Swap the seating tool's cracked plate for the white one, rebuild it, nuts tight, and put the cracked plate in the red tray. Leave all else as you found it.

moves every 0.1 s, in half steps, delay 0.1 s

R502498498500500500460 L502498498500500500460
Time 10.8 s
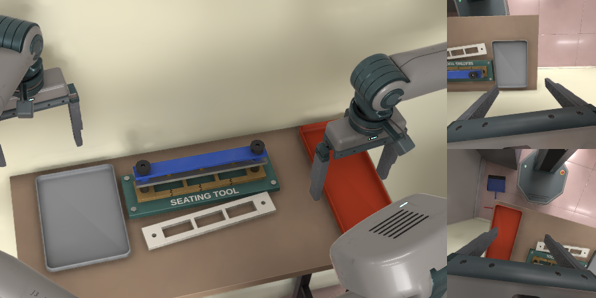C551 R568767449500600500408500462128e647709477 L426762458500600500408500462128e411706374

R489502507500506500460 L516502500500506500460
R471504522500516500460 L538508505500518500460
R448508541500528500476 L563516511500530500470
R429512559500540500500 L583522516500540500500
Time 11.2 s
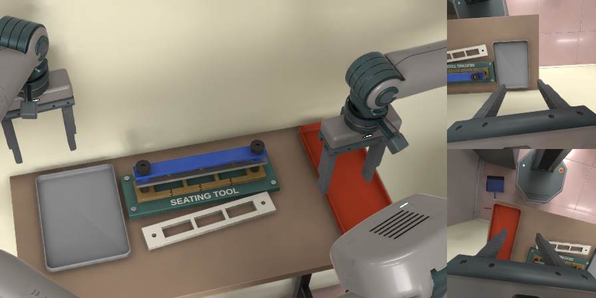C551 R564768452500600500405500469065e644709478 L431763458500600500405500469065e412707376

R416514567500546500500 L597526517500546500500
R409516572502550500500 L602526518500548500500e524506548
R407516572502550502500 L604528519500550500500e527502550
R409516572502550502500 L605528517500550500500
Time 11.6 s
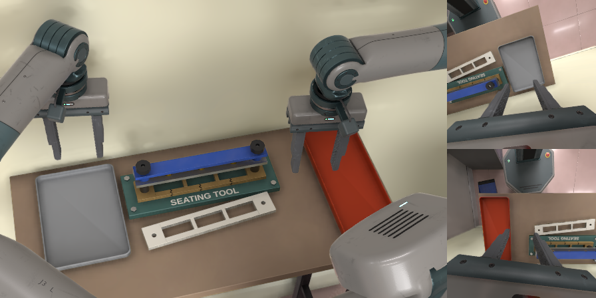C551 R549771464501600499400501496065e632710480 L447768462499600500400499496065e415708383

R409516574502550502500 L605528517500550498500
R409516574502550500500 L606526519500550498500
R416514569502548500500 L597524517500546498500
R428510557504540501500 L585522514500538500500
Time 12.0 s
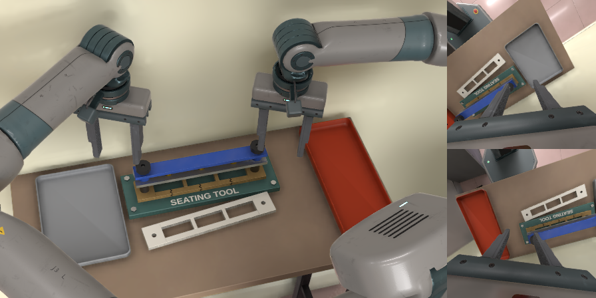C551 R533774478501600499404501527065e618711482 L466773465500600500404500527065e420709392

R450506540504528503500e454500500 L561514509500528500500
R473502520 L536506503
R489498509502506502500
hold
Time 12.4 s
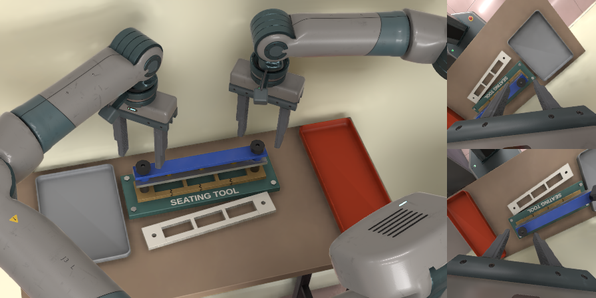C551 R528775481500600500406500535065e613711482 L472775466500600500407500536065e423710396

hold
hold
R502500498
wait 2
L503496496
hold
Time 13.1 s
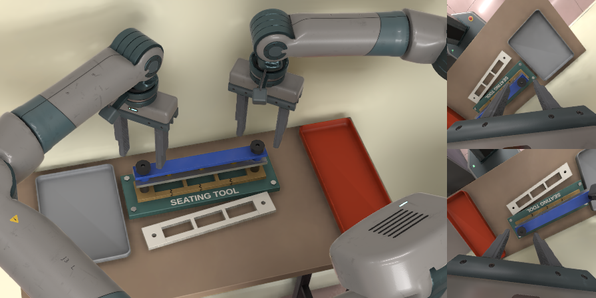C551 R528775482500600500407500536065e613711482 L472775466500600500407500536065e423710396

hold
hold
R502498498500502500500 L502498498502508500500
R500500498500514500500 L500500498502546500500e500506502
R500500498500524500500 L500502498500588500500
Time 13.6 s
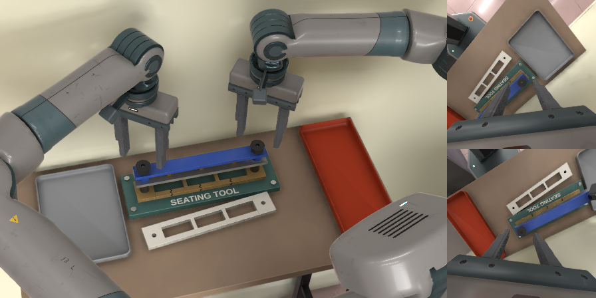C551 R528775482500600500407500537065e613711482 L472774466500600500409500542065e423710396

R500502498500534500500 L500504498500620500500
R500502498500536500500 L500504500500636500500e499524508
R502504498500538500500 L502504500500640500500
R502504498500538500500 L500504498500642500500e501520508
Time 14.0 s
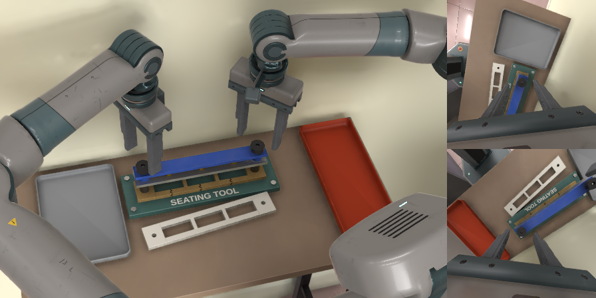C551 R528775482500600500415500553065e613711482 L472775466500600500451500587065e422713397

R502504498500538500500 L502502498500642500500
R500504498500536500500 L500502498500642500500
R500504498500536500500 L500504498500642500500e499516504
R500504498500538500500 L500504498502642500500
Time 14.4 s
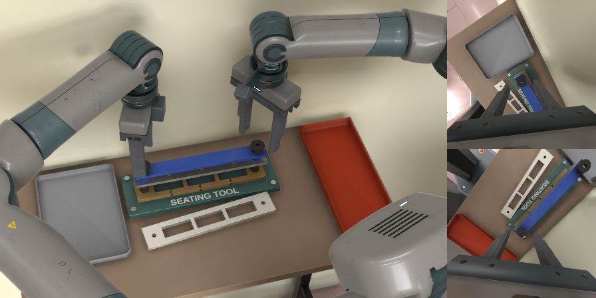C551 R528776482500600500428500570065e613710482 L472776466500600500529500596065e422717397

R500502498502538500500 L500504498502642500500
R502502498502538500500 L502504498502644502500
R502502498500536500500 L502504498500644502500e503518508
R502504498500536500500 L502504498500642502500
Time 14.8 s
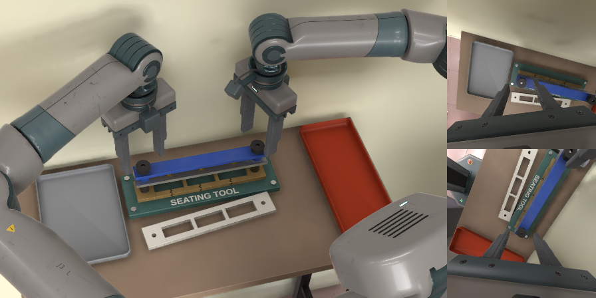C551 R528777481500600500445500584065e613710482 L471777466500600500590500544065e422720397

R502504500500538502500 L500504500500642500500
R500506498500536500478 L500504500500634500478e501514504
R500512498500526500500e498500500 L500512498500598500500
R500520498 L502522498500554500500
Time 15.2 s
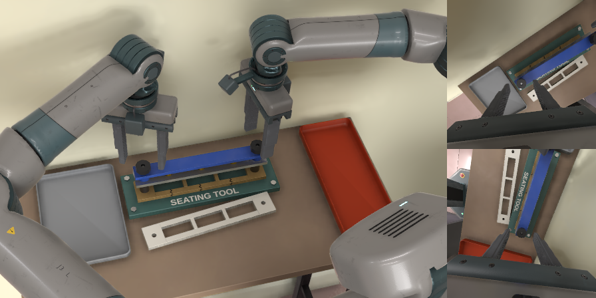C551 R528778482500600500464500593043e613710482 L471778466500600500595500468043e422722398

R502526498 L502528498
R502528498 L502530498
R502520498 L500520498
hold
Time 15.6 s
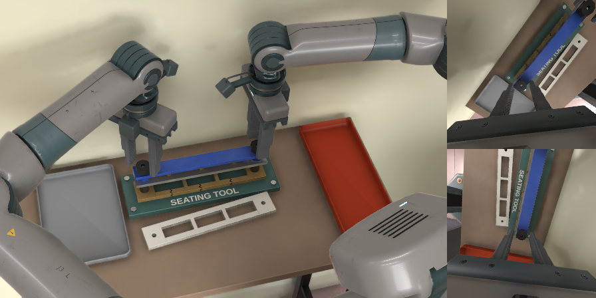C551 R528783482500600500467500594043e612711482 L472783466500600500589500454043e421724398

hold
R500500498500500500476 L502498498500500500476
hold
hold
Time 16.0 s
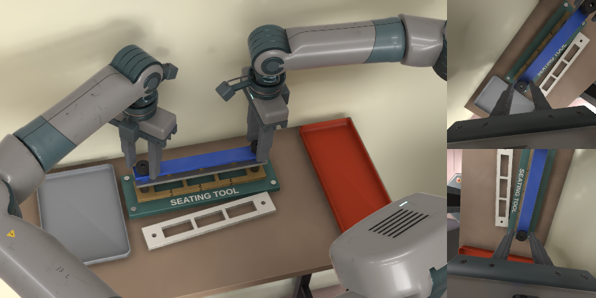C551 R528784482500600500467500594028e612712482 L471783466500600500589500454029e421724398

hold
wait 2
R500498498500454500500 L502498498500454500500
R500498498500408502500 L502498498500408500500
R500498498500372502500e501520504 L502498498502372500500
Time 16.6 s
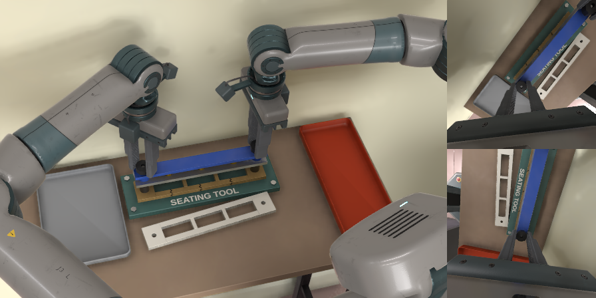C551 R528784482500600500456500590027e612713482 L471783466500600500594500465028e421724398

R500498498500358502500 L502498498502360500500
R500498498500354500500 L502498500502356500500e502490500
R500498498500354500500 L500498500500354500500
R500498498500354500500 L500498500500354500500
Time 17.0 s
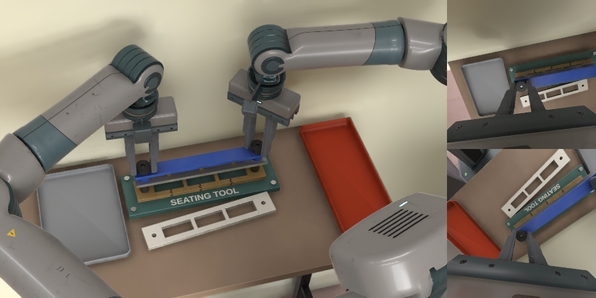C551 R528784482500600500405500532027e613716483 L472783466500600500591500541028e421723398

R500498498500354500500e497520504 L500498498500354500500e502488500
R500498498500354500500 L500498498500354500500
R500498498500354500500 L500498498502354500500
R500498498500354502500e500518502 L500498498502354500500e502486500
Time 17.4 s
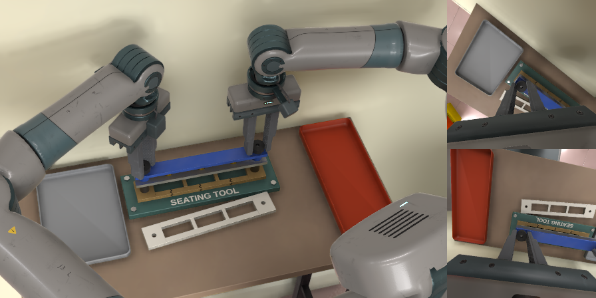C551 R528783482500600500413500451027e612719483 L472783466500600500531500595028e422721397

R500498498500354502500 L500498498502354500500
R500498498500354500500 L500498498502354500500
R500498498500354500500 L500498498502354500500
R500498498500354500500e498516502 L500498498502354500500e502488500
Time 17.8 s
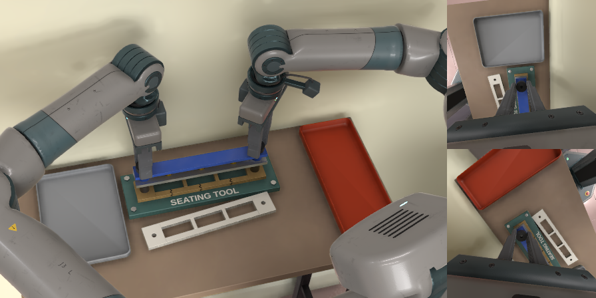C551 R528783482500600500478500403027e612722484 L472783466500600500450500587028e422719397

R500498498500356500500 L500498498502354500500
R500498498500356500500 L500498498500354500500
R500498498500354500500 L501498496500354500500e504484501
R500498498500354500500 L501498496500354500500
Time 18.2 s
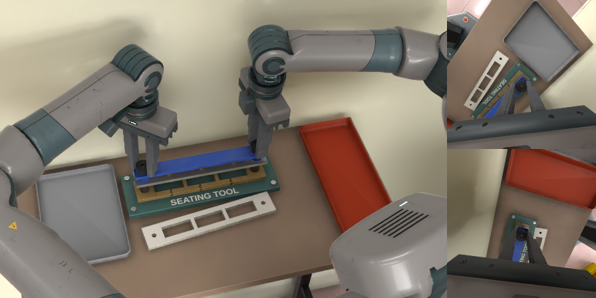C551 R528783482500600500565500424027e612724484 L471783466500600500401500511028e422717397

R500498498500354500500e494514501 L501498496500354500500
R500498498500354500500 L501498496500354500500
R500498498500354500500e496508501 L503498496500354500500e506484501
R500498498500354500500 L503498496500354500500
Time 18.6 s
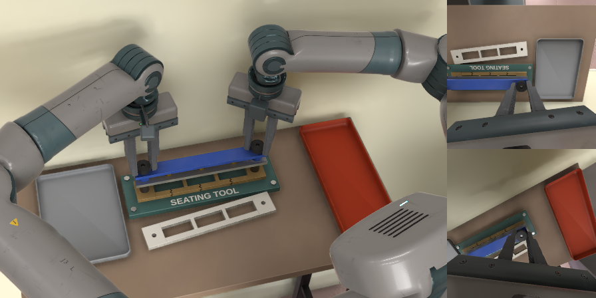C551 R528783482500600500600500497027e612726484 L471783466500600500425500434028e422714396

R500498498500354500500 L503498496500354500500
R500498498500354500500 L502498498502354500500e506482501
R500498498500354500500 L502498498502354500500
R500498498500354500500e494510501 L502498498502354500500
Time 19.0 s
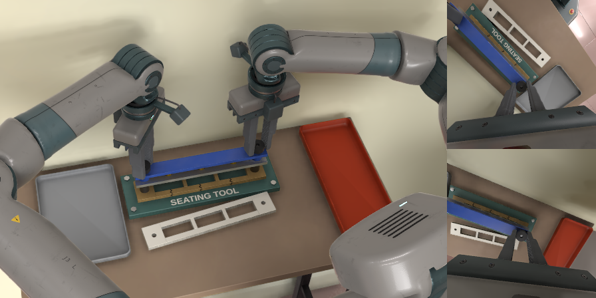C551 R528783482500600500577500564027e612728484 L471783466500600500488500401028e423710396

R500498498500362500500 L502498498502362500500
R500498498500400500500 L502498498502402500500
L502498498502446500500
R500498498500478500500
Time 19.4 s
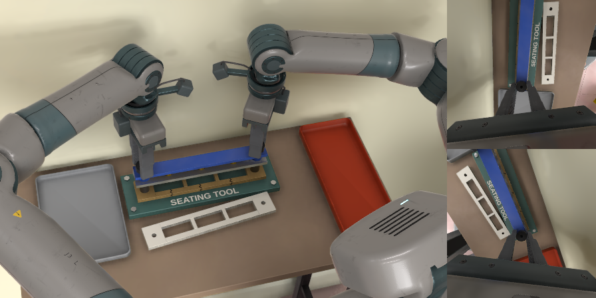C551 R528783482500600500515500599027e611729485 L471783466500600500557500418028e423708396

hold
hold
hold
R500498498500502500510 L502498498502502500510
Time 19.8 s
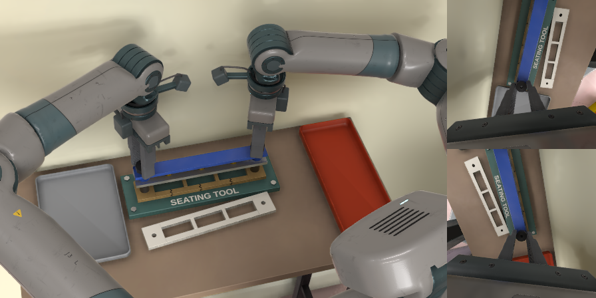C551 R528783482500600500511500599027e611729485 L471783466500600500559500420028e424708396

R500498498500512500508 L502498498502512500507
R502498498500550500500 L500498498500548500500
R502498498500590500500e502492498 L500498498500590500500e501514504
R502498498500622500500 L500498500500622500500
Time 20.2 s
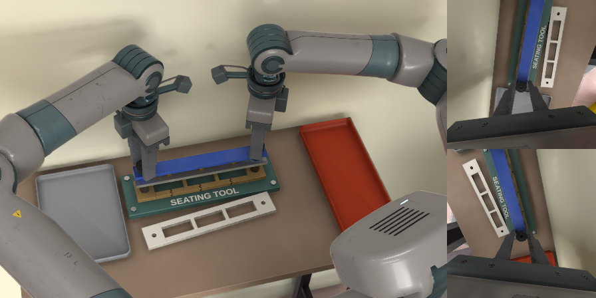C551 R527783482500600500533500594035e611728485 L471783466500600500540500408035e423709396

R502498498500638500500 L502498500500636500500
R502498498500644500500 L502498498500642500500e499520506
R502498498500644500500 L500498498500644500500
R502498498500644500500e498490500 L500498498500646500500
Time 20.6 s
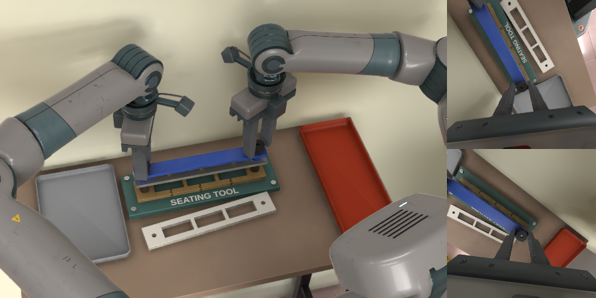C551 R528783482500600500586500551035e612727484 L471783466500600500473500404035e423712396

R500498498500646500500 L500498498500646500500
R500498498500646500500 L502498498500646502500
R502500498500646500500e500486498 L502500498500646502500
R502498498500646500500 L502498498500646500500e501520506
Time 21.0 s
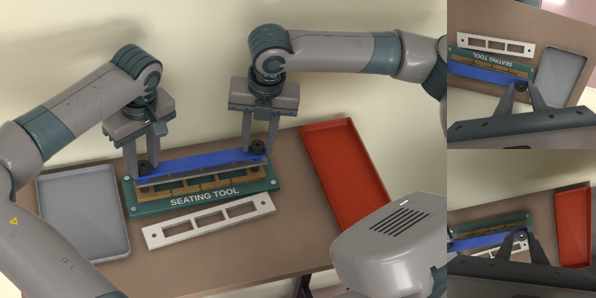C551 R527783482500600500596500471035e612725484 L471783466500600500410500455035e422715397

R502498498500646500500 L500498498500646500500
R500496498500646500500 L500498498500646500500e500510502
R500498498500646500500 L500498498500646500500
R500498498500646500500 L502498498502646500500
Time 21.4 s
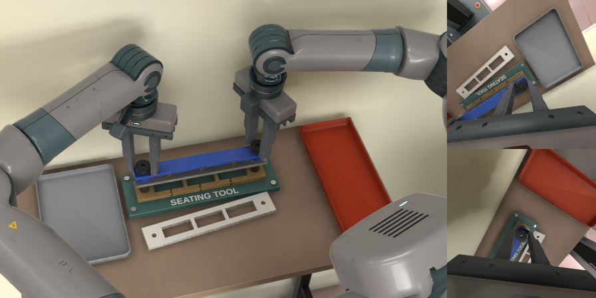C551 R528783482500600500543500410035e613722484 L471783466500600500407500536035e422717397

R500498498500646500500 L502498498502646500500
R502498498498646500500e496488497 L500500498500646502500e501514506
R502498498498646500500 L500498498500646502500
R502498498500646500500 L502498498500644502500
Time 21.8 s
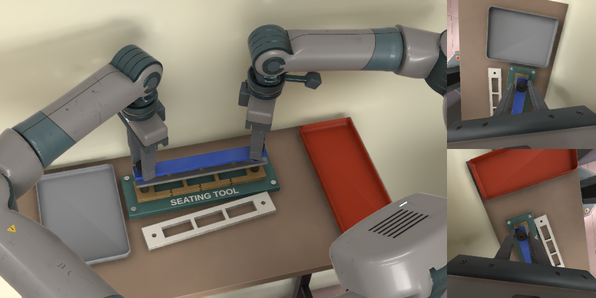C551 R527783482500600500462500407035e613720484 L471783466500600500464500593035e422720397

R502498498500646500500 L502498498500644500500
R500500498500644500500e498484498 L502498498500646500500e501514504
R500500498500644500500 L500498498500646500500
R500498498500646500500 L500498498500646500500
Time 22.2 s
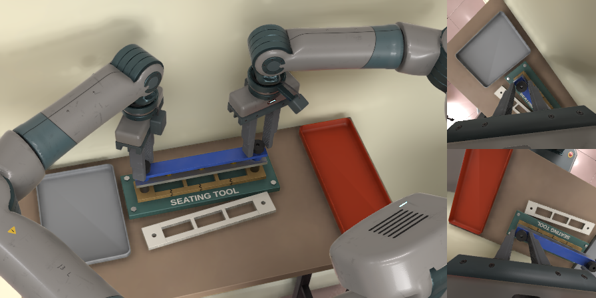C551 R527783482500600500406500465035e612717483 L471783466500600500545500589035e421722398

R502498498500646500500 L502498498500646500500e501510504
R502498498500646502500 L502498498500646500500
R502498498500646500500e499480496 L502498498500646500500
R502498498500646500500 L500498498500646500500
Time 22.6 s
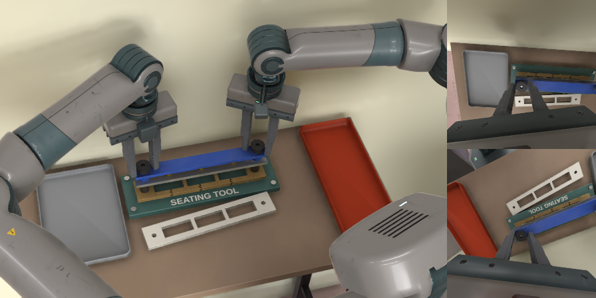C551 R527783482500600500411500546035e613715483 L471783466500600500596500527035e421724398

R500496498500638500500 L500498498502638500500e501512504
R500498498500600500500 L500498498502600500500
hold
L502498498
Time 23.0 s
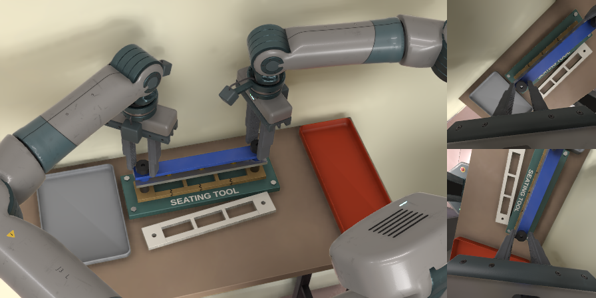C551 R527783482500600500462500593035e612712482 L471783466500600500591500458035e421725398

R502498498500506500483 L502498500500506500483
hold
R502498498
hold
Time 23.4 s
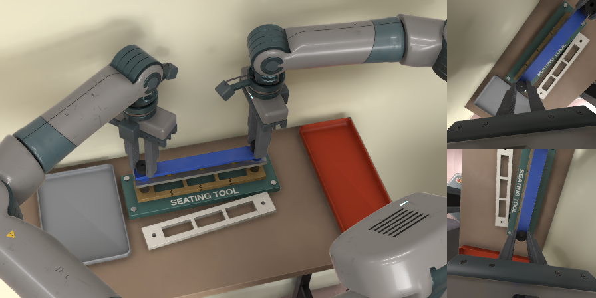C551 R527783482500600500467500594028e612712482 L471783466500600500589500453027e421725398

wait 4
R505496497
hold
hold
R505496497500454500500 L502498498500454500500
R505496497500408500500 L500498498500406500500e504492503
R505496497500372500500e501520504 L500498498500372500500
R505496497500358500500 L500498498500358500500
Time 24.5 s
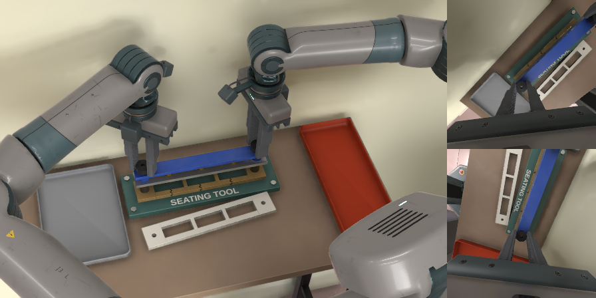C551 R527783481500600500433500575028e613714482 L471783466500600500600500491027e421724398

R505496497500354500500 L500498498500354500500
R504496499500354500500 L500498498500354500500
R504496499500354500500e499520504 L500498498500354500500e504496503
R504496499500354500500 L500498498500354500500
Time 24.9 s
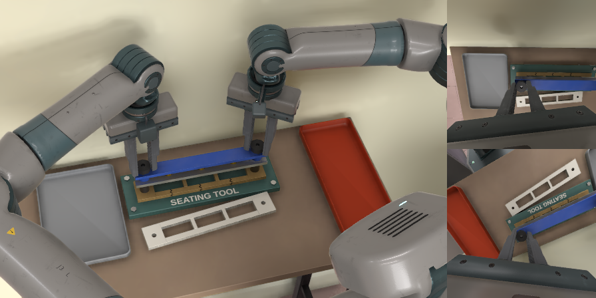C551 R528783481500600500400500502028e613717483 L471783466500600500574500567027e421723398

R504496499500352500500 L500498498500352498500e502490500
R502496498500352500500 L500498498502352498500
R502496498500352500500e500514502 L500498498502352500500
R502496498500352500500 L500498498500354500500
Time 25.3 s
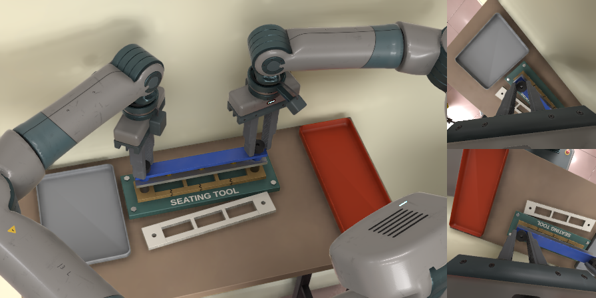C551 R528783481500600500424500434028e613720484 L472783466500600500510500599027e421721397

R502496498500354500500 L500498498500354500500e504484501
R502496498500354500500 L500498498502354500500
R503496496500354500500 L500498498502354500500
R503496496500354500500e500514502 L500498498500354500500
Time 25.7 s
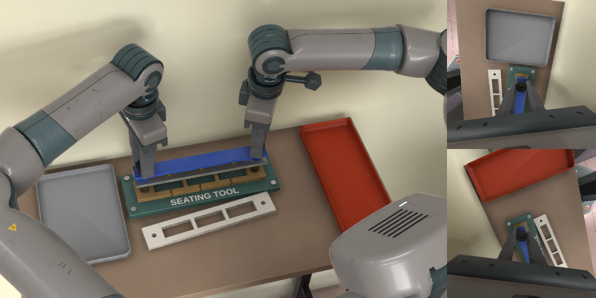C551 R528783482500600500498500400028e612722484 L472783466500600500433500574027e422718397

R503496496500354500500 L500498498500354500500
R503496496500354500500 L500498498502354500500e504484501
R503496496500354500500 L500498498502354500500
R503496496500354500500 L500498498500354500500
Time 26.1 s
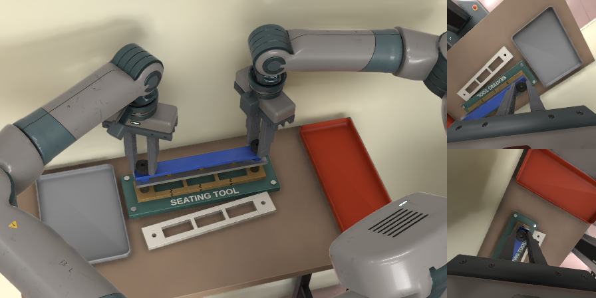C551 R528783482500600500573500431028e612724484 L471783466500600500400500500027e422716397

R503496494500354500500e496512501 L500498498500354500500e504486501
R503496494500354500500 L500498498502354500500
R503496494500354500500 L500498498502354500500
R503496494500354500500 L502498498500354500500e506482501
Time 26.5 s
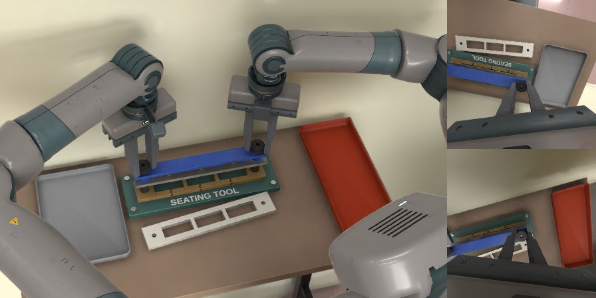C551 R528783482500600500598500517028e612726484 L471783466500600500440500420027e422713396

R503496494500354500500 L502498498500354500500
R505496495500352500500e498506500 L502498498502354500500
R503496496500352500500 L502498498502354500500
R503496496500360498500 L502498498500362500500e508482503
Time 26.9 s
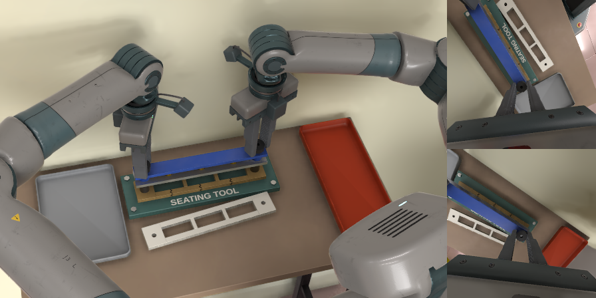C551 R528783482499600500562500579027e612728484 L471783466500600500509500400027e423710396

R503496496500400498500 L502498498500400500500
hold
hold
hold
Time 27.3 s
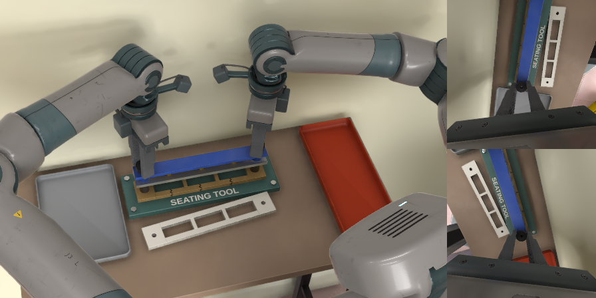C551 R528783482500600500513500599027e612728484 L471783466500600500559500419027e424707396

R503496496500498500500
hold
hold
hold
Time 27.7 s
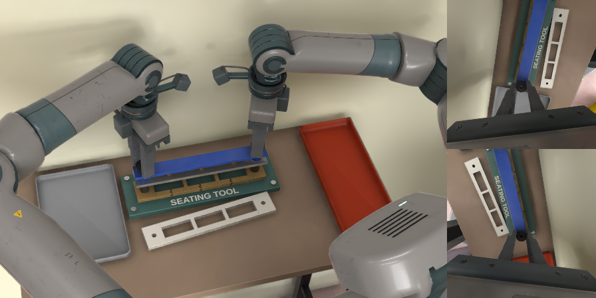C551 R528783482500600500511500599027e612728484 L471783466500600500559500419027e424707396

R502498498
hold
hold
hold
R502498498500500500500
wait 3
R502498498500502500510 L502498498502502500510
R503496496500512500508 L502498498502510500508
R503496496500548500500 L502498498500548500500
R503496496500590500500 L500498498500588500500
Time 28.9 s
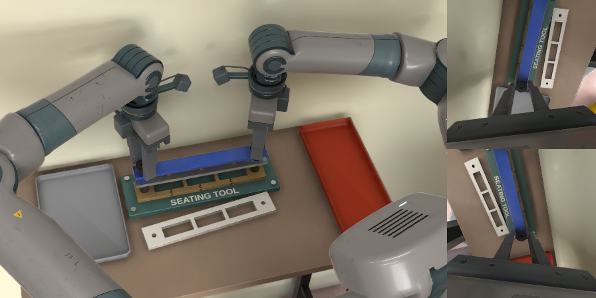C551 R528783481500600500520500598035e612728484 L472783466500600500552500415035e424708396

R502498498500622500500e498492500 L500498498500622500500e499522508
R502498498500638500500 L500498498500636500500
R502498498500642500500 L500498498500642502500
R502498498500644500500 L500498498500644502500e499520506
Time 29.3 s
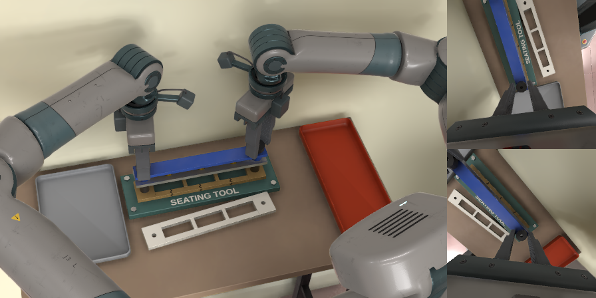C551 R528783481500600500573500568035e612727484 L471783466500600500493500400035e423711396

R500498498500646500500e496492499 L502498498500646500500
R500498498500646500500 L502498500500646500500
R500498498500646500500e500484498 L500498498500646500500
R502498498500646500500 L500500498500646502500
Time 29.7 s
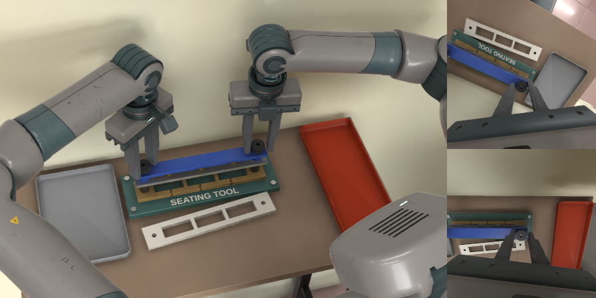C551 R528783481500600500600500492035e612725484 L472783466500600500422500438035e422714396

R502498498500646500500 L500498498500646502500e501518506
R500496498500646500500 L502498498500646502500
R500498498500646500500 L502498498500646500500
R502500498500646500500 L502498498500646500500e499516504
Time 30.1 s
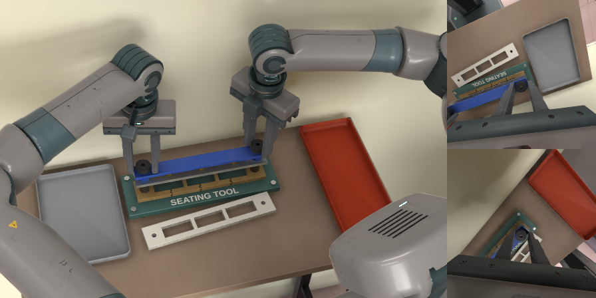C551 R528783481500600500552500415035e612722484 L472783466500600500404500527035e422717397

R502500498500646500500 L500498498500646500500
R502498498500646500500e500486498 L500498498500646500500
R500496498500646500500 L502498498500646502500
R500496498500646500500 L502498498500646500500e501510504
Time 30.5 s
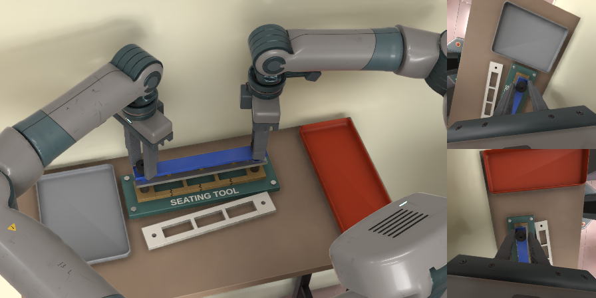C551 R528783481500600500482500402035e613720484 L471783466500600500446500584035e421720397

R500498498500646500500 L502498498500646502500
R502498498500646502500e500486498 L500498498500646500500
R502498498500644502500 L500498498500644500500
R502498498500644500500 L500498498500644500500
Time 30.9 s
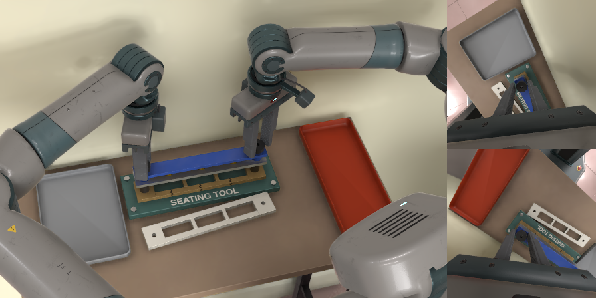C551 R528783481500600500415500447035e613718483 L471783466500600500526500597035e421721397

R502498498500646500500e496484497 L502498498500646500500e502512502
R500500498500646500500 L502498498502646500500
R500498498500646500500 L502498498500646500500
R502498498500646500500e499480496 L500498498500646500500
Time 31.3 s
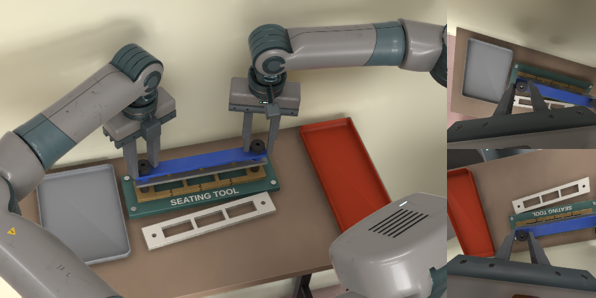C551 R528783481500600500404500527035e613715483 L472783466500600500589500546035e421723398

R502498498500646500500 L500498498500646500500
R500498498500638502500 L502498500500638500500e501510504
R500498498500600500500 L502498498500600500500
L502498498
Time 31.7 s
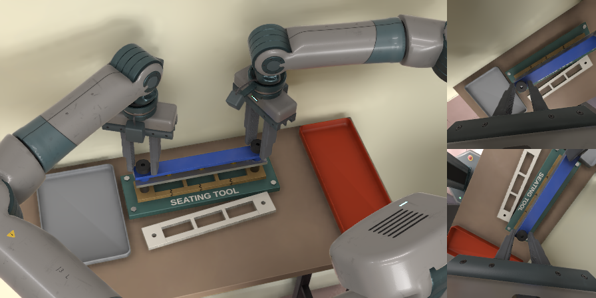C551 R528783481500600500453500588035e613711482 L471783466500600500595500468035e421725398

R502498498500522500500
R502498498500506500483 L500498498500506500483
hold
R503498496
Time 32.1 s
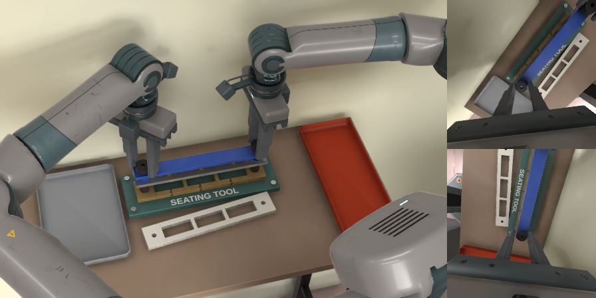C551 R528783482500600500467500595028e613711482 L471783466500600500589500454028e421725398

hold
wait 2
R503498496500454500500 L500498498502454500500
R503498496500406500500 L500498498502408500500e502492500
R503498496500370500500e499522504 L500496498502372500500
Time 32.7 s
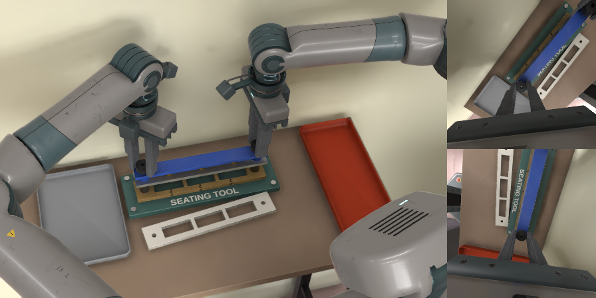C551 R528783482500600500456500590028e613712482 L471783466500600500594500465028e421725398

R503496496500358500500 L500496498500360500500
R503496496500354500500 L500496498500356500500
R503494496500354500500 L500494498500354500500
R503494496500352500500e499520504 L500494498500354500500e504490503
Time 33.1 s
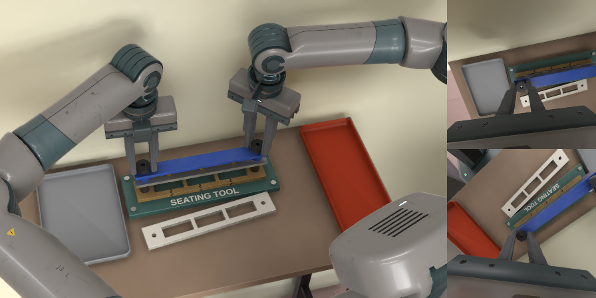C551 R528783482500600500405500532028e613715483 L471783466500600500591500541028e421723398

R503494496500352500500 L500492498500354500500
R503492496500352500500 L500492498500354500500
R503492496500352500500e497518504 L500492498500354500500e506486503
R503492496500352500500e498516502 L500492498500354500500e504484503
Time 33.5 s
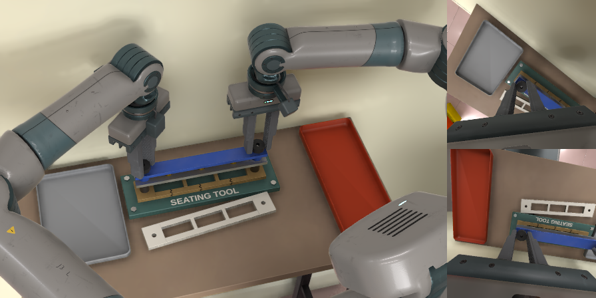C551 R528783482500600500418500443028e613718483 L471783466500600500520500598028e421721397

R505492497500352500500e498514502 L500492498500354500500e504480501
R505492497500352500500e500514502 L500492498500354500500
R505492497500352500500 L500492498500354500500
R505492497500352500500 L500490498500354500500
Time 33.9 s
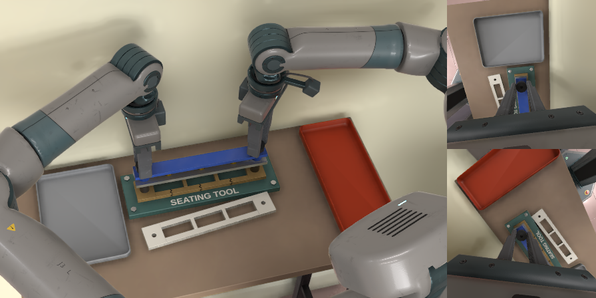C551 R528783482500600500476500403028e613720484 L471783466500600500450500587028e421718397

R505492497500352500500 L500490498500354500500
R505492497500352500500e496514501 L500492498500354500500e506484503
R505492497500352500500e496512501 L500492498500354500500
R505492497500352500500e496512501 L500492498500354500500
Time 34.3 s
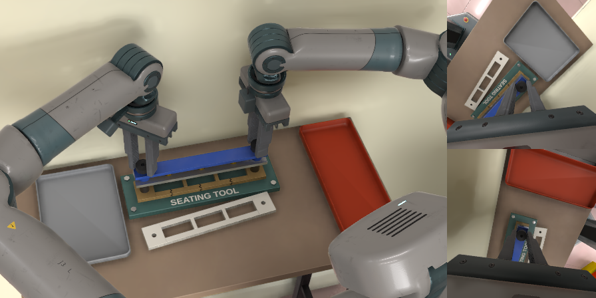C551 R528783482500600500556500417028e612723484 L471783466500600500402500521028e422716396

R505492497500352500500e496514501 L500492498500354500500
R505492497500352500500e496514501 L500492498500354500500
R505492497500352500500e494514501 L500492498500354500500
R505492497500352500500e494514501 L500492498500354500500
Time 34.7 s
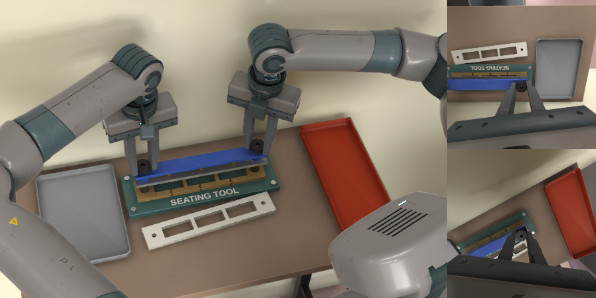C551 R528783482500600500600500496028e612725484 L471783466500600500425500434028e422713396

R503492496500352500500e494514501 L500490498500354500500
R503492496500352500500e494512501 L500490498502354500500
R503492496500352500500e494510501 L502490498502354500500
R503492496500352500500e500506500 L502490498502354500500
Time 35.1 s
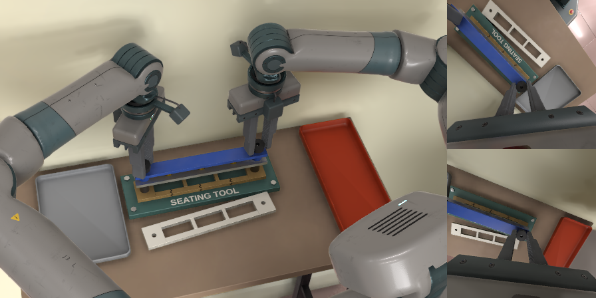C551 R528783482500600500577500564028e612727484 L471783466500600500488500401028e423709396

R503492496500360500500 L502490498502362500500
R503492496500398500500 L502490498502400500500
L502492498502444500500
R503492496
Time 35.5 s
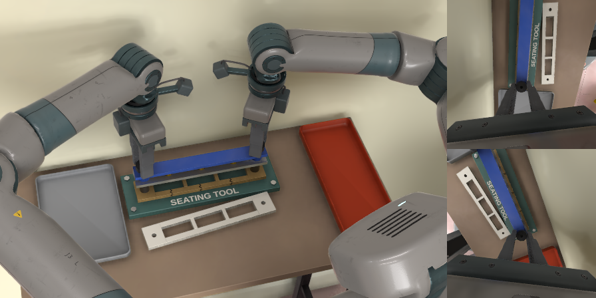C551 R528783482500600500518500598028e612728484 L471783466500600500555500416028e424707396

R503492496500492500500
hold
hold
hold
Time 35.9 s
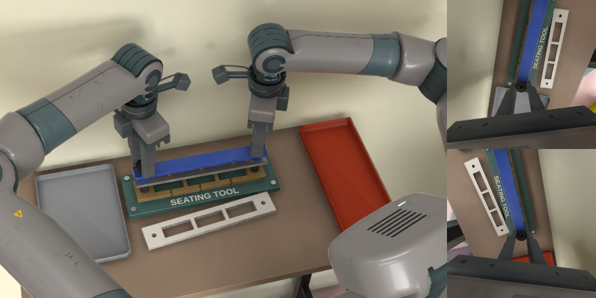C551 R528783482500600500512500599028e612728484 L471783466500600500560500420028e424707396

R503498496 L503496496500500500500
hold
hold
hold
R502498498 L502498498
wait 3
R503494496500502500510 L502494498500502500510
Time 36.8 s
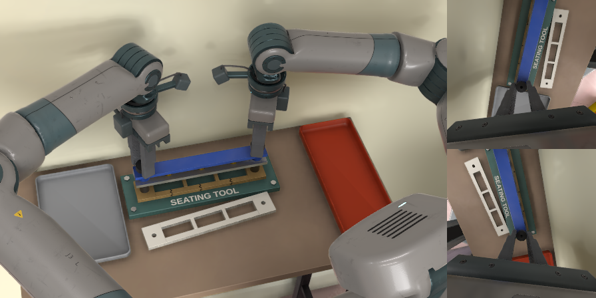C551 R528783482500600500512500599028e612728484 L471783466500600500560500420028e424707396

R503492496500510500507 L500492498502512500508
R503492496500548500500 L500492498502548500500
R502494498500588500500 L500494498502590502500
R500498498500622500500e500494500 L500498498500622502500e499522508
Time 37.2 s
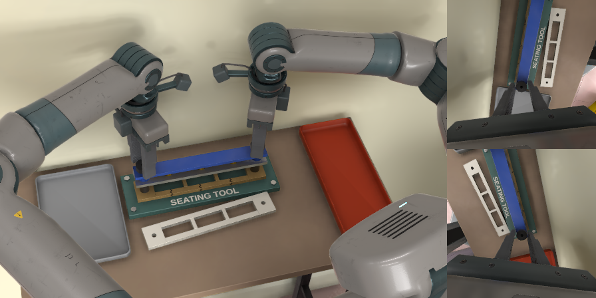C551 R528782481500600500526500597035e612728484 L471782466500600500547500412036e423708396

R500500500500636500500 L502500498500636500500
R502498498500644500500 L500500498500642500500e499522508
R502498498500646500500 L502498498500644500500
R502498498500646500500e502486498 L502498498500646502500
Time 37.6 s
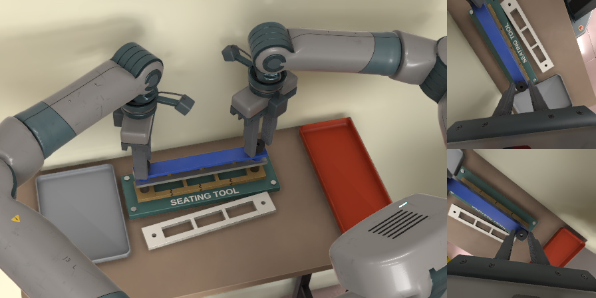C551 R528782481500600500586500551035e612726484 L471782466500600500473500404036e423712396

R502498498500646500500 L502498498500646502500e499520506
R500498498500646500500 L500498498500646502500
R500498498500646500500 L500498498500646500500
R500500498500644500500 L500500498500646500500e499520506
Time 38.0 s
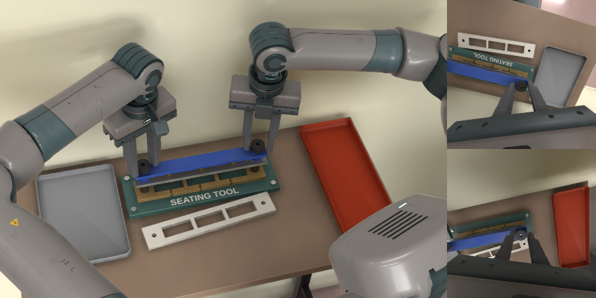C551 R528782481500600500596500471035e612724484 L472782466500600501410500456036e422715396

R500498498500644500500 L500500498500646500500
R502498498500646500500 L502500498500646502500
R502498498500646500500e498488498 L502498498500646502500e501514506
R502500498500646500500 L502498498500646502500
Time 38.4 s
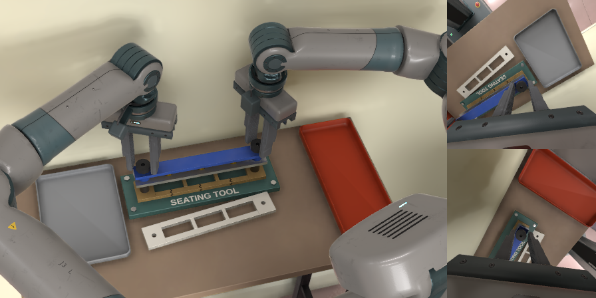C551 R528782481500600500543500410035e613722484 L471782466500600500407500536036e422718397

R502498498500646500500 L500498498500646502500
R500498498500646500500e496486497 L500498498500646500500e501516506
R500498498500646500500 L500498498500644500500
R500500498498646500500 L500498498500644500500
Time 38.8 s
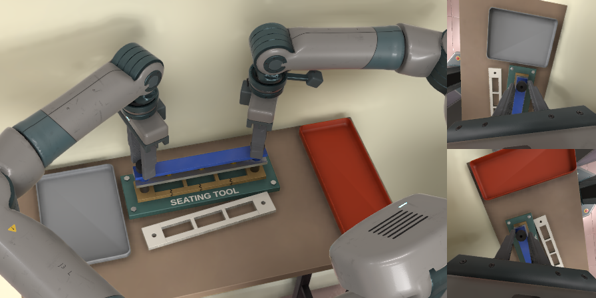C551 R528782481500600500462500407035e613719483 L471782466500600500464500593036e421720397

R502498498498646500500e498484498 L502498498500646500500e503514506
R502498498500646500500 L502500498500646500500
R502498498500646500500 L502500498500646502500
R502500498500646500500 L502500498502646500500e501512504
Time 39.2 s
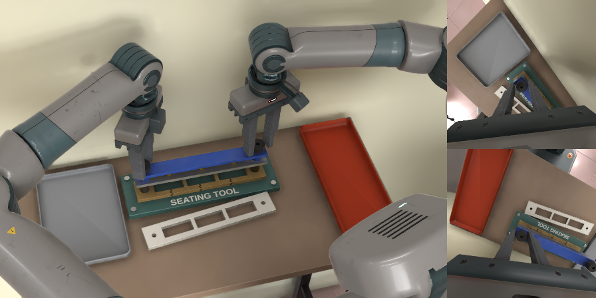C551 R528782481500600500406500466035e613716483 L471783466500600500545500589036e421722398

R500500498500646500500e499480496 L502498498500646500500
R500498498500646500500 L500498498500646500500
R500498498500644500500 L500498498500646500500
R500498498500644500500 L500500498500646500500
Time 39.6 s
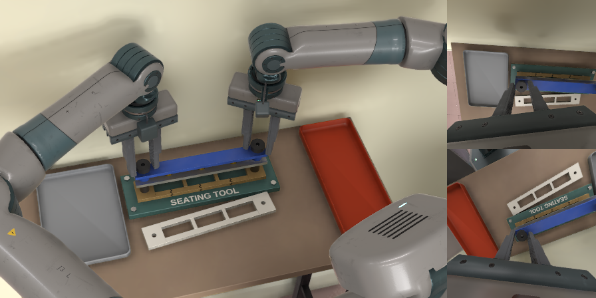C551 R528782481500600500417500555035e613713482 L471783466500600500599500517036e421724398

R502498498500638500500e499482496 L502500498500638500500e501510504
R502498498500600500500 L502498498500600500500
hold
hold
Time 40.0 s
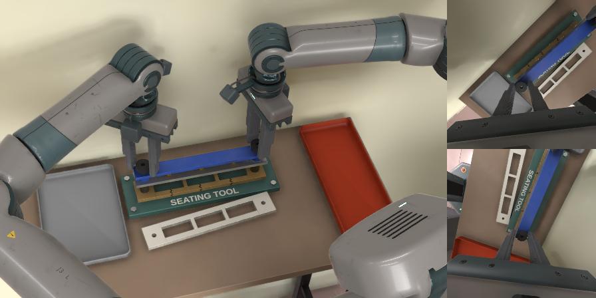C551 R528783481500600500462500593035e613710482 L471783466500600500591500458036e421725398

R502498498500506500483 L500498500502506500483
hold
R503498496
R503498496500500500500
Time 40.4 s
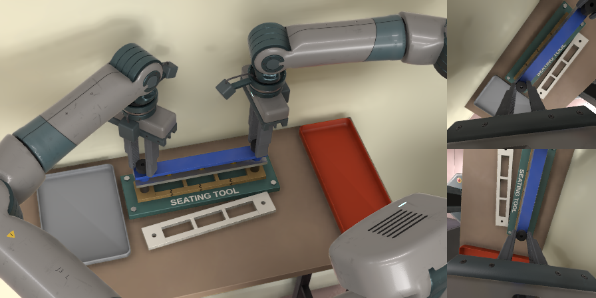C551 R528782482500600500467500594028e613710482 L471783466500600500588500453028e421725398

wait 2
R503498496500454500500 L502498498500454500500
R503498496500408500500 L502498498500406500500
R503498496500372500500e499522506 L502496498500372500500e504492501
R503496496500358500500 L500496498500360500500
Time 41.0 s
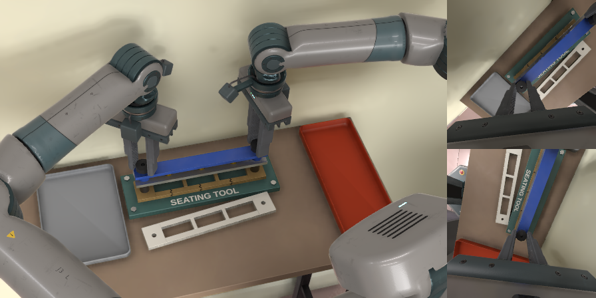C551 R528782482500600500441500581028e613712482 L471783466500600500598500482028e421725398

R503496496500354500500 L500496498500356500500
R503494496500352500500 L500494498500354500500
R503494496500352500500e499520504 L500494498500354500500e504488503
R503494496500352500500 L500492498500354500500
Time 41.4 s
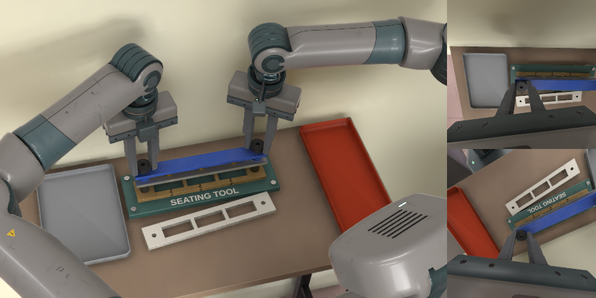C551 R528782482500600500401500513028e613716483 L471783466500600500580500560028e421723397

R503492496500352500500 L500492498500354500500
R503492496500352500500e499518504 L500492498500354500500e506484503
R505492497500352500500e499516504 L500492498500354500500e504484501
R505492497500352500500e498516502 L500492498500354500500e504484503
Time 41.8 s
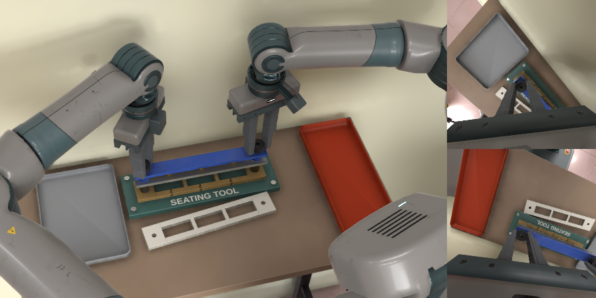C551 R528782482500600500431500427028e613718483 L471783466500600500500500600028e421720397

R505492497500352500500e497518504 L500492498500354500500e504488501
R505492497500352500500e498518502 L500492498500354500500e504486503
R505492497500352500500e498518502 L500492498500354500500e504488503
R505492497500352500500e496516501 L500492498500354500500e504484501
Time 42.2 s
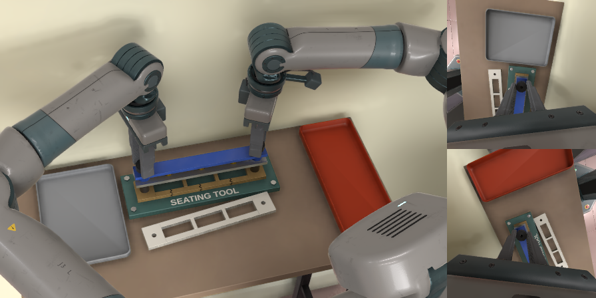C551 R527782482500600500497500400028e613721484 L471783466500600500433500574028e422718397

R505492497500352500500e498514502 L500492498500354500500
R505492497500352500500 L500492498500354500500
R505492497500352500500 L500492498502354500500
R505492497500352500500 L500492498502354500500
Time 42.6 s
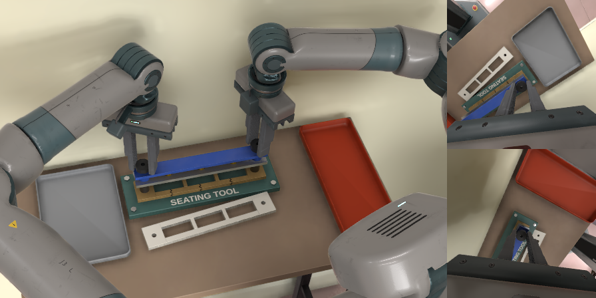C551 R528782482500600500572500431028e612723484 L471783466500600500400500501028e422715397

R505492497500352500500 L500492498500354500500e506480501
R505492497500352500500 L500492498500354500500
R505492497500352500500e494510501 L502492498502354500500
R505492497500352500500e494508501 L502492498502354500500
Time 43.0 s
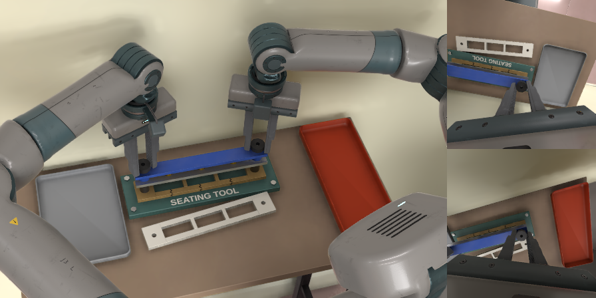C551 R528782482500600500600500507028e612726484 L471783466500600500432500427028e423712396

R503492496500352500500e498504500 L502492498502354500500
R503492496500352500500 L502492498502354500500
R503492496500352500500 L502492498502354500500e508482501
R503492496500360500500 L502492498502362500500e508478501
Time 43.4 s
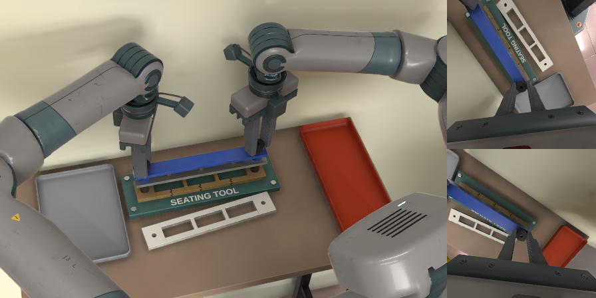C551 R528782482500600500562500578028e612727484 L471783466500600500509500400028e423709396

R503492496500398500500 L502492498502400500500
R503492496500442500500 L502492498502444500500
hold
hold
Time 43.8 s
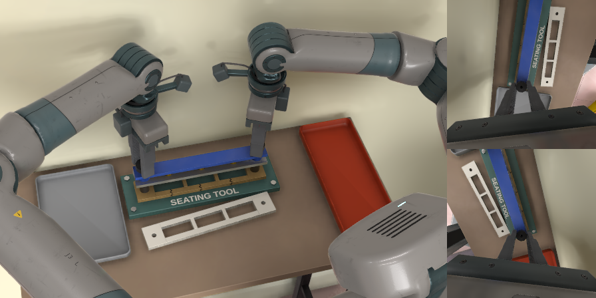C551 R528782482500600500514500599028e612728484 L471783466500600500558500419028e424707395

hold
hold
R503498496500500500500 L503496496500500500500
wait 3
R502498498 L502498498
hold
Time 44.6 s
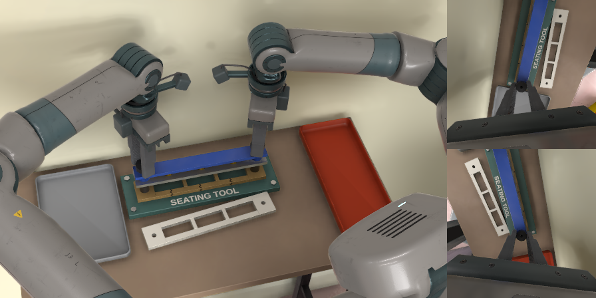C551 R528782482500600500512500599028e612728484 L471783466500600500559500420028e424707396

hold
hold
R503494496500502500510 L502494498500502500510
R503492496500510500507 L502492498502510500507
R503492496500546500500 L500492498502548500500
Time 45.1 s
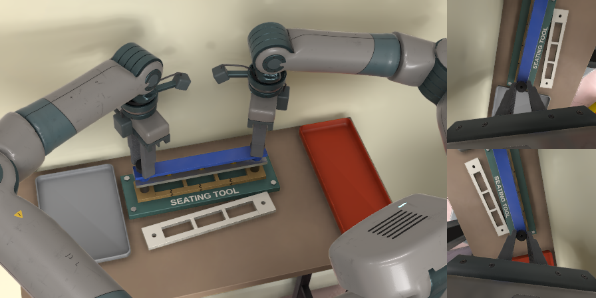C551 R528782482500600500513500599038e612728484 L472782466500600500559500419037e424707396

R502494498500588500500 L500496498500590502500
R500498498500620500500 L500498498500622502500e499520508
R500500500500636500500 L502500500500636500500
R502498498500642500500e502486498 L500500498500642500500
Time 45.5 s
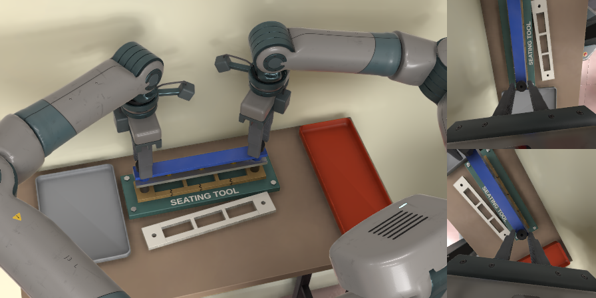C551 R528782481500600500558500582035e612727484 L471782466500600500513500401035e423710396

R502498498500646500500 L500498498500644500500e499524508
R502496498500646500500 L500498498500646502500
R500498498500646500500 L502496498500646502500
R500500498500646500500 L502500498500646502500e501518508
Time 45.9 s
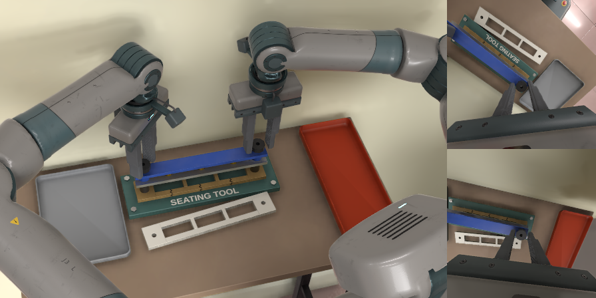C551 R528782481500600500599500513035e612725484 L471782466500600500436500423035e422713396

R500500498500646500500 L502500498500646500500
R502498498500646500500 L500500498500646500500
R502498498500646500500e498488498 L500498498500646500500e499520506
R502498498500646500500 L500498498500646502500
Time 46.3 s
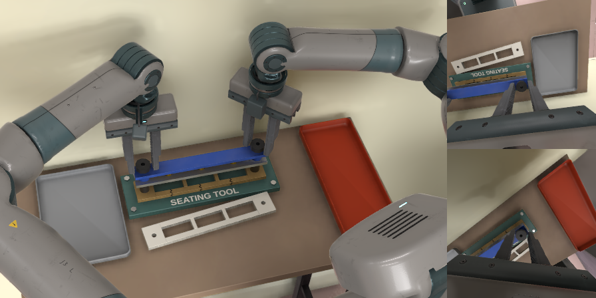C551 R528782481500600500576500435035e613723484 L471782466500600501400500496035e422717396

R500498498500646500500 L502498498500646502500
R502500498500646500500e496486497 L502498498500646502500e503514508
R500498498500646500500 L502500498500646502500
R500498498500646500500 L500498498500646500500
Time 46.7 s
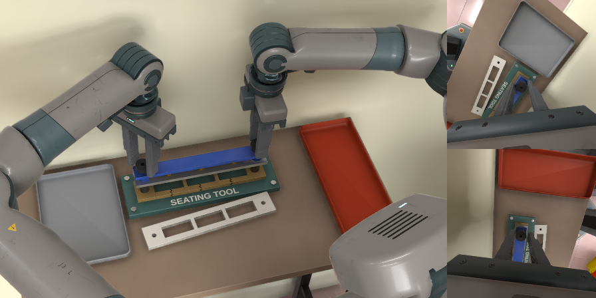C551 R528782481500600500492500400035e613720484 L471782466500600500437500578035e422719397

R500498498498646500500e498486498 L500498498500646500500e501514504
R502500498498646500500 L500498498500644500500
R502498498500646500500 L502498498500644502500
R502498498500644500500 L502498498500646502500e501512504
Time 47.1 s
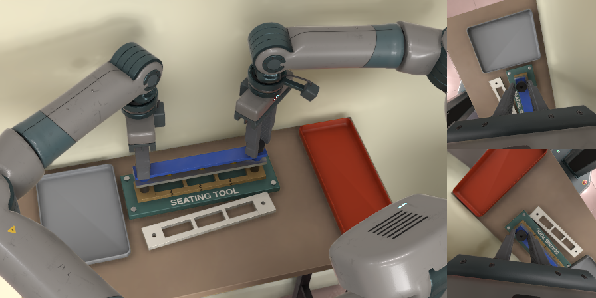C551 R528782481500600500428500431035e613718483 L471782466500600500505500600035e422721397

R502498498500644500500e496484497 L502500498500646500500
R502498498500646500500 L500500498500646500500
R500498498500646500500 L500500498500646500500
R500498498500646502500e499480496 L500498498500646500500
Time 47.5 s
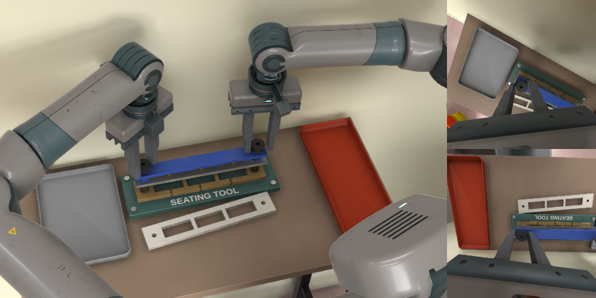C551 R528782481500600500401500517035e613715483 L471782466500600500583500555035e421723398

R500500498500646500500 L502498498500646500500
R502500498500646500500 L502498498500646500500e501512504
R502498498500638500500 L502498498500638500500
R502498498500600500500 L500498498500600500500
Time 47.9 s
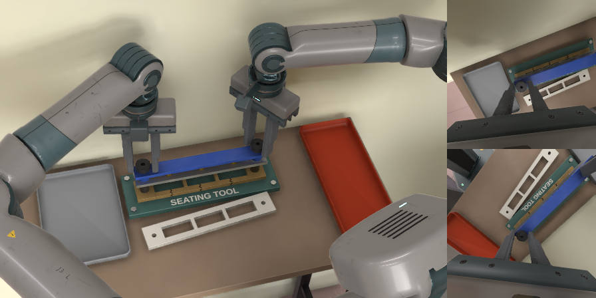C551 R528782481500600500438500578035e613711482 L471782466500600500599500486035e421725398

hold
hold
R500498498500506500483 L502498498500506500483
hold
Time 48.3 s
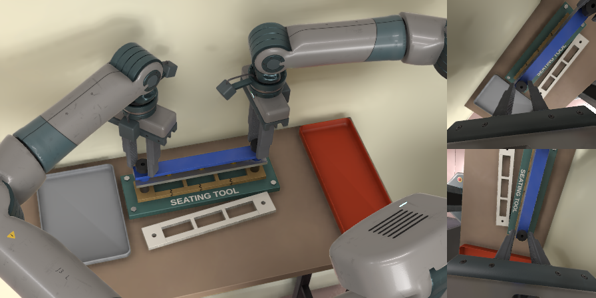C551 R528782481500600500467500594035e613710482 L471782466500600500589500454035e421726398

hold
R503498496
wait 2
R503498496500454500500 L502498498502454500500
R503498496500406500500e500516502 L502498498502408500500e500492502
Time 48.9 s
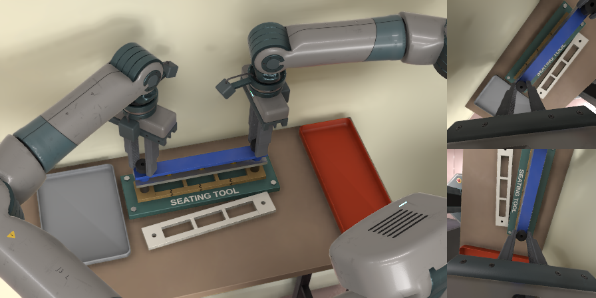C551 R528782482500600500466500594027e613710482 L471782466500600500589500455028e421726398

R503496496500372500500 L502498498500372500500
R503496496500358500500 L502496498500360500500
R503496496500354502500e499524504 L500496498500356500500e500488500
R503494496500352502500 L500496498502354500500
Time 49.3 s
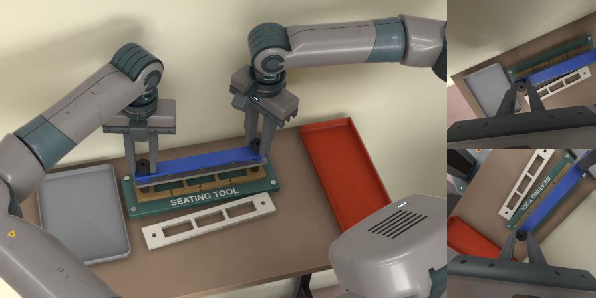C551 R528782482500600500414500551027e613714482 L471782466500600500598500522028e421724398

R503494496500352500500 L500494498502354500500
R503492496500352500500 L500494498500354500500e504488503
R503492496500352500500 L500492498500354500500
R503492496500352500500e495518503 L500492498502354500500
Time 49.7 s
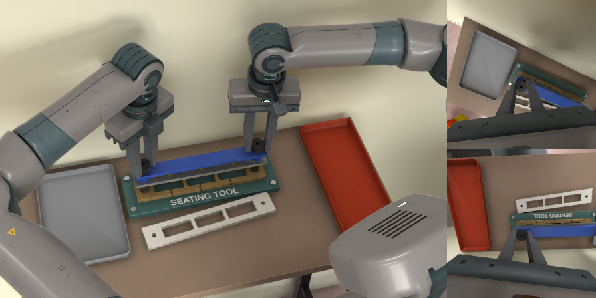C551 R528782482500600500404500471027e613717483 L472782466500600500550500587028e421722397

R503492496500352500500e500514502 L500492498502354500500
R505492497500352500500 L500492498502354500500e504484501
R505492497500352500500 L500492498502354500500e504484501
R505492497500352500500 L500492498500354500500e506482503
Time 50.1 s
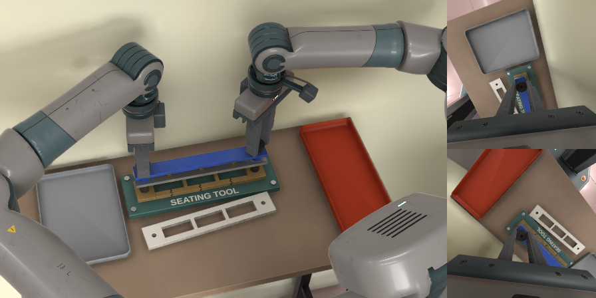C551 R528782482500600500457500410027e613719483 L472782466500600500469500595028e422719397

R505490497500352500500 L500492498500354500500
R505490497500352500500 L500492498500354500500
R505492497500354500500 L500492498500354500500
R505492497500354500500e496514501 L500492498500354500500e506484503
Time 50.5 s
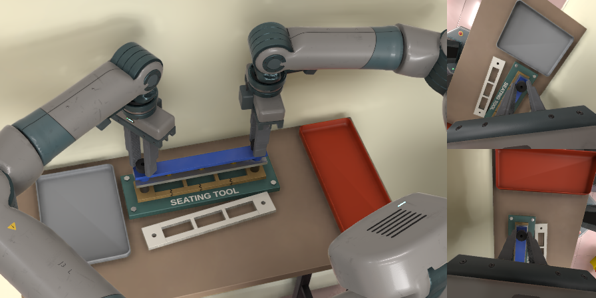C551 R528782482500600500538500408027e613723484 L471782466500600500409500541028e422717397

R503492496500352500500e496512501 L500492498500354500500e506480501
R503494496500352500500e496512501 L503494496500354500500e506480501
R503498496500352500500 L502500498500354500500
R502498498500352500500 L502498498500354500500
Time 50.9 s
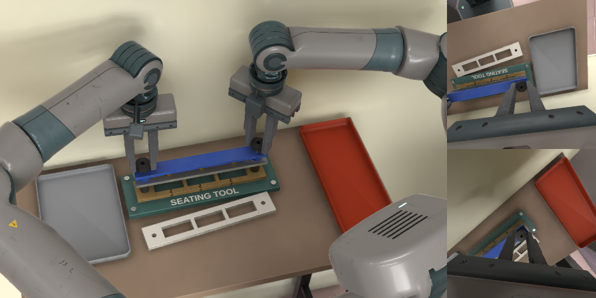C551 R528781482500600500594500466027e612724484 L471781466500600500408500460028e422714396

R502498498500354500500 L500498498500354500500e506482501
R503498496500354500500 L502498498500354500500
R502498498500354500500e494512501 L502496498500354500500
R502498498500354500500 L502498498500354500500
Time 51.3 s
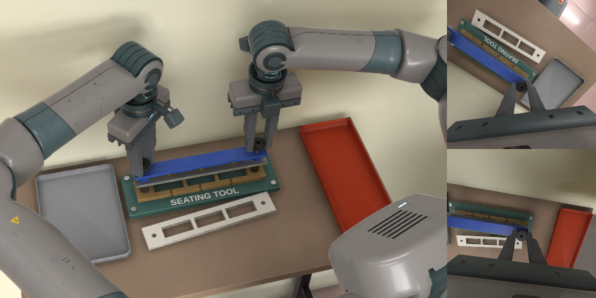C551 R528781481500600500588500547027e612727484 L471782466500600500468500405028e423710396

R502498498500354500500 L502498498502354500500
R503498496500362500500e500508500 L502498498502362500500
R503498496500400500500 L502496498502402500500e506486501
L500496498500446500500
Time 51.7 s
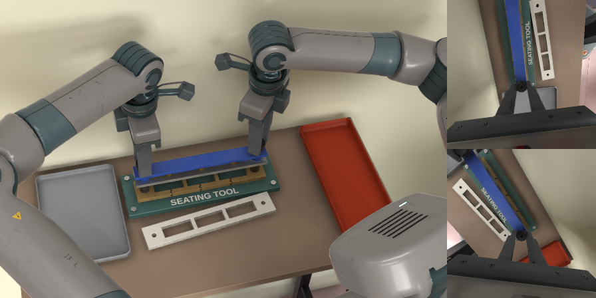C551 R528781482500600500527500596027e612728484 L471782466500600500546500411028e424708396

R502498498500478500500
hold
L502498498500498500500
hold
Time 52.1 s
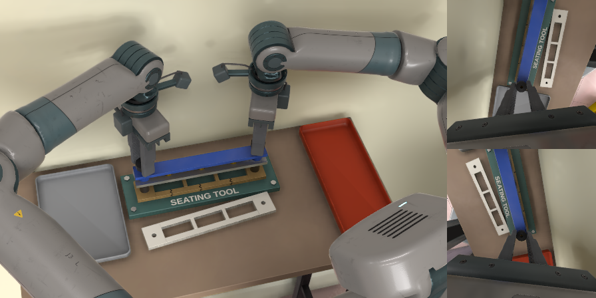C551 R528781482500600500511500599027e612727484 L471781466500600500559500419028e424707396

hold
R503496496500540500500 L500496498500544500500
R503494496500580500500 L500494498500590500500
R502492498500612500500 L500492498500624500500e497518504
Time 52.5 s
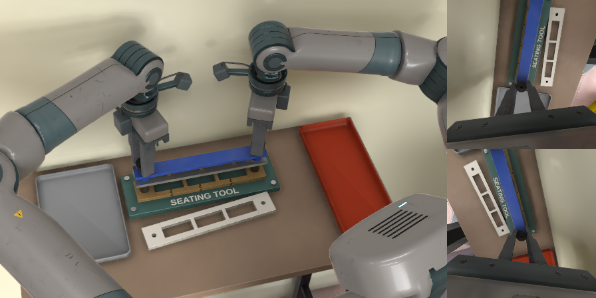C551 R528781481500600500529500596027e612727484 L471781466500600500542500409028e424708396

R502492498500622500500 L503492496500636500500e499518506
R502490498500626500500 L503492496500640500500e499518506
R500490498500626500500 L502492498500642500500e499518506
R500492498500626500500 L502494500500642502500
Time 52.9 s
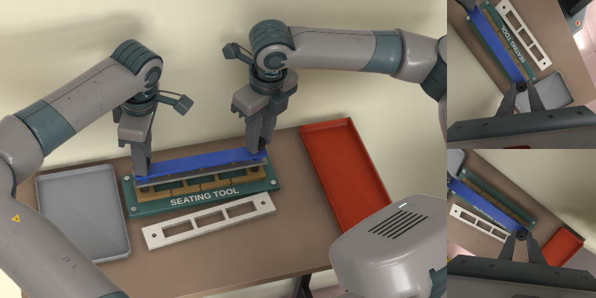C551 R528780481500600500584500554027e612725484 L472780466500600500466500406028e423710396

R500494498500626500500 L500494500500642502500
R502494498500624500500e502486498 L502494498500642502500
R502492498500618500500 L502492498500634500500
R502492498500586500500 L501494496500596500500
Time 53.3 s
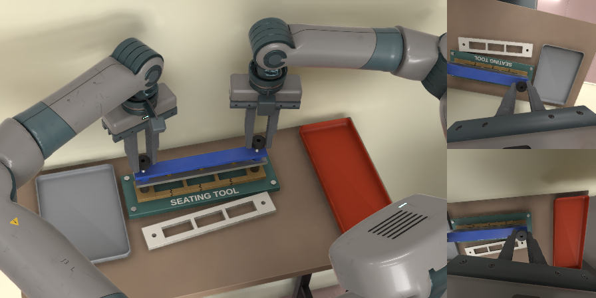C551 R528779481500600500598500479027e612723484 L472779466500600500405500467028e423714396

L500496498
hold
L502496498500506500500
L502496498
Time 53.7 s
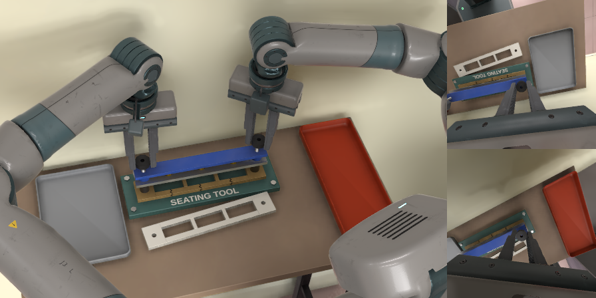C551 R528779481500600500594500467027e612722484 L471779466500600500402500481028e422715396

hold
hold
R500480498 L497488494
R505464495500502500500 L490482484500504500500
R519468480500510500500 L476496466500514500500e478500471
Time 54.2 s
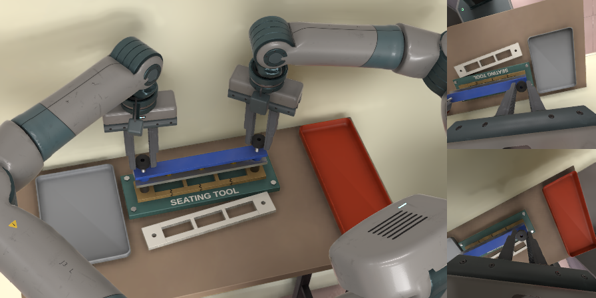C551 R528778482500600500594500467027e612721484 L471778466500600500402500482028e422714396

R535492465500518500500 L463520448500526500500e464514455
R547528452500528500500 L454544439500536500500e455528443
R554558449500536500500 L451556435500540500500
R554576447498542500500 L451560435498540500500
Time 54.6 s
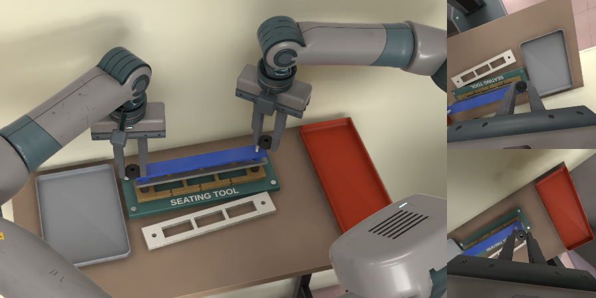C551 R533777476500600501590500456027e618722484 L465782458500600501400500496028e415717387

R556582447498544500500 L451562435498540502500
R554584447498544500500 L452562437498540502500
R554580449500542500500 L454560439500538502500
R545570456500536500500 L461550448500532500500
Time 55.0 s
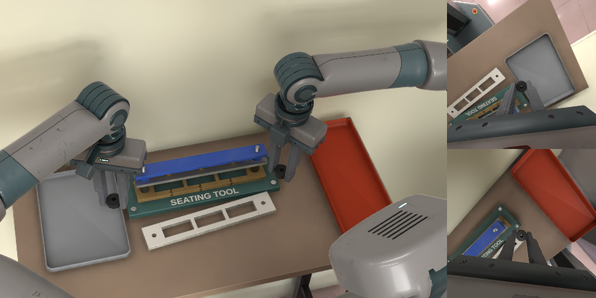C551 R542791468500600500576500435027e626730484 L456793448500600500402500520028e408724376

R535554465500528500500 L469538459500526500500
R521532479498518500500e514516500 L483522475
R512516489 L494510487
hold
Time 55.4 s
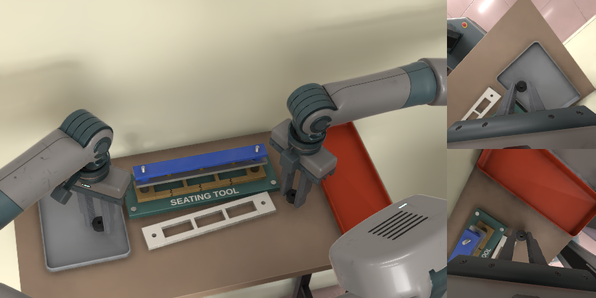C551 R547800462500600500565500424027e629733484 L451799442500600500406500533028e405726370

hold
hold
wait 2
R502510498 L500510498
R502522500 L500522500
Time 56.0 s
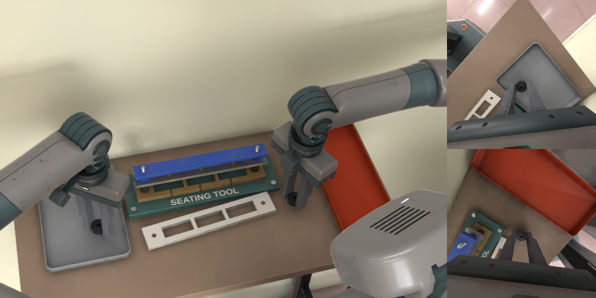C551 R547800462500600500565500424027e629733484 L451799441500600500406500533028e405726370

R502528500 L500528500
R500524500502500500510 L502526500502500500510
R500514498502500500509 L502516498502502500509
hold
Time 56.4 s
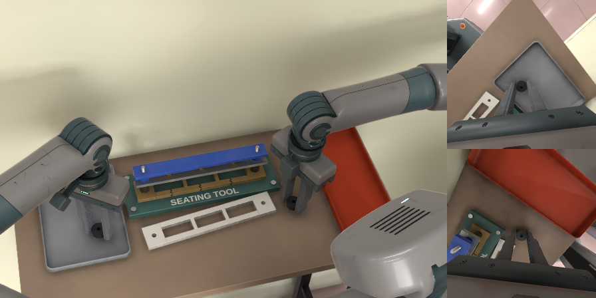C551 R547805463500600500565500424037e629736484 L451804442500600500406500533038e405729370

R502500498 L502500498500500500500
L502498498
hold
hold
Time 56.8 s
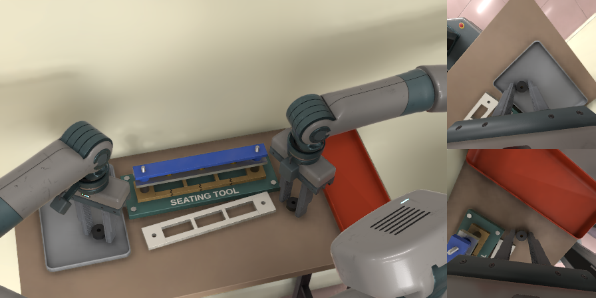C551 R547805462500600500565500424036e629736484 L451804441500600500406500533037e405729370

hold
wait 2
R502492498 L502476498
R502486498 L504452501500502500500
R502478498 L515426508500508500500
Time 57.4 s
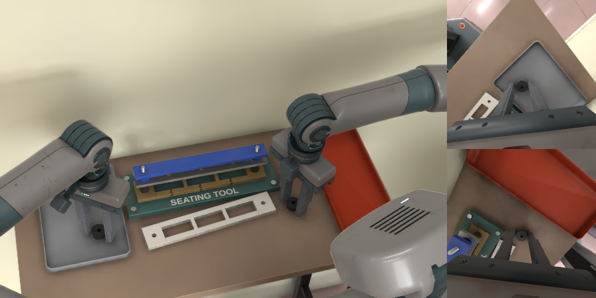C551 R547804462500600500565500424036e629736484 L451802442500600500406500534037e405728370

R502470500500502500500 L532416519500518500516
R503464505500504500500 L552420533500530500500e527460554
R507460509500508500500 L567432542500540500500e537460570
R509460511500514500500 L576444549500546500500
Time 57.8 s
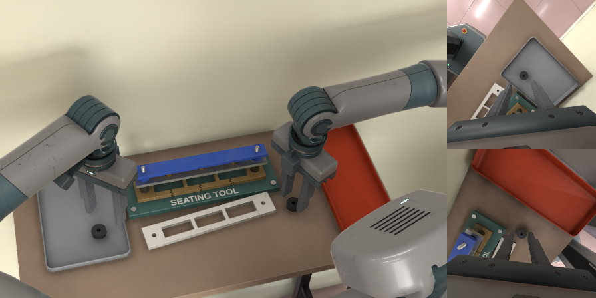C551 R548798463500600500563500422036e630733484 L460788447500600500413500550053e408721377

R510460514500518500500 L582452552500548500500
R512460516500520500500 L583454554500548500500
R512460518500520500500 L585458554500550500500
R513460520500520500500 L585460554500550500500
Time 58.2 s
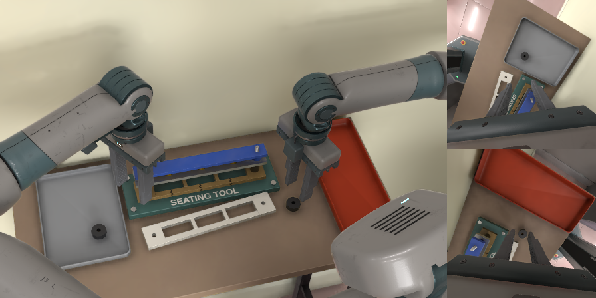C551 R549793466500600500555500416036e632729483 L471781455500600500428500569053e417717390

R513460520500520500500 L585460554502550500500e564478580
R513462520500518500500 L585460556502548500500e566476576
R514462518500518500500 L585462554502548500500
R513462520500520500500 L585466554500548500500
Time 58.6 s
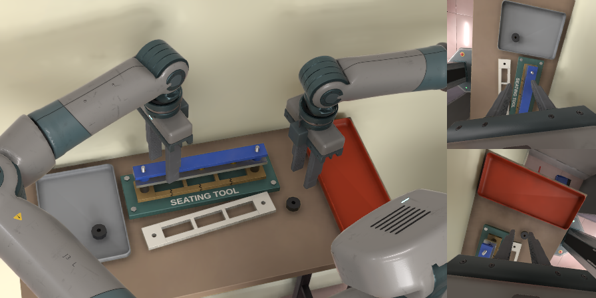C551 R551787469500600500546500411036e635726483 L485775464500600500450500587053e427713403

R513462520500520500500 L583478554500548500500
R511462520500520500500 L570512546500538500500
R511464520500518500500 L554552536502526500500
R510466518500518500500 L531586521e522548529
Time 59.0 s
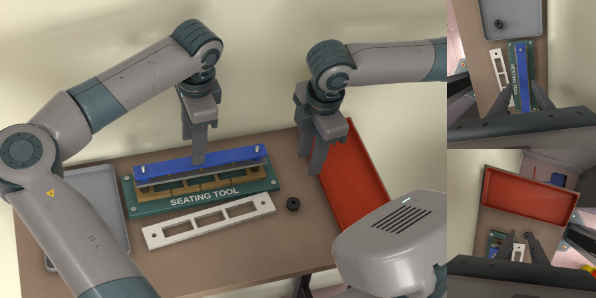C551 R554780474500600500534500406036e637722482 L499778473499600500472500596053e438714413

R508470513500516500500 L515602508
R507476511502512500500 L504588501
R507482509502510500500 L500564498
R505488505 L500536498
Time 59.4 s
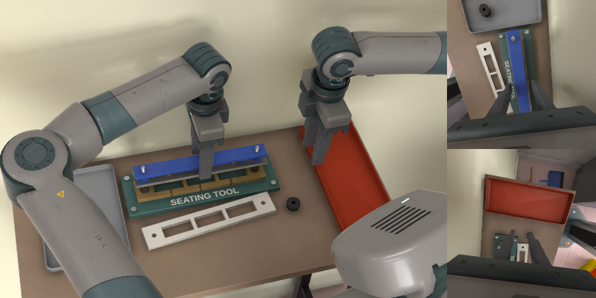C551 R555777476500600500528500404036e639720481 L500791474500600500474500596053e438722415

hold
hold
L499500496500500500467
R498498498
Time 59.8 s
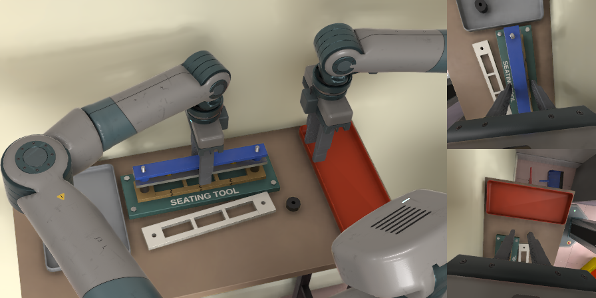C551 R555776476500600500526500403036e639720481 L500793474500600500474500596036e438724415

hold
L500498498
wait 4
R498498498
hold
hold
R498498498
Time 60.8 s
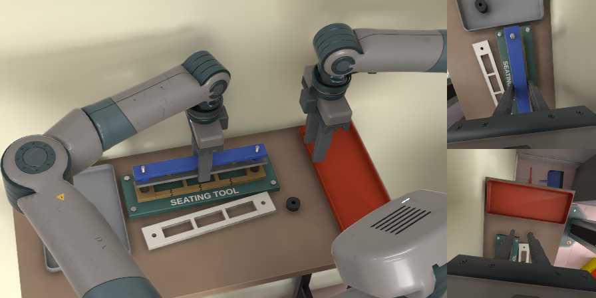C551 R555776476500600500526500403036e639720481 L500793474500600500474500596037e438724415

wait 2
L500482498
L500466498
L500444498
L501430496
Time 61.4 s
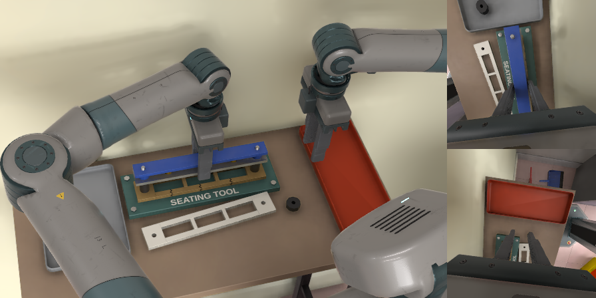C551 R555776476500600500526500403036e639720481 L500788474500600500474500596037e438722415

L499422496
L497424495e503460494
L487436490500494500500e495466489
L478454485500488500500e488474484
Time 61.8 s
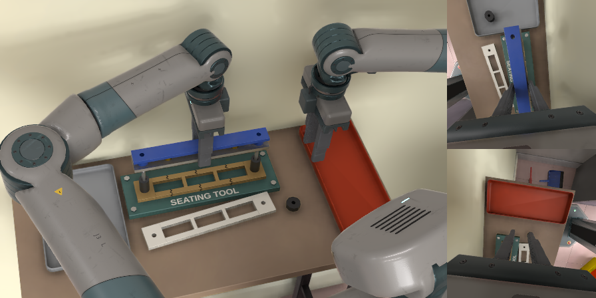C551 R555776476500600500526500403036e639720481 L499778474500600500473500596037e439715414

L471470478500480500500e477486477
L465482475500474500500e473492474
L463492473500472500500e471498474
L463496473500470500500e470500472
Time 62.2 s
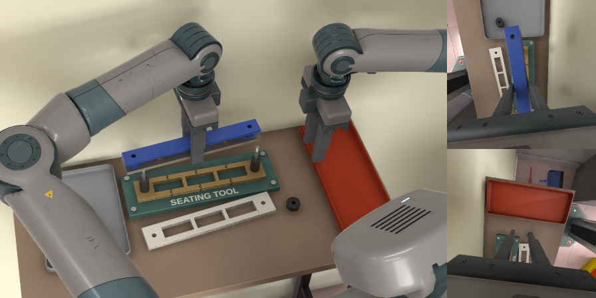C551 R555776476500600500526500403036e639720481 L494775470500600500460500592037e434713410

L463498473500470500500e472498472
L463500473500470500500
L463502473500472500500
L465502475500472500500
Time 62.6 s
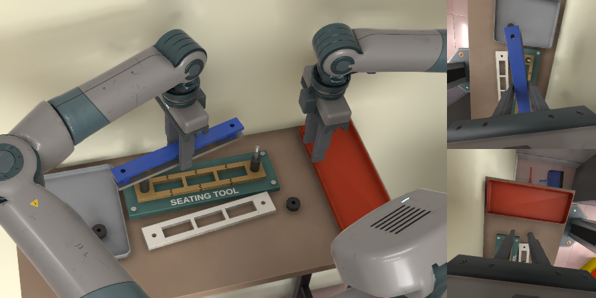C551 R555776476500600500526500403036e639720481 L488775466500600500445500584037e429713404

L465502475500472500500
L463502475500470500500
L463504475500470500500
L463504475500470500500
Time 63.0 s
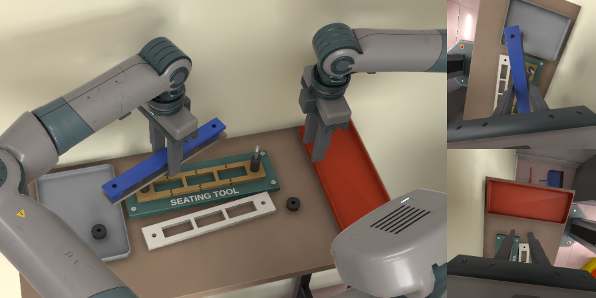C551 R555776476500600500526500403036e639720481 L481776462500600500432499573037e424714399

L463504477500470500500
L463504477500472500500
L463504479500472500500
L463504479500470500500
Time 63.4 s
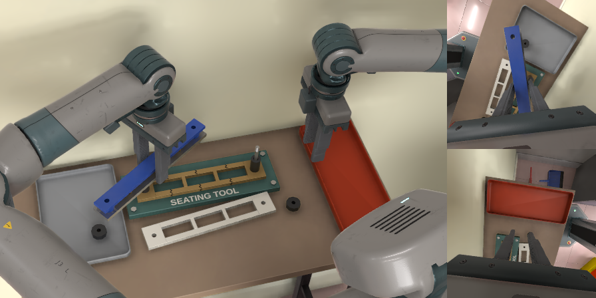C551 R554776476500600500526500403036e639720481 L475778459500600500421500561037e420715394

L462504481500470500500e480500471
L462504481500470500500
L462504481500472500500
L460504480500472500500
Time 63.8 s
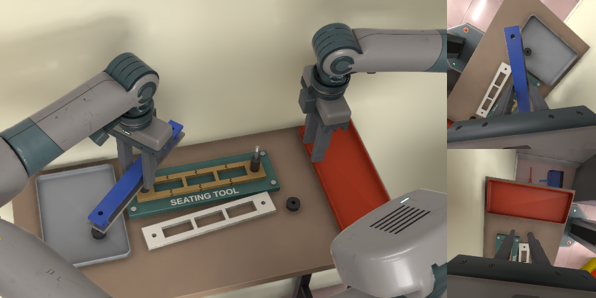C551 R554776476500600500526500403036e639720481 L469779456500600500411500546037e416715389

L460504482500470500500
L458504484500470500500
L460504484500470500500
L460504486500470502500
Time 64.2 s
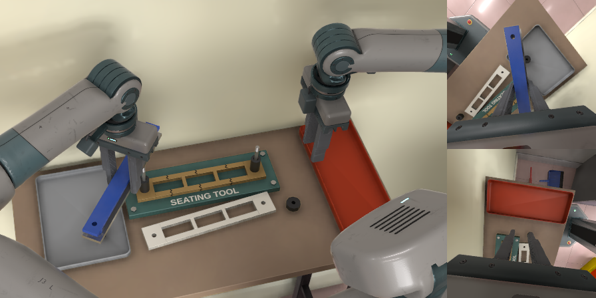C551 R554776476500600500526500403036e639720481 L462781454500600500405500530037e413716384

L460504486500470502500
L460502486500470500500
L460502486500472500500
L459504488500472500500
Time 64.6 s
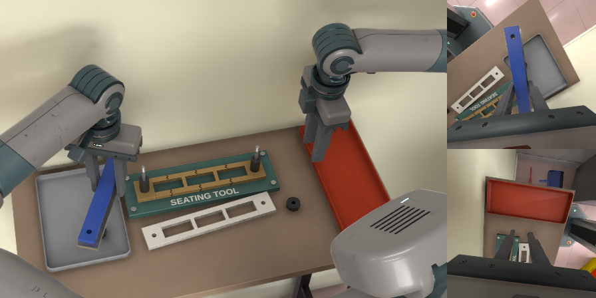C551 R554776476500600500526500403036e639720481 L455782452500600500401500513037e410717379

L459506488500472500500e489504478
L461506489500470500500e491502481
L461506489500470500500e491504481
L461508489500470500500e491506481
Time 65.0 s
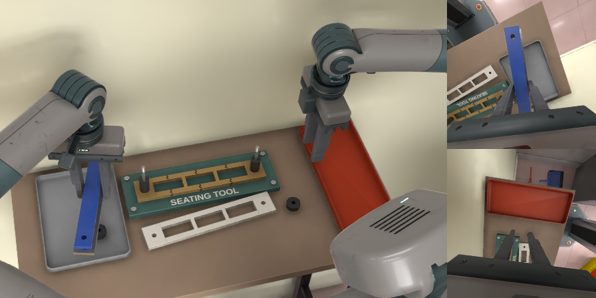C551 R554776476500600500526500403036e639720481 L447784450500600500400500494037e408718375

L461512491500470500500
L463514491500472500500
L467520491500474500500
L471526490500478502500
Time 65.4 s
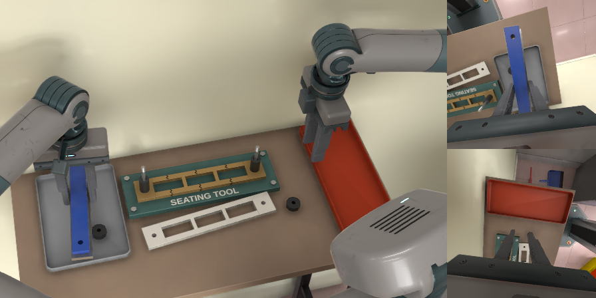C551 R554776476500600500526500403036e639720481 L441787449500600500402500480037e406720371

L481540491
L489550494
L496550497502498500500
L500542500
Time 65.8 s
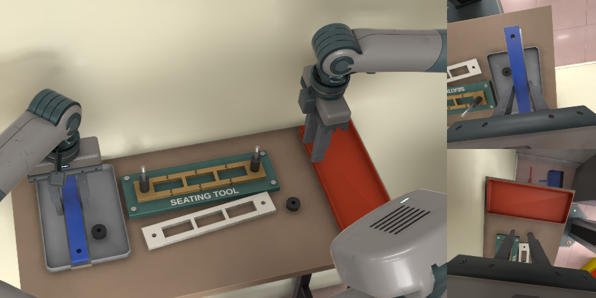C551 R554776476500600500526500403036e639720481 L438796448500600500403500474037e405724370

L502526498
L502510498500500500500
hold
hold
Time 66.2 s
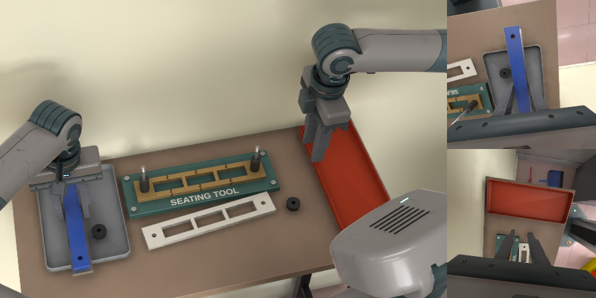C551 R554776476500600500526500403036e639720481 L438799448500600500403500474037e405726370

hold
L502504498
L502512498
L502516498
L502514498
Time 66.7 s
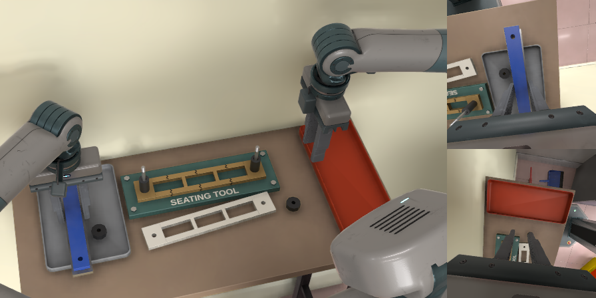C551 R554776476500600500526500403036e639720481 L438801448500600500403500474037e405727370

L502512498e501502504
L502512498
hold
L502504498
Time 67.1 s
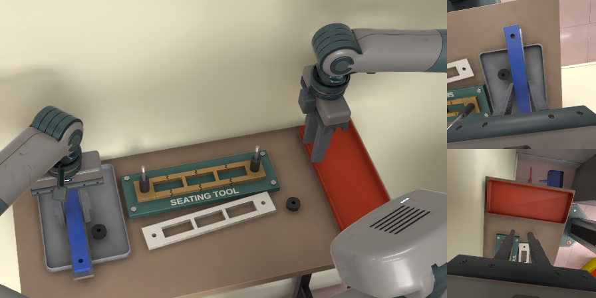C551 R554776476500600500526500403036e639720481 L439804448500600500403500474037e405727370

hold
hold
L502496498
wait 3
L500498498500500500512
hold
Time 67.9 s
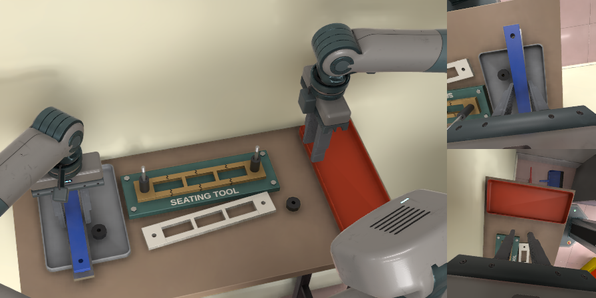C551 R554776476500600500526500403036e639720481 L439804448500600500403500474042e405727370

hold
hold
R498500498 L502492500
R492502499 L502476500
R482506501 L502450500
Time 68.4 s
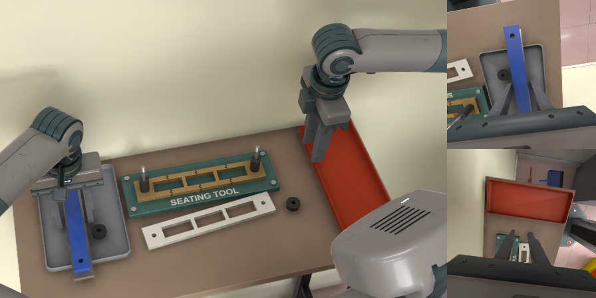C551 R554776476500600500526500403036e638720482 L439803448500600500403500474049e405727370

R471510504 L502418498
R461514507 L510398501500502500500
R448516509 L530398514500512500500
R442520510 L555410528500524500488e527454550
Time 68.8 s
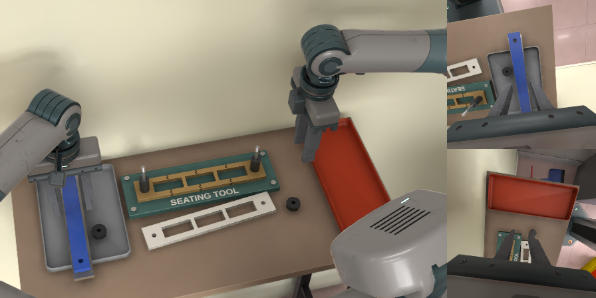C551 R548778477500600500526500403036e632721483 L440788449500600500403500476049e406721371

R438524512 L577430541500534500500e535458565
R438528514 L592446549500540500500
R436528513 L600458552500544500500
R438532512 L605468555500544500500
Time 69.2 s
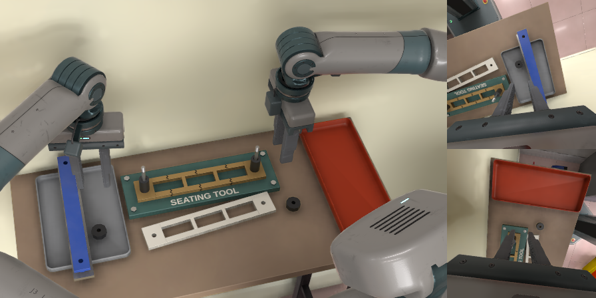C551 R537783480500600500526500403036e622723484 L453779456500600500400500497037e412715382

R442536510 L605478555500544500500
R451542507 L596502550500540500500
R467544505 L572544536500528500500e538518560
R482544501 L544582520
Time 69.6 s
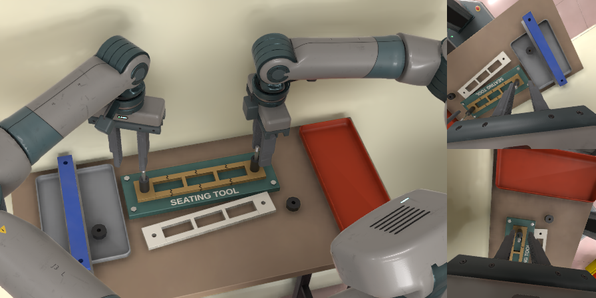C551 R529790481500600500526500403036e613727485 L469778465500600500402500520037e421714395

R492540499 L519600509
R496532497 L508594501
R500524498 L502574498
R500516498 L502550498
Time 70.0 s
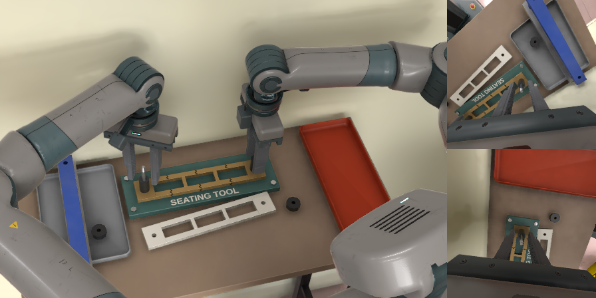C551 R527796481500600500526500403036e612731485 L471795466500600500402500522037e421722398

hold
hold
L500500498
R502500498500500500471 L500498498502500500471
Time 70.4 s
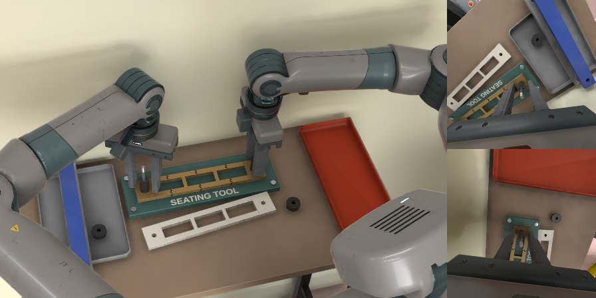C551 R527797481500600500526500403036e612732485 L472797466500600500402500522037e421724398

hold
hold
hold
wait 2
R502484498e496488499 L502480498
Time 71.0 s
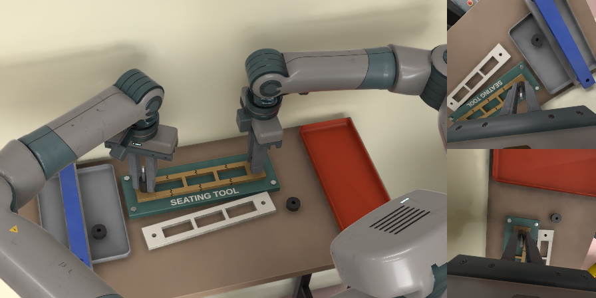C551 R527797481500600500526500403019e612732485 L471797466500600501402500522018e421724398

R502470498e494480499 L502460498
R500452498e494472499 L502440498
R500446498e498470498 L502430498
R500442498 L502426498e508462501
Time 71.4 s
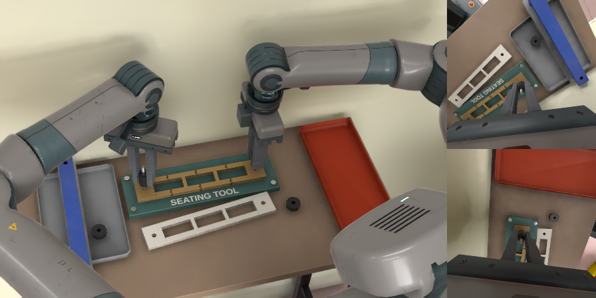C551 R527791481500600500526500403019e612728485 L472790466500600501402500522018e421720397

R502440498 L500424498
R502436498 L500414498
R502436498 L497412495500502500500
R500426498 L483436494500512500500
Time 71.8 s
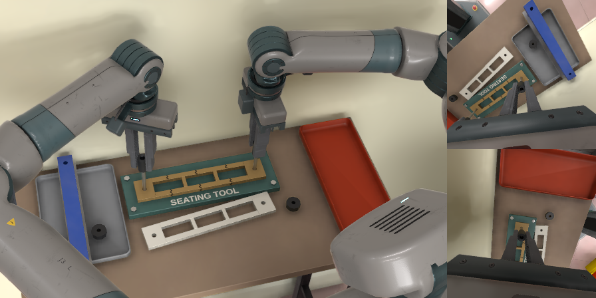C551 R527782481500600500526500403019e612722484 L471777466500600501402500522018e422713396

R504420499 L465470487498522500500
R518438500 L454504485498534500500
R536468503 L452522485500540500500
R552514505 L453530487500544500500
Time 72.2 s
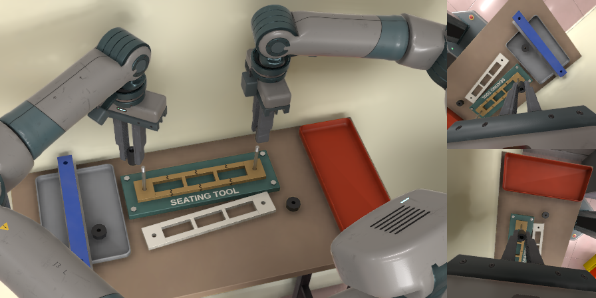C551 R531771482500600500526501404019e614717483 L464775464500600500408500540018e419714393

R559550508 L456534486500546502500e479524477
R563576509 L456536486500546502500e481522477
R561584509 L456538486502546502500
R560584506 L458538486500546500500
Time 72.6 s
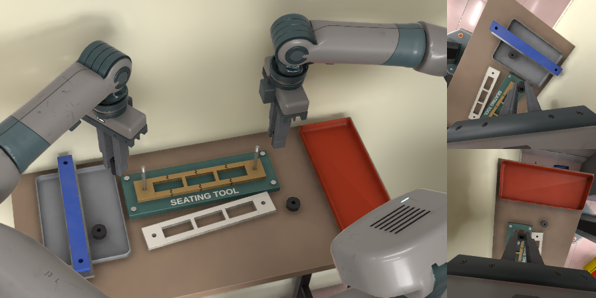C551 R539782483500600500526500403019e624723484 L457781462500600500420500560018e415717388

R554576505 L458536486500546500500
R544562504 L459534488500544500500
R534546505 L463530489500540500500
R520526501 L475522492500528500500
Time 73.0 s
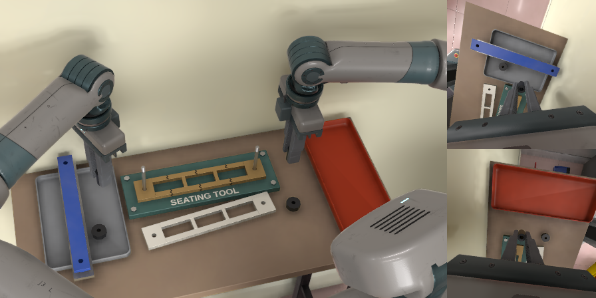C551 R547793484500600500526500404019e632730484 L450787461500600500438500579018e412722384

R510512499
hold
hold
hold
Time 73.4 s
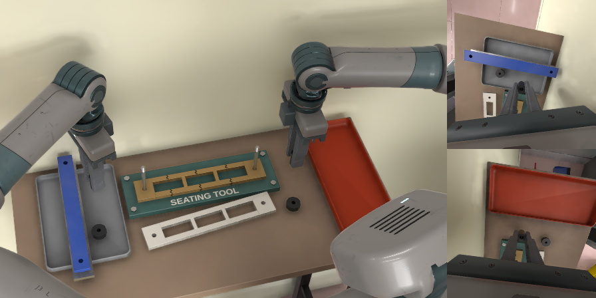C551 R548795485500600500526500403019e633731483 L448788460500600500443500582018e412723383

R500510498 L503518496
R500522498 L502538498
R500534498 L500560498
R500536500e498516502 L500566498e499532504
R502532498 L500558498e501526506
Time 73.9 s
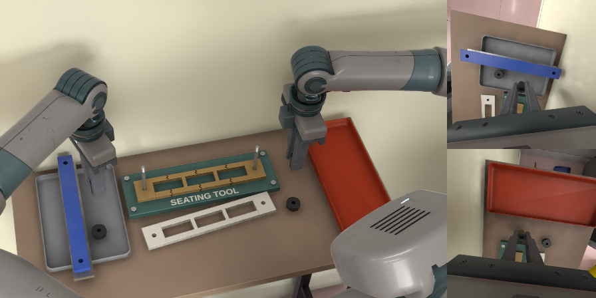C551 R548799485500600500526500403019e633734483 L448795460500600500443500582018e411727384

R502524498500500500513 L502542498502500500514
R502514498 L502522498
hold
hold
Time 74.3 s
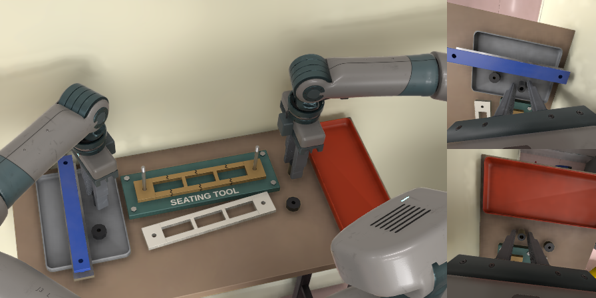C551 R548803485500600500526500403032e633735483 L448802460500600500443500582032e411730383

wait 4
R502498498
hold
hold
R490480497 L502484498
R473464492500500500534 L502470498
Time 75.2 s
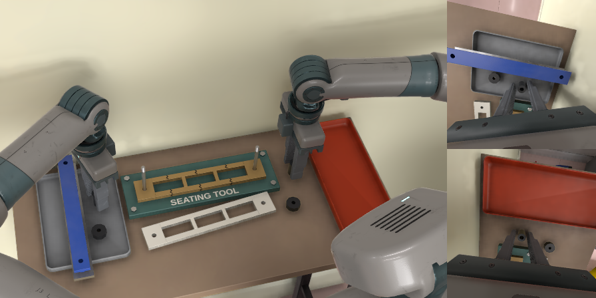C551 R547802485500600500526500403032e633735483 L448802460500600500443500582032e411729383

R436458483 L500446498
R403466474 L503434494500502500500
R375478469 L510436475500506500500
R363486467 L519454450500512500522
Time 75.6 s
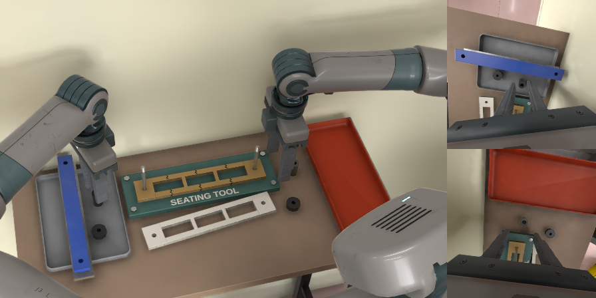C551 R534797482500600500526500403066e619732485 L449793459500600501444499583032e411725382

R360492464e356494490 L528480427498518500500e483488463
R360496464 L534500416498522500500e481498459
R367504467 L536514418500524500500e481506459
R381514471 L535522424500524500500e483514463
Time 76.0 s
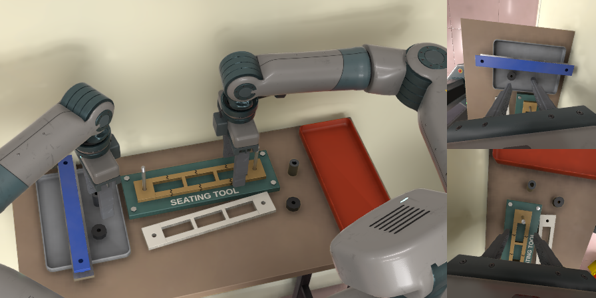C551 R508797476501600500526500403066e595731483 L454792446500600501456499590054e407724375

R416524478 L529520437500520500500e488512472
R453530487 L523516453498514500500
R482522496 L514508472498508500500
R496512497 L510502485
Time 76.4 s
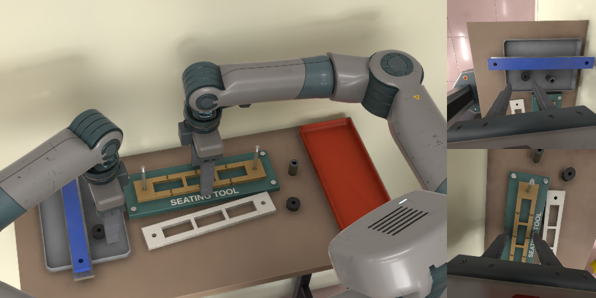C551 R500801474501600500526500403066e584733480 L457795438500600501463499593054e405726371

hold
R502500498500500502464
hold
R502498498500500500500
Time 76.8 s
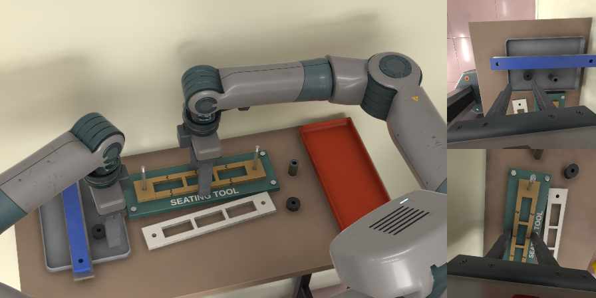C551 R499801474500600500526500403047e584734480 L457795438500600500463500593054e405726371

hold
R502498498
hold
hold
hold
hold
R504498501 L504498501
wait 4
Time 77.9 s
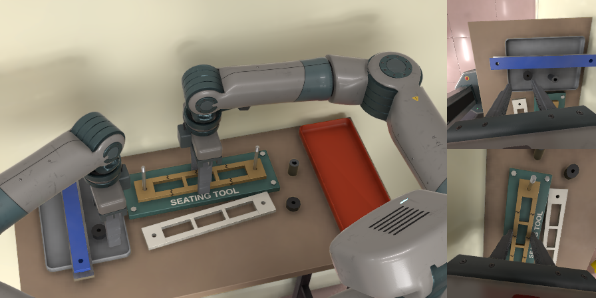C551 R500802474500600500526500404047e585734480 L457795438500600500463500593054e405726371

R502478498 L506498499
R502458498 L508498501
R502436498 L514498502
R504426499 L518500502
R504422499 L522500503
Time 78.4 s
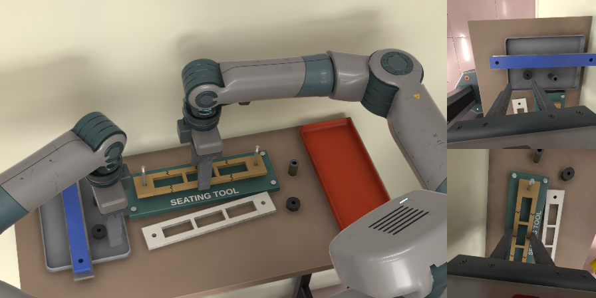C551 R500795474500600500526500403047e584730480 L459795438500600500463500593054e406726372

R504418499 L523502505
R502408500e495446493 L527500506
R506400499e497438492 L531500506
R516398500500504500500 L535502507
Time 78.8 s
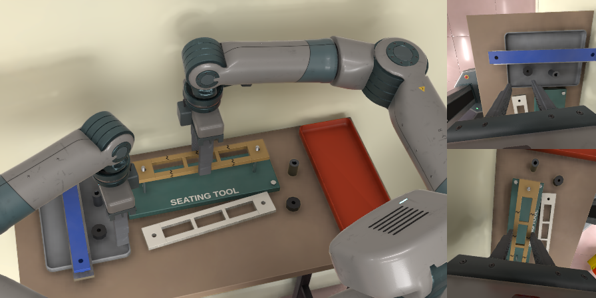C551 R500779474500600500526500403047e584721479 L463796440500600500463500593054e407726375

R533408498500510500500 L537502509
R554438501500524500500 L539502509
R572470504500536500500 L539502509
R584496504500544500500 L539504509
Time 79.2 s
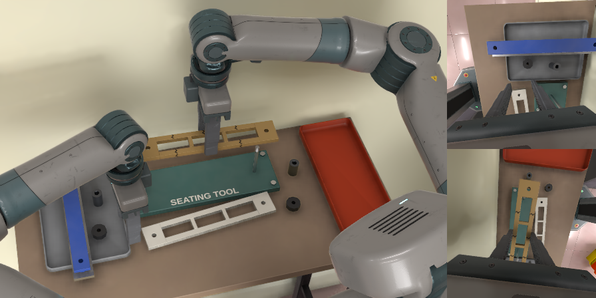C551 R505768474500600500518500402047e591714480 L468796441500600500463500593054e410726380

R586508504500548500500 L541504510
R586516504500550500500 L539502509
R586518504498550500500 L541502510
R588520504498550500500e583508510 L539502509e518496533
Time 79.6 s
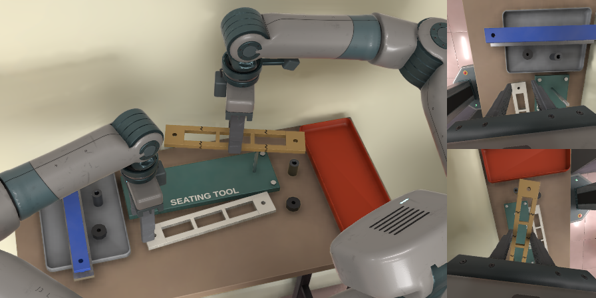C551 R519770475500600501491501400047e605716483 L474797443500600500463500593054e413727386

R588520504498550500500 L541502510
R586520504500550500500 L539502509
R586520504500550500500 L539504509
R586522504500550498500 L539504509
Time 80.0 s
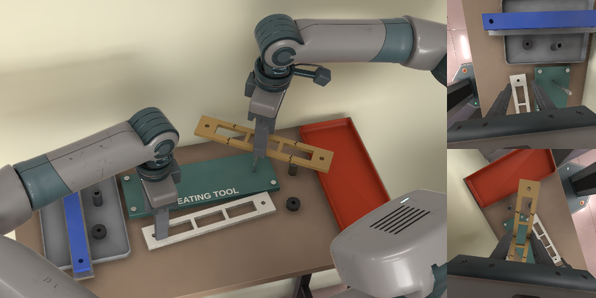C551 R535774476499600501459500409047e619717483 L481798445500600500463500593054e416726391

R586522504498550498500 L539504509
R586520504498550500500 L539502509
R584520504500548500500 L539502509
R585520502500548500500 L539502509
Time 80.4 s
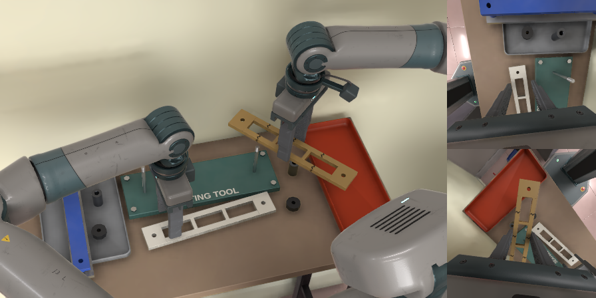C551 R547777477500600500438500422047e633719482 L487799446500600500463500593054e420726396

R585522502500550500500 L537502507
R584522504500550500500e581512481 L533502507
R584524504500550498500e582510479 L531502506
R582526503498550498500 L527502506
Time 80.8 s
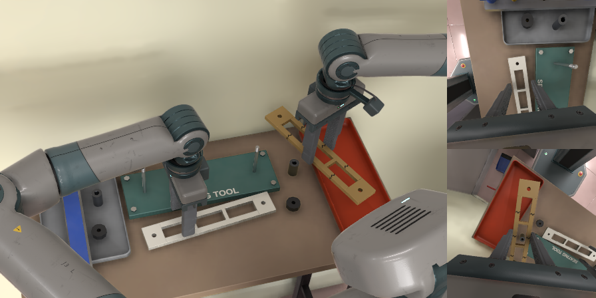C551 R561781478499600500418500443047e648721479 L493799448500600500463500593054e423727401

R580530503498548500500 L523502505
R572544502500542500500 L520502505
R562556503500536500500 L518500502
R540562500 L514500502
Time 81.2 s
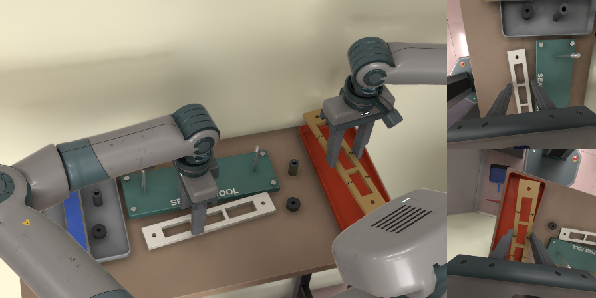C551 R574788478500600500406500466047e660725475 L497800449500600500463500593054e426727404

R520558499500512500500 L510500501
R506540497 L506500499
hold
hold
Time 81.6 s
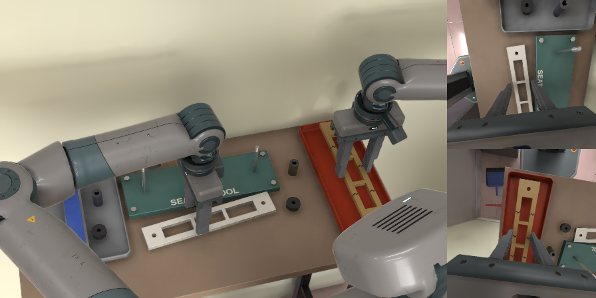C551 R578797479500600500404500474047e663730474 L498800450500600500463500593054e427727405

L500498498
R498498498
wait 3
R496496497 L499498496
R494496497 L497498495
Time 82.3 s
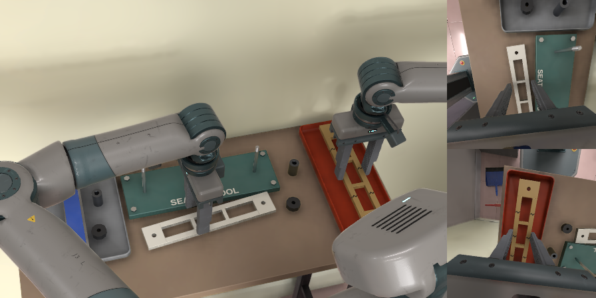C551 R578797479500600500404500474047e663730474 L499800450500600500463500593054e427727405

hold
hold
hold
hold
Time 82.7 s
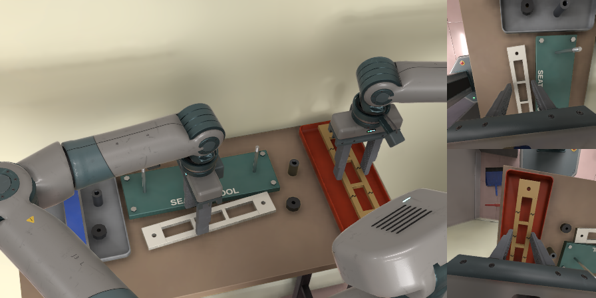C551 R577797479500600500404500474047e662730474 L498800449500600500463500593054e426727404

R500516498 L500512498
R500534498 L500524498
R500542498 L500532498
R500534498 L500528498
R500520498 L498518498
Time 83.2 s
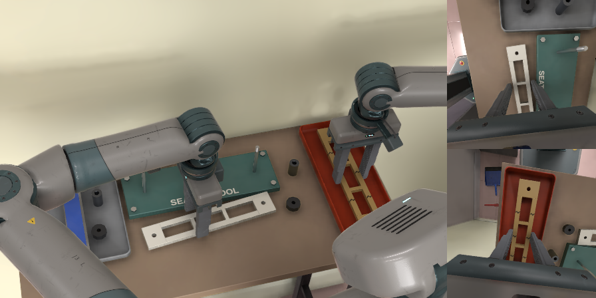C551 R577802479500600500404500474047e662733474 L498804449500600500463500593054e426730405

hold
hold
R498500498502500500515 L500500498500500500476
L500498498
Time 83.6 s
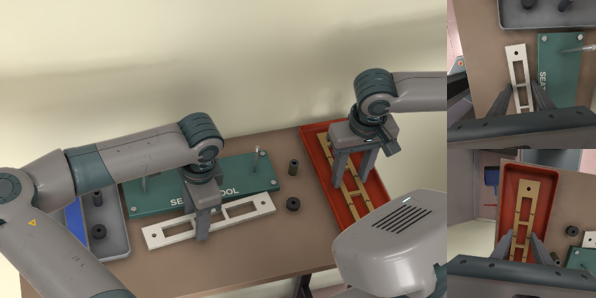C551 R577804479500600500404500474047e662734474 L498806449500600500463500593054e426731405

hold
hold
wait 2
L500474498
L500446500e500462498
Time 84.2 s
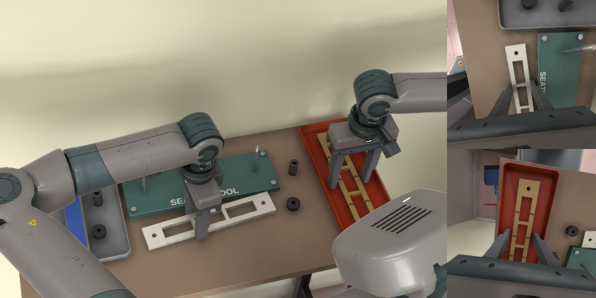C551 R577804479500600501404500474062e662734474 L498805449500600500463500593047e426731405

Re496494501 L497410510500502500500e502466500
L495386523500504500500e508436501
L487382549500508500500e515432506
R500498498 L480388574500512500500e524432513
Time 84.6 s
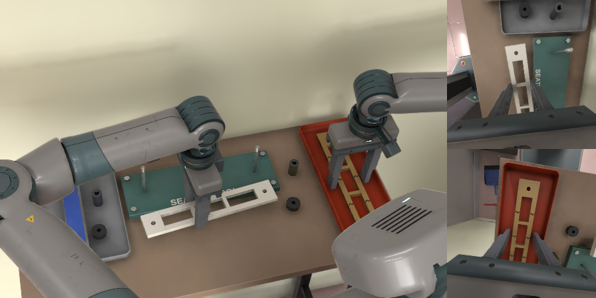C551 R577804479500600501404500474062e662733474 L497789453500600500465500594047e428721405

L475402595500514500500e535450525
L474420603502514500500e540466532
L479464582502510500500e532490529
L485504550e519510521
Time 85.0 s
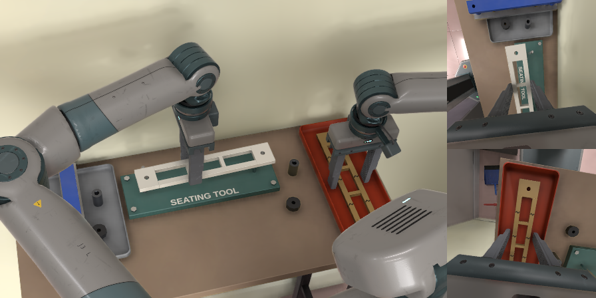C551 R577804479500600501404500474062e662733474 L494776467500600499472501596047e433714409

L493522521e509514511
L497516508502502500500e501514504
Le500510502
hold
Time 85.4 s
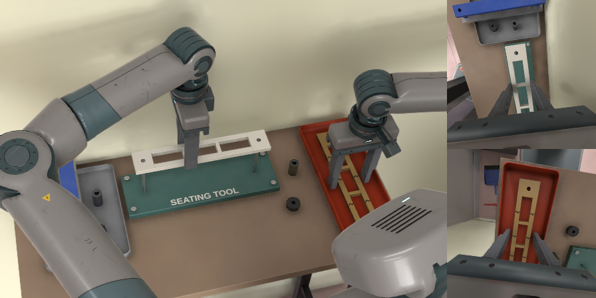C551 R577804479500600501404500473062e662733474 L493779472500600500473500596047e434716410

hold
hold
L499502496
L499506496
L498510498
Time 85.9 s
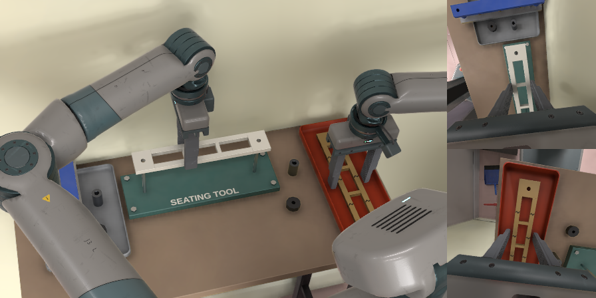C551 R577804479500600501404500474062e662733474 L493779472500600500474500596047e434717410

L498510498
L500510498
L500510498
L500510498
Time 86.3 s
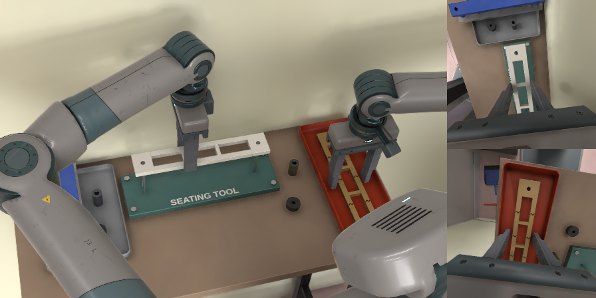C551 R577804479500600501404500474062e662733474 L493781472500600500474500596047e434718411

L498508498
hold
hold
hold
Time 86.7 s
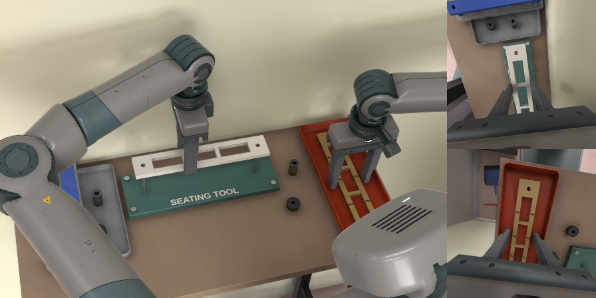C551 R577804479500600501404500474062e662733474 L492783472500600500474500596047e434719411

hold
L500502498499500496500
L498506498497500492500
L498510498
L498510498497498494500
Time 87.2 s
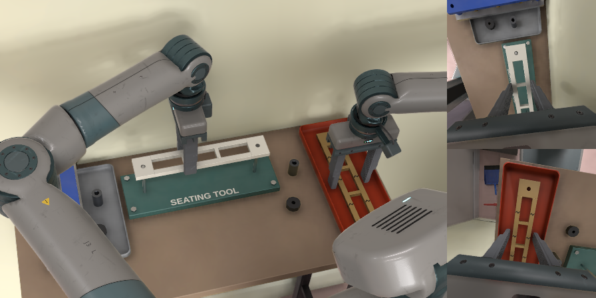C551 R577804479499600501404500474062e662733474 L492784472503600499474502596047e433720410

L498512498
L498512498
L498512498500500500500
L498510498
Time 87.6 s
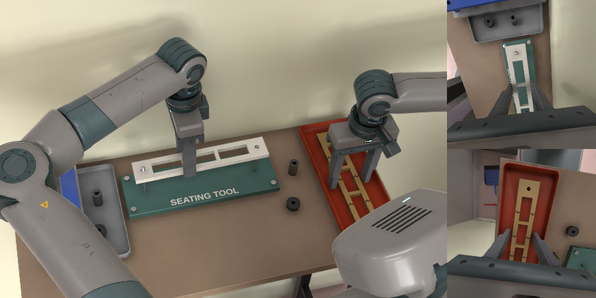C551 R577804479500600501404500474062e662733474 L492786472504600497473504596047e433722410

L498508498
hold
hold
hold
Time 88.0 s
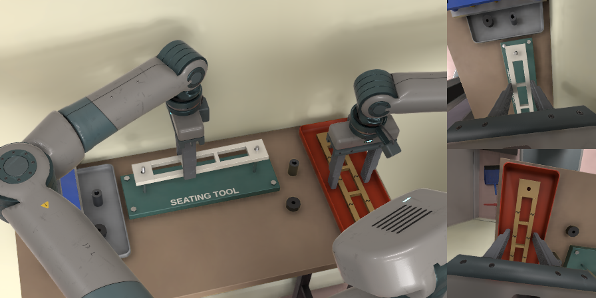C551 R577804479499600501404500474062e662733474 L492787472504600497473503596047e433723410

L500504498503500505500
L500512498505500509500
L501526496e507504507
L501540496503500505500e505516507
L500552498e501524504
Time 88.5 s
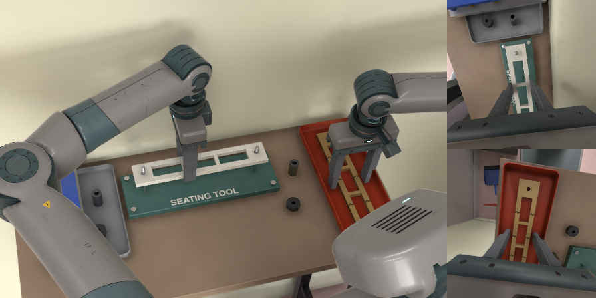C551 R577804479500600501404500474062e662733474 L492790472500600499473501596047e433723411

L500558498
L500554498
L501544496500500498515
L501528496
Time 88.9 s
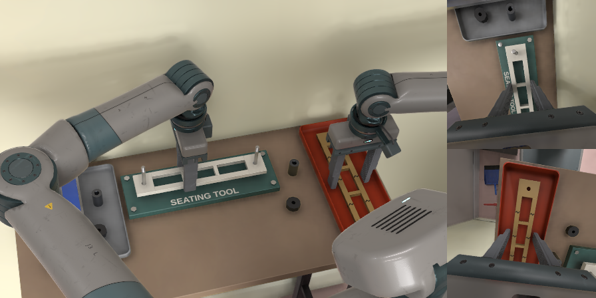C551 R577804479500600501404500474062e662733474 L492800472500600500473500596059e433728411

hold
hold
hold
hold
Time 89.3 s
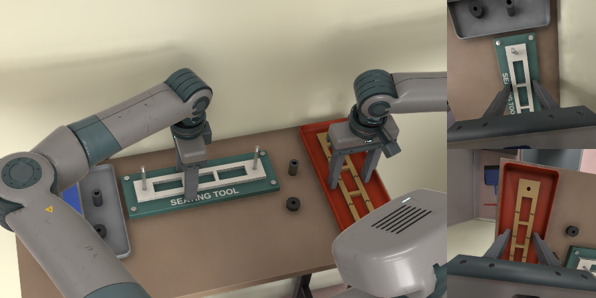C551 R577804479500600501404500474062e662733474 L493802472500600500473500596062e433729411

R500484498 L496480497
R498468498 L489462494500498500500
R492446499 L460450486500488500500
R482434500 L426452478500476500486
R453444506 L397464470500466500500
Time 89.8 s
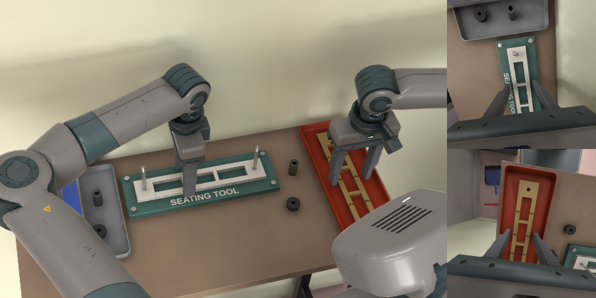C551 R576798479499600501404500474062e661730475 L487796470500600500468500595048e430726408

R426462512498500498486 L384474466500460500500e439484429
R407484515e404486535 L378484465500458500500
R401498518 L376488465500458500500
R405504517 L380490465500458500500
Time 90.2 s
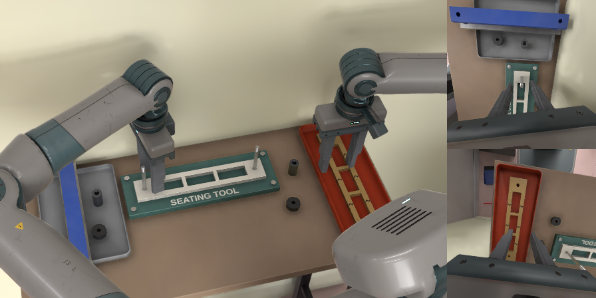C551 R565793481500600500404500474048e648727480 L470793466500600500450500586048e419724395

R411508516 L386490466500460502500
R430508512502500502500 L405490471500466502500
R446506509 L426492478500476502500
R469504504 L458494486500486500500
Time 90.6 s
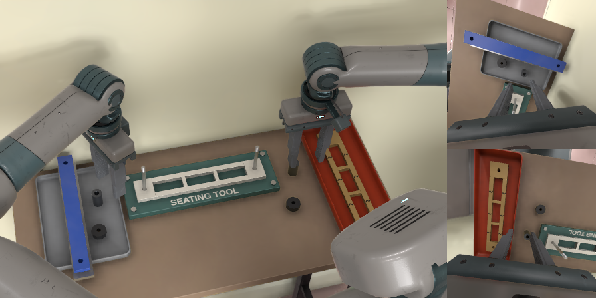C551 R551795484501600500404500474048e635728483 L452792461500600500432500573048e412724385

hold
hold
L500498498
hold
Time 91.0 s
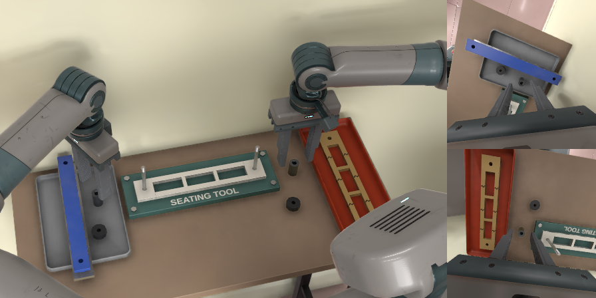C551 R548795485500600500404500474048e633728483 L448791460500600500429500570048e411724383

hold
hold
hold
R504498501 L504498499
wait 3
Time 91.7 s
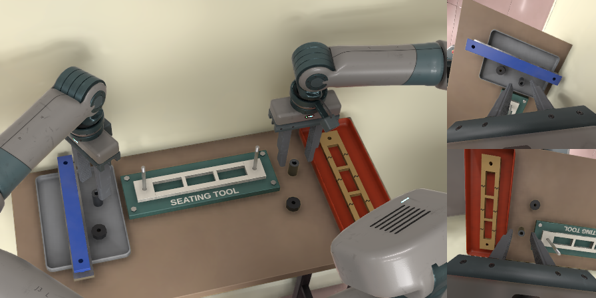C551 R548795485500600500404500474048e634728483 L448791460500600500429500570048e411724383

hold
R502510498500500500488 L502512500500500500488
R503522496 L502528500
R503534496 L500546500
R500536498 L500554500
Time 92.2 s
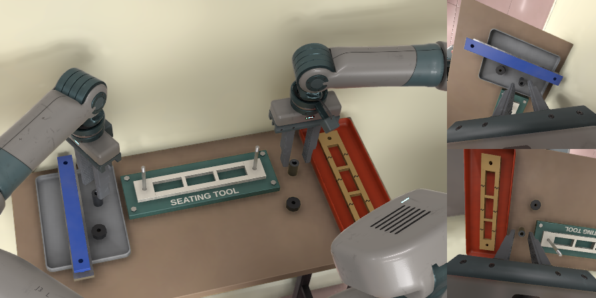C551 R549797485500600500404500474036e634730483 L448794460500600500429500571036e411726383

R500532498 L500548498
R500526498 L500536498
L502520498
L502508498
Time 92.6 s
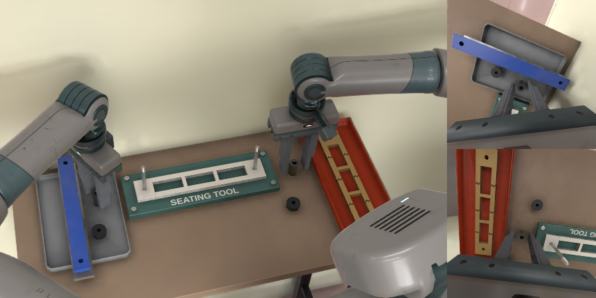C551 R548803485500600500404500474036e634733483 L448802460500600500429500570036e411730384

hold
R502500498500500500471 L500498498500500502471
L500498498
hold
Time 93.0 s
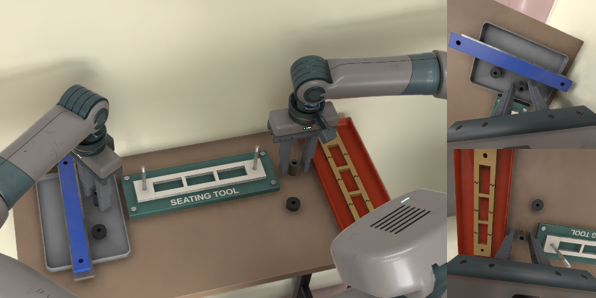C551 R548803485500600500404500474019e634733483 L448803460500600500429500570019e411730384

hold
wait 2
R490480497 L516478502500490500500e507488511
R478458495 L529456506500480500500e512474518
R461426493e455456504 L549428511502466500500e518458527
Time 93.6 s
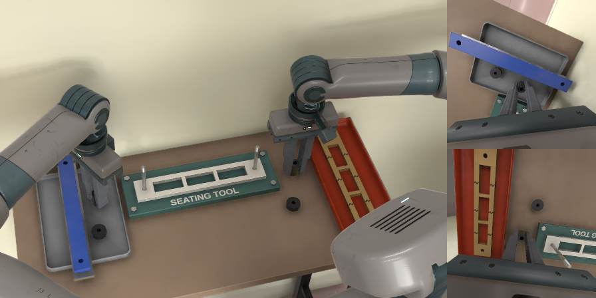C551 R548802484500600500404500474019e632731484 L449801461500600500427500569019e412729385

R447404489e441446504 L561412513500458500500
R439388487e433434501 L569400516500452500500
R433382487 L570398516500452498500
R429388486 L574400516500450498500
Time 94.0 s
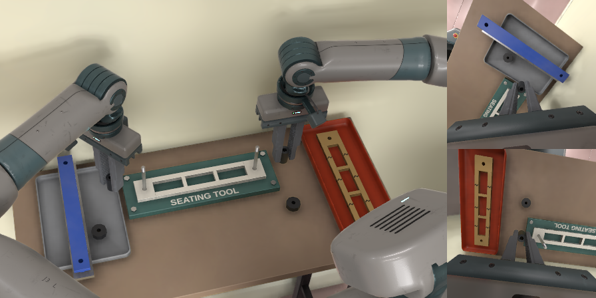C551 R539787483500600500404500474019e623721484 L459787463500600500413500549019e416720390

R429402486 L572410516500452500500
R447450489 L561446513500466500500
R471498494 L543488508
R490518497 L524510503
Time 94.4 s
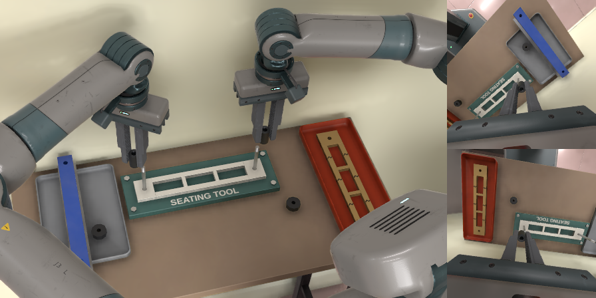C551 R529774482500600500404500474019e613715483 L470775466500600500404500527019e422714396

R498516498
R500504498
hold
hold
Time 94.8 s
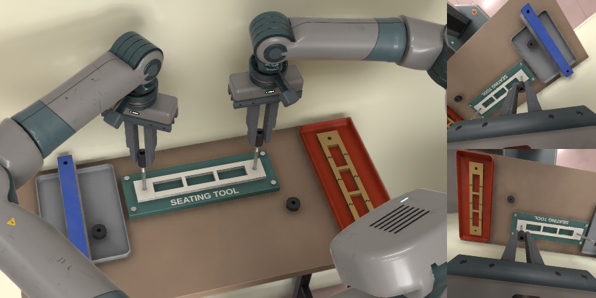C551 R528776482500600500404500474019e612717483 L472777466500600500403500526019e422715397

hold
R502502500 L500500498
R502506498 L500506498
R502510498 L502510498
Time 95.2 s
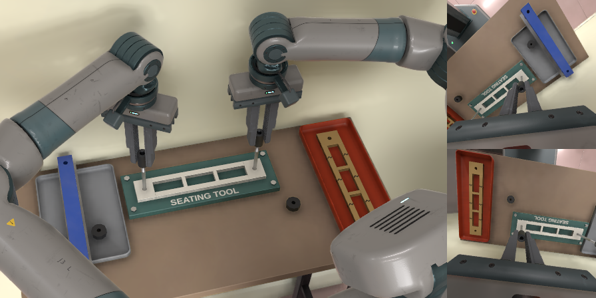C551 R528777482500600500404500474019e612717483 L471777466500600500403500526019e422715397

R500510498 L502512498
R500510498 L502510498
R500510498 L500510498
R502510498 L500508498
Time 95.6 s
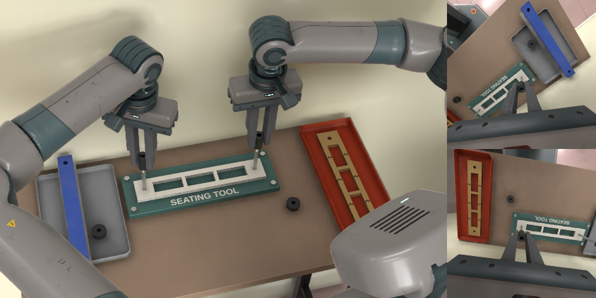C551 R528779482500600500404500474019e612718484 L472779466500600500403500526019e422716397

R502508498 L500508498
hold
L502500498
hold
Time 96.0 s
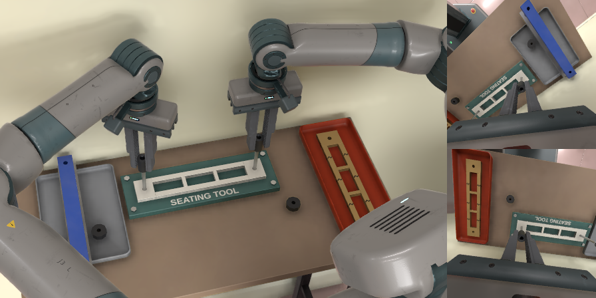C551 R528780482500600500404500474019e613719484 L471780466500600500403500526019e422717397

hold
R500500498498500500500 L502500498498498500500
R500504500496500499500 L502504500496498499500
R500508500494500499500 L500508500494500499500
R500512500 L500510500
R502512500 L500512500496500499500
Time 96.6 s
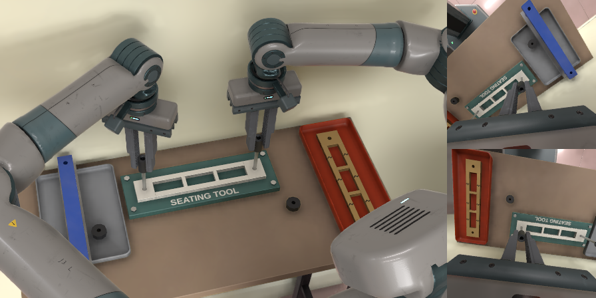C551 R528782482500600497404500474019e612720484 L471782466501600497403501526019e422718398

R502512500 L502512500
R502510500500500500500 L502510500500500500500
L502506500
hold
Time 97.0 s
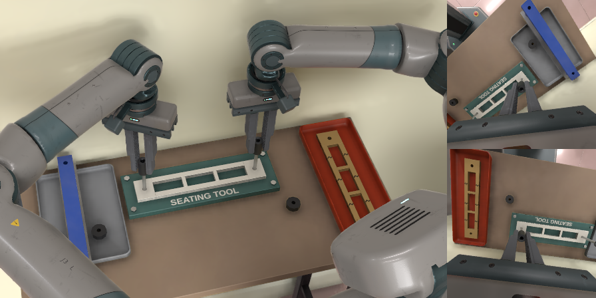C551 R528783482500600497404500473019e612722484 L472783466501600496403502525019e423719399

R500500500
hold
hold
R502504498504500501500 L500504498504500501500e498498498
R503512496508500501500 L502512498508500501500
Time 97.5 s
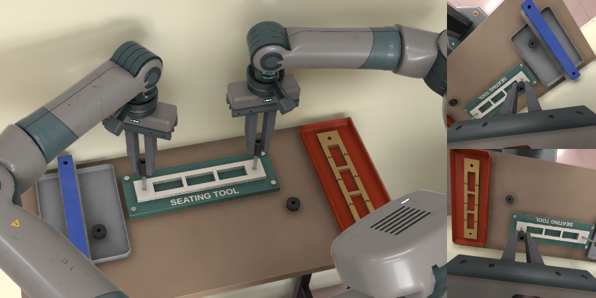C551 R528784482501600498404500474019e612722484 L471784466500600497403501526019e422719399

R503526496 L503526496
R503538496 L501538496
R500548498e502524502 L500550498
R500552498 L500554498
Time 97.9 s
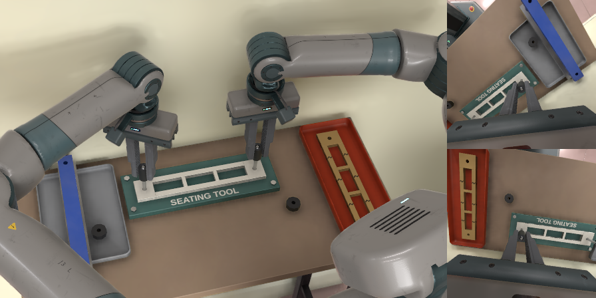C551 R528790482500600500404500474019e612724484 L472790466500600500403500526019e421721397

R500548498 L500546498
R502540498500500500513 L502538498502500500513
L502522498
R502510498
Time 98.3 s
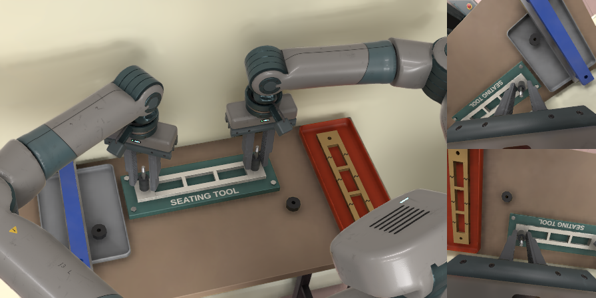C551 R528797482500600500404500474032e612728485 L471797466500600500403500526032e421725398

hold
hold
hold
R500478498 L502484498
R500452498 L502468498
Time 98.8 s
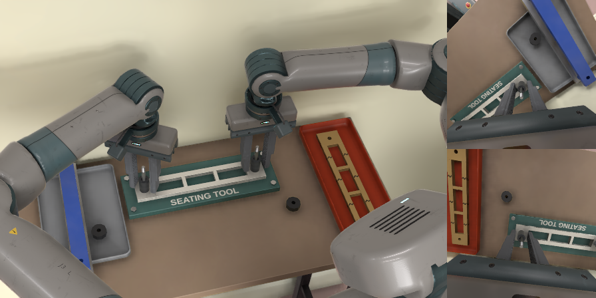C551 R528797482500600500404500474032e612728485 L471797466500600500403500526032e421726397

R500420498 L502444498
R505400497 L500426498e508460503
R515408496500492500500 L500410498e508452501
R527430494500484500500 L495408493500498500500e506450497
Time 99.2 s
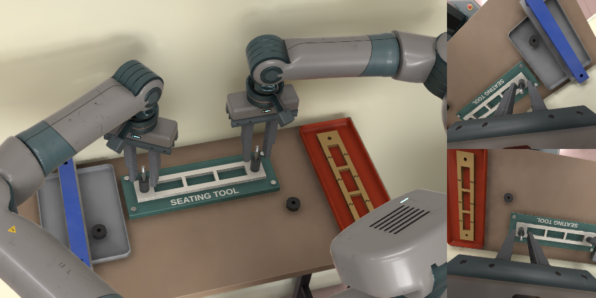C551 R528785481500600500404500473032e613720484 L471789466500600501403500526032e421720397

R538456491500472500500 L474432482500490500500
R544472490500462500500 L452464471498482500521
R548482489500456500500 L435496461498474500500
R548488489500454500500 L427514458500468500500
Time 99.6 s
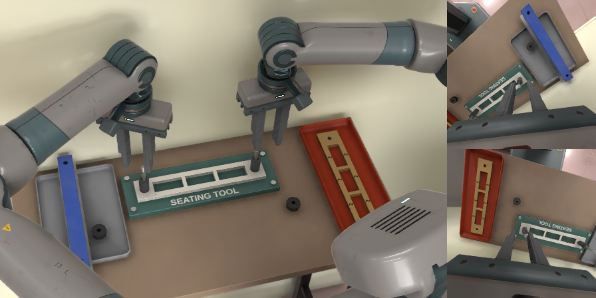C551 R535777480500600500411500455032e619718484 L465779463500600500402500517053e418716392

R550492489500454500500e547502498 L427526456500466502500
R550496489500452500500e543504498 L427532456500464502500
R552496489500452500500e547502496 L429534458500464500500
R552498489500452500500 L429536458500464500500
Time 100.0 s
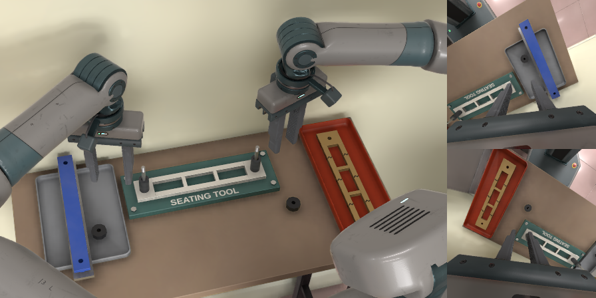C551 R542776479500600500424500435032e627718483 L454783457500600500400500500053e411719381

R550498487500452500500 L431534458500466500500
R550498489500454500500 L435532461500468500500
R550498489500456498500 L448526469500474500500
R546498490500460498500 L461520476500480500500e488510472
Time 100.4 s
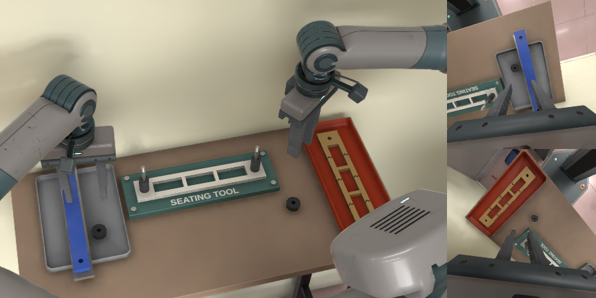C551 R550776477499600500444500417032e635719482 L443789450500600500402500481053e406723372

R533498493500470498500 L478512485e494502485
L489504490500494502500
hold
L500498498
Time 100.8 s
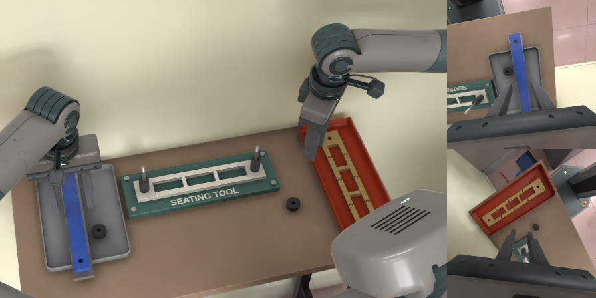C551 R555776476500600501458501409032e638720481 L439791448500600500403500474053e405723369

hold
hold
L502514498
L502532498
L502550498
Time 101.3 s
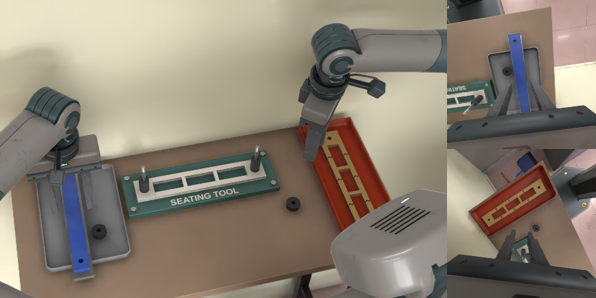C551 R555776476500600500458501409032e638720482 L439792448500600500404500474053e405724370

L500558500
L500552500
L500540498
L502524498
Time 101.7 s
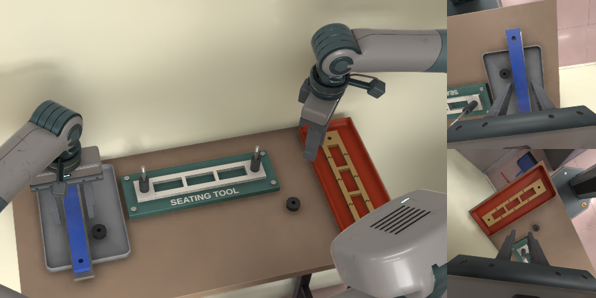C551 R555776476500600500458501409032e638720481 L438801448500600500404500474053e405728370

hold
hold
R502500498 L500498498500502500467
hold
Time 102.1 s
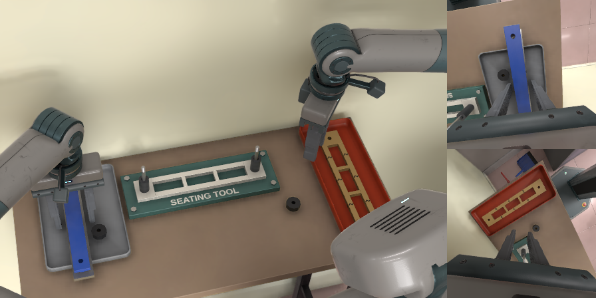C551 R555776476500600500458501409032e638720482 L439804448500600500404500474053e405729370

hold
hold
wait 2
L502482500
L502466500
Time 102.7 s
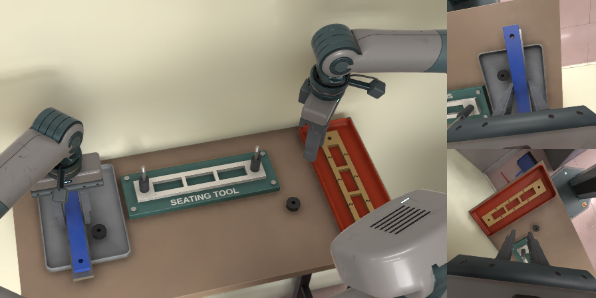C551 R555776476500600500458501409032e638720481 L438804448500600500403500474037e405729370

L502444500
L504434499e504466503
L508432499500502500500
L516434500500506500500
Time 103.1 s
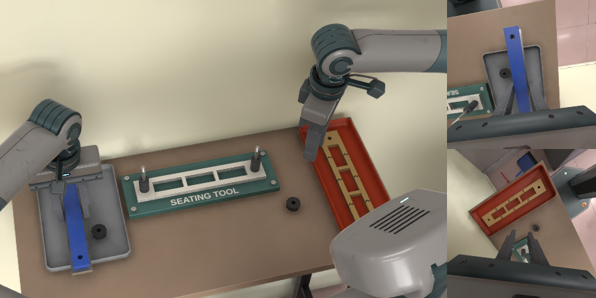C551 R555776476500600500458501409032e638720481 L438796448500600500403500474037e405724370

L524446503500514500500
L531456506500520500500
L535468507500526500500
L539472507500528500500
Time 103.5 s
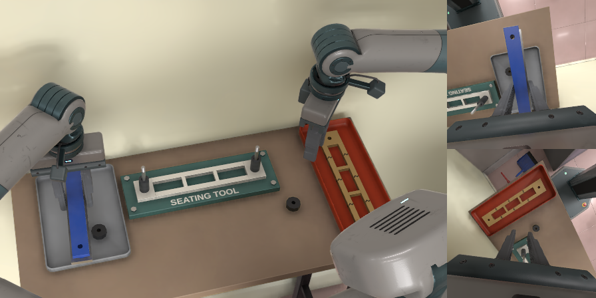C551 R555776476500600500458501409032e638720481 L443788449500600500401500484037e406721372

L541476508500530500500
L541478508500530500500
L541480508500528500500
L543482508500528500500
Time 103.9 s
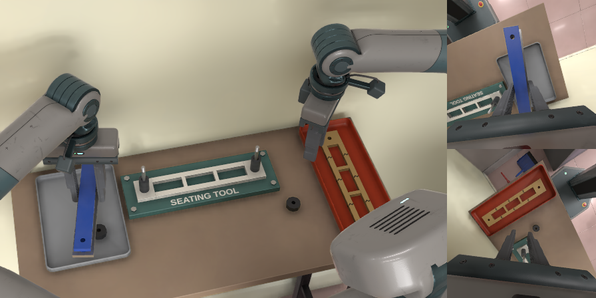C551 R555776476500600500458501409032e638720481 L449785450500600500400500499037e408720376

L543482508502528500500
L543484508502530500500
L543484508500530500500
L543484508500530500500e518488531
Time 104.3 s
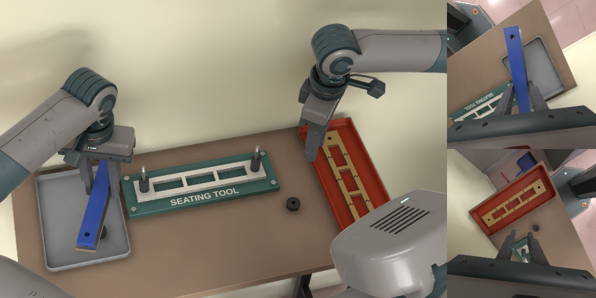C551 R555776476500600500458501409032e638720481 L456782452500600500402500518037e411719380

L543484510500528500500
L543484512500528500500
L543484512500528500500
L543484512500530500500
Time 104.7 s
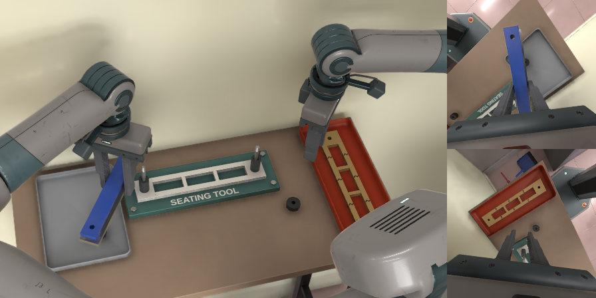C551 R555776476500600500458501409032e638720481 L463781454500600500406500534037e414717385

L543484512500530500500
L540484514500530500500
L540484516500528500500
L540484516500528500500
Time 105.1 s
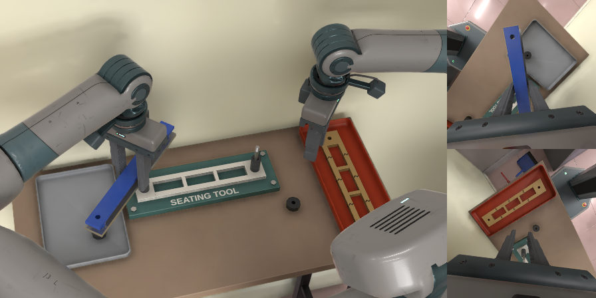C551 R555776476500600500458501409032e638720481 L469779456500600500412500548037e417716390

L540484516500530500500
L540484516502530500500
L540484518502530500500
L540484518502528500500
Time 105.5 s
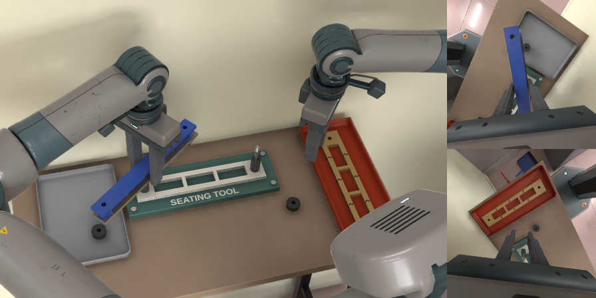C551 R555776476500600500458501409032e638720481 L476777459500600500422500562037e421715396

L540484520500528500500e528494534
L538486519500528500500e528492532
L538484519500530500500e530490532
L538484519500530500500
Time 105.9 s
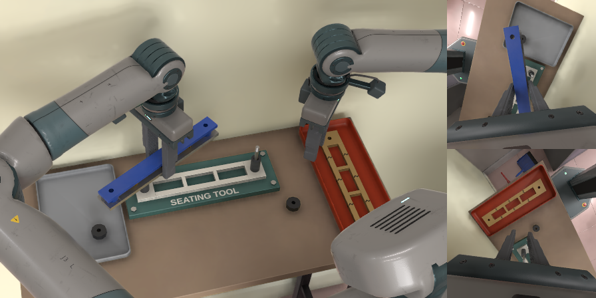C551 R555776476500600500458501409032e638720481 L483775463500600500435500576037e425714401

L537484521500530500500
L537486521500528500500
L537486521500528500500
L537488521502528500500
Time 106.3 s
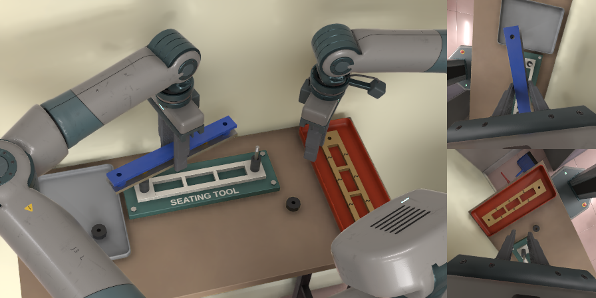C551 R555776476500600500458501409032e638720481 L488774466500600500447500585037e430713406

L537488521502530500500
L537492521502530500500
L537496521500530500500
L535502521500528500500
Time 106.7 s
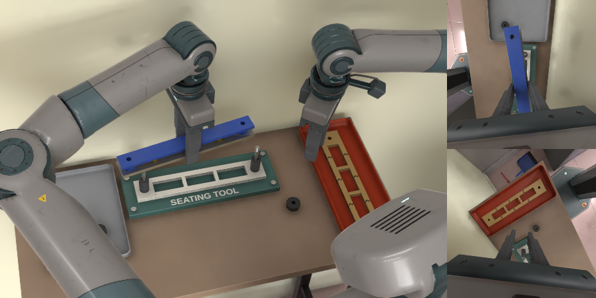C551 R555776476500600500458501409032e638720481 L495773471499600500464500593037e435713411

L530514518500520498500
L524528513500512498500
L513536506e510520514
L506536501
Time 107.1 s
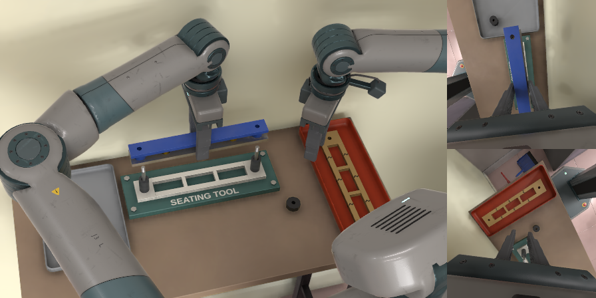C551 R555776476500600500458501409032e638720481 L499776474500600500473500596037e439716414

L502524498
hold
hold
hold
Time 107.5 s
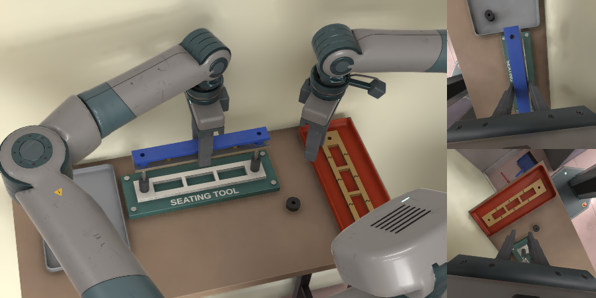C551 R555776476500600500458501409032e638720481 L500781474500600500473500596037e439718414

hold
hold
hold
L499494496
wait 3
L498496498
L498500498
L498506498
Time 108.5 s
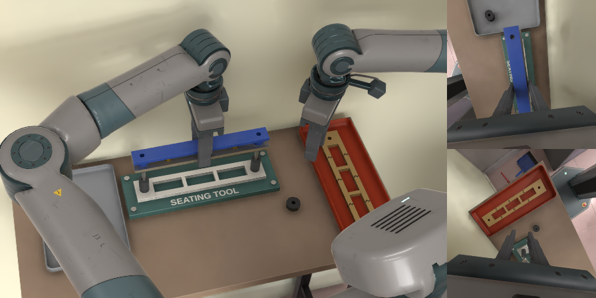C551 R555776476500600500458501409032e638720481 L499781474500600500473500596037e438718414

L500508498
L500508498
L500506498
L500504498
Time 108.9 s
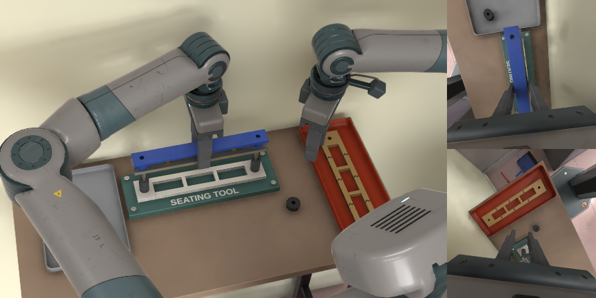C551 R555776476500600500458501409032e638720481 L499783474500600500473500596037e438719414

L500504498
L500504498
L500506498
L500508498
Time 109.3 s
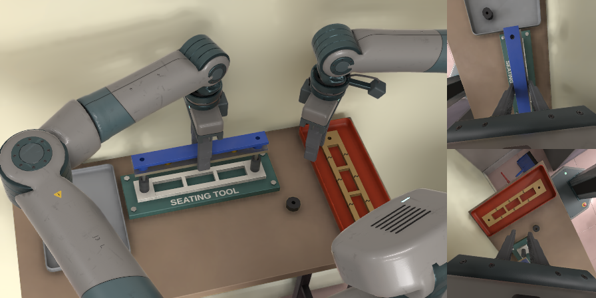C551 R555776476500600500458501409032e638720481 L499784474500600500473500596037e438720415

L500508498
hold
hold
hold
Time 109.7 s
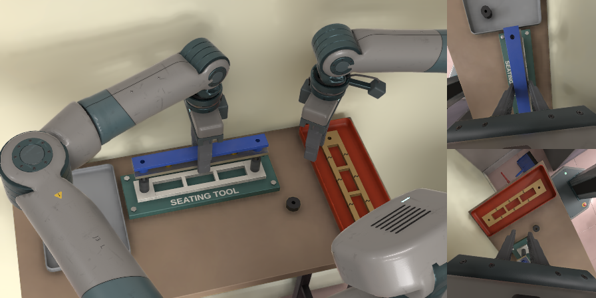C551 R555776476500600500458501409032e638720481 L499786474500600500473500596037e438721415

hold
L500496498498500500500
L498494498494500499500
L498494498494500497500
L498492498497500494500
L498494498
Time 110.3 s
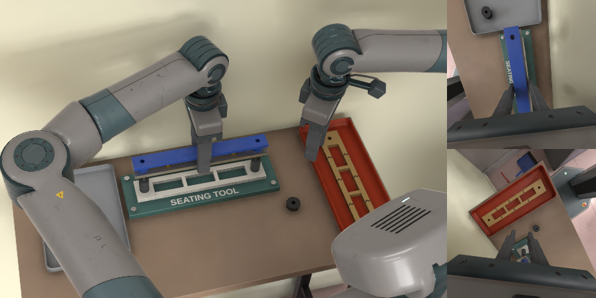C551 R555776476500600500458501409032e638720481 L499786474501600497474503596037e439721415

L498498498501498494500
L498504498
L498508498
L498510498
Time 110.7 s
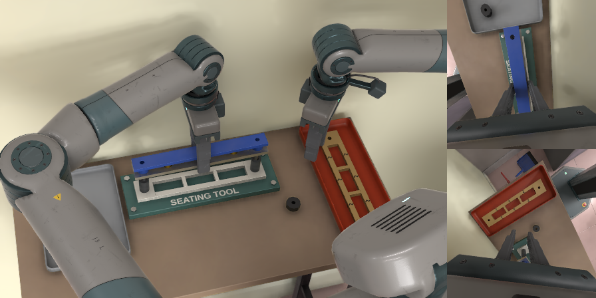C551 R555776476500600500458501409032e638720481 L499786474505600497474504596037e437723414

L498510498502500502500
L498510498
L498508498502500502500
L498506498
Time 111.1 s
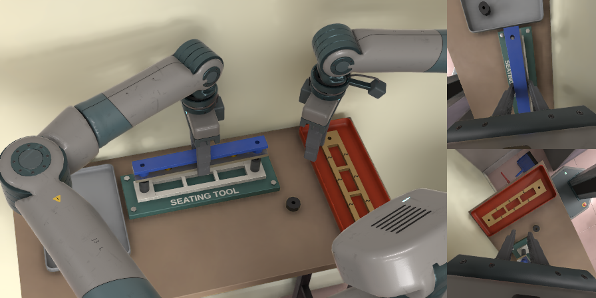C551 R555776476500600500458501409032e638720481 L499789474504600498474503596037e437724414

hold
hold
hold
L498504498503500506500
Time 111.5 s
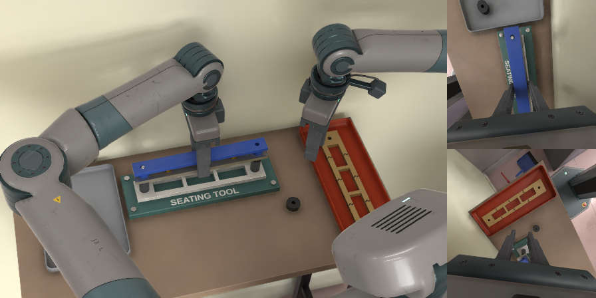C551 R555776476500600500458501409032e638720481 L499790474504600498474503596037e437724414

L499508496505500509500
L499514496
L501518496501500504512
hold
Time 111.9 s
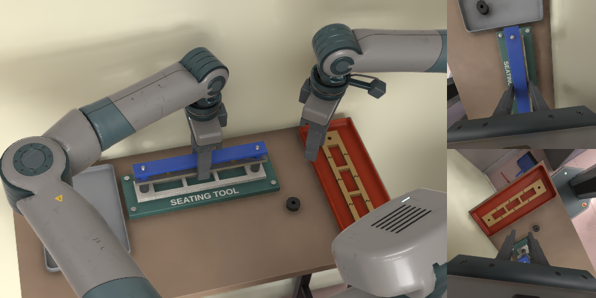C551 R555776476500600500458500409032e638720481 L499792474500600500474500596042e438725415

L500506498
hold
hold
hold
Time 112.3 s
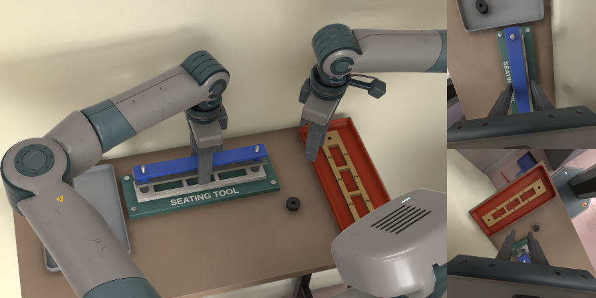C551 R555776476500600500458501409032e638720481 L499793474500600500474500596049e438725415

hold
R497504494500496500520 L500478498e500484498
R495510489500492500500 L497456495
R494520485500486500500 L484432488502494500500
R492526483500482500500 L467424473500488500504
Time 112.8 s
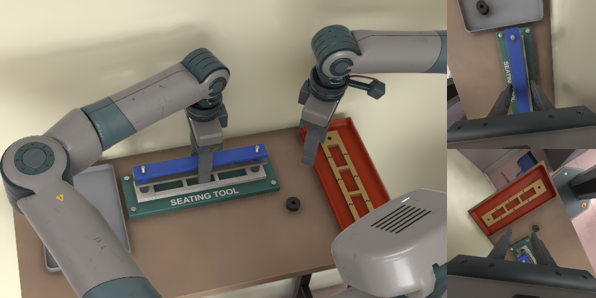C551 R554778475500600500461500408052e638721482 L499789474500600500473500596049e438722414

R489530478500480500500 L440436455500476500500
R487532476500478500500 L417458440500466500500
R487534476500478500500 L401480430500458500500e421492416
R487534478500476500500 L395492427500456500500e422496410
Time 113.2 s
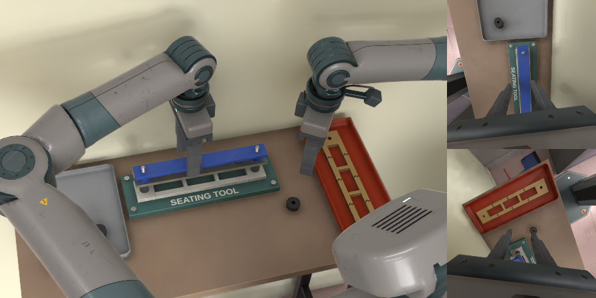C551 R553783472500600500472500404052e636724482 L489780467500600500460500592053e428717404

R489534478500476500500 L393498425500454500500e424498405
R491534477500476500500 L395500425498454500500
R491534477500478500500 L395502425498454500500
R489534476500478502500 L395506425498454500500
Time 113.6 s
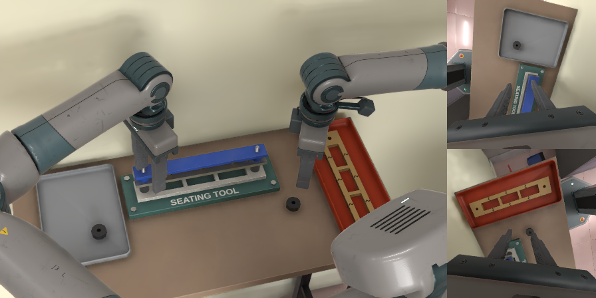C551 R551789469500600500485500401052e634728483 L471780455500600501438500578053e415717388

R489534478500478502500 L397518427500456500500
R489534478500476500500 L405534430500460500500
R489534478500476500500 L432562450500472500500
R491532481500478500500 L460586470e481540463
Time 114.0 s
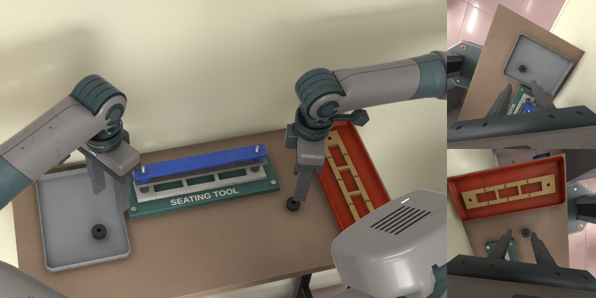C551 R549795465500600500500500400052e631732484 L453785443500600501419500559053e406722371

R494526485500482500500 L486588488
R496522487500486500500 L497572495500498502500
L502544498
hold
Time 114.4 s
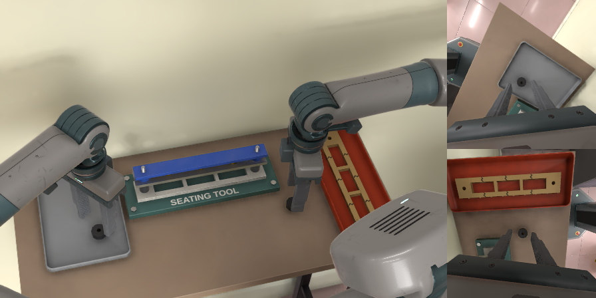C551 R547799463500600500508500400052e629735484 L451797441500600500418500557053e405727370

L502506498500500500500
hold
hold
hold
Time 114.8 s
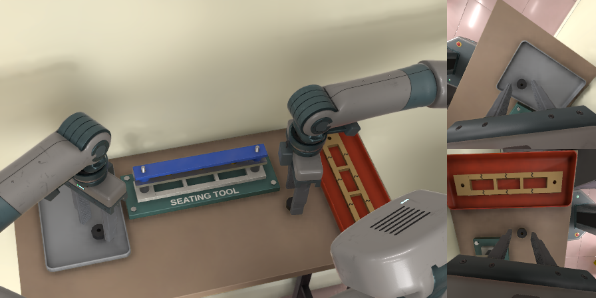C551 R547800463500600500509500400052e629735484 L451799441500600500418500557053e405728370

hold
hold
L502496500
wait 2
R503512496500500500488 L502510500500500500488
R503524496 L502524498
R503530496 L500530498
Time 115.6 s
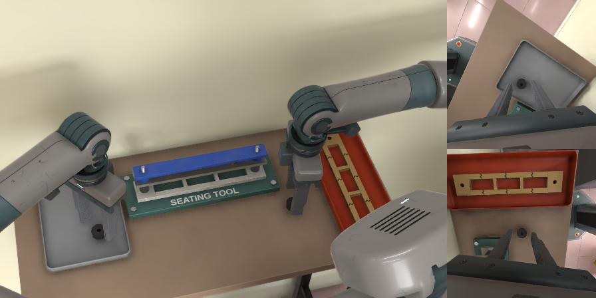C551 R547801462500600500509500400040e629736484 L451800441500600500418500557041e405729370

R503528496 L500528498
L500518498
R502508498
hold
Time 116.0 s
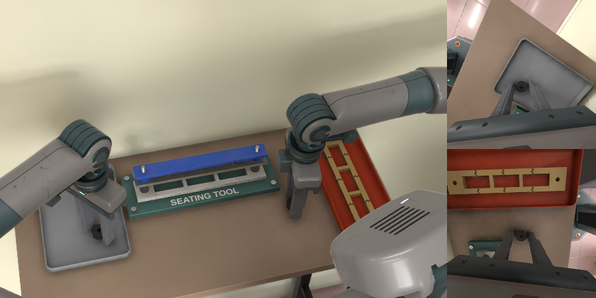C551 R547805462500600500509500400040e629738484 L451804441500600500418500557041e405731370

R502500498500500500475 L502498500500500500474
hold
hold
L502498498
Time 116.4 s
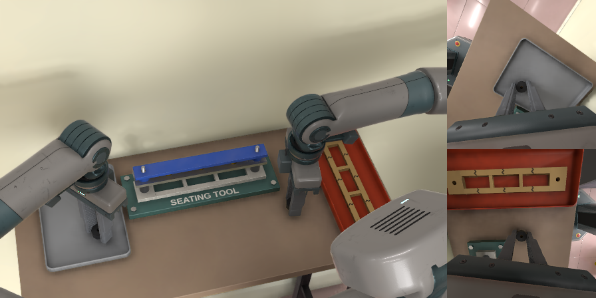C551 R547805462500600500509500400027e629738484 L451804442500600500418500557028e405731370

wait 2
R497480504500494500500 L509486507500490500500
R493462509500488500500e494474501 L516474516500480500500e506496517
R484446516500476502500e488460500 L524460528500470500500e517480539
R479440521500466502500e482460501 L528452532500464502500e512484532
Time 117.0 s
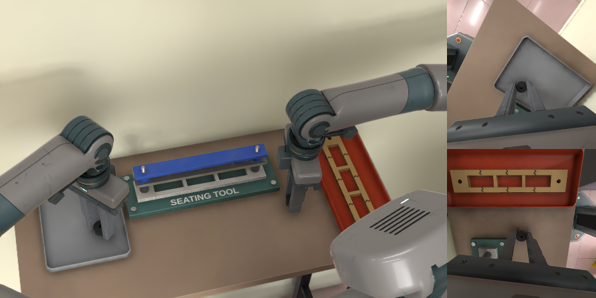C551 R546800464500600500518500402027e628735484 L453800445500600500412500547028e406730373

R472436524500458500500 L530448534500462502500e522468545
R472436528500456500500 L532448535500460500500
R470436528502454500500 L532448535500460500500
R470436530502454500500 L532448535500460500500
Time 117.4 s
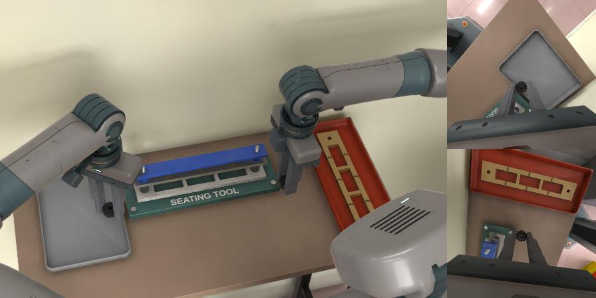C551 R541789469500600500542500409027e624729484 L458792450500600500403500526028e410725380

R468436530502454500500 L532448535502460500500
R468436530500456500500 L532450535502460500500
R468438530500456500500 L534448535502460500500
R467438532500456502500 L531448537500460500500
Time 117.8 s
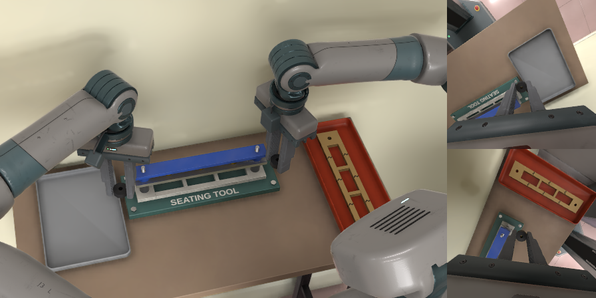C551 R535779474500600500564499423027e619723484 L463784456500600500400500503028e414720386

R465442532502454502500 L533450537500460500500
R465448534502456500500 L533452539500460500500
R468472530502464500500 L535458539500462500500
R472502526500476500500 L535468539500468500500
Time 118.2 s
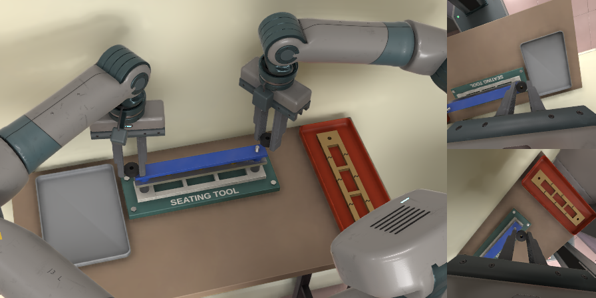C551 R530772479500600500579500439027e613720484 L468777462500600500401500483028e419715393

R481532518 L528492530502478500500
R493544509500488500500 L518514517502482500500e515500520
R498534502502452500500e502520502 L507520505502454500500
R500518498502410502500e498516502 L502512500500416500500
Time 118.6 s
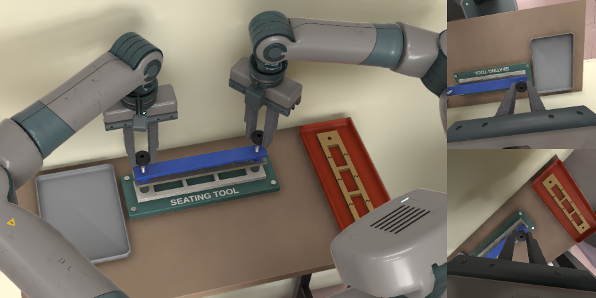C551 R528778482500600500589500455027e611723484 L471778466500600500408500462028e422714397

R500504498502378502500e496514501 L502502498500384500500
R502500498500364500500 L502500498500370498500
R502498498500358500500 L502500498500366500500
R502500498500356500500e498508500 L500498498500366500500
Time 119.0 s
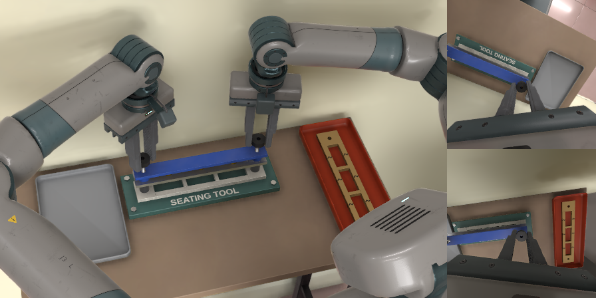C551 R528778482500600500598500519027e611725484 L472778466500600500448500415028e422712397

R500498498500356500500 L501498496500366500500e504484499
R502498498500356500500 L501496496502364500500
R500496498500356500500 L502496498502364500500
R502500498500364500500 L502498498500372500500
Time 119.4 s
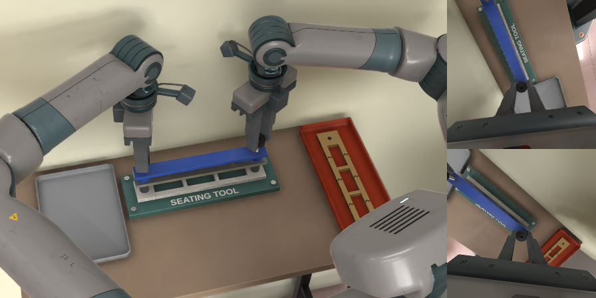C551 R528778482500600500553500585027e611726484 L471778466500600500522500402028e423709396

R502498498500402500500 L502498498500408498500
R502498498500446500500
R500498498 L500498498500480500500
R500498498
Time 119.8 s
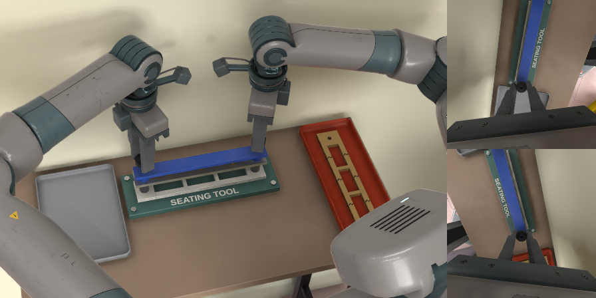C551 R528779482500600500513500599027e611727485 L471778466500600500558500419028e423709396

R500498498500498500500
hold
hold
R502500498 L502502498
R502504498 L502506498
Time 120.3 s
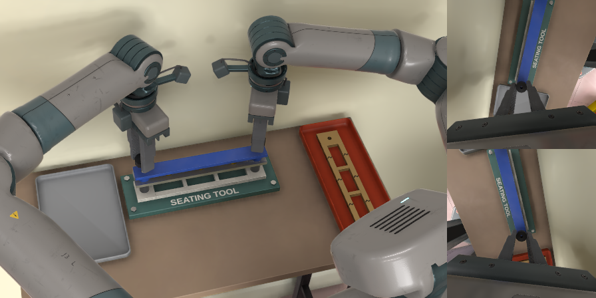C551 R528779481500600500512500599027e611727485 L471778466500600500559500419028e423709396

R502510498 L502510498
R502512498 L502510498
R500510498 L502510498
R500508498 L501508496
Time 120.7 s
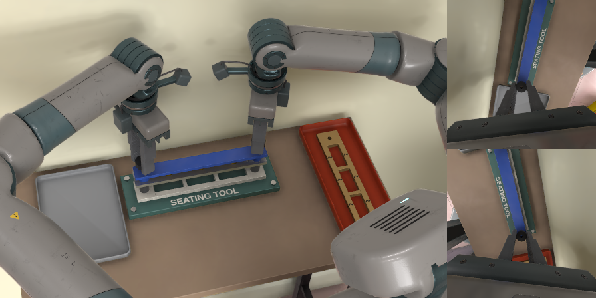C551 R528780482500600500512500599027e611729485 L471780466500600500559500419028e423710396

R500508498 L501508496
R502506498
hold
hold
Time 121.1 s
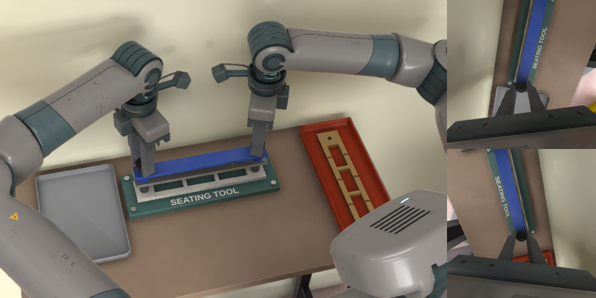C551 R528782482500600500512500599027e611729485 L471782466500600500559500419028e423710396

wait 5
R502502498 L500504498
R502506498500506500500 L500508498500506500500
R502506498500546500500 L500506498500546500500e501508504
R502504498500590500500 L500502498500590500500
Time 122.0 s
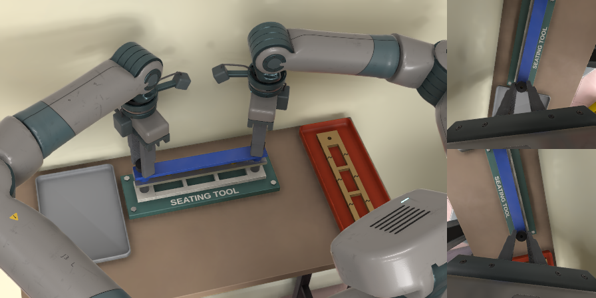C551 R527782482500600500518500598027e611730485 L471782466500600500554500416028e422711396

R502502498500624500500e498496500 L500502498500624500500
R502502498500640500500 L500502498500640502500
R502502498500644500500 L500502498500644500500e499520506
R502502498500646500500 L500502498500646500500
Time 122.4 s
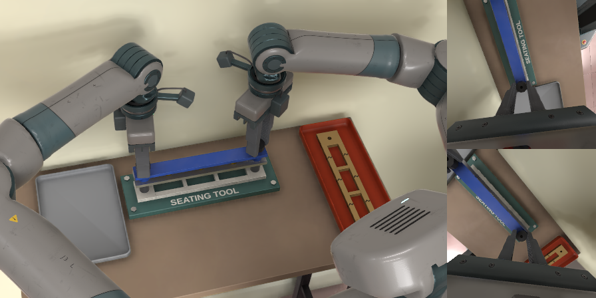C551 R528782482500600500573500568027e611729485 L471783466500600500493500400028e422713397

R502502498500646500500 L501502496500646500500
R502502498500648500500e498494500 L501502496500646500500e499518504
R502502498500648500500 L501502496500646500500
R502502498500648500500 L501502496500648500500
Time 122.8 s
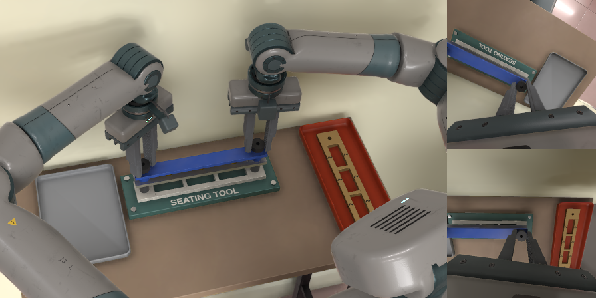C551 R528783482500600500598500482027e612728485 L471783466500600500416500446028e422716397

R502502498498646500500 L501502496500648500500e499516504
R502502498500646500500 L501502496500648502500
R500502498500646500500e498494500 L501502496500646502500
R500500498500646500500 L501502496500646502500
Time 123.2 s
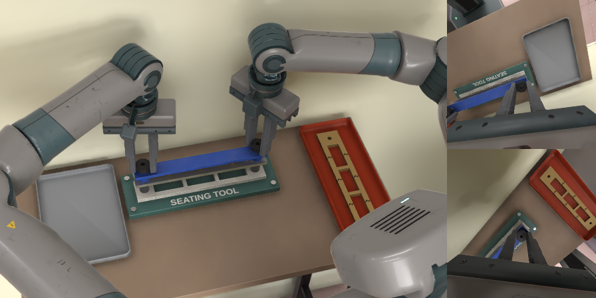C551 R528783482500600500561500421027e612727485 L471783466500600500401500516028e421718397

R500500498500648500500 L501502496500646502500
R500500498500648500500e500492500 L501502496500646502500e501516504
R500500498500646500500 L501500496500646502500
R500500498500646500500 L501500496500648502500
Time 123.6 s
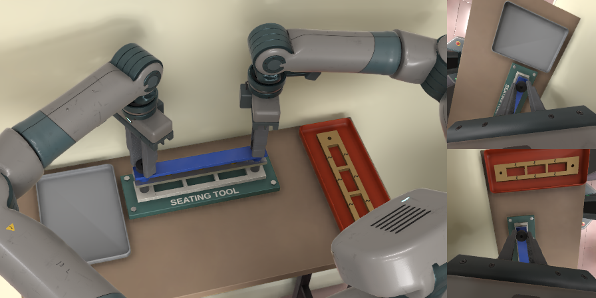C551 R528783482500600500483500402027e612725484 L472783466500600500445500584028e421720397

R500500498500646500500e500492500 L501500496500648502500e502508502
R500500498500646500500 L501500496500648500500
R500500498500646500500 L501500496500646500500
R502500498500646500500e498492500 L500500498500646500500
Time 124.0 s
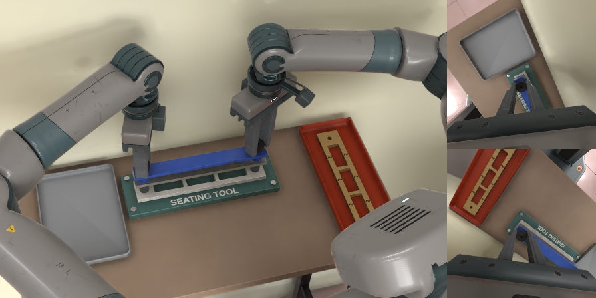C551 R528783482500600500416500447027e612723484 L472783466500600500525500597027e421722398

R502500498500646500500 L500500498500646502500
R502500498500646500500 L500500498500646502500
R502500498500646500500e500488498 L500500498500646500500e501512504
R502500498500646500500 L500500498500646500500
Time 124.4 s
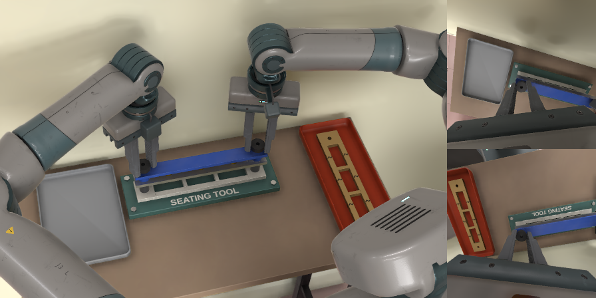C551 R528783482500600500404500527027e612722484 L471783466500600500589500546027e421724398

R502500498500646500500 L500500498500646502500
R502500498500638500500 L500500498500638502500e503506505
R502500498500600500500 L500500498500600502500
R502500498500556500500 L500500498500556502500
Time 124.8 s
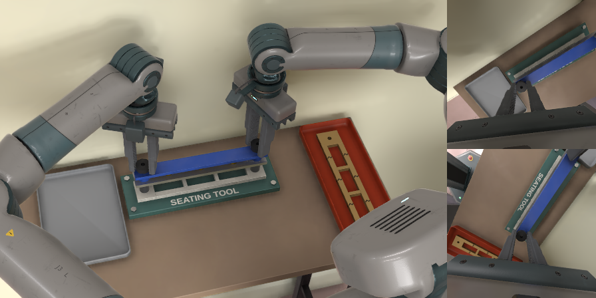C551 R528783482500600500452500588027e612720484 L471783466500600500595500468027e421725398

hold
hold
hold
hold
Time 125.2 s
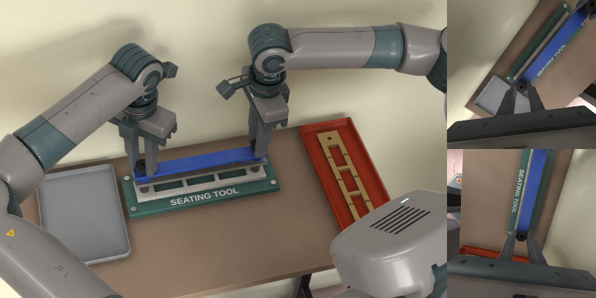C551 R528783482500600500467500595027e612720484 L471783466500600500588500453027e421725398

R502498498
hold
hold
hold
R502498498500500500500
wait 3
R502500498500496500510 L500500498500496500510
R502500498500486500508 L500500498500488500508
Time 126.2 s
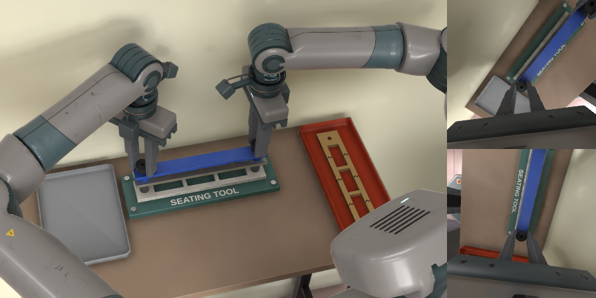C551 R528783482500600500468500595038e613720484 L471783466500600500589500454037e421725398

R502500498500450500500 L502498498500452500500
R500498498500410500500 L502498498500410500500
R500498498500378500500 L502498498500378500500e502496502
R500498498500362500500 L502498498500362500500
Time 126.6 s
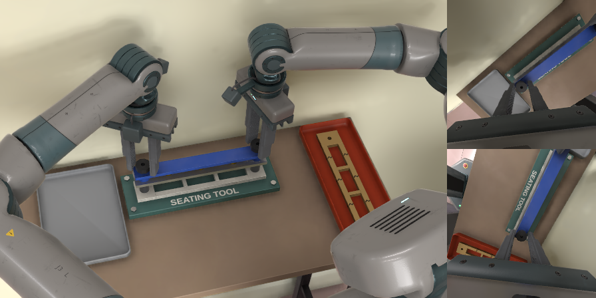C551 R528783482500600500426500567035e612721484 L471783466500600500600500502035e421725398

R500498498500358500500 L500498498500358500500
R500498498500356502500e500510502 L502498498500356500500e504488501
R502498498500354500500 L500498498500354500500
R502498498502354500500 L502496498500354502500
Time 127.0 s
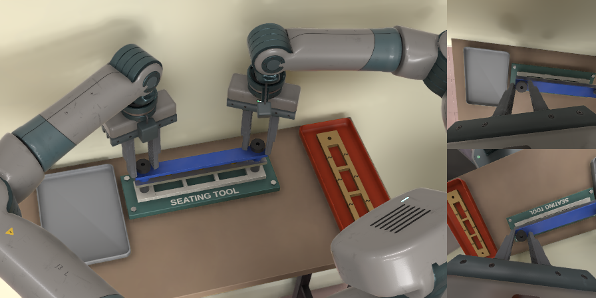C551 R528783482500600500400500501035e612723484 L471783466500600500574500567035e421723398

R502498498502354500500 L500496498500354502500
R502498498500354500500 L502498498500354500500e504490503
R502498498500354500500 L500498498500354500500
R500498498500354500500e494512501 L500498498500354500500
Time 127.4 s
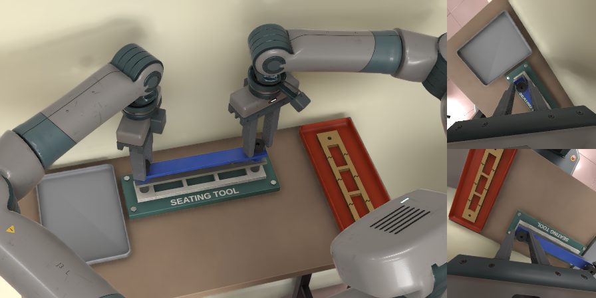C551 R528783482500600500432500427035e612725484 L471783466500600500500500600035e421721397

R500498498500354500500 L502498498500354500500
R500498498500354500500 L502498498500354500500
R502500498500354500500e500506500 L502498498500354500500
R502498498500354500500 L502498498500354500500e504488501
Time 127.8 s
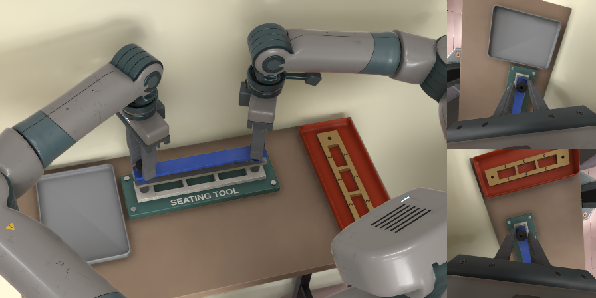C551 R528783481500600500519500402035e612727485 L471783466500600500419500559035e421719397

R502498500502354500500 L502498498500354500500
R502498498500354500500 L500496498500354500500
R500498498500354500500 L500498498500354500500
R500498498500356500500 L500498498500354500500e504488503
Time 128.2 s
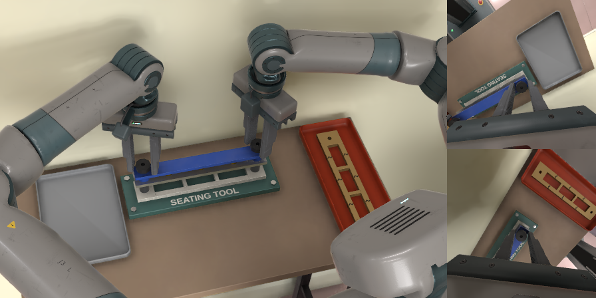C551 R528783482500600500580500440035e611728485 L471783466500600500401500490035e422717397

R500498498500356502500 L500498498500354500500
R502498498500354502500 L502498498500354500500
R502498498500354500500e500506500 L502498498502356500500e506484503
R502498498502354500500 L502498498500356500500
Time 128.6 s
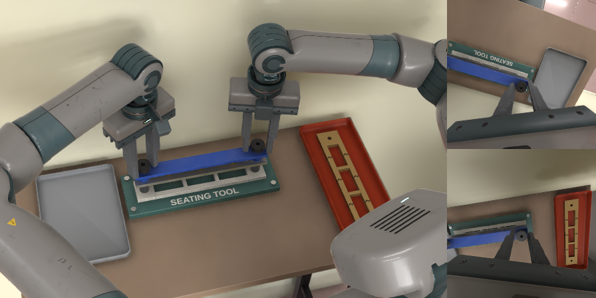C551 R528783482500600500598500518035e611729485 L471783466500600500441500420035e422715397

R500498498502354500500 L502498498500354500500
R500498498500354500500 L502498498500354500500
R502498498500354500500e498506500 L502498498502354500500e506486503
R502498500500362500500 L502498498502362500500
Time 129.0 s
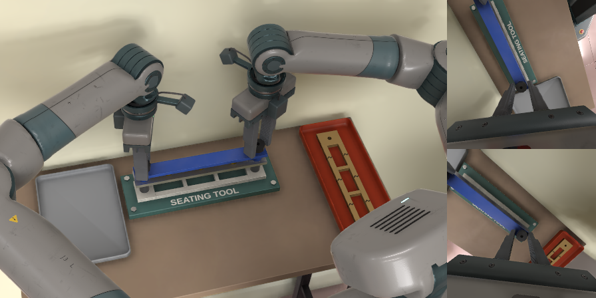C551 R527783482500600500553500585035e611730485 L471783466500600500519500402035e422712397

R502498498500400500500 L500496498502400500500
hold
L500498500500478500500
R500498498500494500483 L500498498500494500483
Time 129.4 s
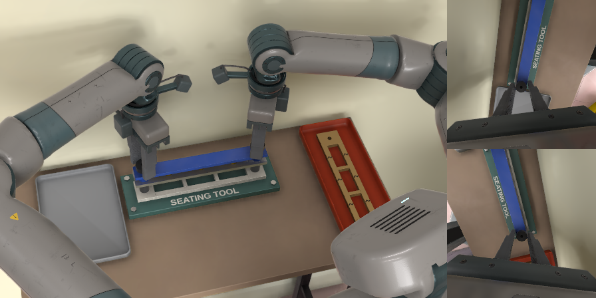C551 R528783482500600500512500599035e611730485 L471783466500600500559500419035e422711396

L502498498
R502498498
hold
hold
hold
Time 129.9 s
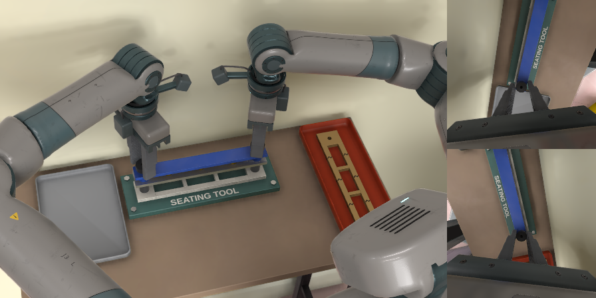C551 R528783482500600500511500599028e611730485 L471783466500600500559500420028e423711396

hold
hold
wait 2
R502498498500546500500 L502498498500546500500
R502498498500592500500 L502498498500592500500e499514504
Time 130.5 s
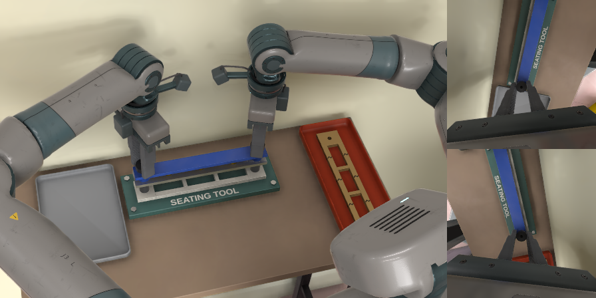C551 R528783482500600500524500597028e611730485 L471783466500600500549500413028e422711396

R502498498500628500500 L502498498500628500500
R502498498500640500500e500494500 L502500498500640500500e499516504
R502498498500644500500 L502498498500644500500
R502498498500646500500 L502498498500646500500
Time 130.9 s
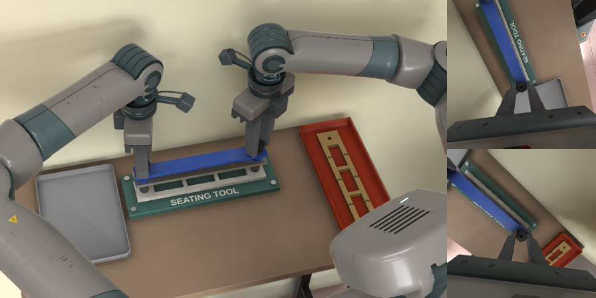C551 R528783482500600500580500560028e611729485 L471783466500600500483500401028e422713396

R502498498500646500500 L503498496500646500500e499520506
R502498498500646500500 L503498496500646500500
R502498498500646500500e498494500 L503498496500646502500
R502498498500646500500 L503498496500646502500
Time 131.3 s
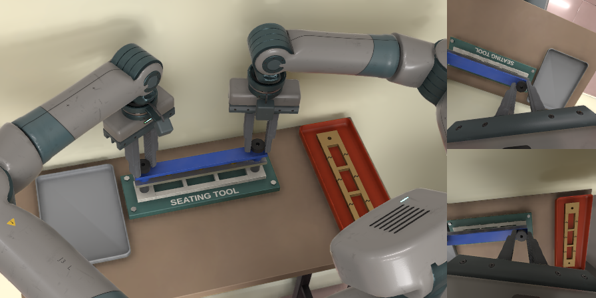C551 R528783482500600500596500471028e612729485 L471783466500600500410500456028e422716397

R502498498500646500500 L503500496500646502500e501512504
R502498498500646500500e496494499 L501500496498646500500
R502498498500646500500 L501500496498646502500
R502498498500646500500 L501500496500646502500
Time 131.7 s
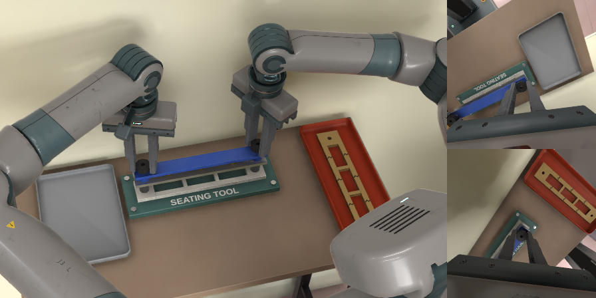C551 R528783482500600500552500415028e612727485 L471783466500600500404500527028e421718397

R502498498500646500500e496492499 L501500496500646502500
R502498498500646500500 L501500496500644502500
R502498498500646500500 L501500496500644502500e503512506
R502498498500646500500e496492499 L501498496500646502500
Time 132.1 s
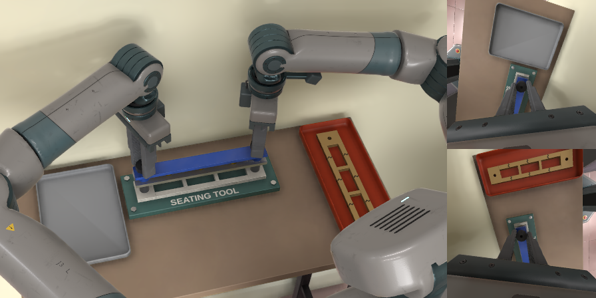C551 R528783482500600500472500404028e612726484 L472783466500600500454500589028e421720397

R502498498500646500500 L500498498500646502500
R502498498500646500500e496490499 L500498498500646502500
R502498498500646500500 L500498498500646500500
R502498498500646500500 L500500498500646500500
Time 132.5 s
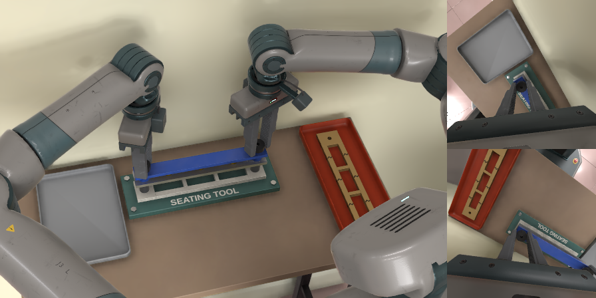C551 R528783482500600500406500466028e612724484 L472783466500600500545500589028e421722398

R502498498500646500500e498488498 L500500498500646500500e501514504
R502498498500646500500 L500500498500646500500
R502498498500646500500 L500500498500646500500
R502498498500646500500 L500500498500646500500e502506502
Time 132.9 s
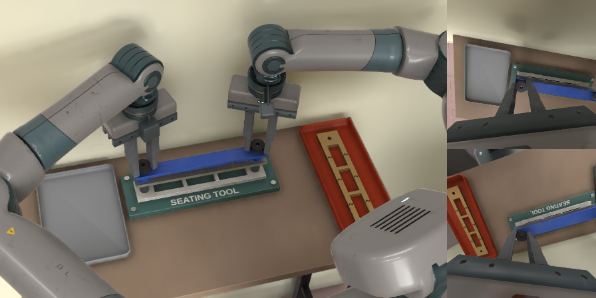C551 R528783482500600500407500537028e612722484 L471783466500600500593500537028e421724398

R502498498500646500500e500486498 L500500498500646500500
R502498498500638500500 L500500498500638500500
R502498498500600500500 L500500498500600500500
hold
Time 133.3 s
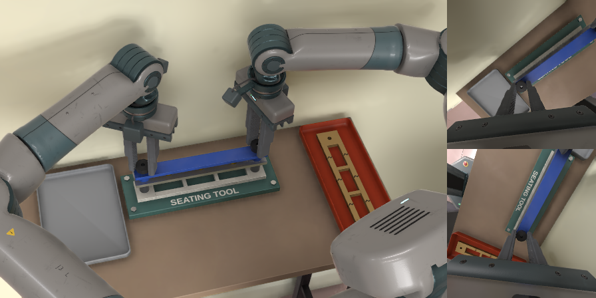C551 R528783482500600500458500591028e612720484 L471783466500600500593500462028e421724398

hold
hold
hold
hold
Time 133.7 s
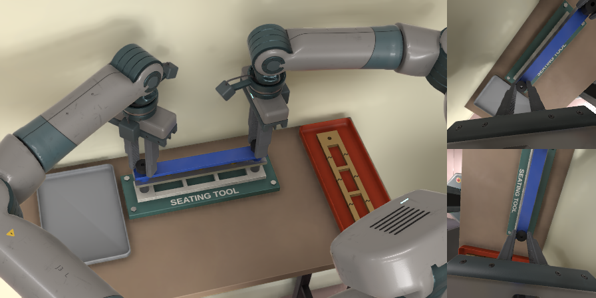C551 R528783482500600500467500594028e612720484 L471783466500600500589500454028e421725398

R502498498500498500510 L502498498500498500510
R502498498500488500507 L502498498500488500508
R500498498500452500500 L502498498500452500500
R500498498500410500500 L502498498500410500500
R500498498500378500500 L500498498500378500500e502498502
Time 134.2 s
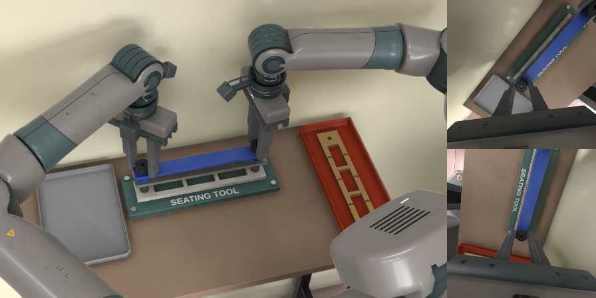C551 R528783482500600500454500589035e612721484 L471783466500600500594500467036e421725398

R502498498500362500500 L500498498502362500500
R500498498500358500500e498512502 L500498498502358500500e502490500
R500498498500356500500 L502498498500356500500
R502498498500354500500 L502498498500354500500
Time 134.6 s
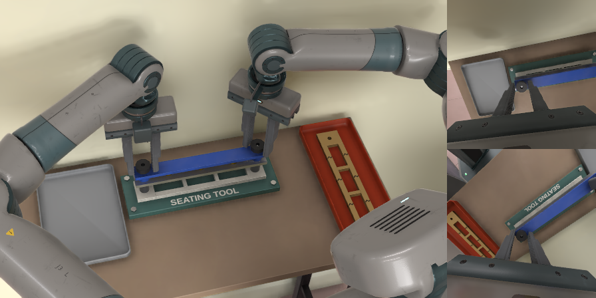C551 R528783482500600500405500532035e612723484 L471783466500600500591500542036e421723398

R502500498500354500500 L502498498500354500500e504490503
R502500498500354500500e496512501 L502498498500354500500
R500498498500354500500 L500498498500354500500
R500498498500354500500 L500496498500354500500
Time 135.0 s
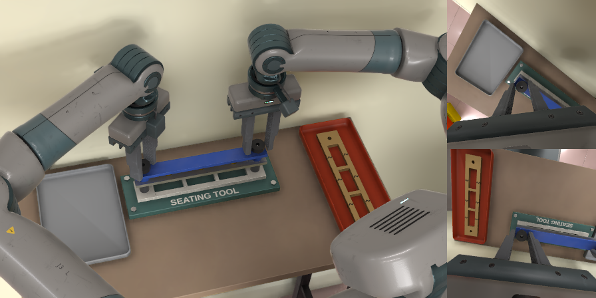C551 R528783482500600500418500442035e612725484 L471783466500600500520500598036e421721397

R500498498500354500500 L500498498500354500500
R502498498500354500500e500506500 L502498500500354500500
R502498498500354500500 L502498498500354500500e504492503
R502498498502354500500 L502498498500354500500
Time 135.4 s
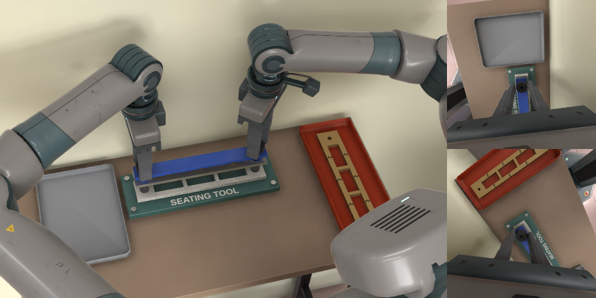C551 R528783482500600500478500403035e612726484 L471783466500600500450500586036e421720397

R502498498500354500500 L502496498500354500500
R500498498500354500500 L500498498500354500500e504490503
R500500498500356500500 L500498498500354500500
R500498498500356502500 L500498498500354500500e504484501
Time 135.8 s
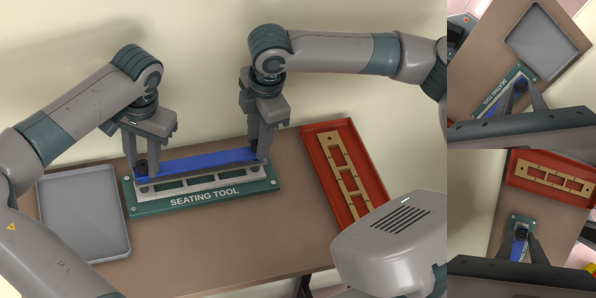C551 R528783482500600500557500418035e611727485 L471783466500600500402500521036e421718397

R502498498500354502500 L502498498500356500500
R502498498502354500500e500504500 L502498498500356500500
R502498498502354500500 L502498498500354500500
R502498498500354500500 L502498498500354500500e504484501
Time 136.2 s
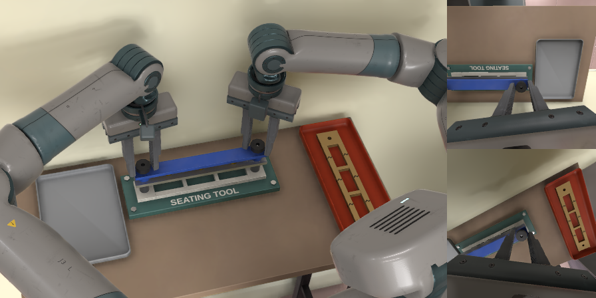C551 R528783482500600500600500497035e612728485 L471783466500600500425500434036e422716397

R500498498500354500500 L500498498502354500500
R500498498500354500500 L500498498502354500500
R500500498500354500500 L502498498500354500500
R502498498500354500500 L502498498500354500500e506486503
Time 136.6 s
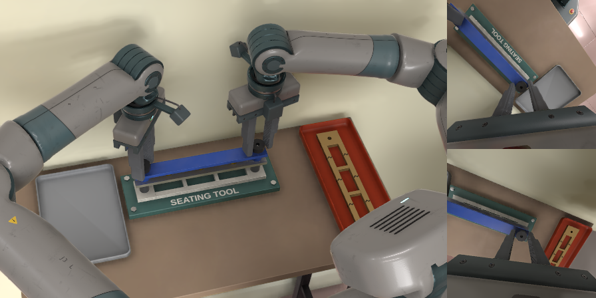C551 R528783481500600500576500565035e611730485 L471783466500600500488500401036e422713397

R502498500500362500500 L502498498500362500500
R502498500500400502500 L502498498500400500500
hold
hold
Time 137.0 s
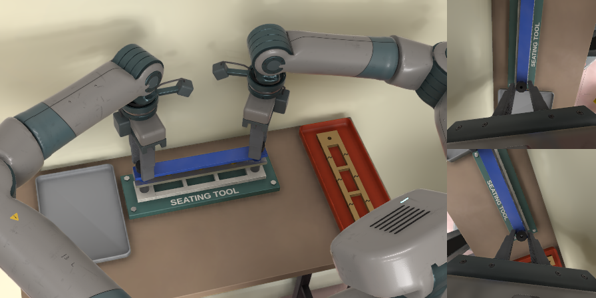C551 R528783482500600500517500599035e611731485 L471783466500600500555500417036e423711397

R500498498500494500483 L500498498502494500483
hold
hold
hold
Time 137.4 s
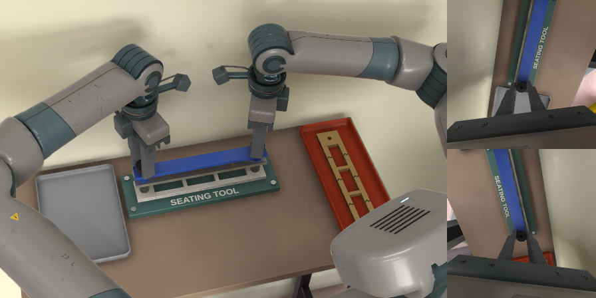C551 R528783482500600500511500599028e611731485 L471783466500600500560500420028e422711396

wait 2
R502498498500546500500e498494500 L500498498500546500500
R502498498500592500500 L500498498500594500500
R502498498500628500500 L500498498500628500500e499514504
R502498498500640500500 L500498498500640500500
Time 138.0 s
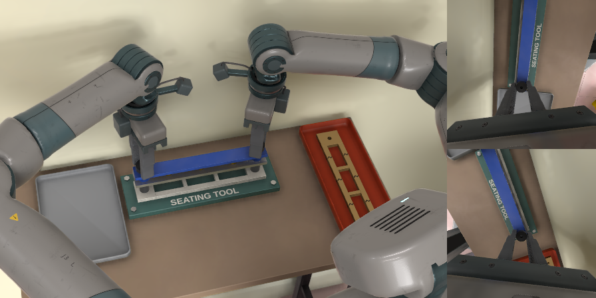C551 R528783482500600500549500587028e611730485 L471783466500600500523500403028e422713397

R502498498500644500500 L500498498500644500500
R502498498500646500500e496492499 L500498498500646500500
R502498498500646500500 L500498498500646500500
R502498498500646500500 L500498498500646500500e499516504
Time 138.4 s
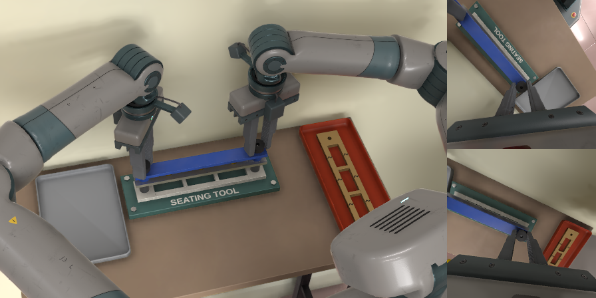C551 R528783482499600500597500523028e612729485 L471783466500600500444500417028e422715397

R502498498500646500500 L500498498500646500500
R502498498500646500500 L500498498500646500500
R502498498498646500500e498494500 L500498498500646500500e500512502
R502498498498646500500 L500498498500646500500
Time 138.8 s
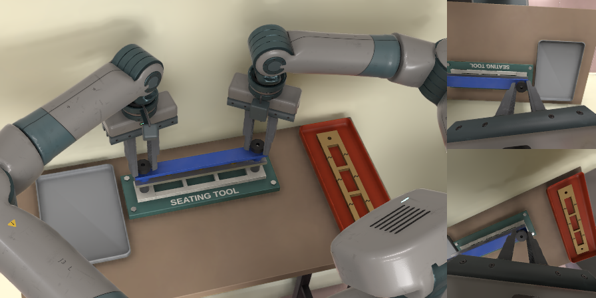C551 R528783482500600500588500452028e612728485 L471783466500600500403500475028e422718397

R502498498498646500500 L500498498500646500500
R502498498500646500500 L500498498500646500500
R502498498500646500500e498492500 L500498498500646500500e500512502
R502498498500646500500 L500498498500644500500
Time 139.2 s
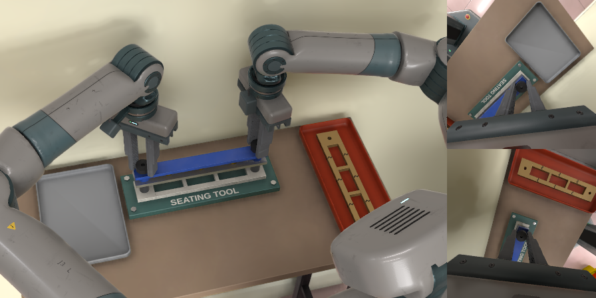C551 R528783482500600500524500403028e612727485 L471783466500600500416500555028e421720397

R502498498498646500500 L500498498500644500500
R502498498498646500500 L500498498500646500500
R502498498498646500500e498490500 L500498498500646500500e501512504
R502498498500646500500 L500498498500646500500
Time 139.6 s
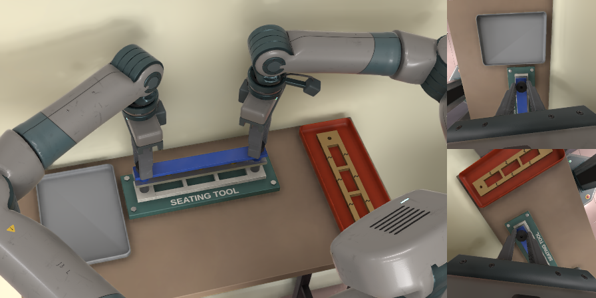C551 R528783482500600500444500417028e612726484 L471783466500600500484500599028e421722398

R502498498500646500500 L500498498500646500500
R502498498500646500500 L500498498500646500500e501512504
R502498498500646500500 L500498498500646500500
R502498498500646502500 L500498498500646500500
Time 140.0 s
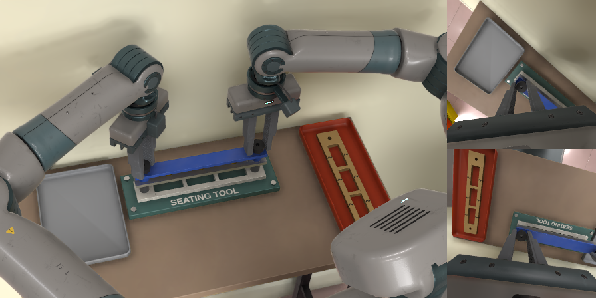C551 R528783482500600500401500485028e612724484 L471784466500600500562500578028e421723398

R502498498500646502500e500490498 L500498498500646500500e501508504
R502498498500646500500 L500498498500646502500
R502498498500646500500 L500498498500646502500
R502498498500638500500 L500498498500638500500
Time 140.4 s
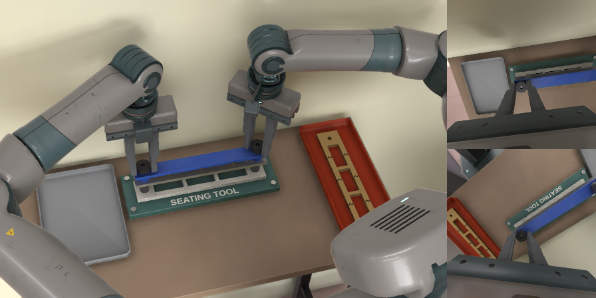C551 R528783482500600500423500563028e612722484 L471784466500600500600500506028e421725398

R502498498500600500500 L500498498500600500500
hold
hold
hold
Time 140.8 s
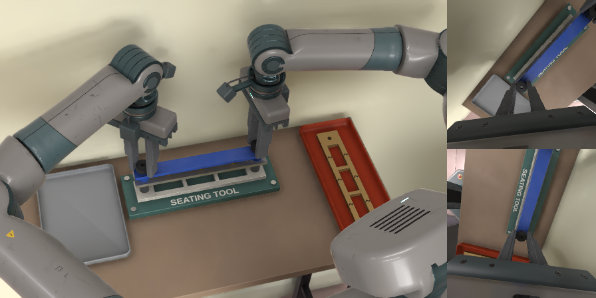C551 R528783482500600500466500594028e612721484 L471784466500600500589500454028e421726398

R502498498500502500500
hold
hold
hold
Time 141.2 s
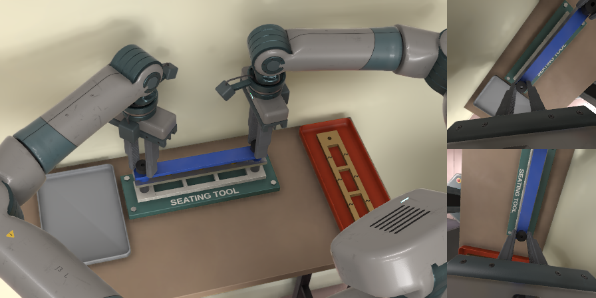C551 R528783482500600500467500595028e612721484 L471784466500600500589500454028e421726398

R502498498500496500510 L500498498500498500510e502496502
R502498498500488500507 L500498498500488500507e502496502
R502498498500452500500 L502498498500452500500
R500498498500410500500e498504500 L502498498500410500500
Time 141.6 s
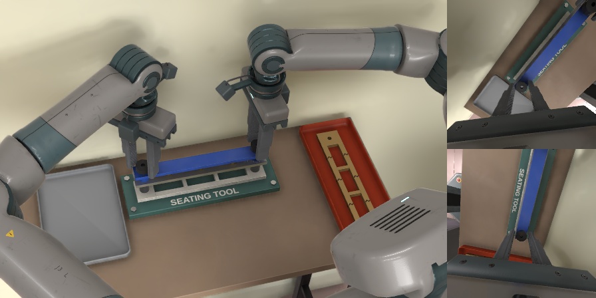C551 R528783482500600500464500593035e612721484 L471784466500600500590500457035e421725398

R500498498500378500500 L502498498500378500500e504490503
R500498498500362502500 L502498498500364500500
R500498498500356502500 L502496498502358500500
R502498498500354500500 L502498498500356500500
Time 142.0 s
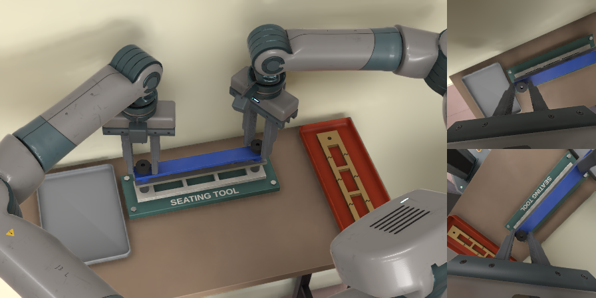C551 R528783482500600500414500550035e612723484 L471784466500600500598500522035e421724398

R502498498502354500500e496512501 L502498498500354500500e504490503
R500498498502354500500 L500498498500354500500
R500498498500354500500 L500498498500354500500
R502498498500356500500 L500498498500354500500
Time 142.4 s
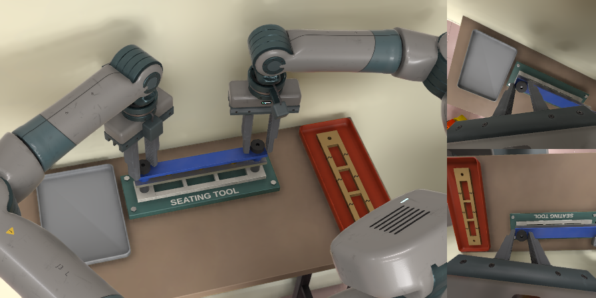C551 R528783482500600500408500460035e612725484 L471784466500600500540500592035e421722397

R502498498500356500500e496510501 L502498498500354500500e504490503
R502498498500354500500 L502498498500354500500
R502498498500354500500 L502496498500354500500
R500498498500354500500 L502498498500354500500
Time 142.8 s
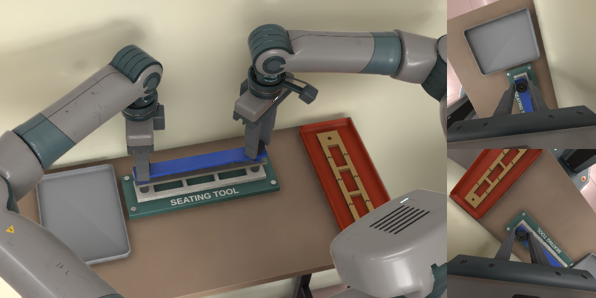C551 R528783482500600500458500409035e612726484 L471784466500600500469500595035e421721397

R500500498502354500500e496508499 L500498498500354500500e504488503
R500500498502354500500 L500498498500354500500
R502498498502354500500 L502496498500354500500
R502496498500354500500 L502498498500354500500
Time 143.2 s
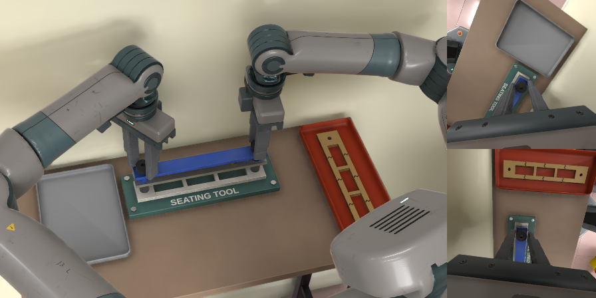C551 R528783482500600500539500408035e612728485 L471783466500600500409500541035e421719397

R502498498500354500500e498508500 L502498498500354500500e504490503
R500498498500354500500 L500498498500354500500
R500498498500354500500 L500498498500354500500
R502498498500354500500 L500498498500354500500e504484501
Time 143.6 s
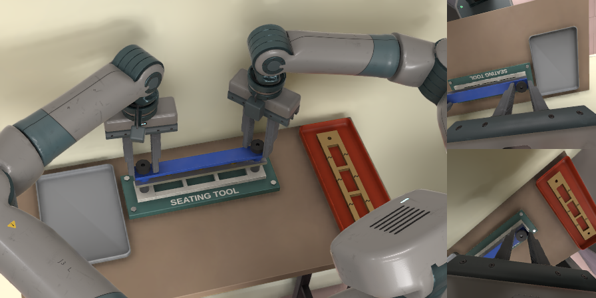C551 R528783482500600500594500467035e611729485 L471783466500600500408500460035e422717397

R502498498500354500500 L502498498502354500500
R502500498500356500500e502504500 L502498498502354500500
R500498498500356502500 L502498498502356500500
R500498498500354502500 L502498498500356498500
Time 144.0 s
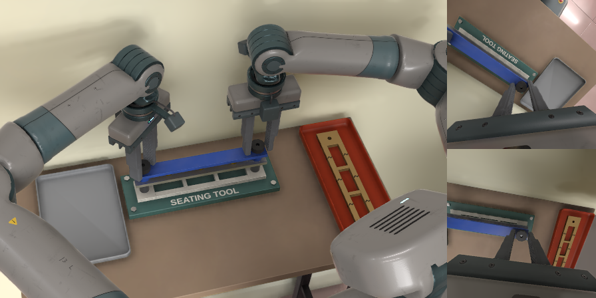C551 R528783482500600500583500556035e611730485 L471783466499600500478500402035e422714397

R500498498500354500500 L502498498500354498500e504486501
R502498500500362500500 L500498498500362498500
R502498500500400500500 L500496498500400500500
R502498498
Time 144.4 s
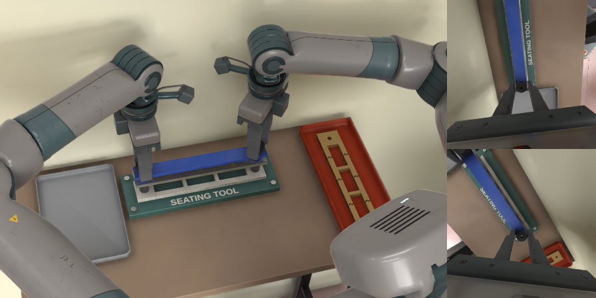C551 R528783482500600500521500598035e611731485 L471784466500600500551500414035e422712396

hold
R502498498500494500483 L502498498502494500483
hold
hold
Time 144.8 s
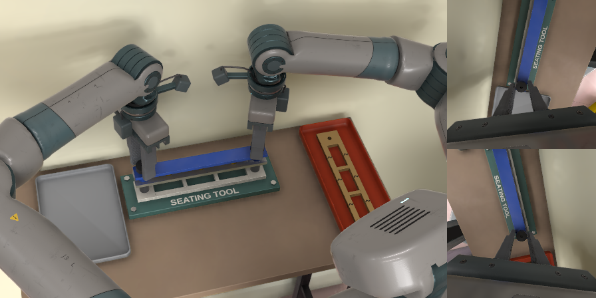C551 R528783482500600500512500599027e611731485 L471783466500600500559500419028e422711396

R500498498
hold
L502498498500500500500
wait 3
R500498498502546500500 L502498498500546500500
R500498498502592500500e498496500 L502498498500592500500
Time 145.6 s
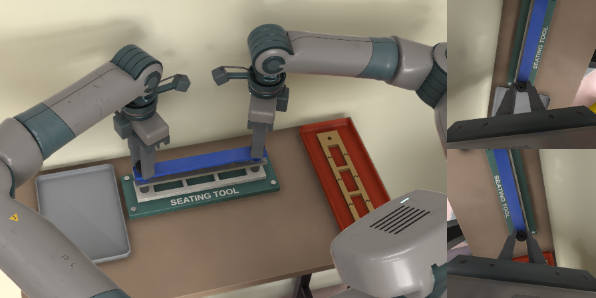C551 R528783482500600500517500599027e611731485 L471783466500600500555500416028e422712396

R500498498502628500500 L502498498500628500500
R500498498502640500500 L502498498500640500500e501516506
R500498498500646500500e498494500 L502498498500646500500
R500498498500646500500 L502498498500646500500
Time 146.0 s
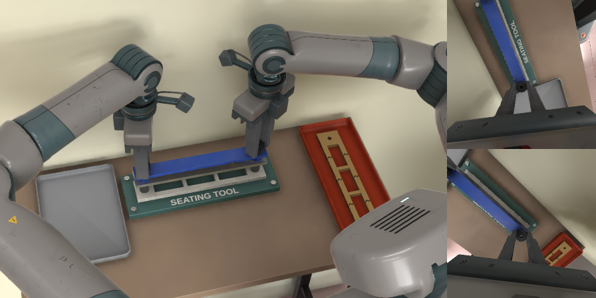C551 R528783482500600500579500561027e611730485 L471783466500600500484500401028e422714397

R502498498500648500500 L502498498500648500500
R502498498500646500500e496492499 L503498496500648500500
R502498498500646498500 L503498496500648500500
R502498498500646498500 L503498496500646500500e501512504
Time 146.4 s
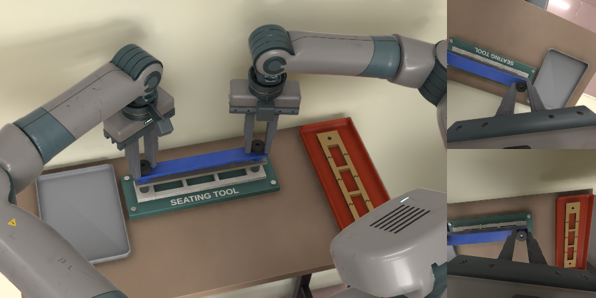C551 R528783482499600500598501482027e612729485 L471783466500600500416500446028e422717397

R502498498500646498500 L503498496500646500500
R502498498500646500500 L501498496500646500500
R502498498500646500500e496492499 L501500496500646500500
R502498498498646500500 L501500496500646500500
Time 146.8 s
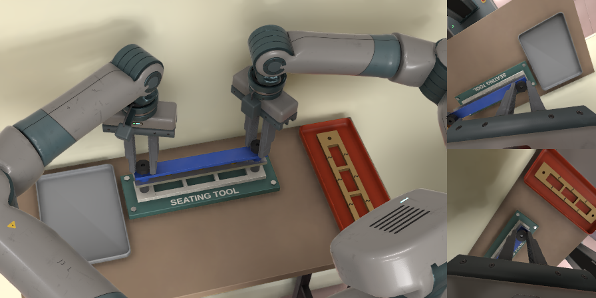C551 R528783482500600500552501415027e612728485 L471784466500600500404500526028e421719397

R502498498498646500500 L501500496500646500500e500512502
R502498498498646500500 L501500496500646500500
R502498498498646500500e496494499 L501500496500646500500
R502498498498646500500 L501498496500646500500
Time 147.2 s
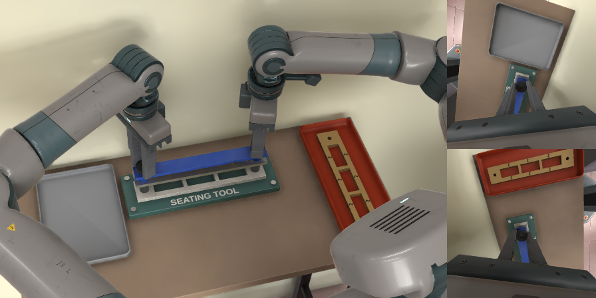C551 R528784482500600501472501404027e612726484 L472784466500600500455500589028e421721398

R502498498498646500500 L501498496500646500500
R502498498498646500500e498494500 L500498498500646500500e501514504
R502498498500646500500 L500498498500646500500
R502498498500646502500 L500500498500646500500e502506502
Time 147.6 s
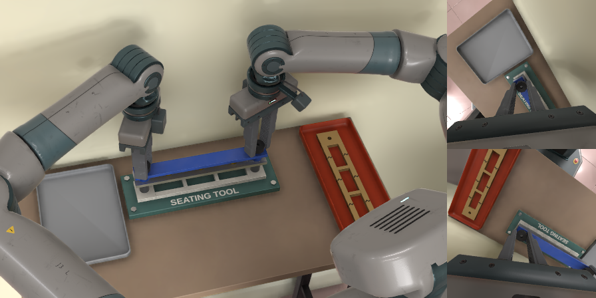C551 R528784482500600500406500465027e612725484 L472784466500600500545500589028e421723398

R502498498500646502500e502488498 L500500498500646500500
R502498498500646502500 L500500498500646500500
R502498498500646502500 L500500498500646500500
R500498498500646502500 L500500498500646500500
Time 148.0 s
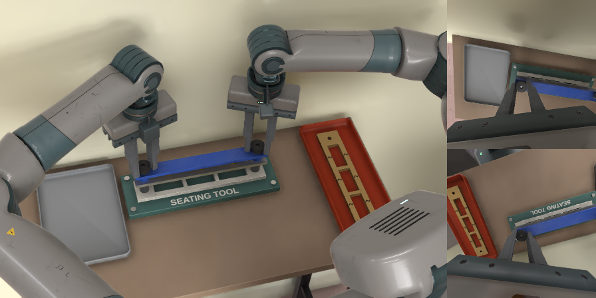C551 R528784482500600500407500537027e612723484 L472784466500600500593500536028e421724398

R500498498500646500500 L500500498500646500500e501510504
R500498498500638500500 L500500498500638500500
R500498498500598500500 L500500498500598500500
R500498498500554500500 L502500498500554500500
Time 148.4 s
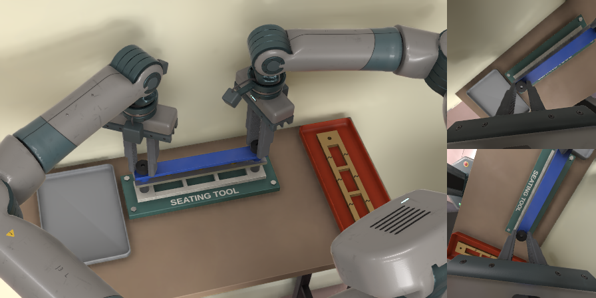C551 R528784482500600500458500591027e612721484 L471784466500600500593500462028e421725398

hold
hold
hold
hold
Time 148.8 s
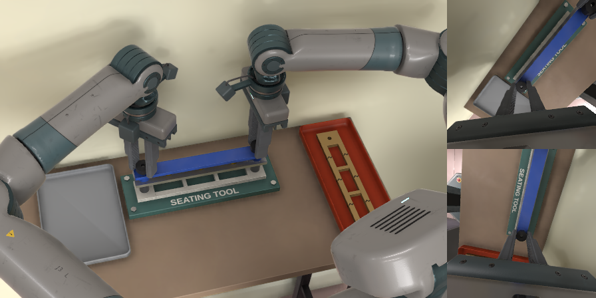C551 R528784482500600500467500594027e612721484 L471784466500600500589500454028e421726398

R500498498500498500510 L502498498500498500510
R500498498500490500508 L502498498500490500508
R500498498502454500500 L500498498500452500500
R502498498502412500500 L500498498502410500500e502496502
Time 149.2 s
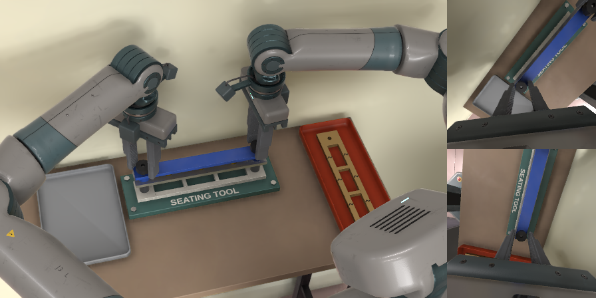C551 R527784482500600500459500591035e612722484 L471784466500600500592500461036e421726398

R502498498500378500500 L500498498502378500500
R502498498500362500500 L502498498500362500500
R502498498500356500500e496514501 L502498500500356500500e504494503
R502500498500356500500 L502498500500354500500
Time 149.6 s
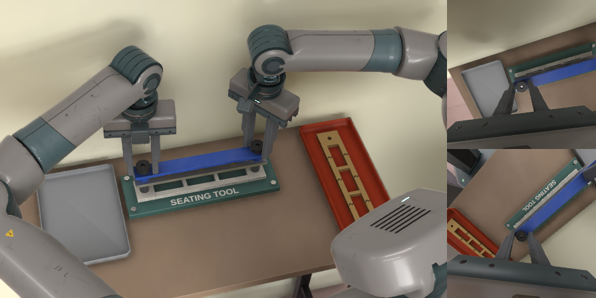C551 R528784482500600500409500541035e612723484 L471784466500600500595500532036e421725398

R502500498500354500500 L502496498500354500500e504488503
R502498498500354500500 L502498498500356500500
R500498498500354500500e498506500 L500498498500356500500
R500498498500354500500 L500498498500354500500e504488503
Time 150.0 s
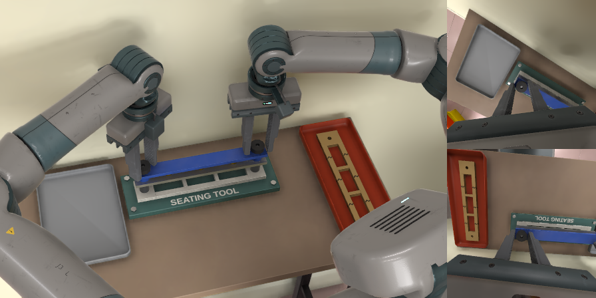C551 R528784482500600500408500460035e612725484 L471784466500600500540500592036e421723398

R500498498500354500500 L500498498500354500500
R500496498500354500500 L502496498500354500500
R502498498500354500500 L502498498500354500500
R502498498500354500500 L502498498500354500500e504490503
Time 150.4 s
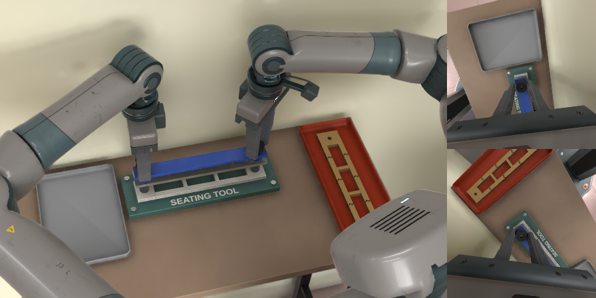C551 R528783482500600500478500402035e612726484 L471784466500600500450500587036e421721397

R502500498500356500500 L500498498500354500500
R502500498502356500500 L500498498500354500500
R502498498502354500500e500504500 L502498498500354500500
R500498498500354500500 L502498498500354500500e504488503
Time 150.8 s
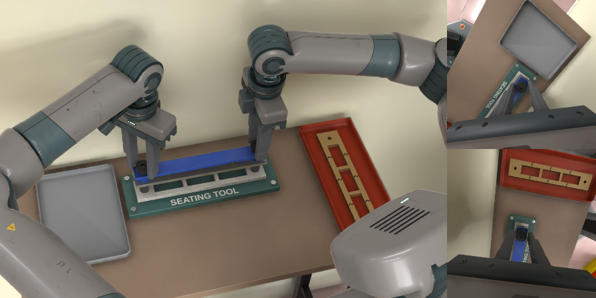C551 R528784482500600500548500412035e612728485 L471784466500600500405500531036e421719397

R500496498500354500500 L502498498500354500500
R500498498500354500500 L500498498500354500500
R502498498500354502500 L500498498500354500500e502490500
R502498498500354500500 L500498498502354500500
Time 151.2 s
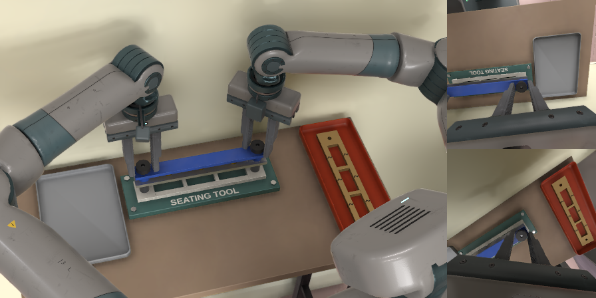C551 R528784481500600500597500477035e611729485 L471784466500600500413500450036e422717397

R502498500500354500500 L502498498502354500500
R502500498500354500500 L502498498500354500500e504486501
R500500498500354502500 L502498498500354498500
R500498498500354502500e500502500 L502498498500356500500
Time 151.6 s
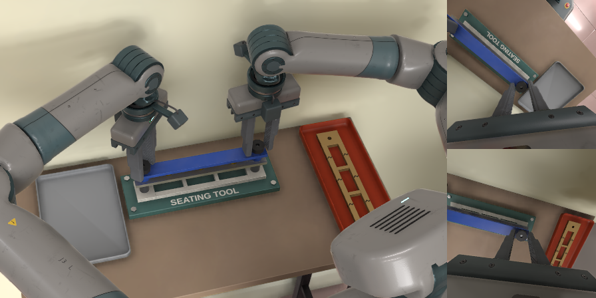C551 R528784482500600500583500556035e611730485 L471784466500600500478500402036e422715397

R502498498500354500500 L502496498502356500500
R502496498502362500500 L500498498500362500500
R502498498500402500500 L500498498500400500500e504488501
R500498500500446500500 L500498498500444500500
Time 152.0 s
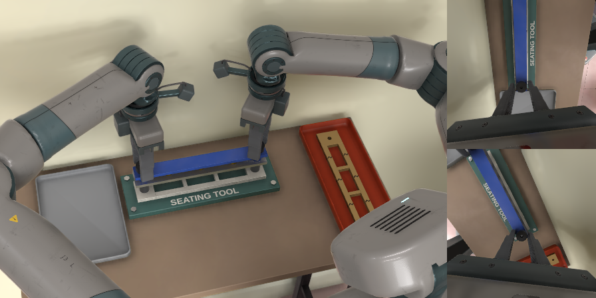C551 R528784481500600500517500599035e611730485 L471784466500600500555500417036e422713397

hold
R500498498500494500483 L502498498502494500483
hold
hold
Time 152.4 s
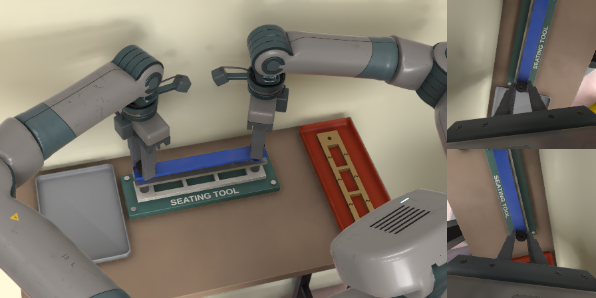C551 R528784482500600500512500599028e611731485 L471784466500600500560500420027e422711396

R502498498
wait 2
R502498498500546500500 L502498498500546500500
R502498498500592500500 L502498498500592500500
R502498498500628500500e498494500 L502498498500628500500
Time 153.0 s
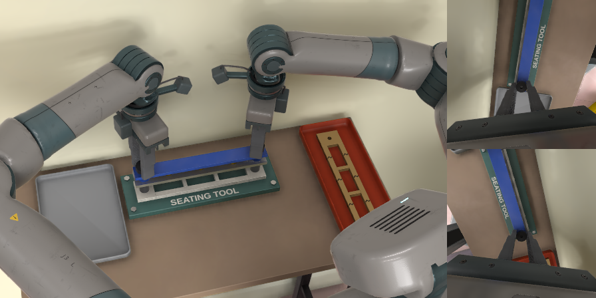C551 R528784482500600500532500595028e611731485 L471784466500600500542500409027e422712396

R502498498500640500500 L502498498500640500500
R502498498500644500500 L502498498500644500500e499516504
R502498498500646500500 L502498498500646500500
R502498498500646500500 L502498498500646500500
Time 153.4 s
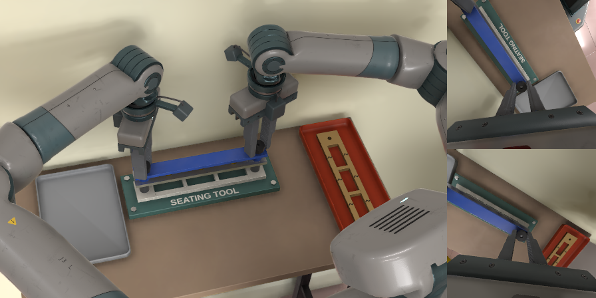C551 R528784482500600500591500542028e612730485 L471784466500600500463500407027e422715397

R502498498500646500500 L503498496500646500500
R502498498500646500500e498492500 L501498496500646502500e501516506
R502498498500646500500 L501498496500646502500
R502498498500646500500 L501498496500646502500
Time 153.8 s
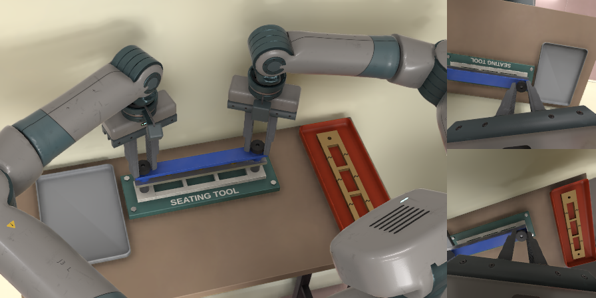C551 R528784482500600500592500461028e612729485 L471784466500600500406500465027e421718397

R502498498500646500500 L501498496500646502500e503512506
R502498498500646500500 L501498496500646502500
R502498498500646500500e496492499 L501498496500646502500
R502498498500646500500 L501498496500646502500
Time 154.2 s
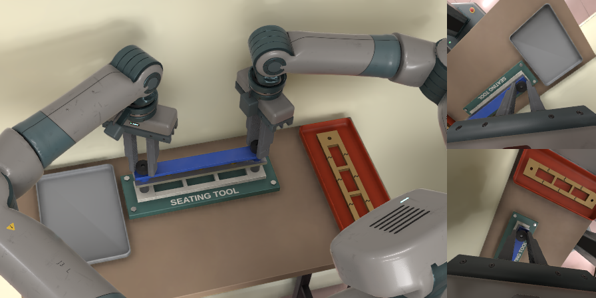C551 R528784482500600500534500406028e612728485 L472784466500600500411500546027e421720397

R502498498500646500500 L501498496500646502500e501510504
R502498498500646500500 L501498496500646502500
R502498498498646500500 L500498498500646502500
R502498498498646500500e498490500 L500498498502646502500e502508502
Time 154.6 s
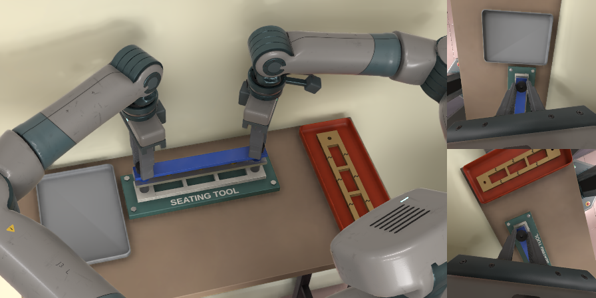C551 R528784482500600500444500417028e612727485 L472784466500600500484500599027e421722398

R500498498500646500500 L500498498502646500500
R500498498500646500500 L500498498500646500500
R500498498500642500500 L500498498500644500500
R502498498500462500500 L502498498500464500500e503500505
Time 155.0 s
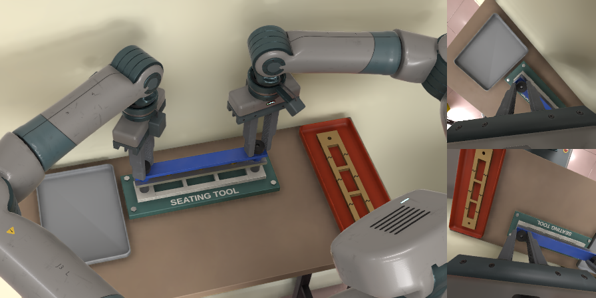C551 R528784482500600500402500480027e612725484 L471784466500600500558500582029e421723398

R502498498500418500500
hold
hold
hold
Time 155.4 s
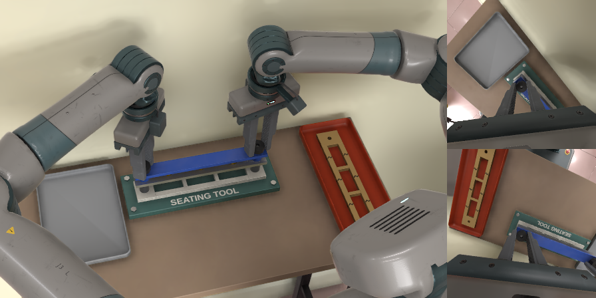C551 R528784482500600500417500445027e612726484 L472784466500600500523500597028e421723398

R502498498500528500500 L500498498500510500500
R502498498500566500500 L500498498500532500500
R502498498500568500500 L500498498500534500500
hold
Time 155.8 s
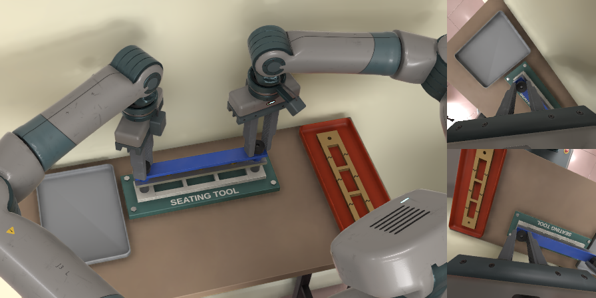C551 R528784481500600500407500463027e612726484 L471784466500600500531500595028e421723398

L502498498500514502500
hold
hold
hold
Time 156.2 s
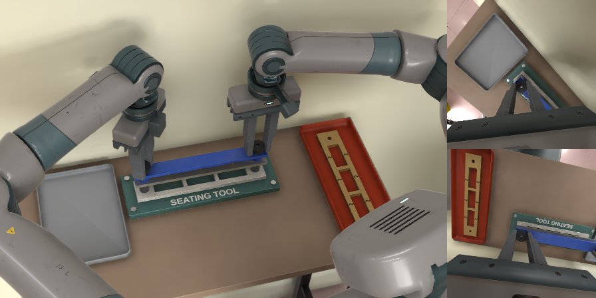C551 R528784481500600500405500469027e612726484 L471784466500600500534500594028e421723398

R500498498500504500521 L502498498500504500521
hold
R500498498
L500498498
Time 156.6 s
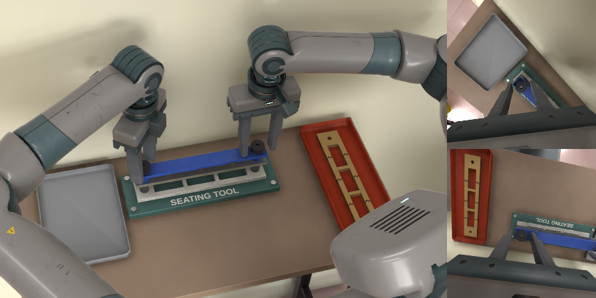C551 R528784482500600500404500471048e612726484 L472784466500600500536500593049e421723398

R502490498 L500490498
R502472498e500480498 L500472498
R511450495 L497450490
R526430489 L491430475
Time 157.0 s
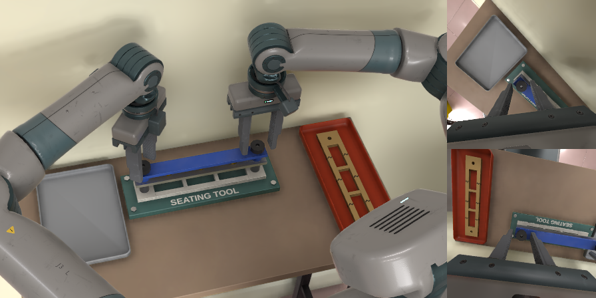C551 R528780482500600500404500471048e612723484 L471781466500600500536500593049e421721398

R545424482 L482422455e482460467
R562426476 L472426440
R568438475 L471438435
R562454478 L474454442
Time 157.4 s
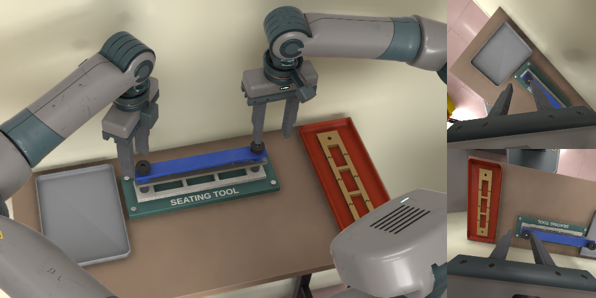C551 R536769478500600500404500471048e620716483 L467769458500600501536500593049e417715390

R545470484 L481470459
L491484477
hold
hold
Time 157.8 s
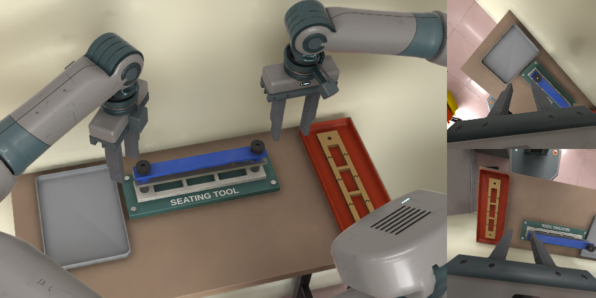C551 R542765477500600500404500471048e625715483 L465765453500600500536500593049e415714386

L500498498
hold
hold
hold
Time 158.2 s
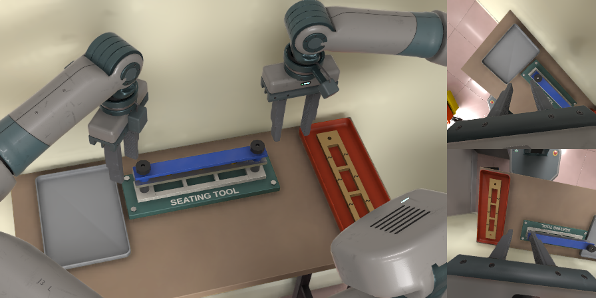C551 R542765477500600500404500471048e625715483 L465765453500600500536500593049e415714386

hold
hold
hold
hold
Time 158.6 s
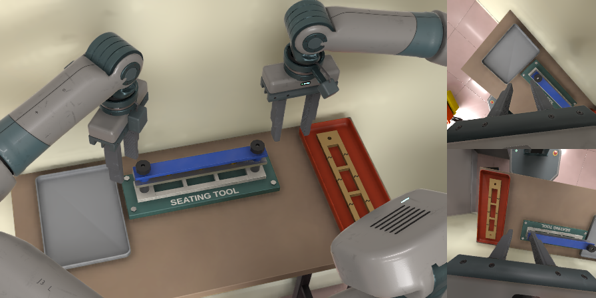C551 R542765477500600500404500471048e625715483 L465765453500600500536500593049e415714386

done
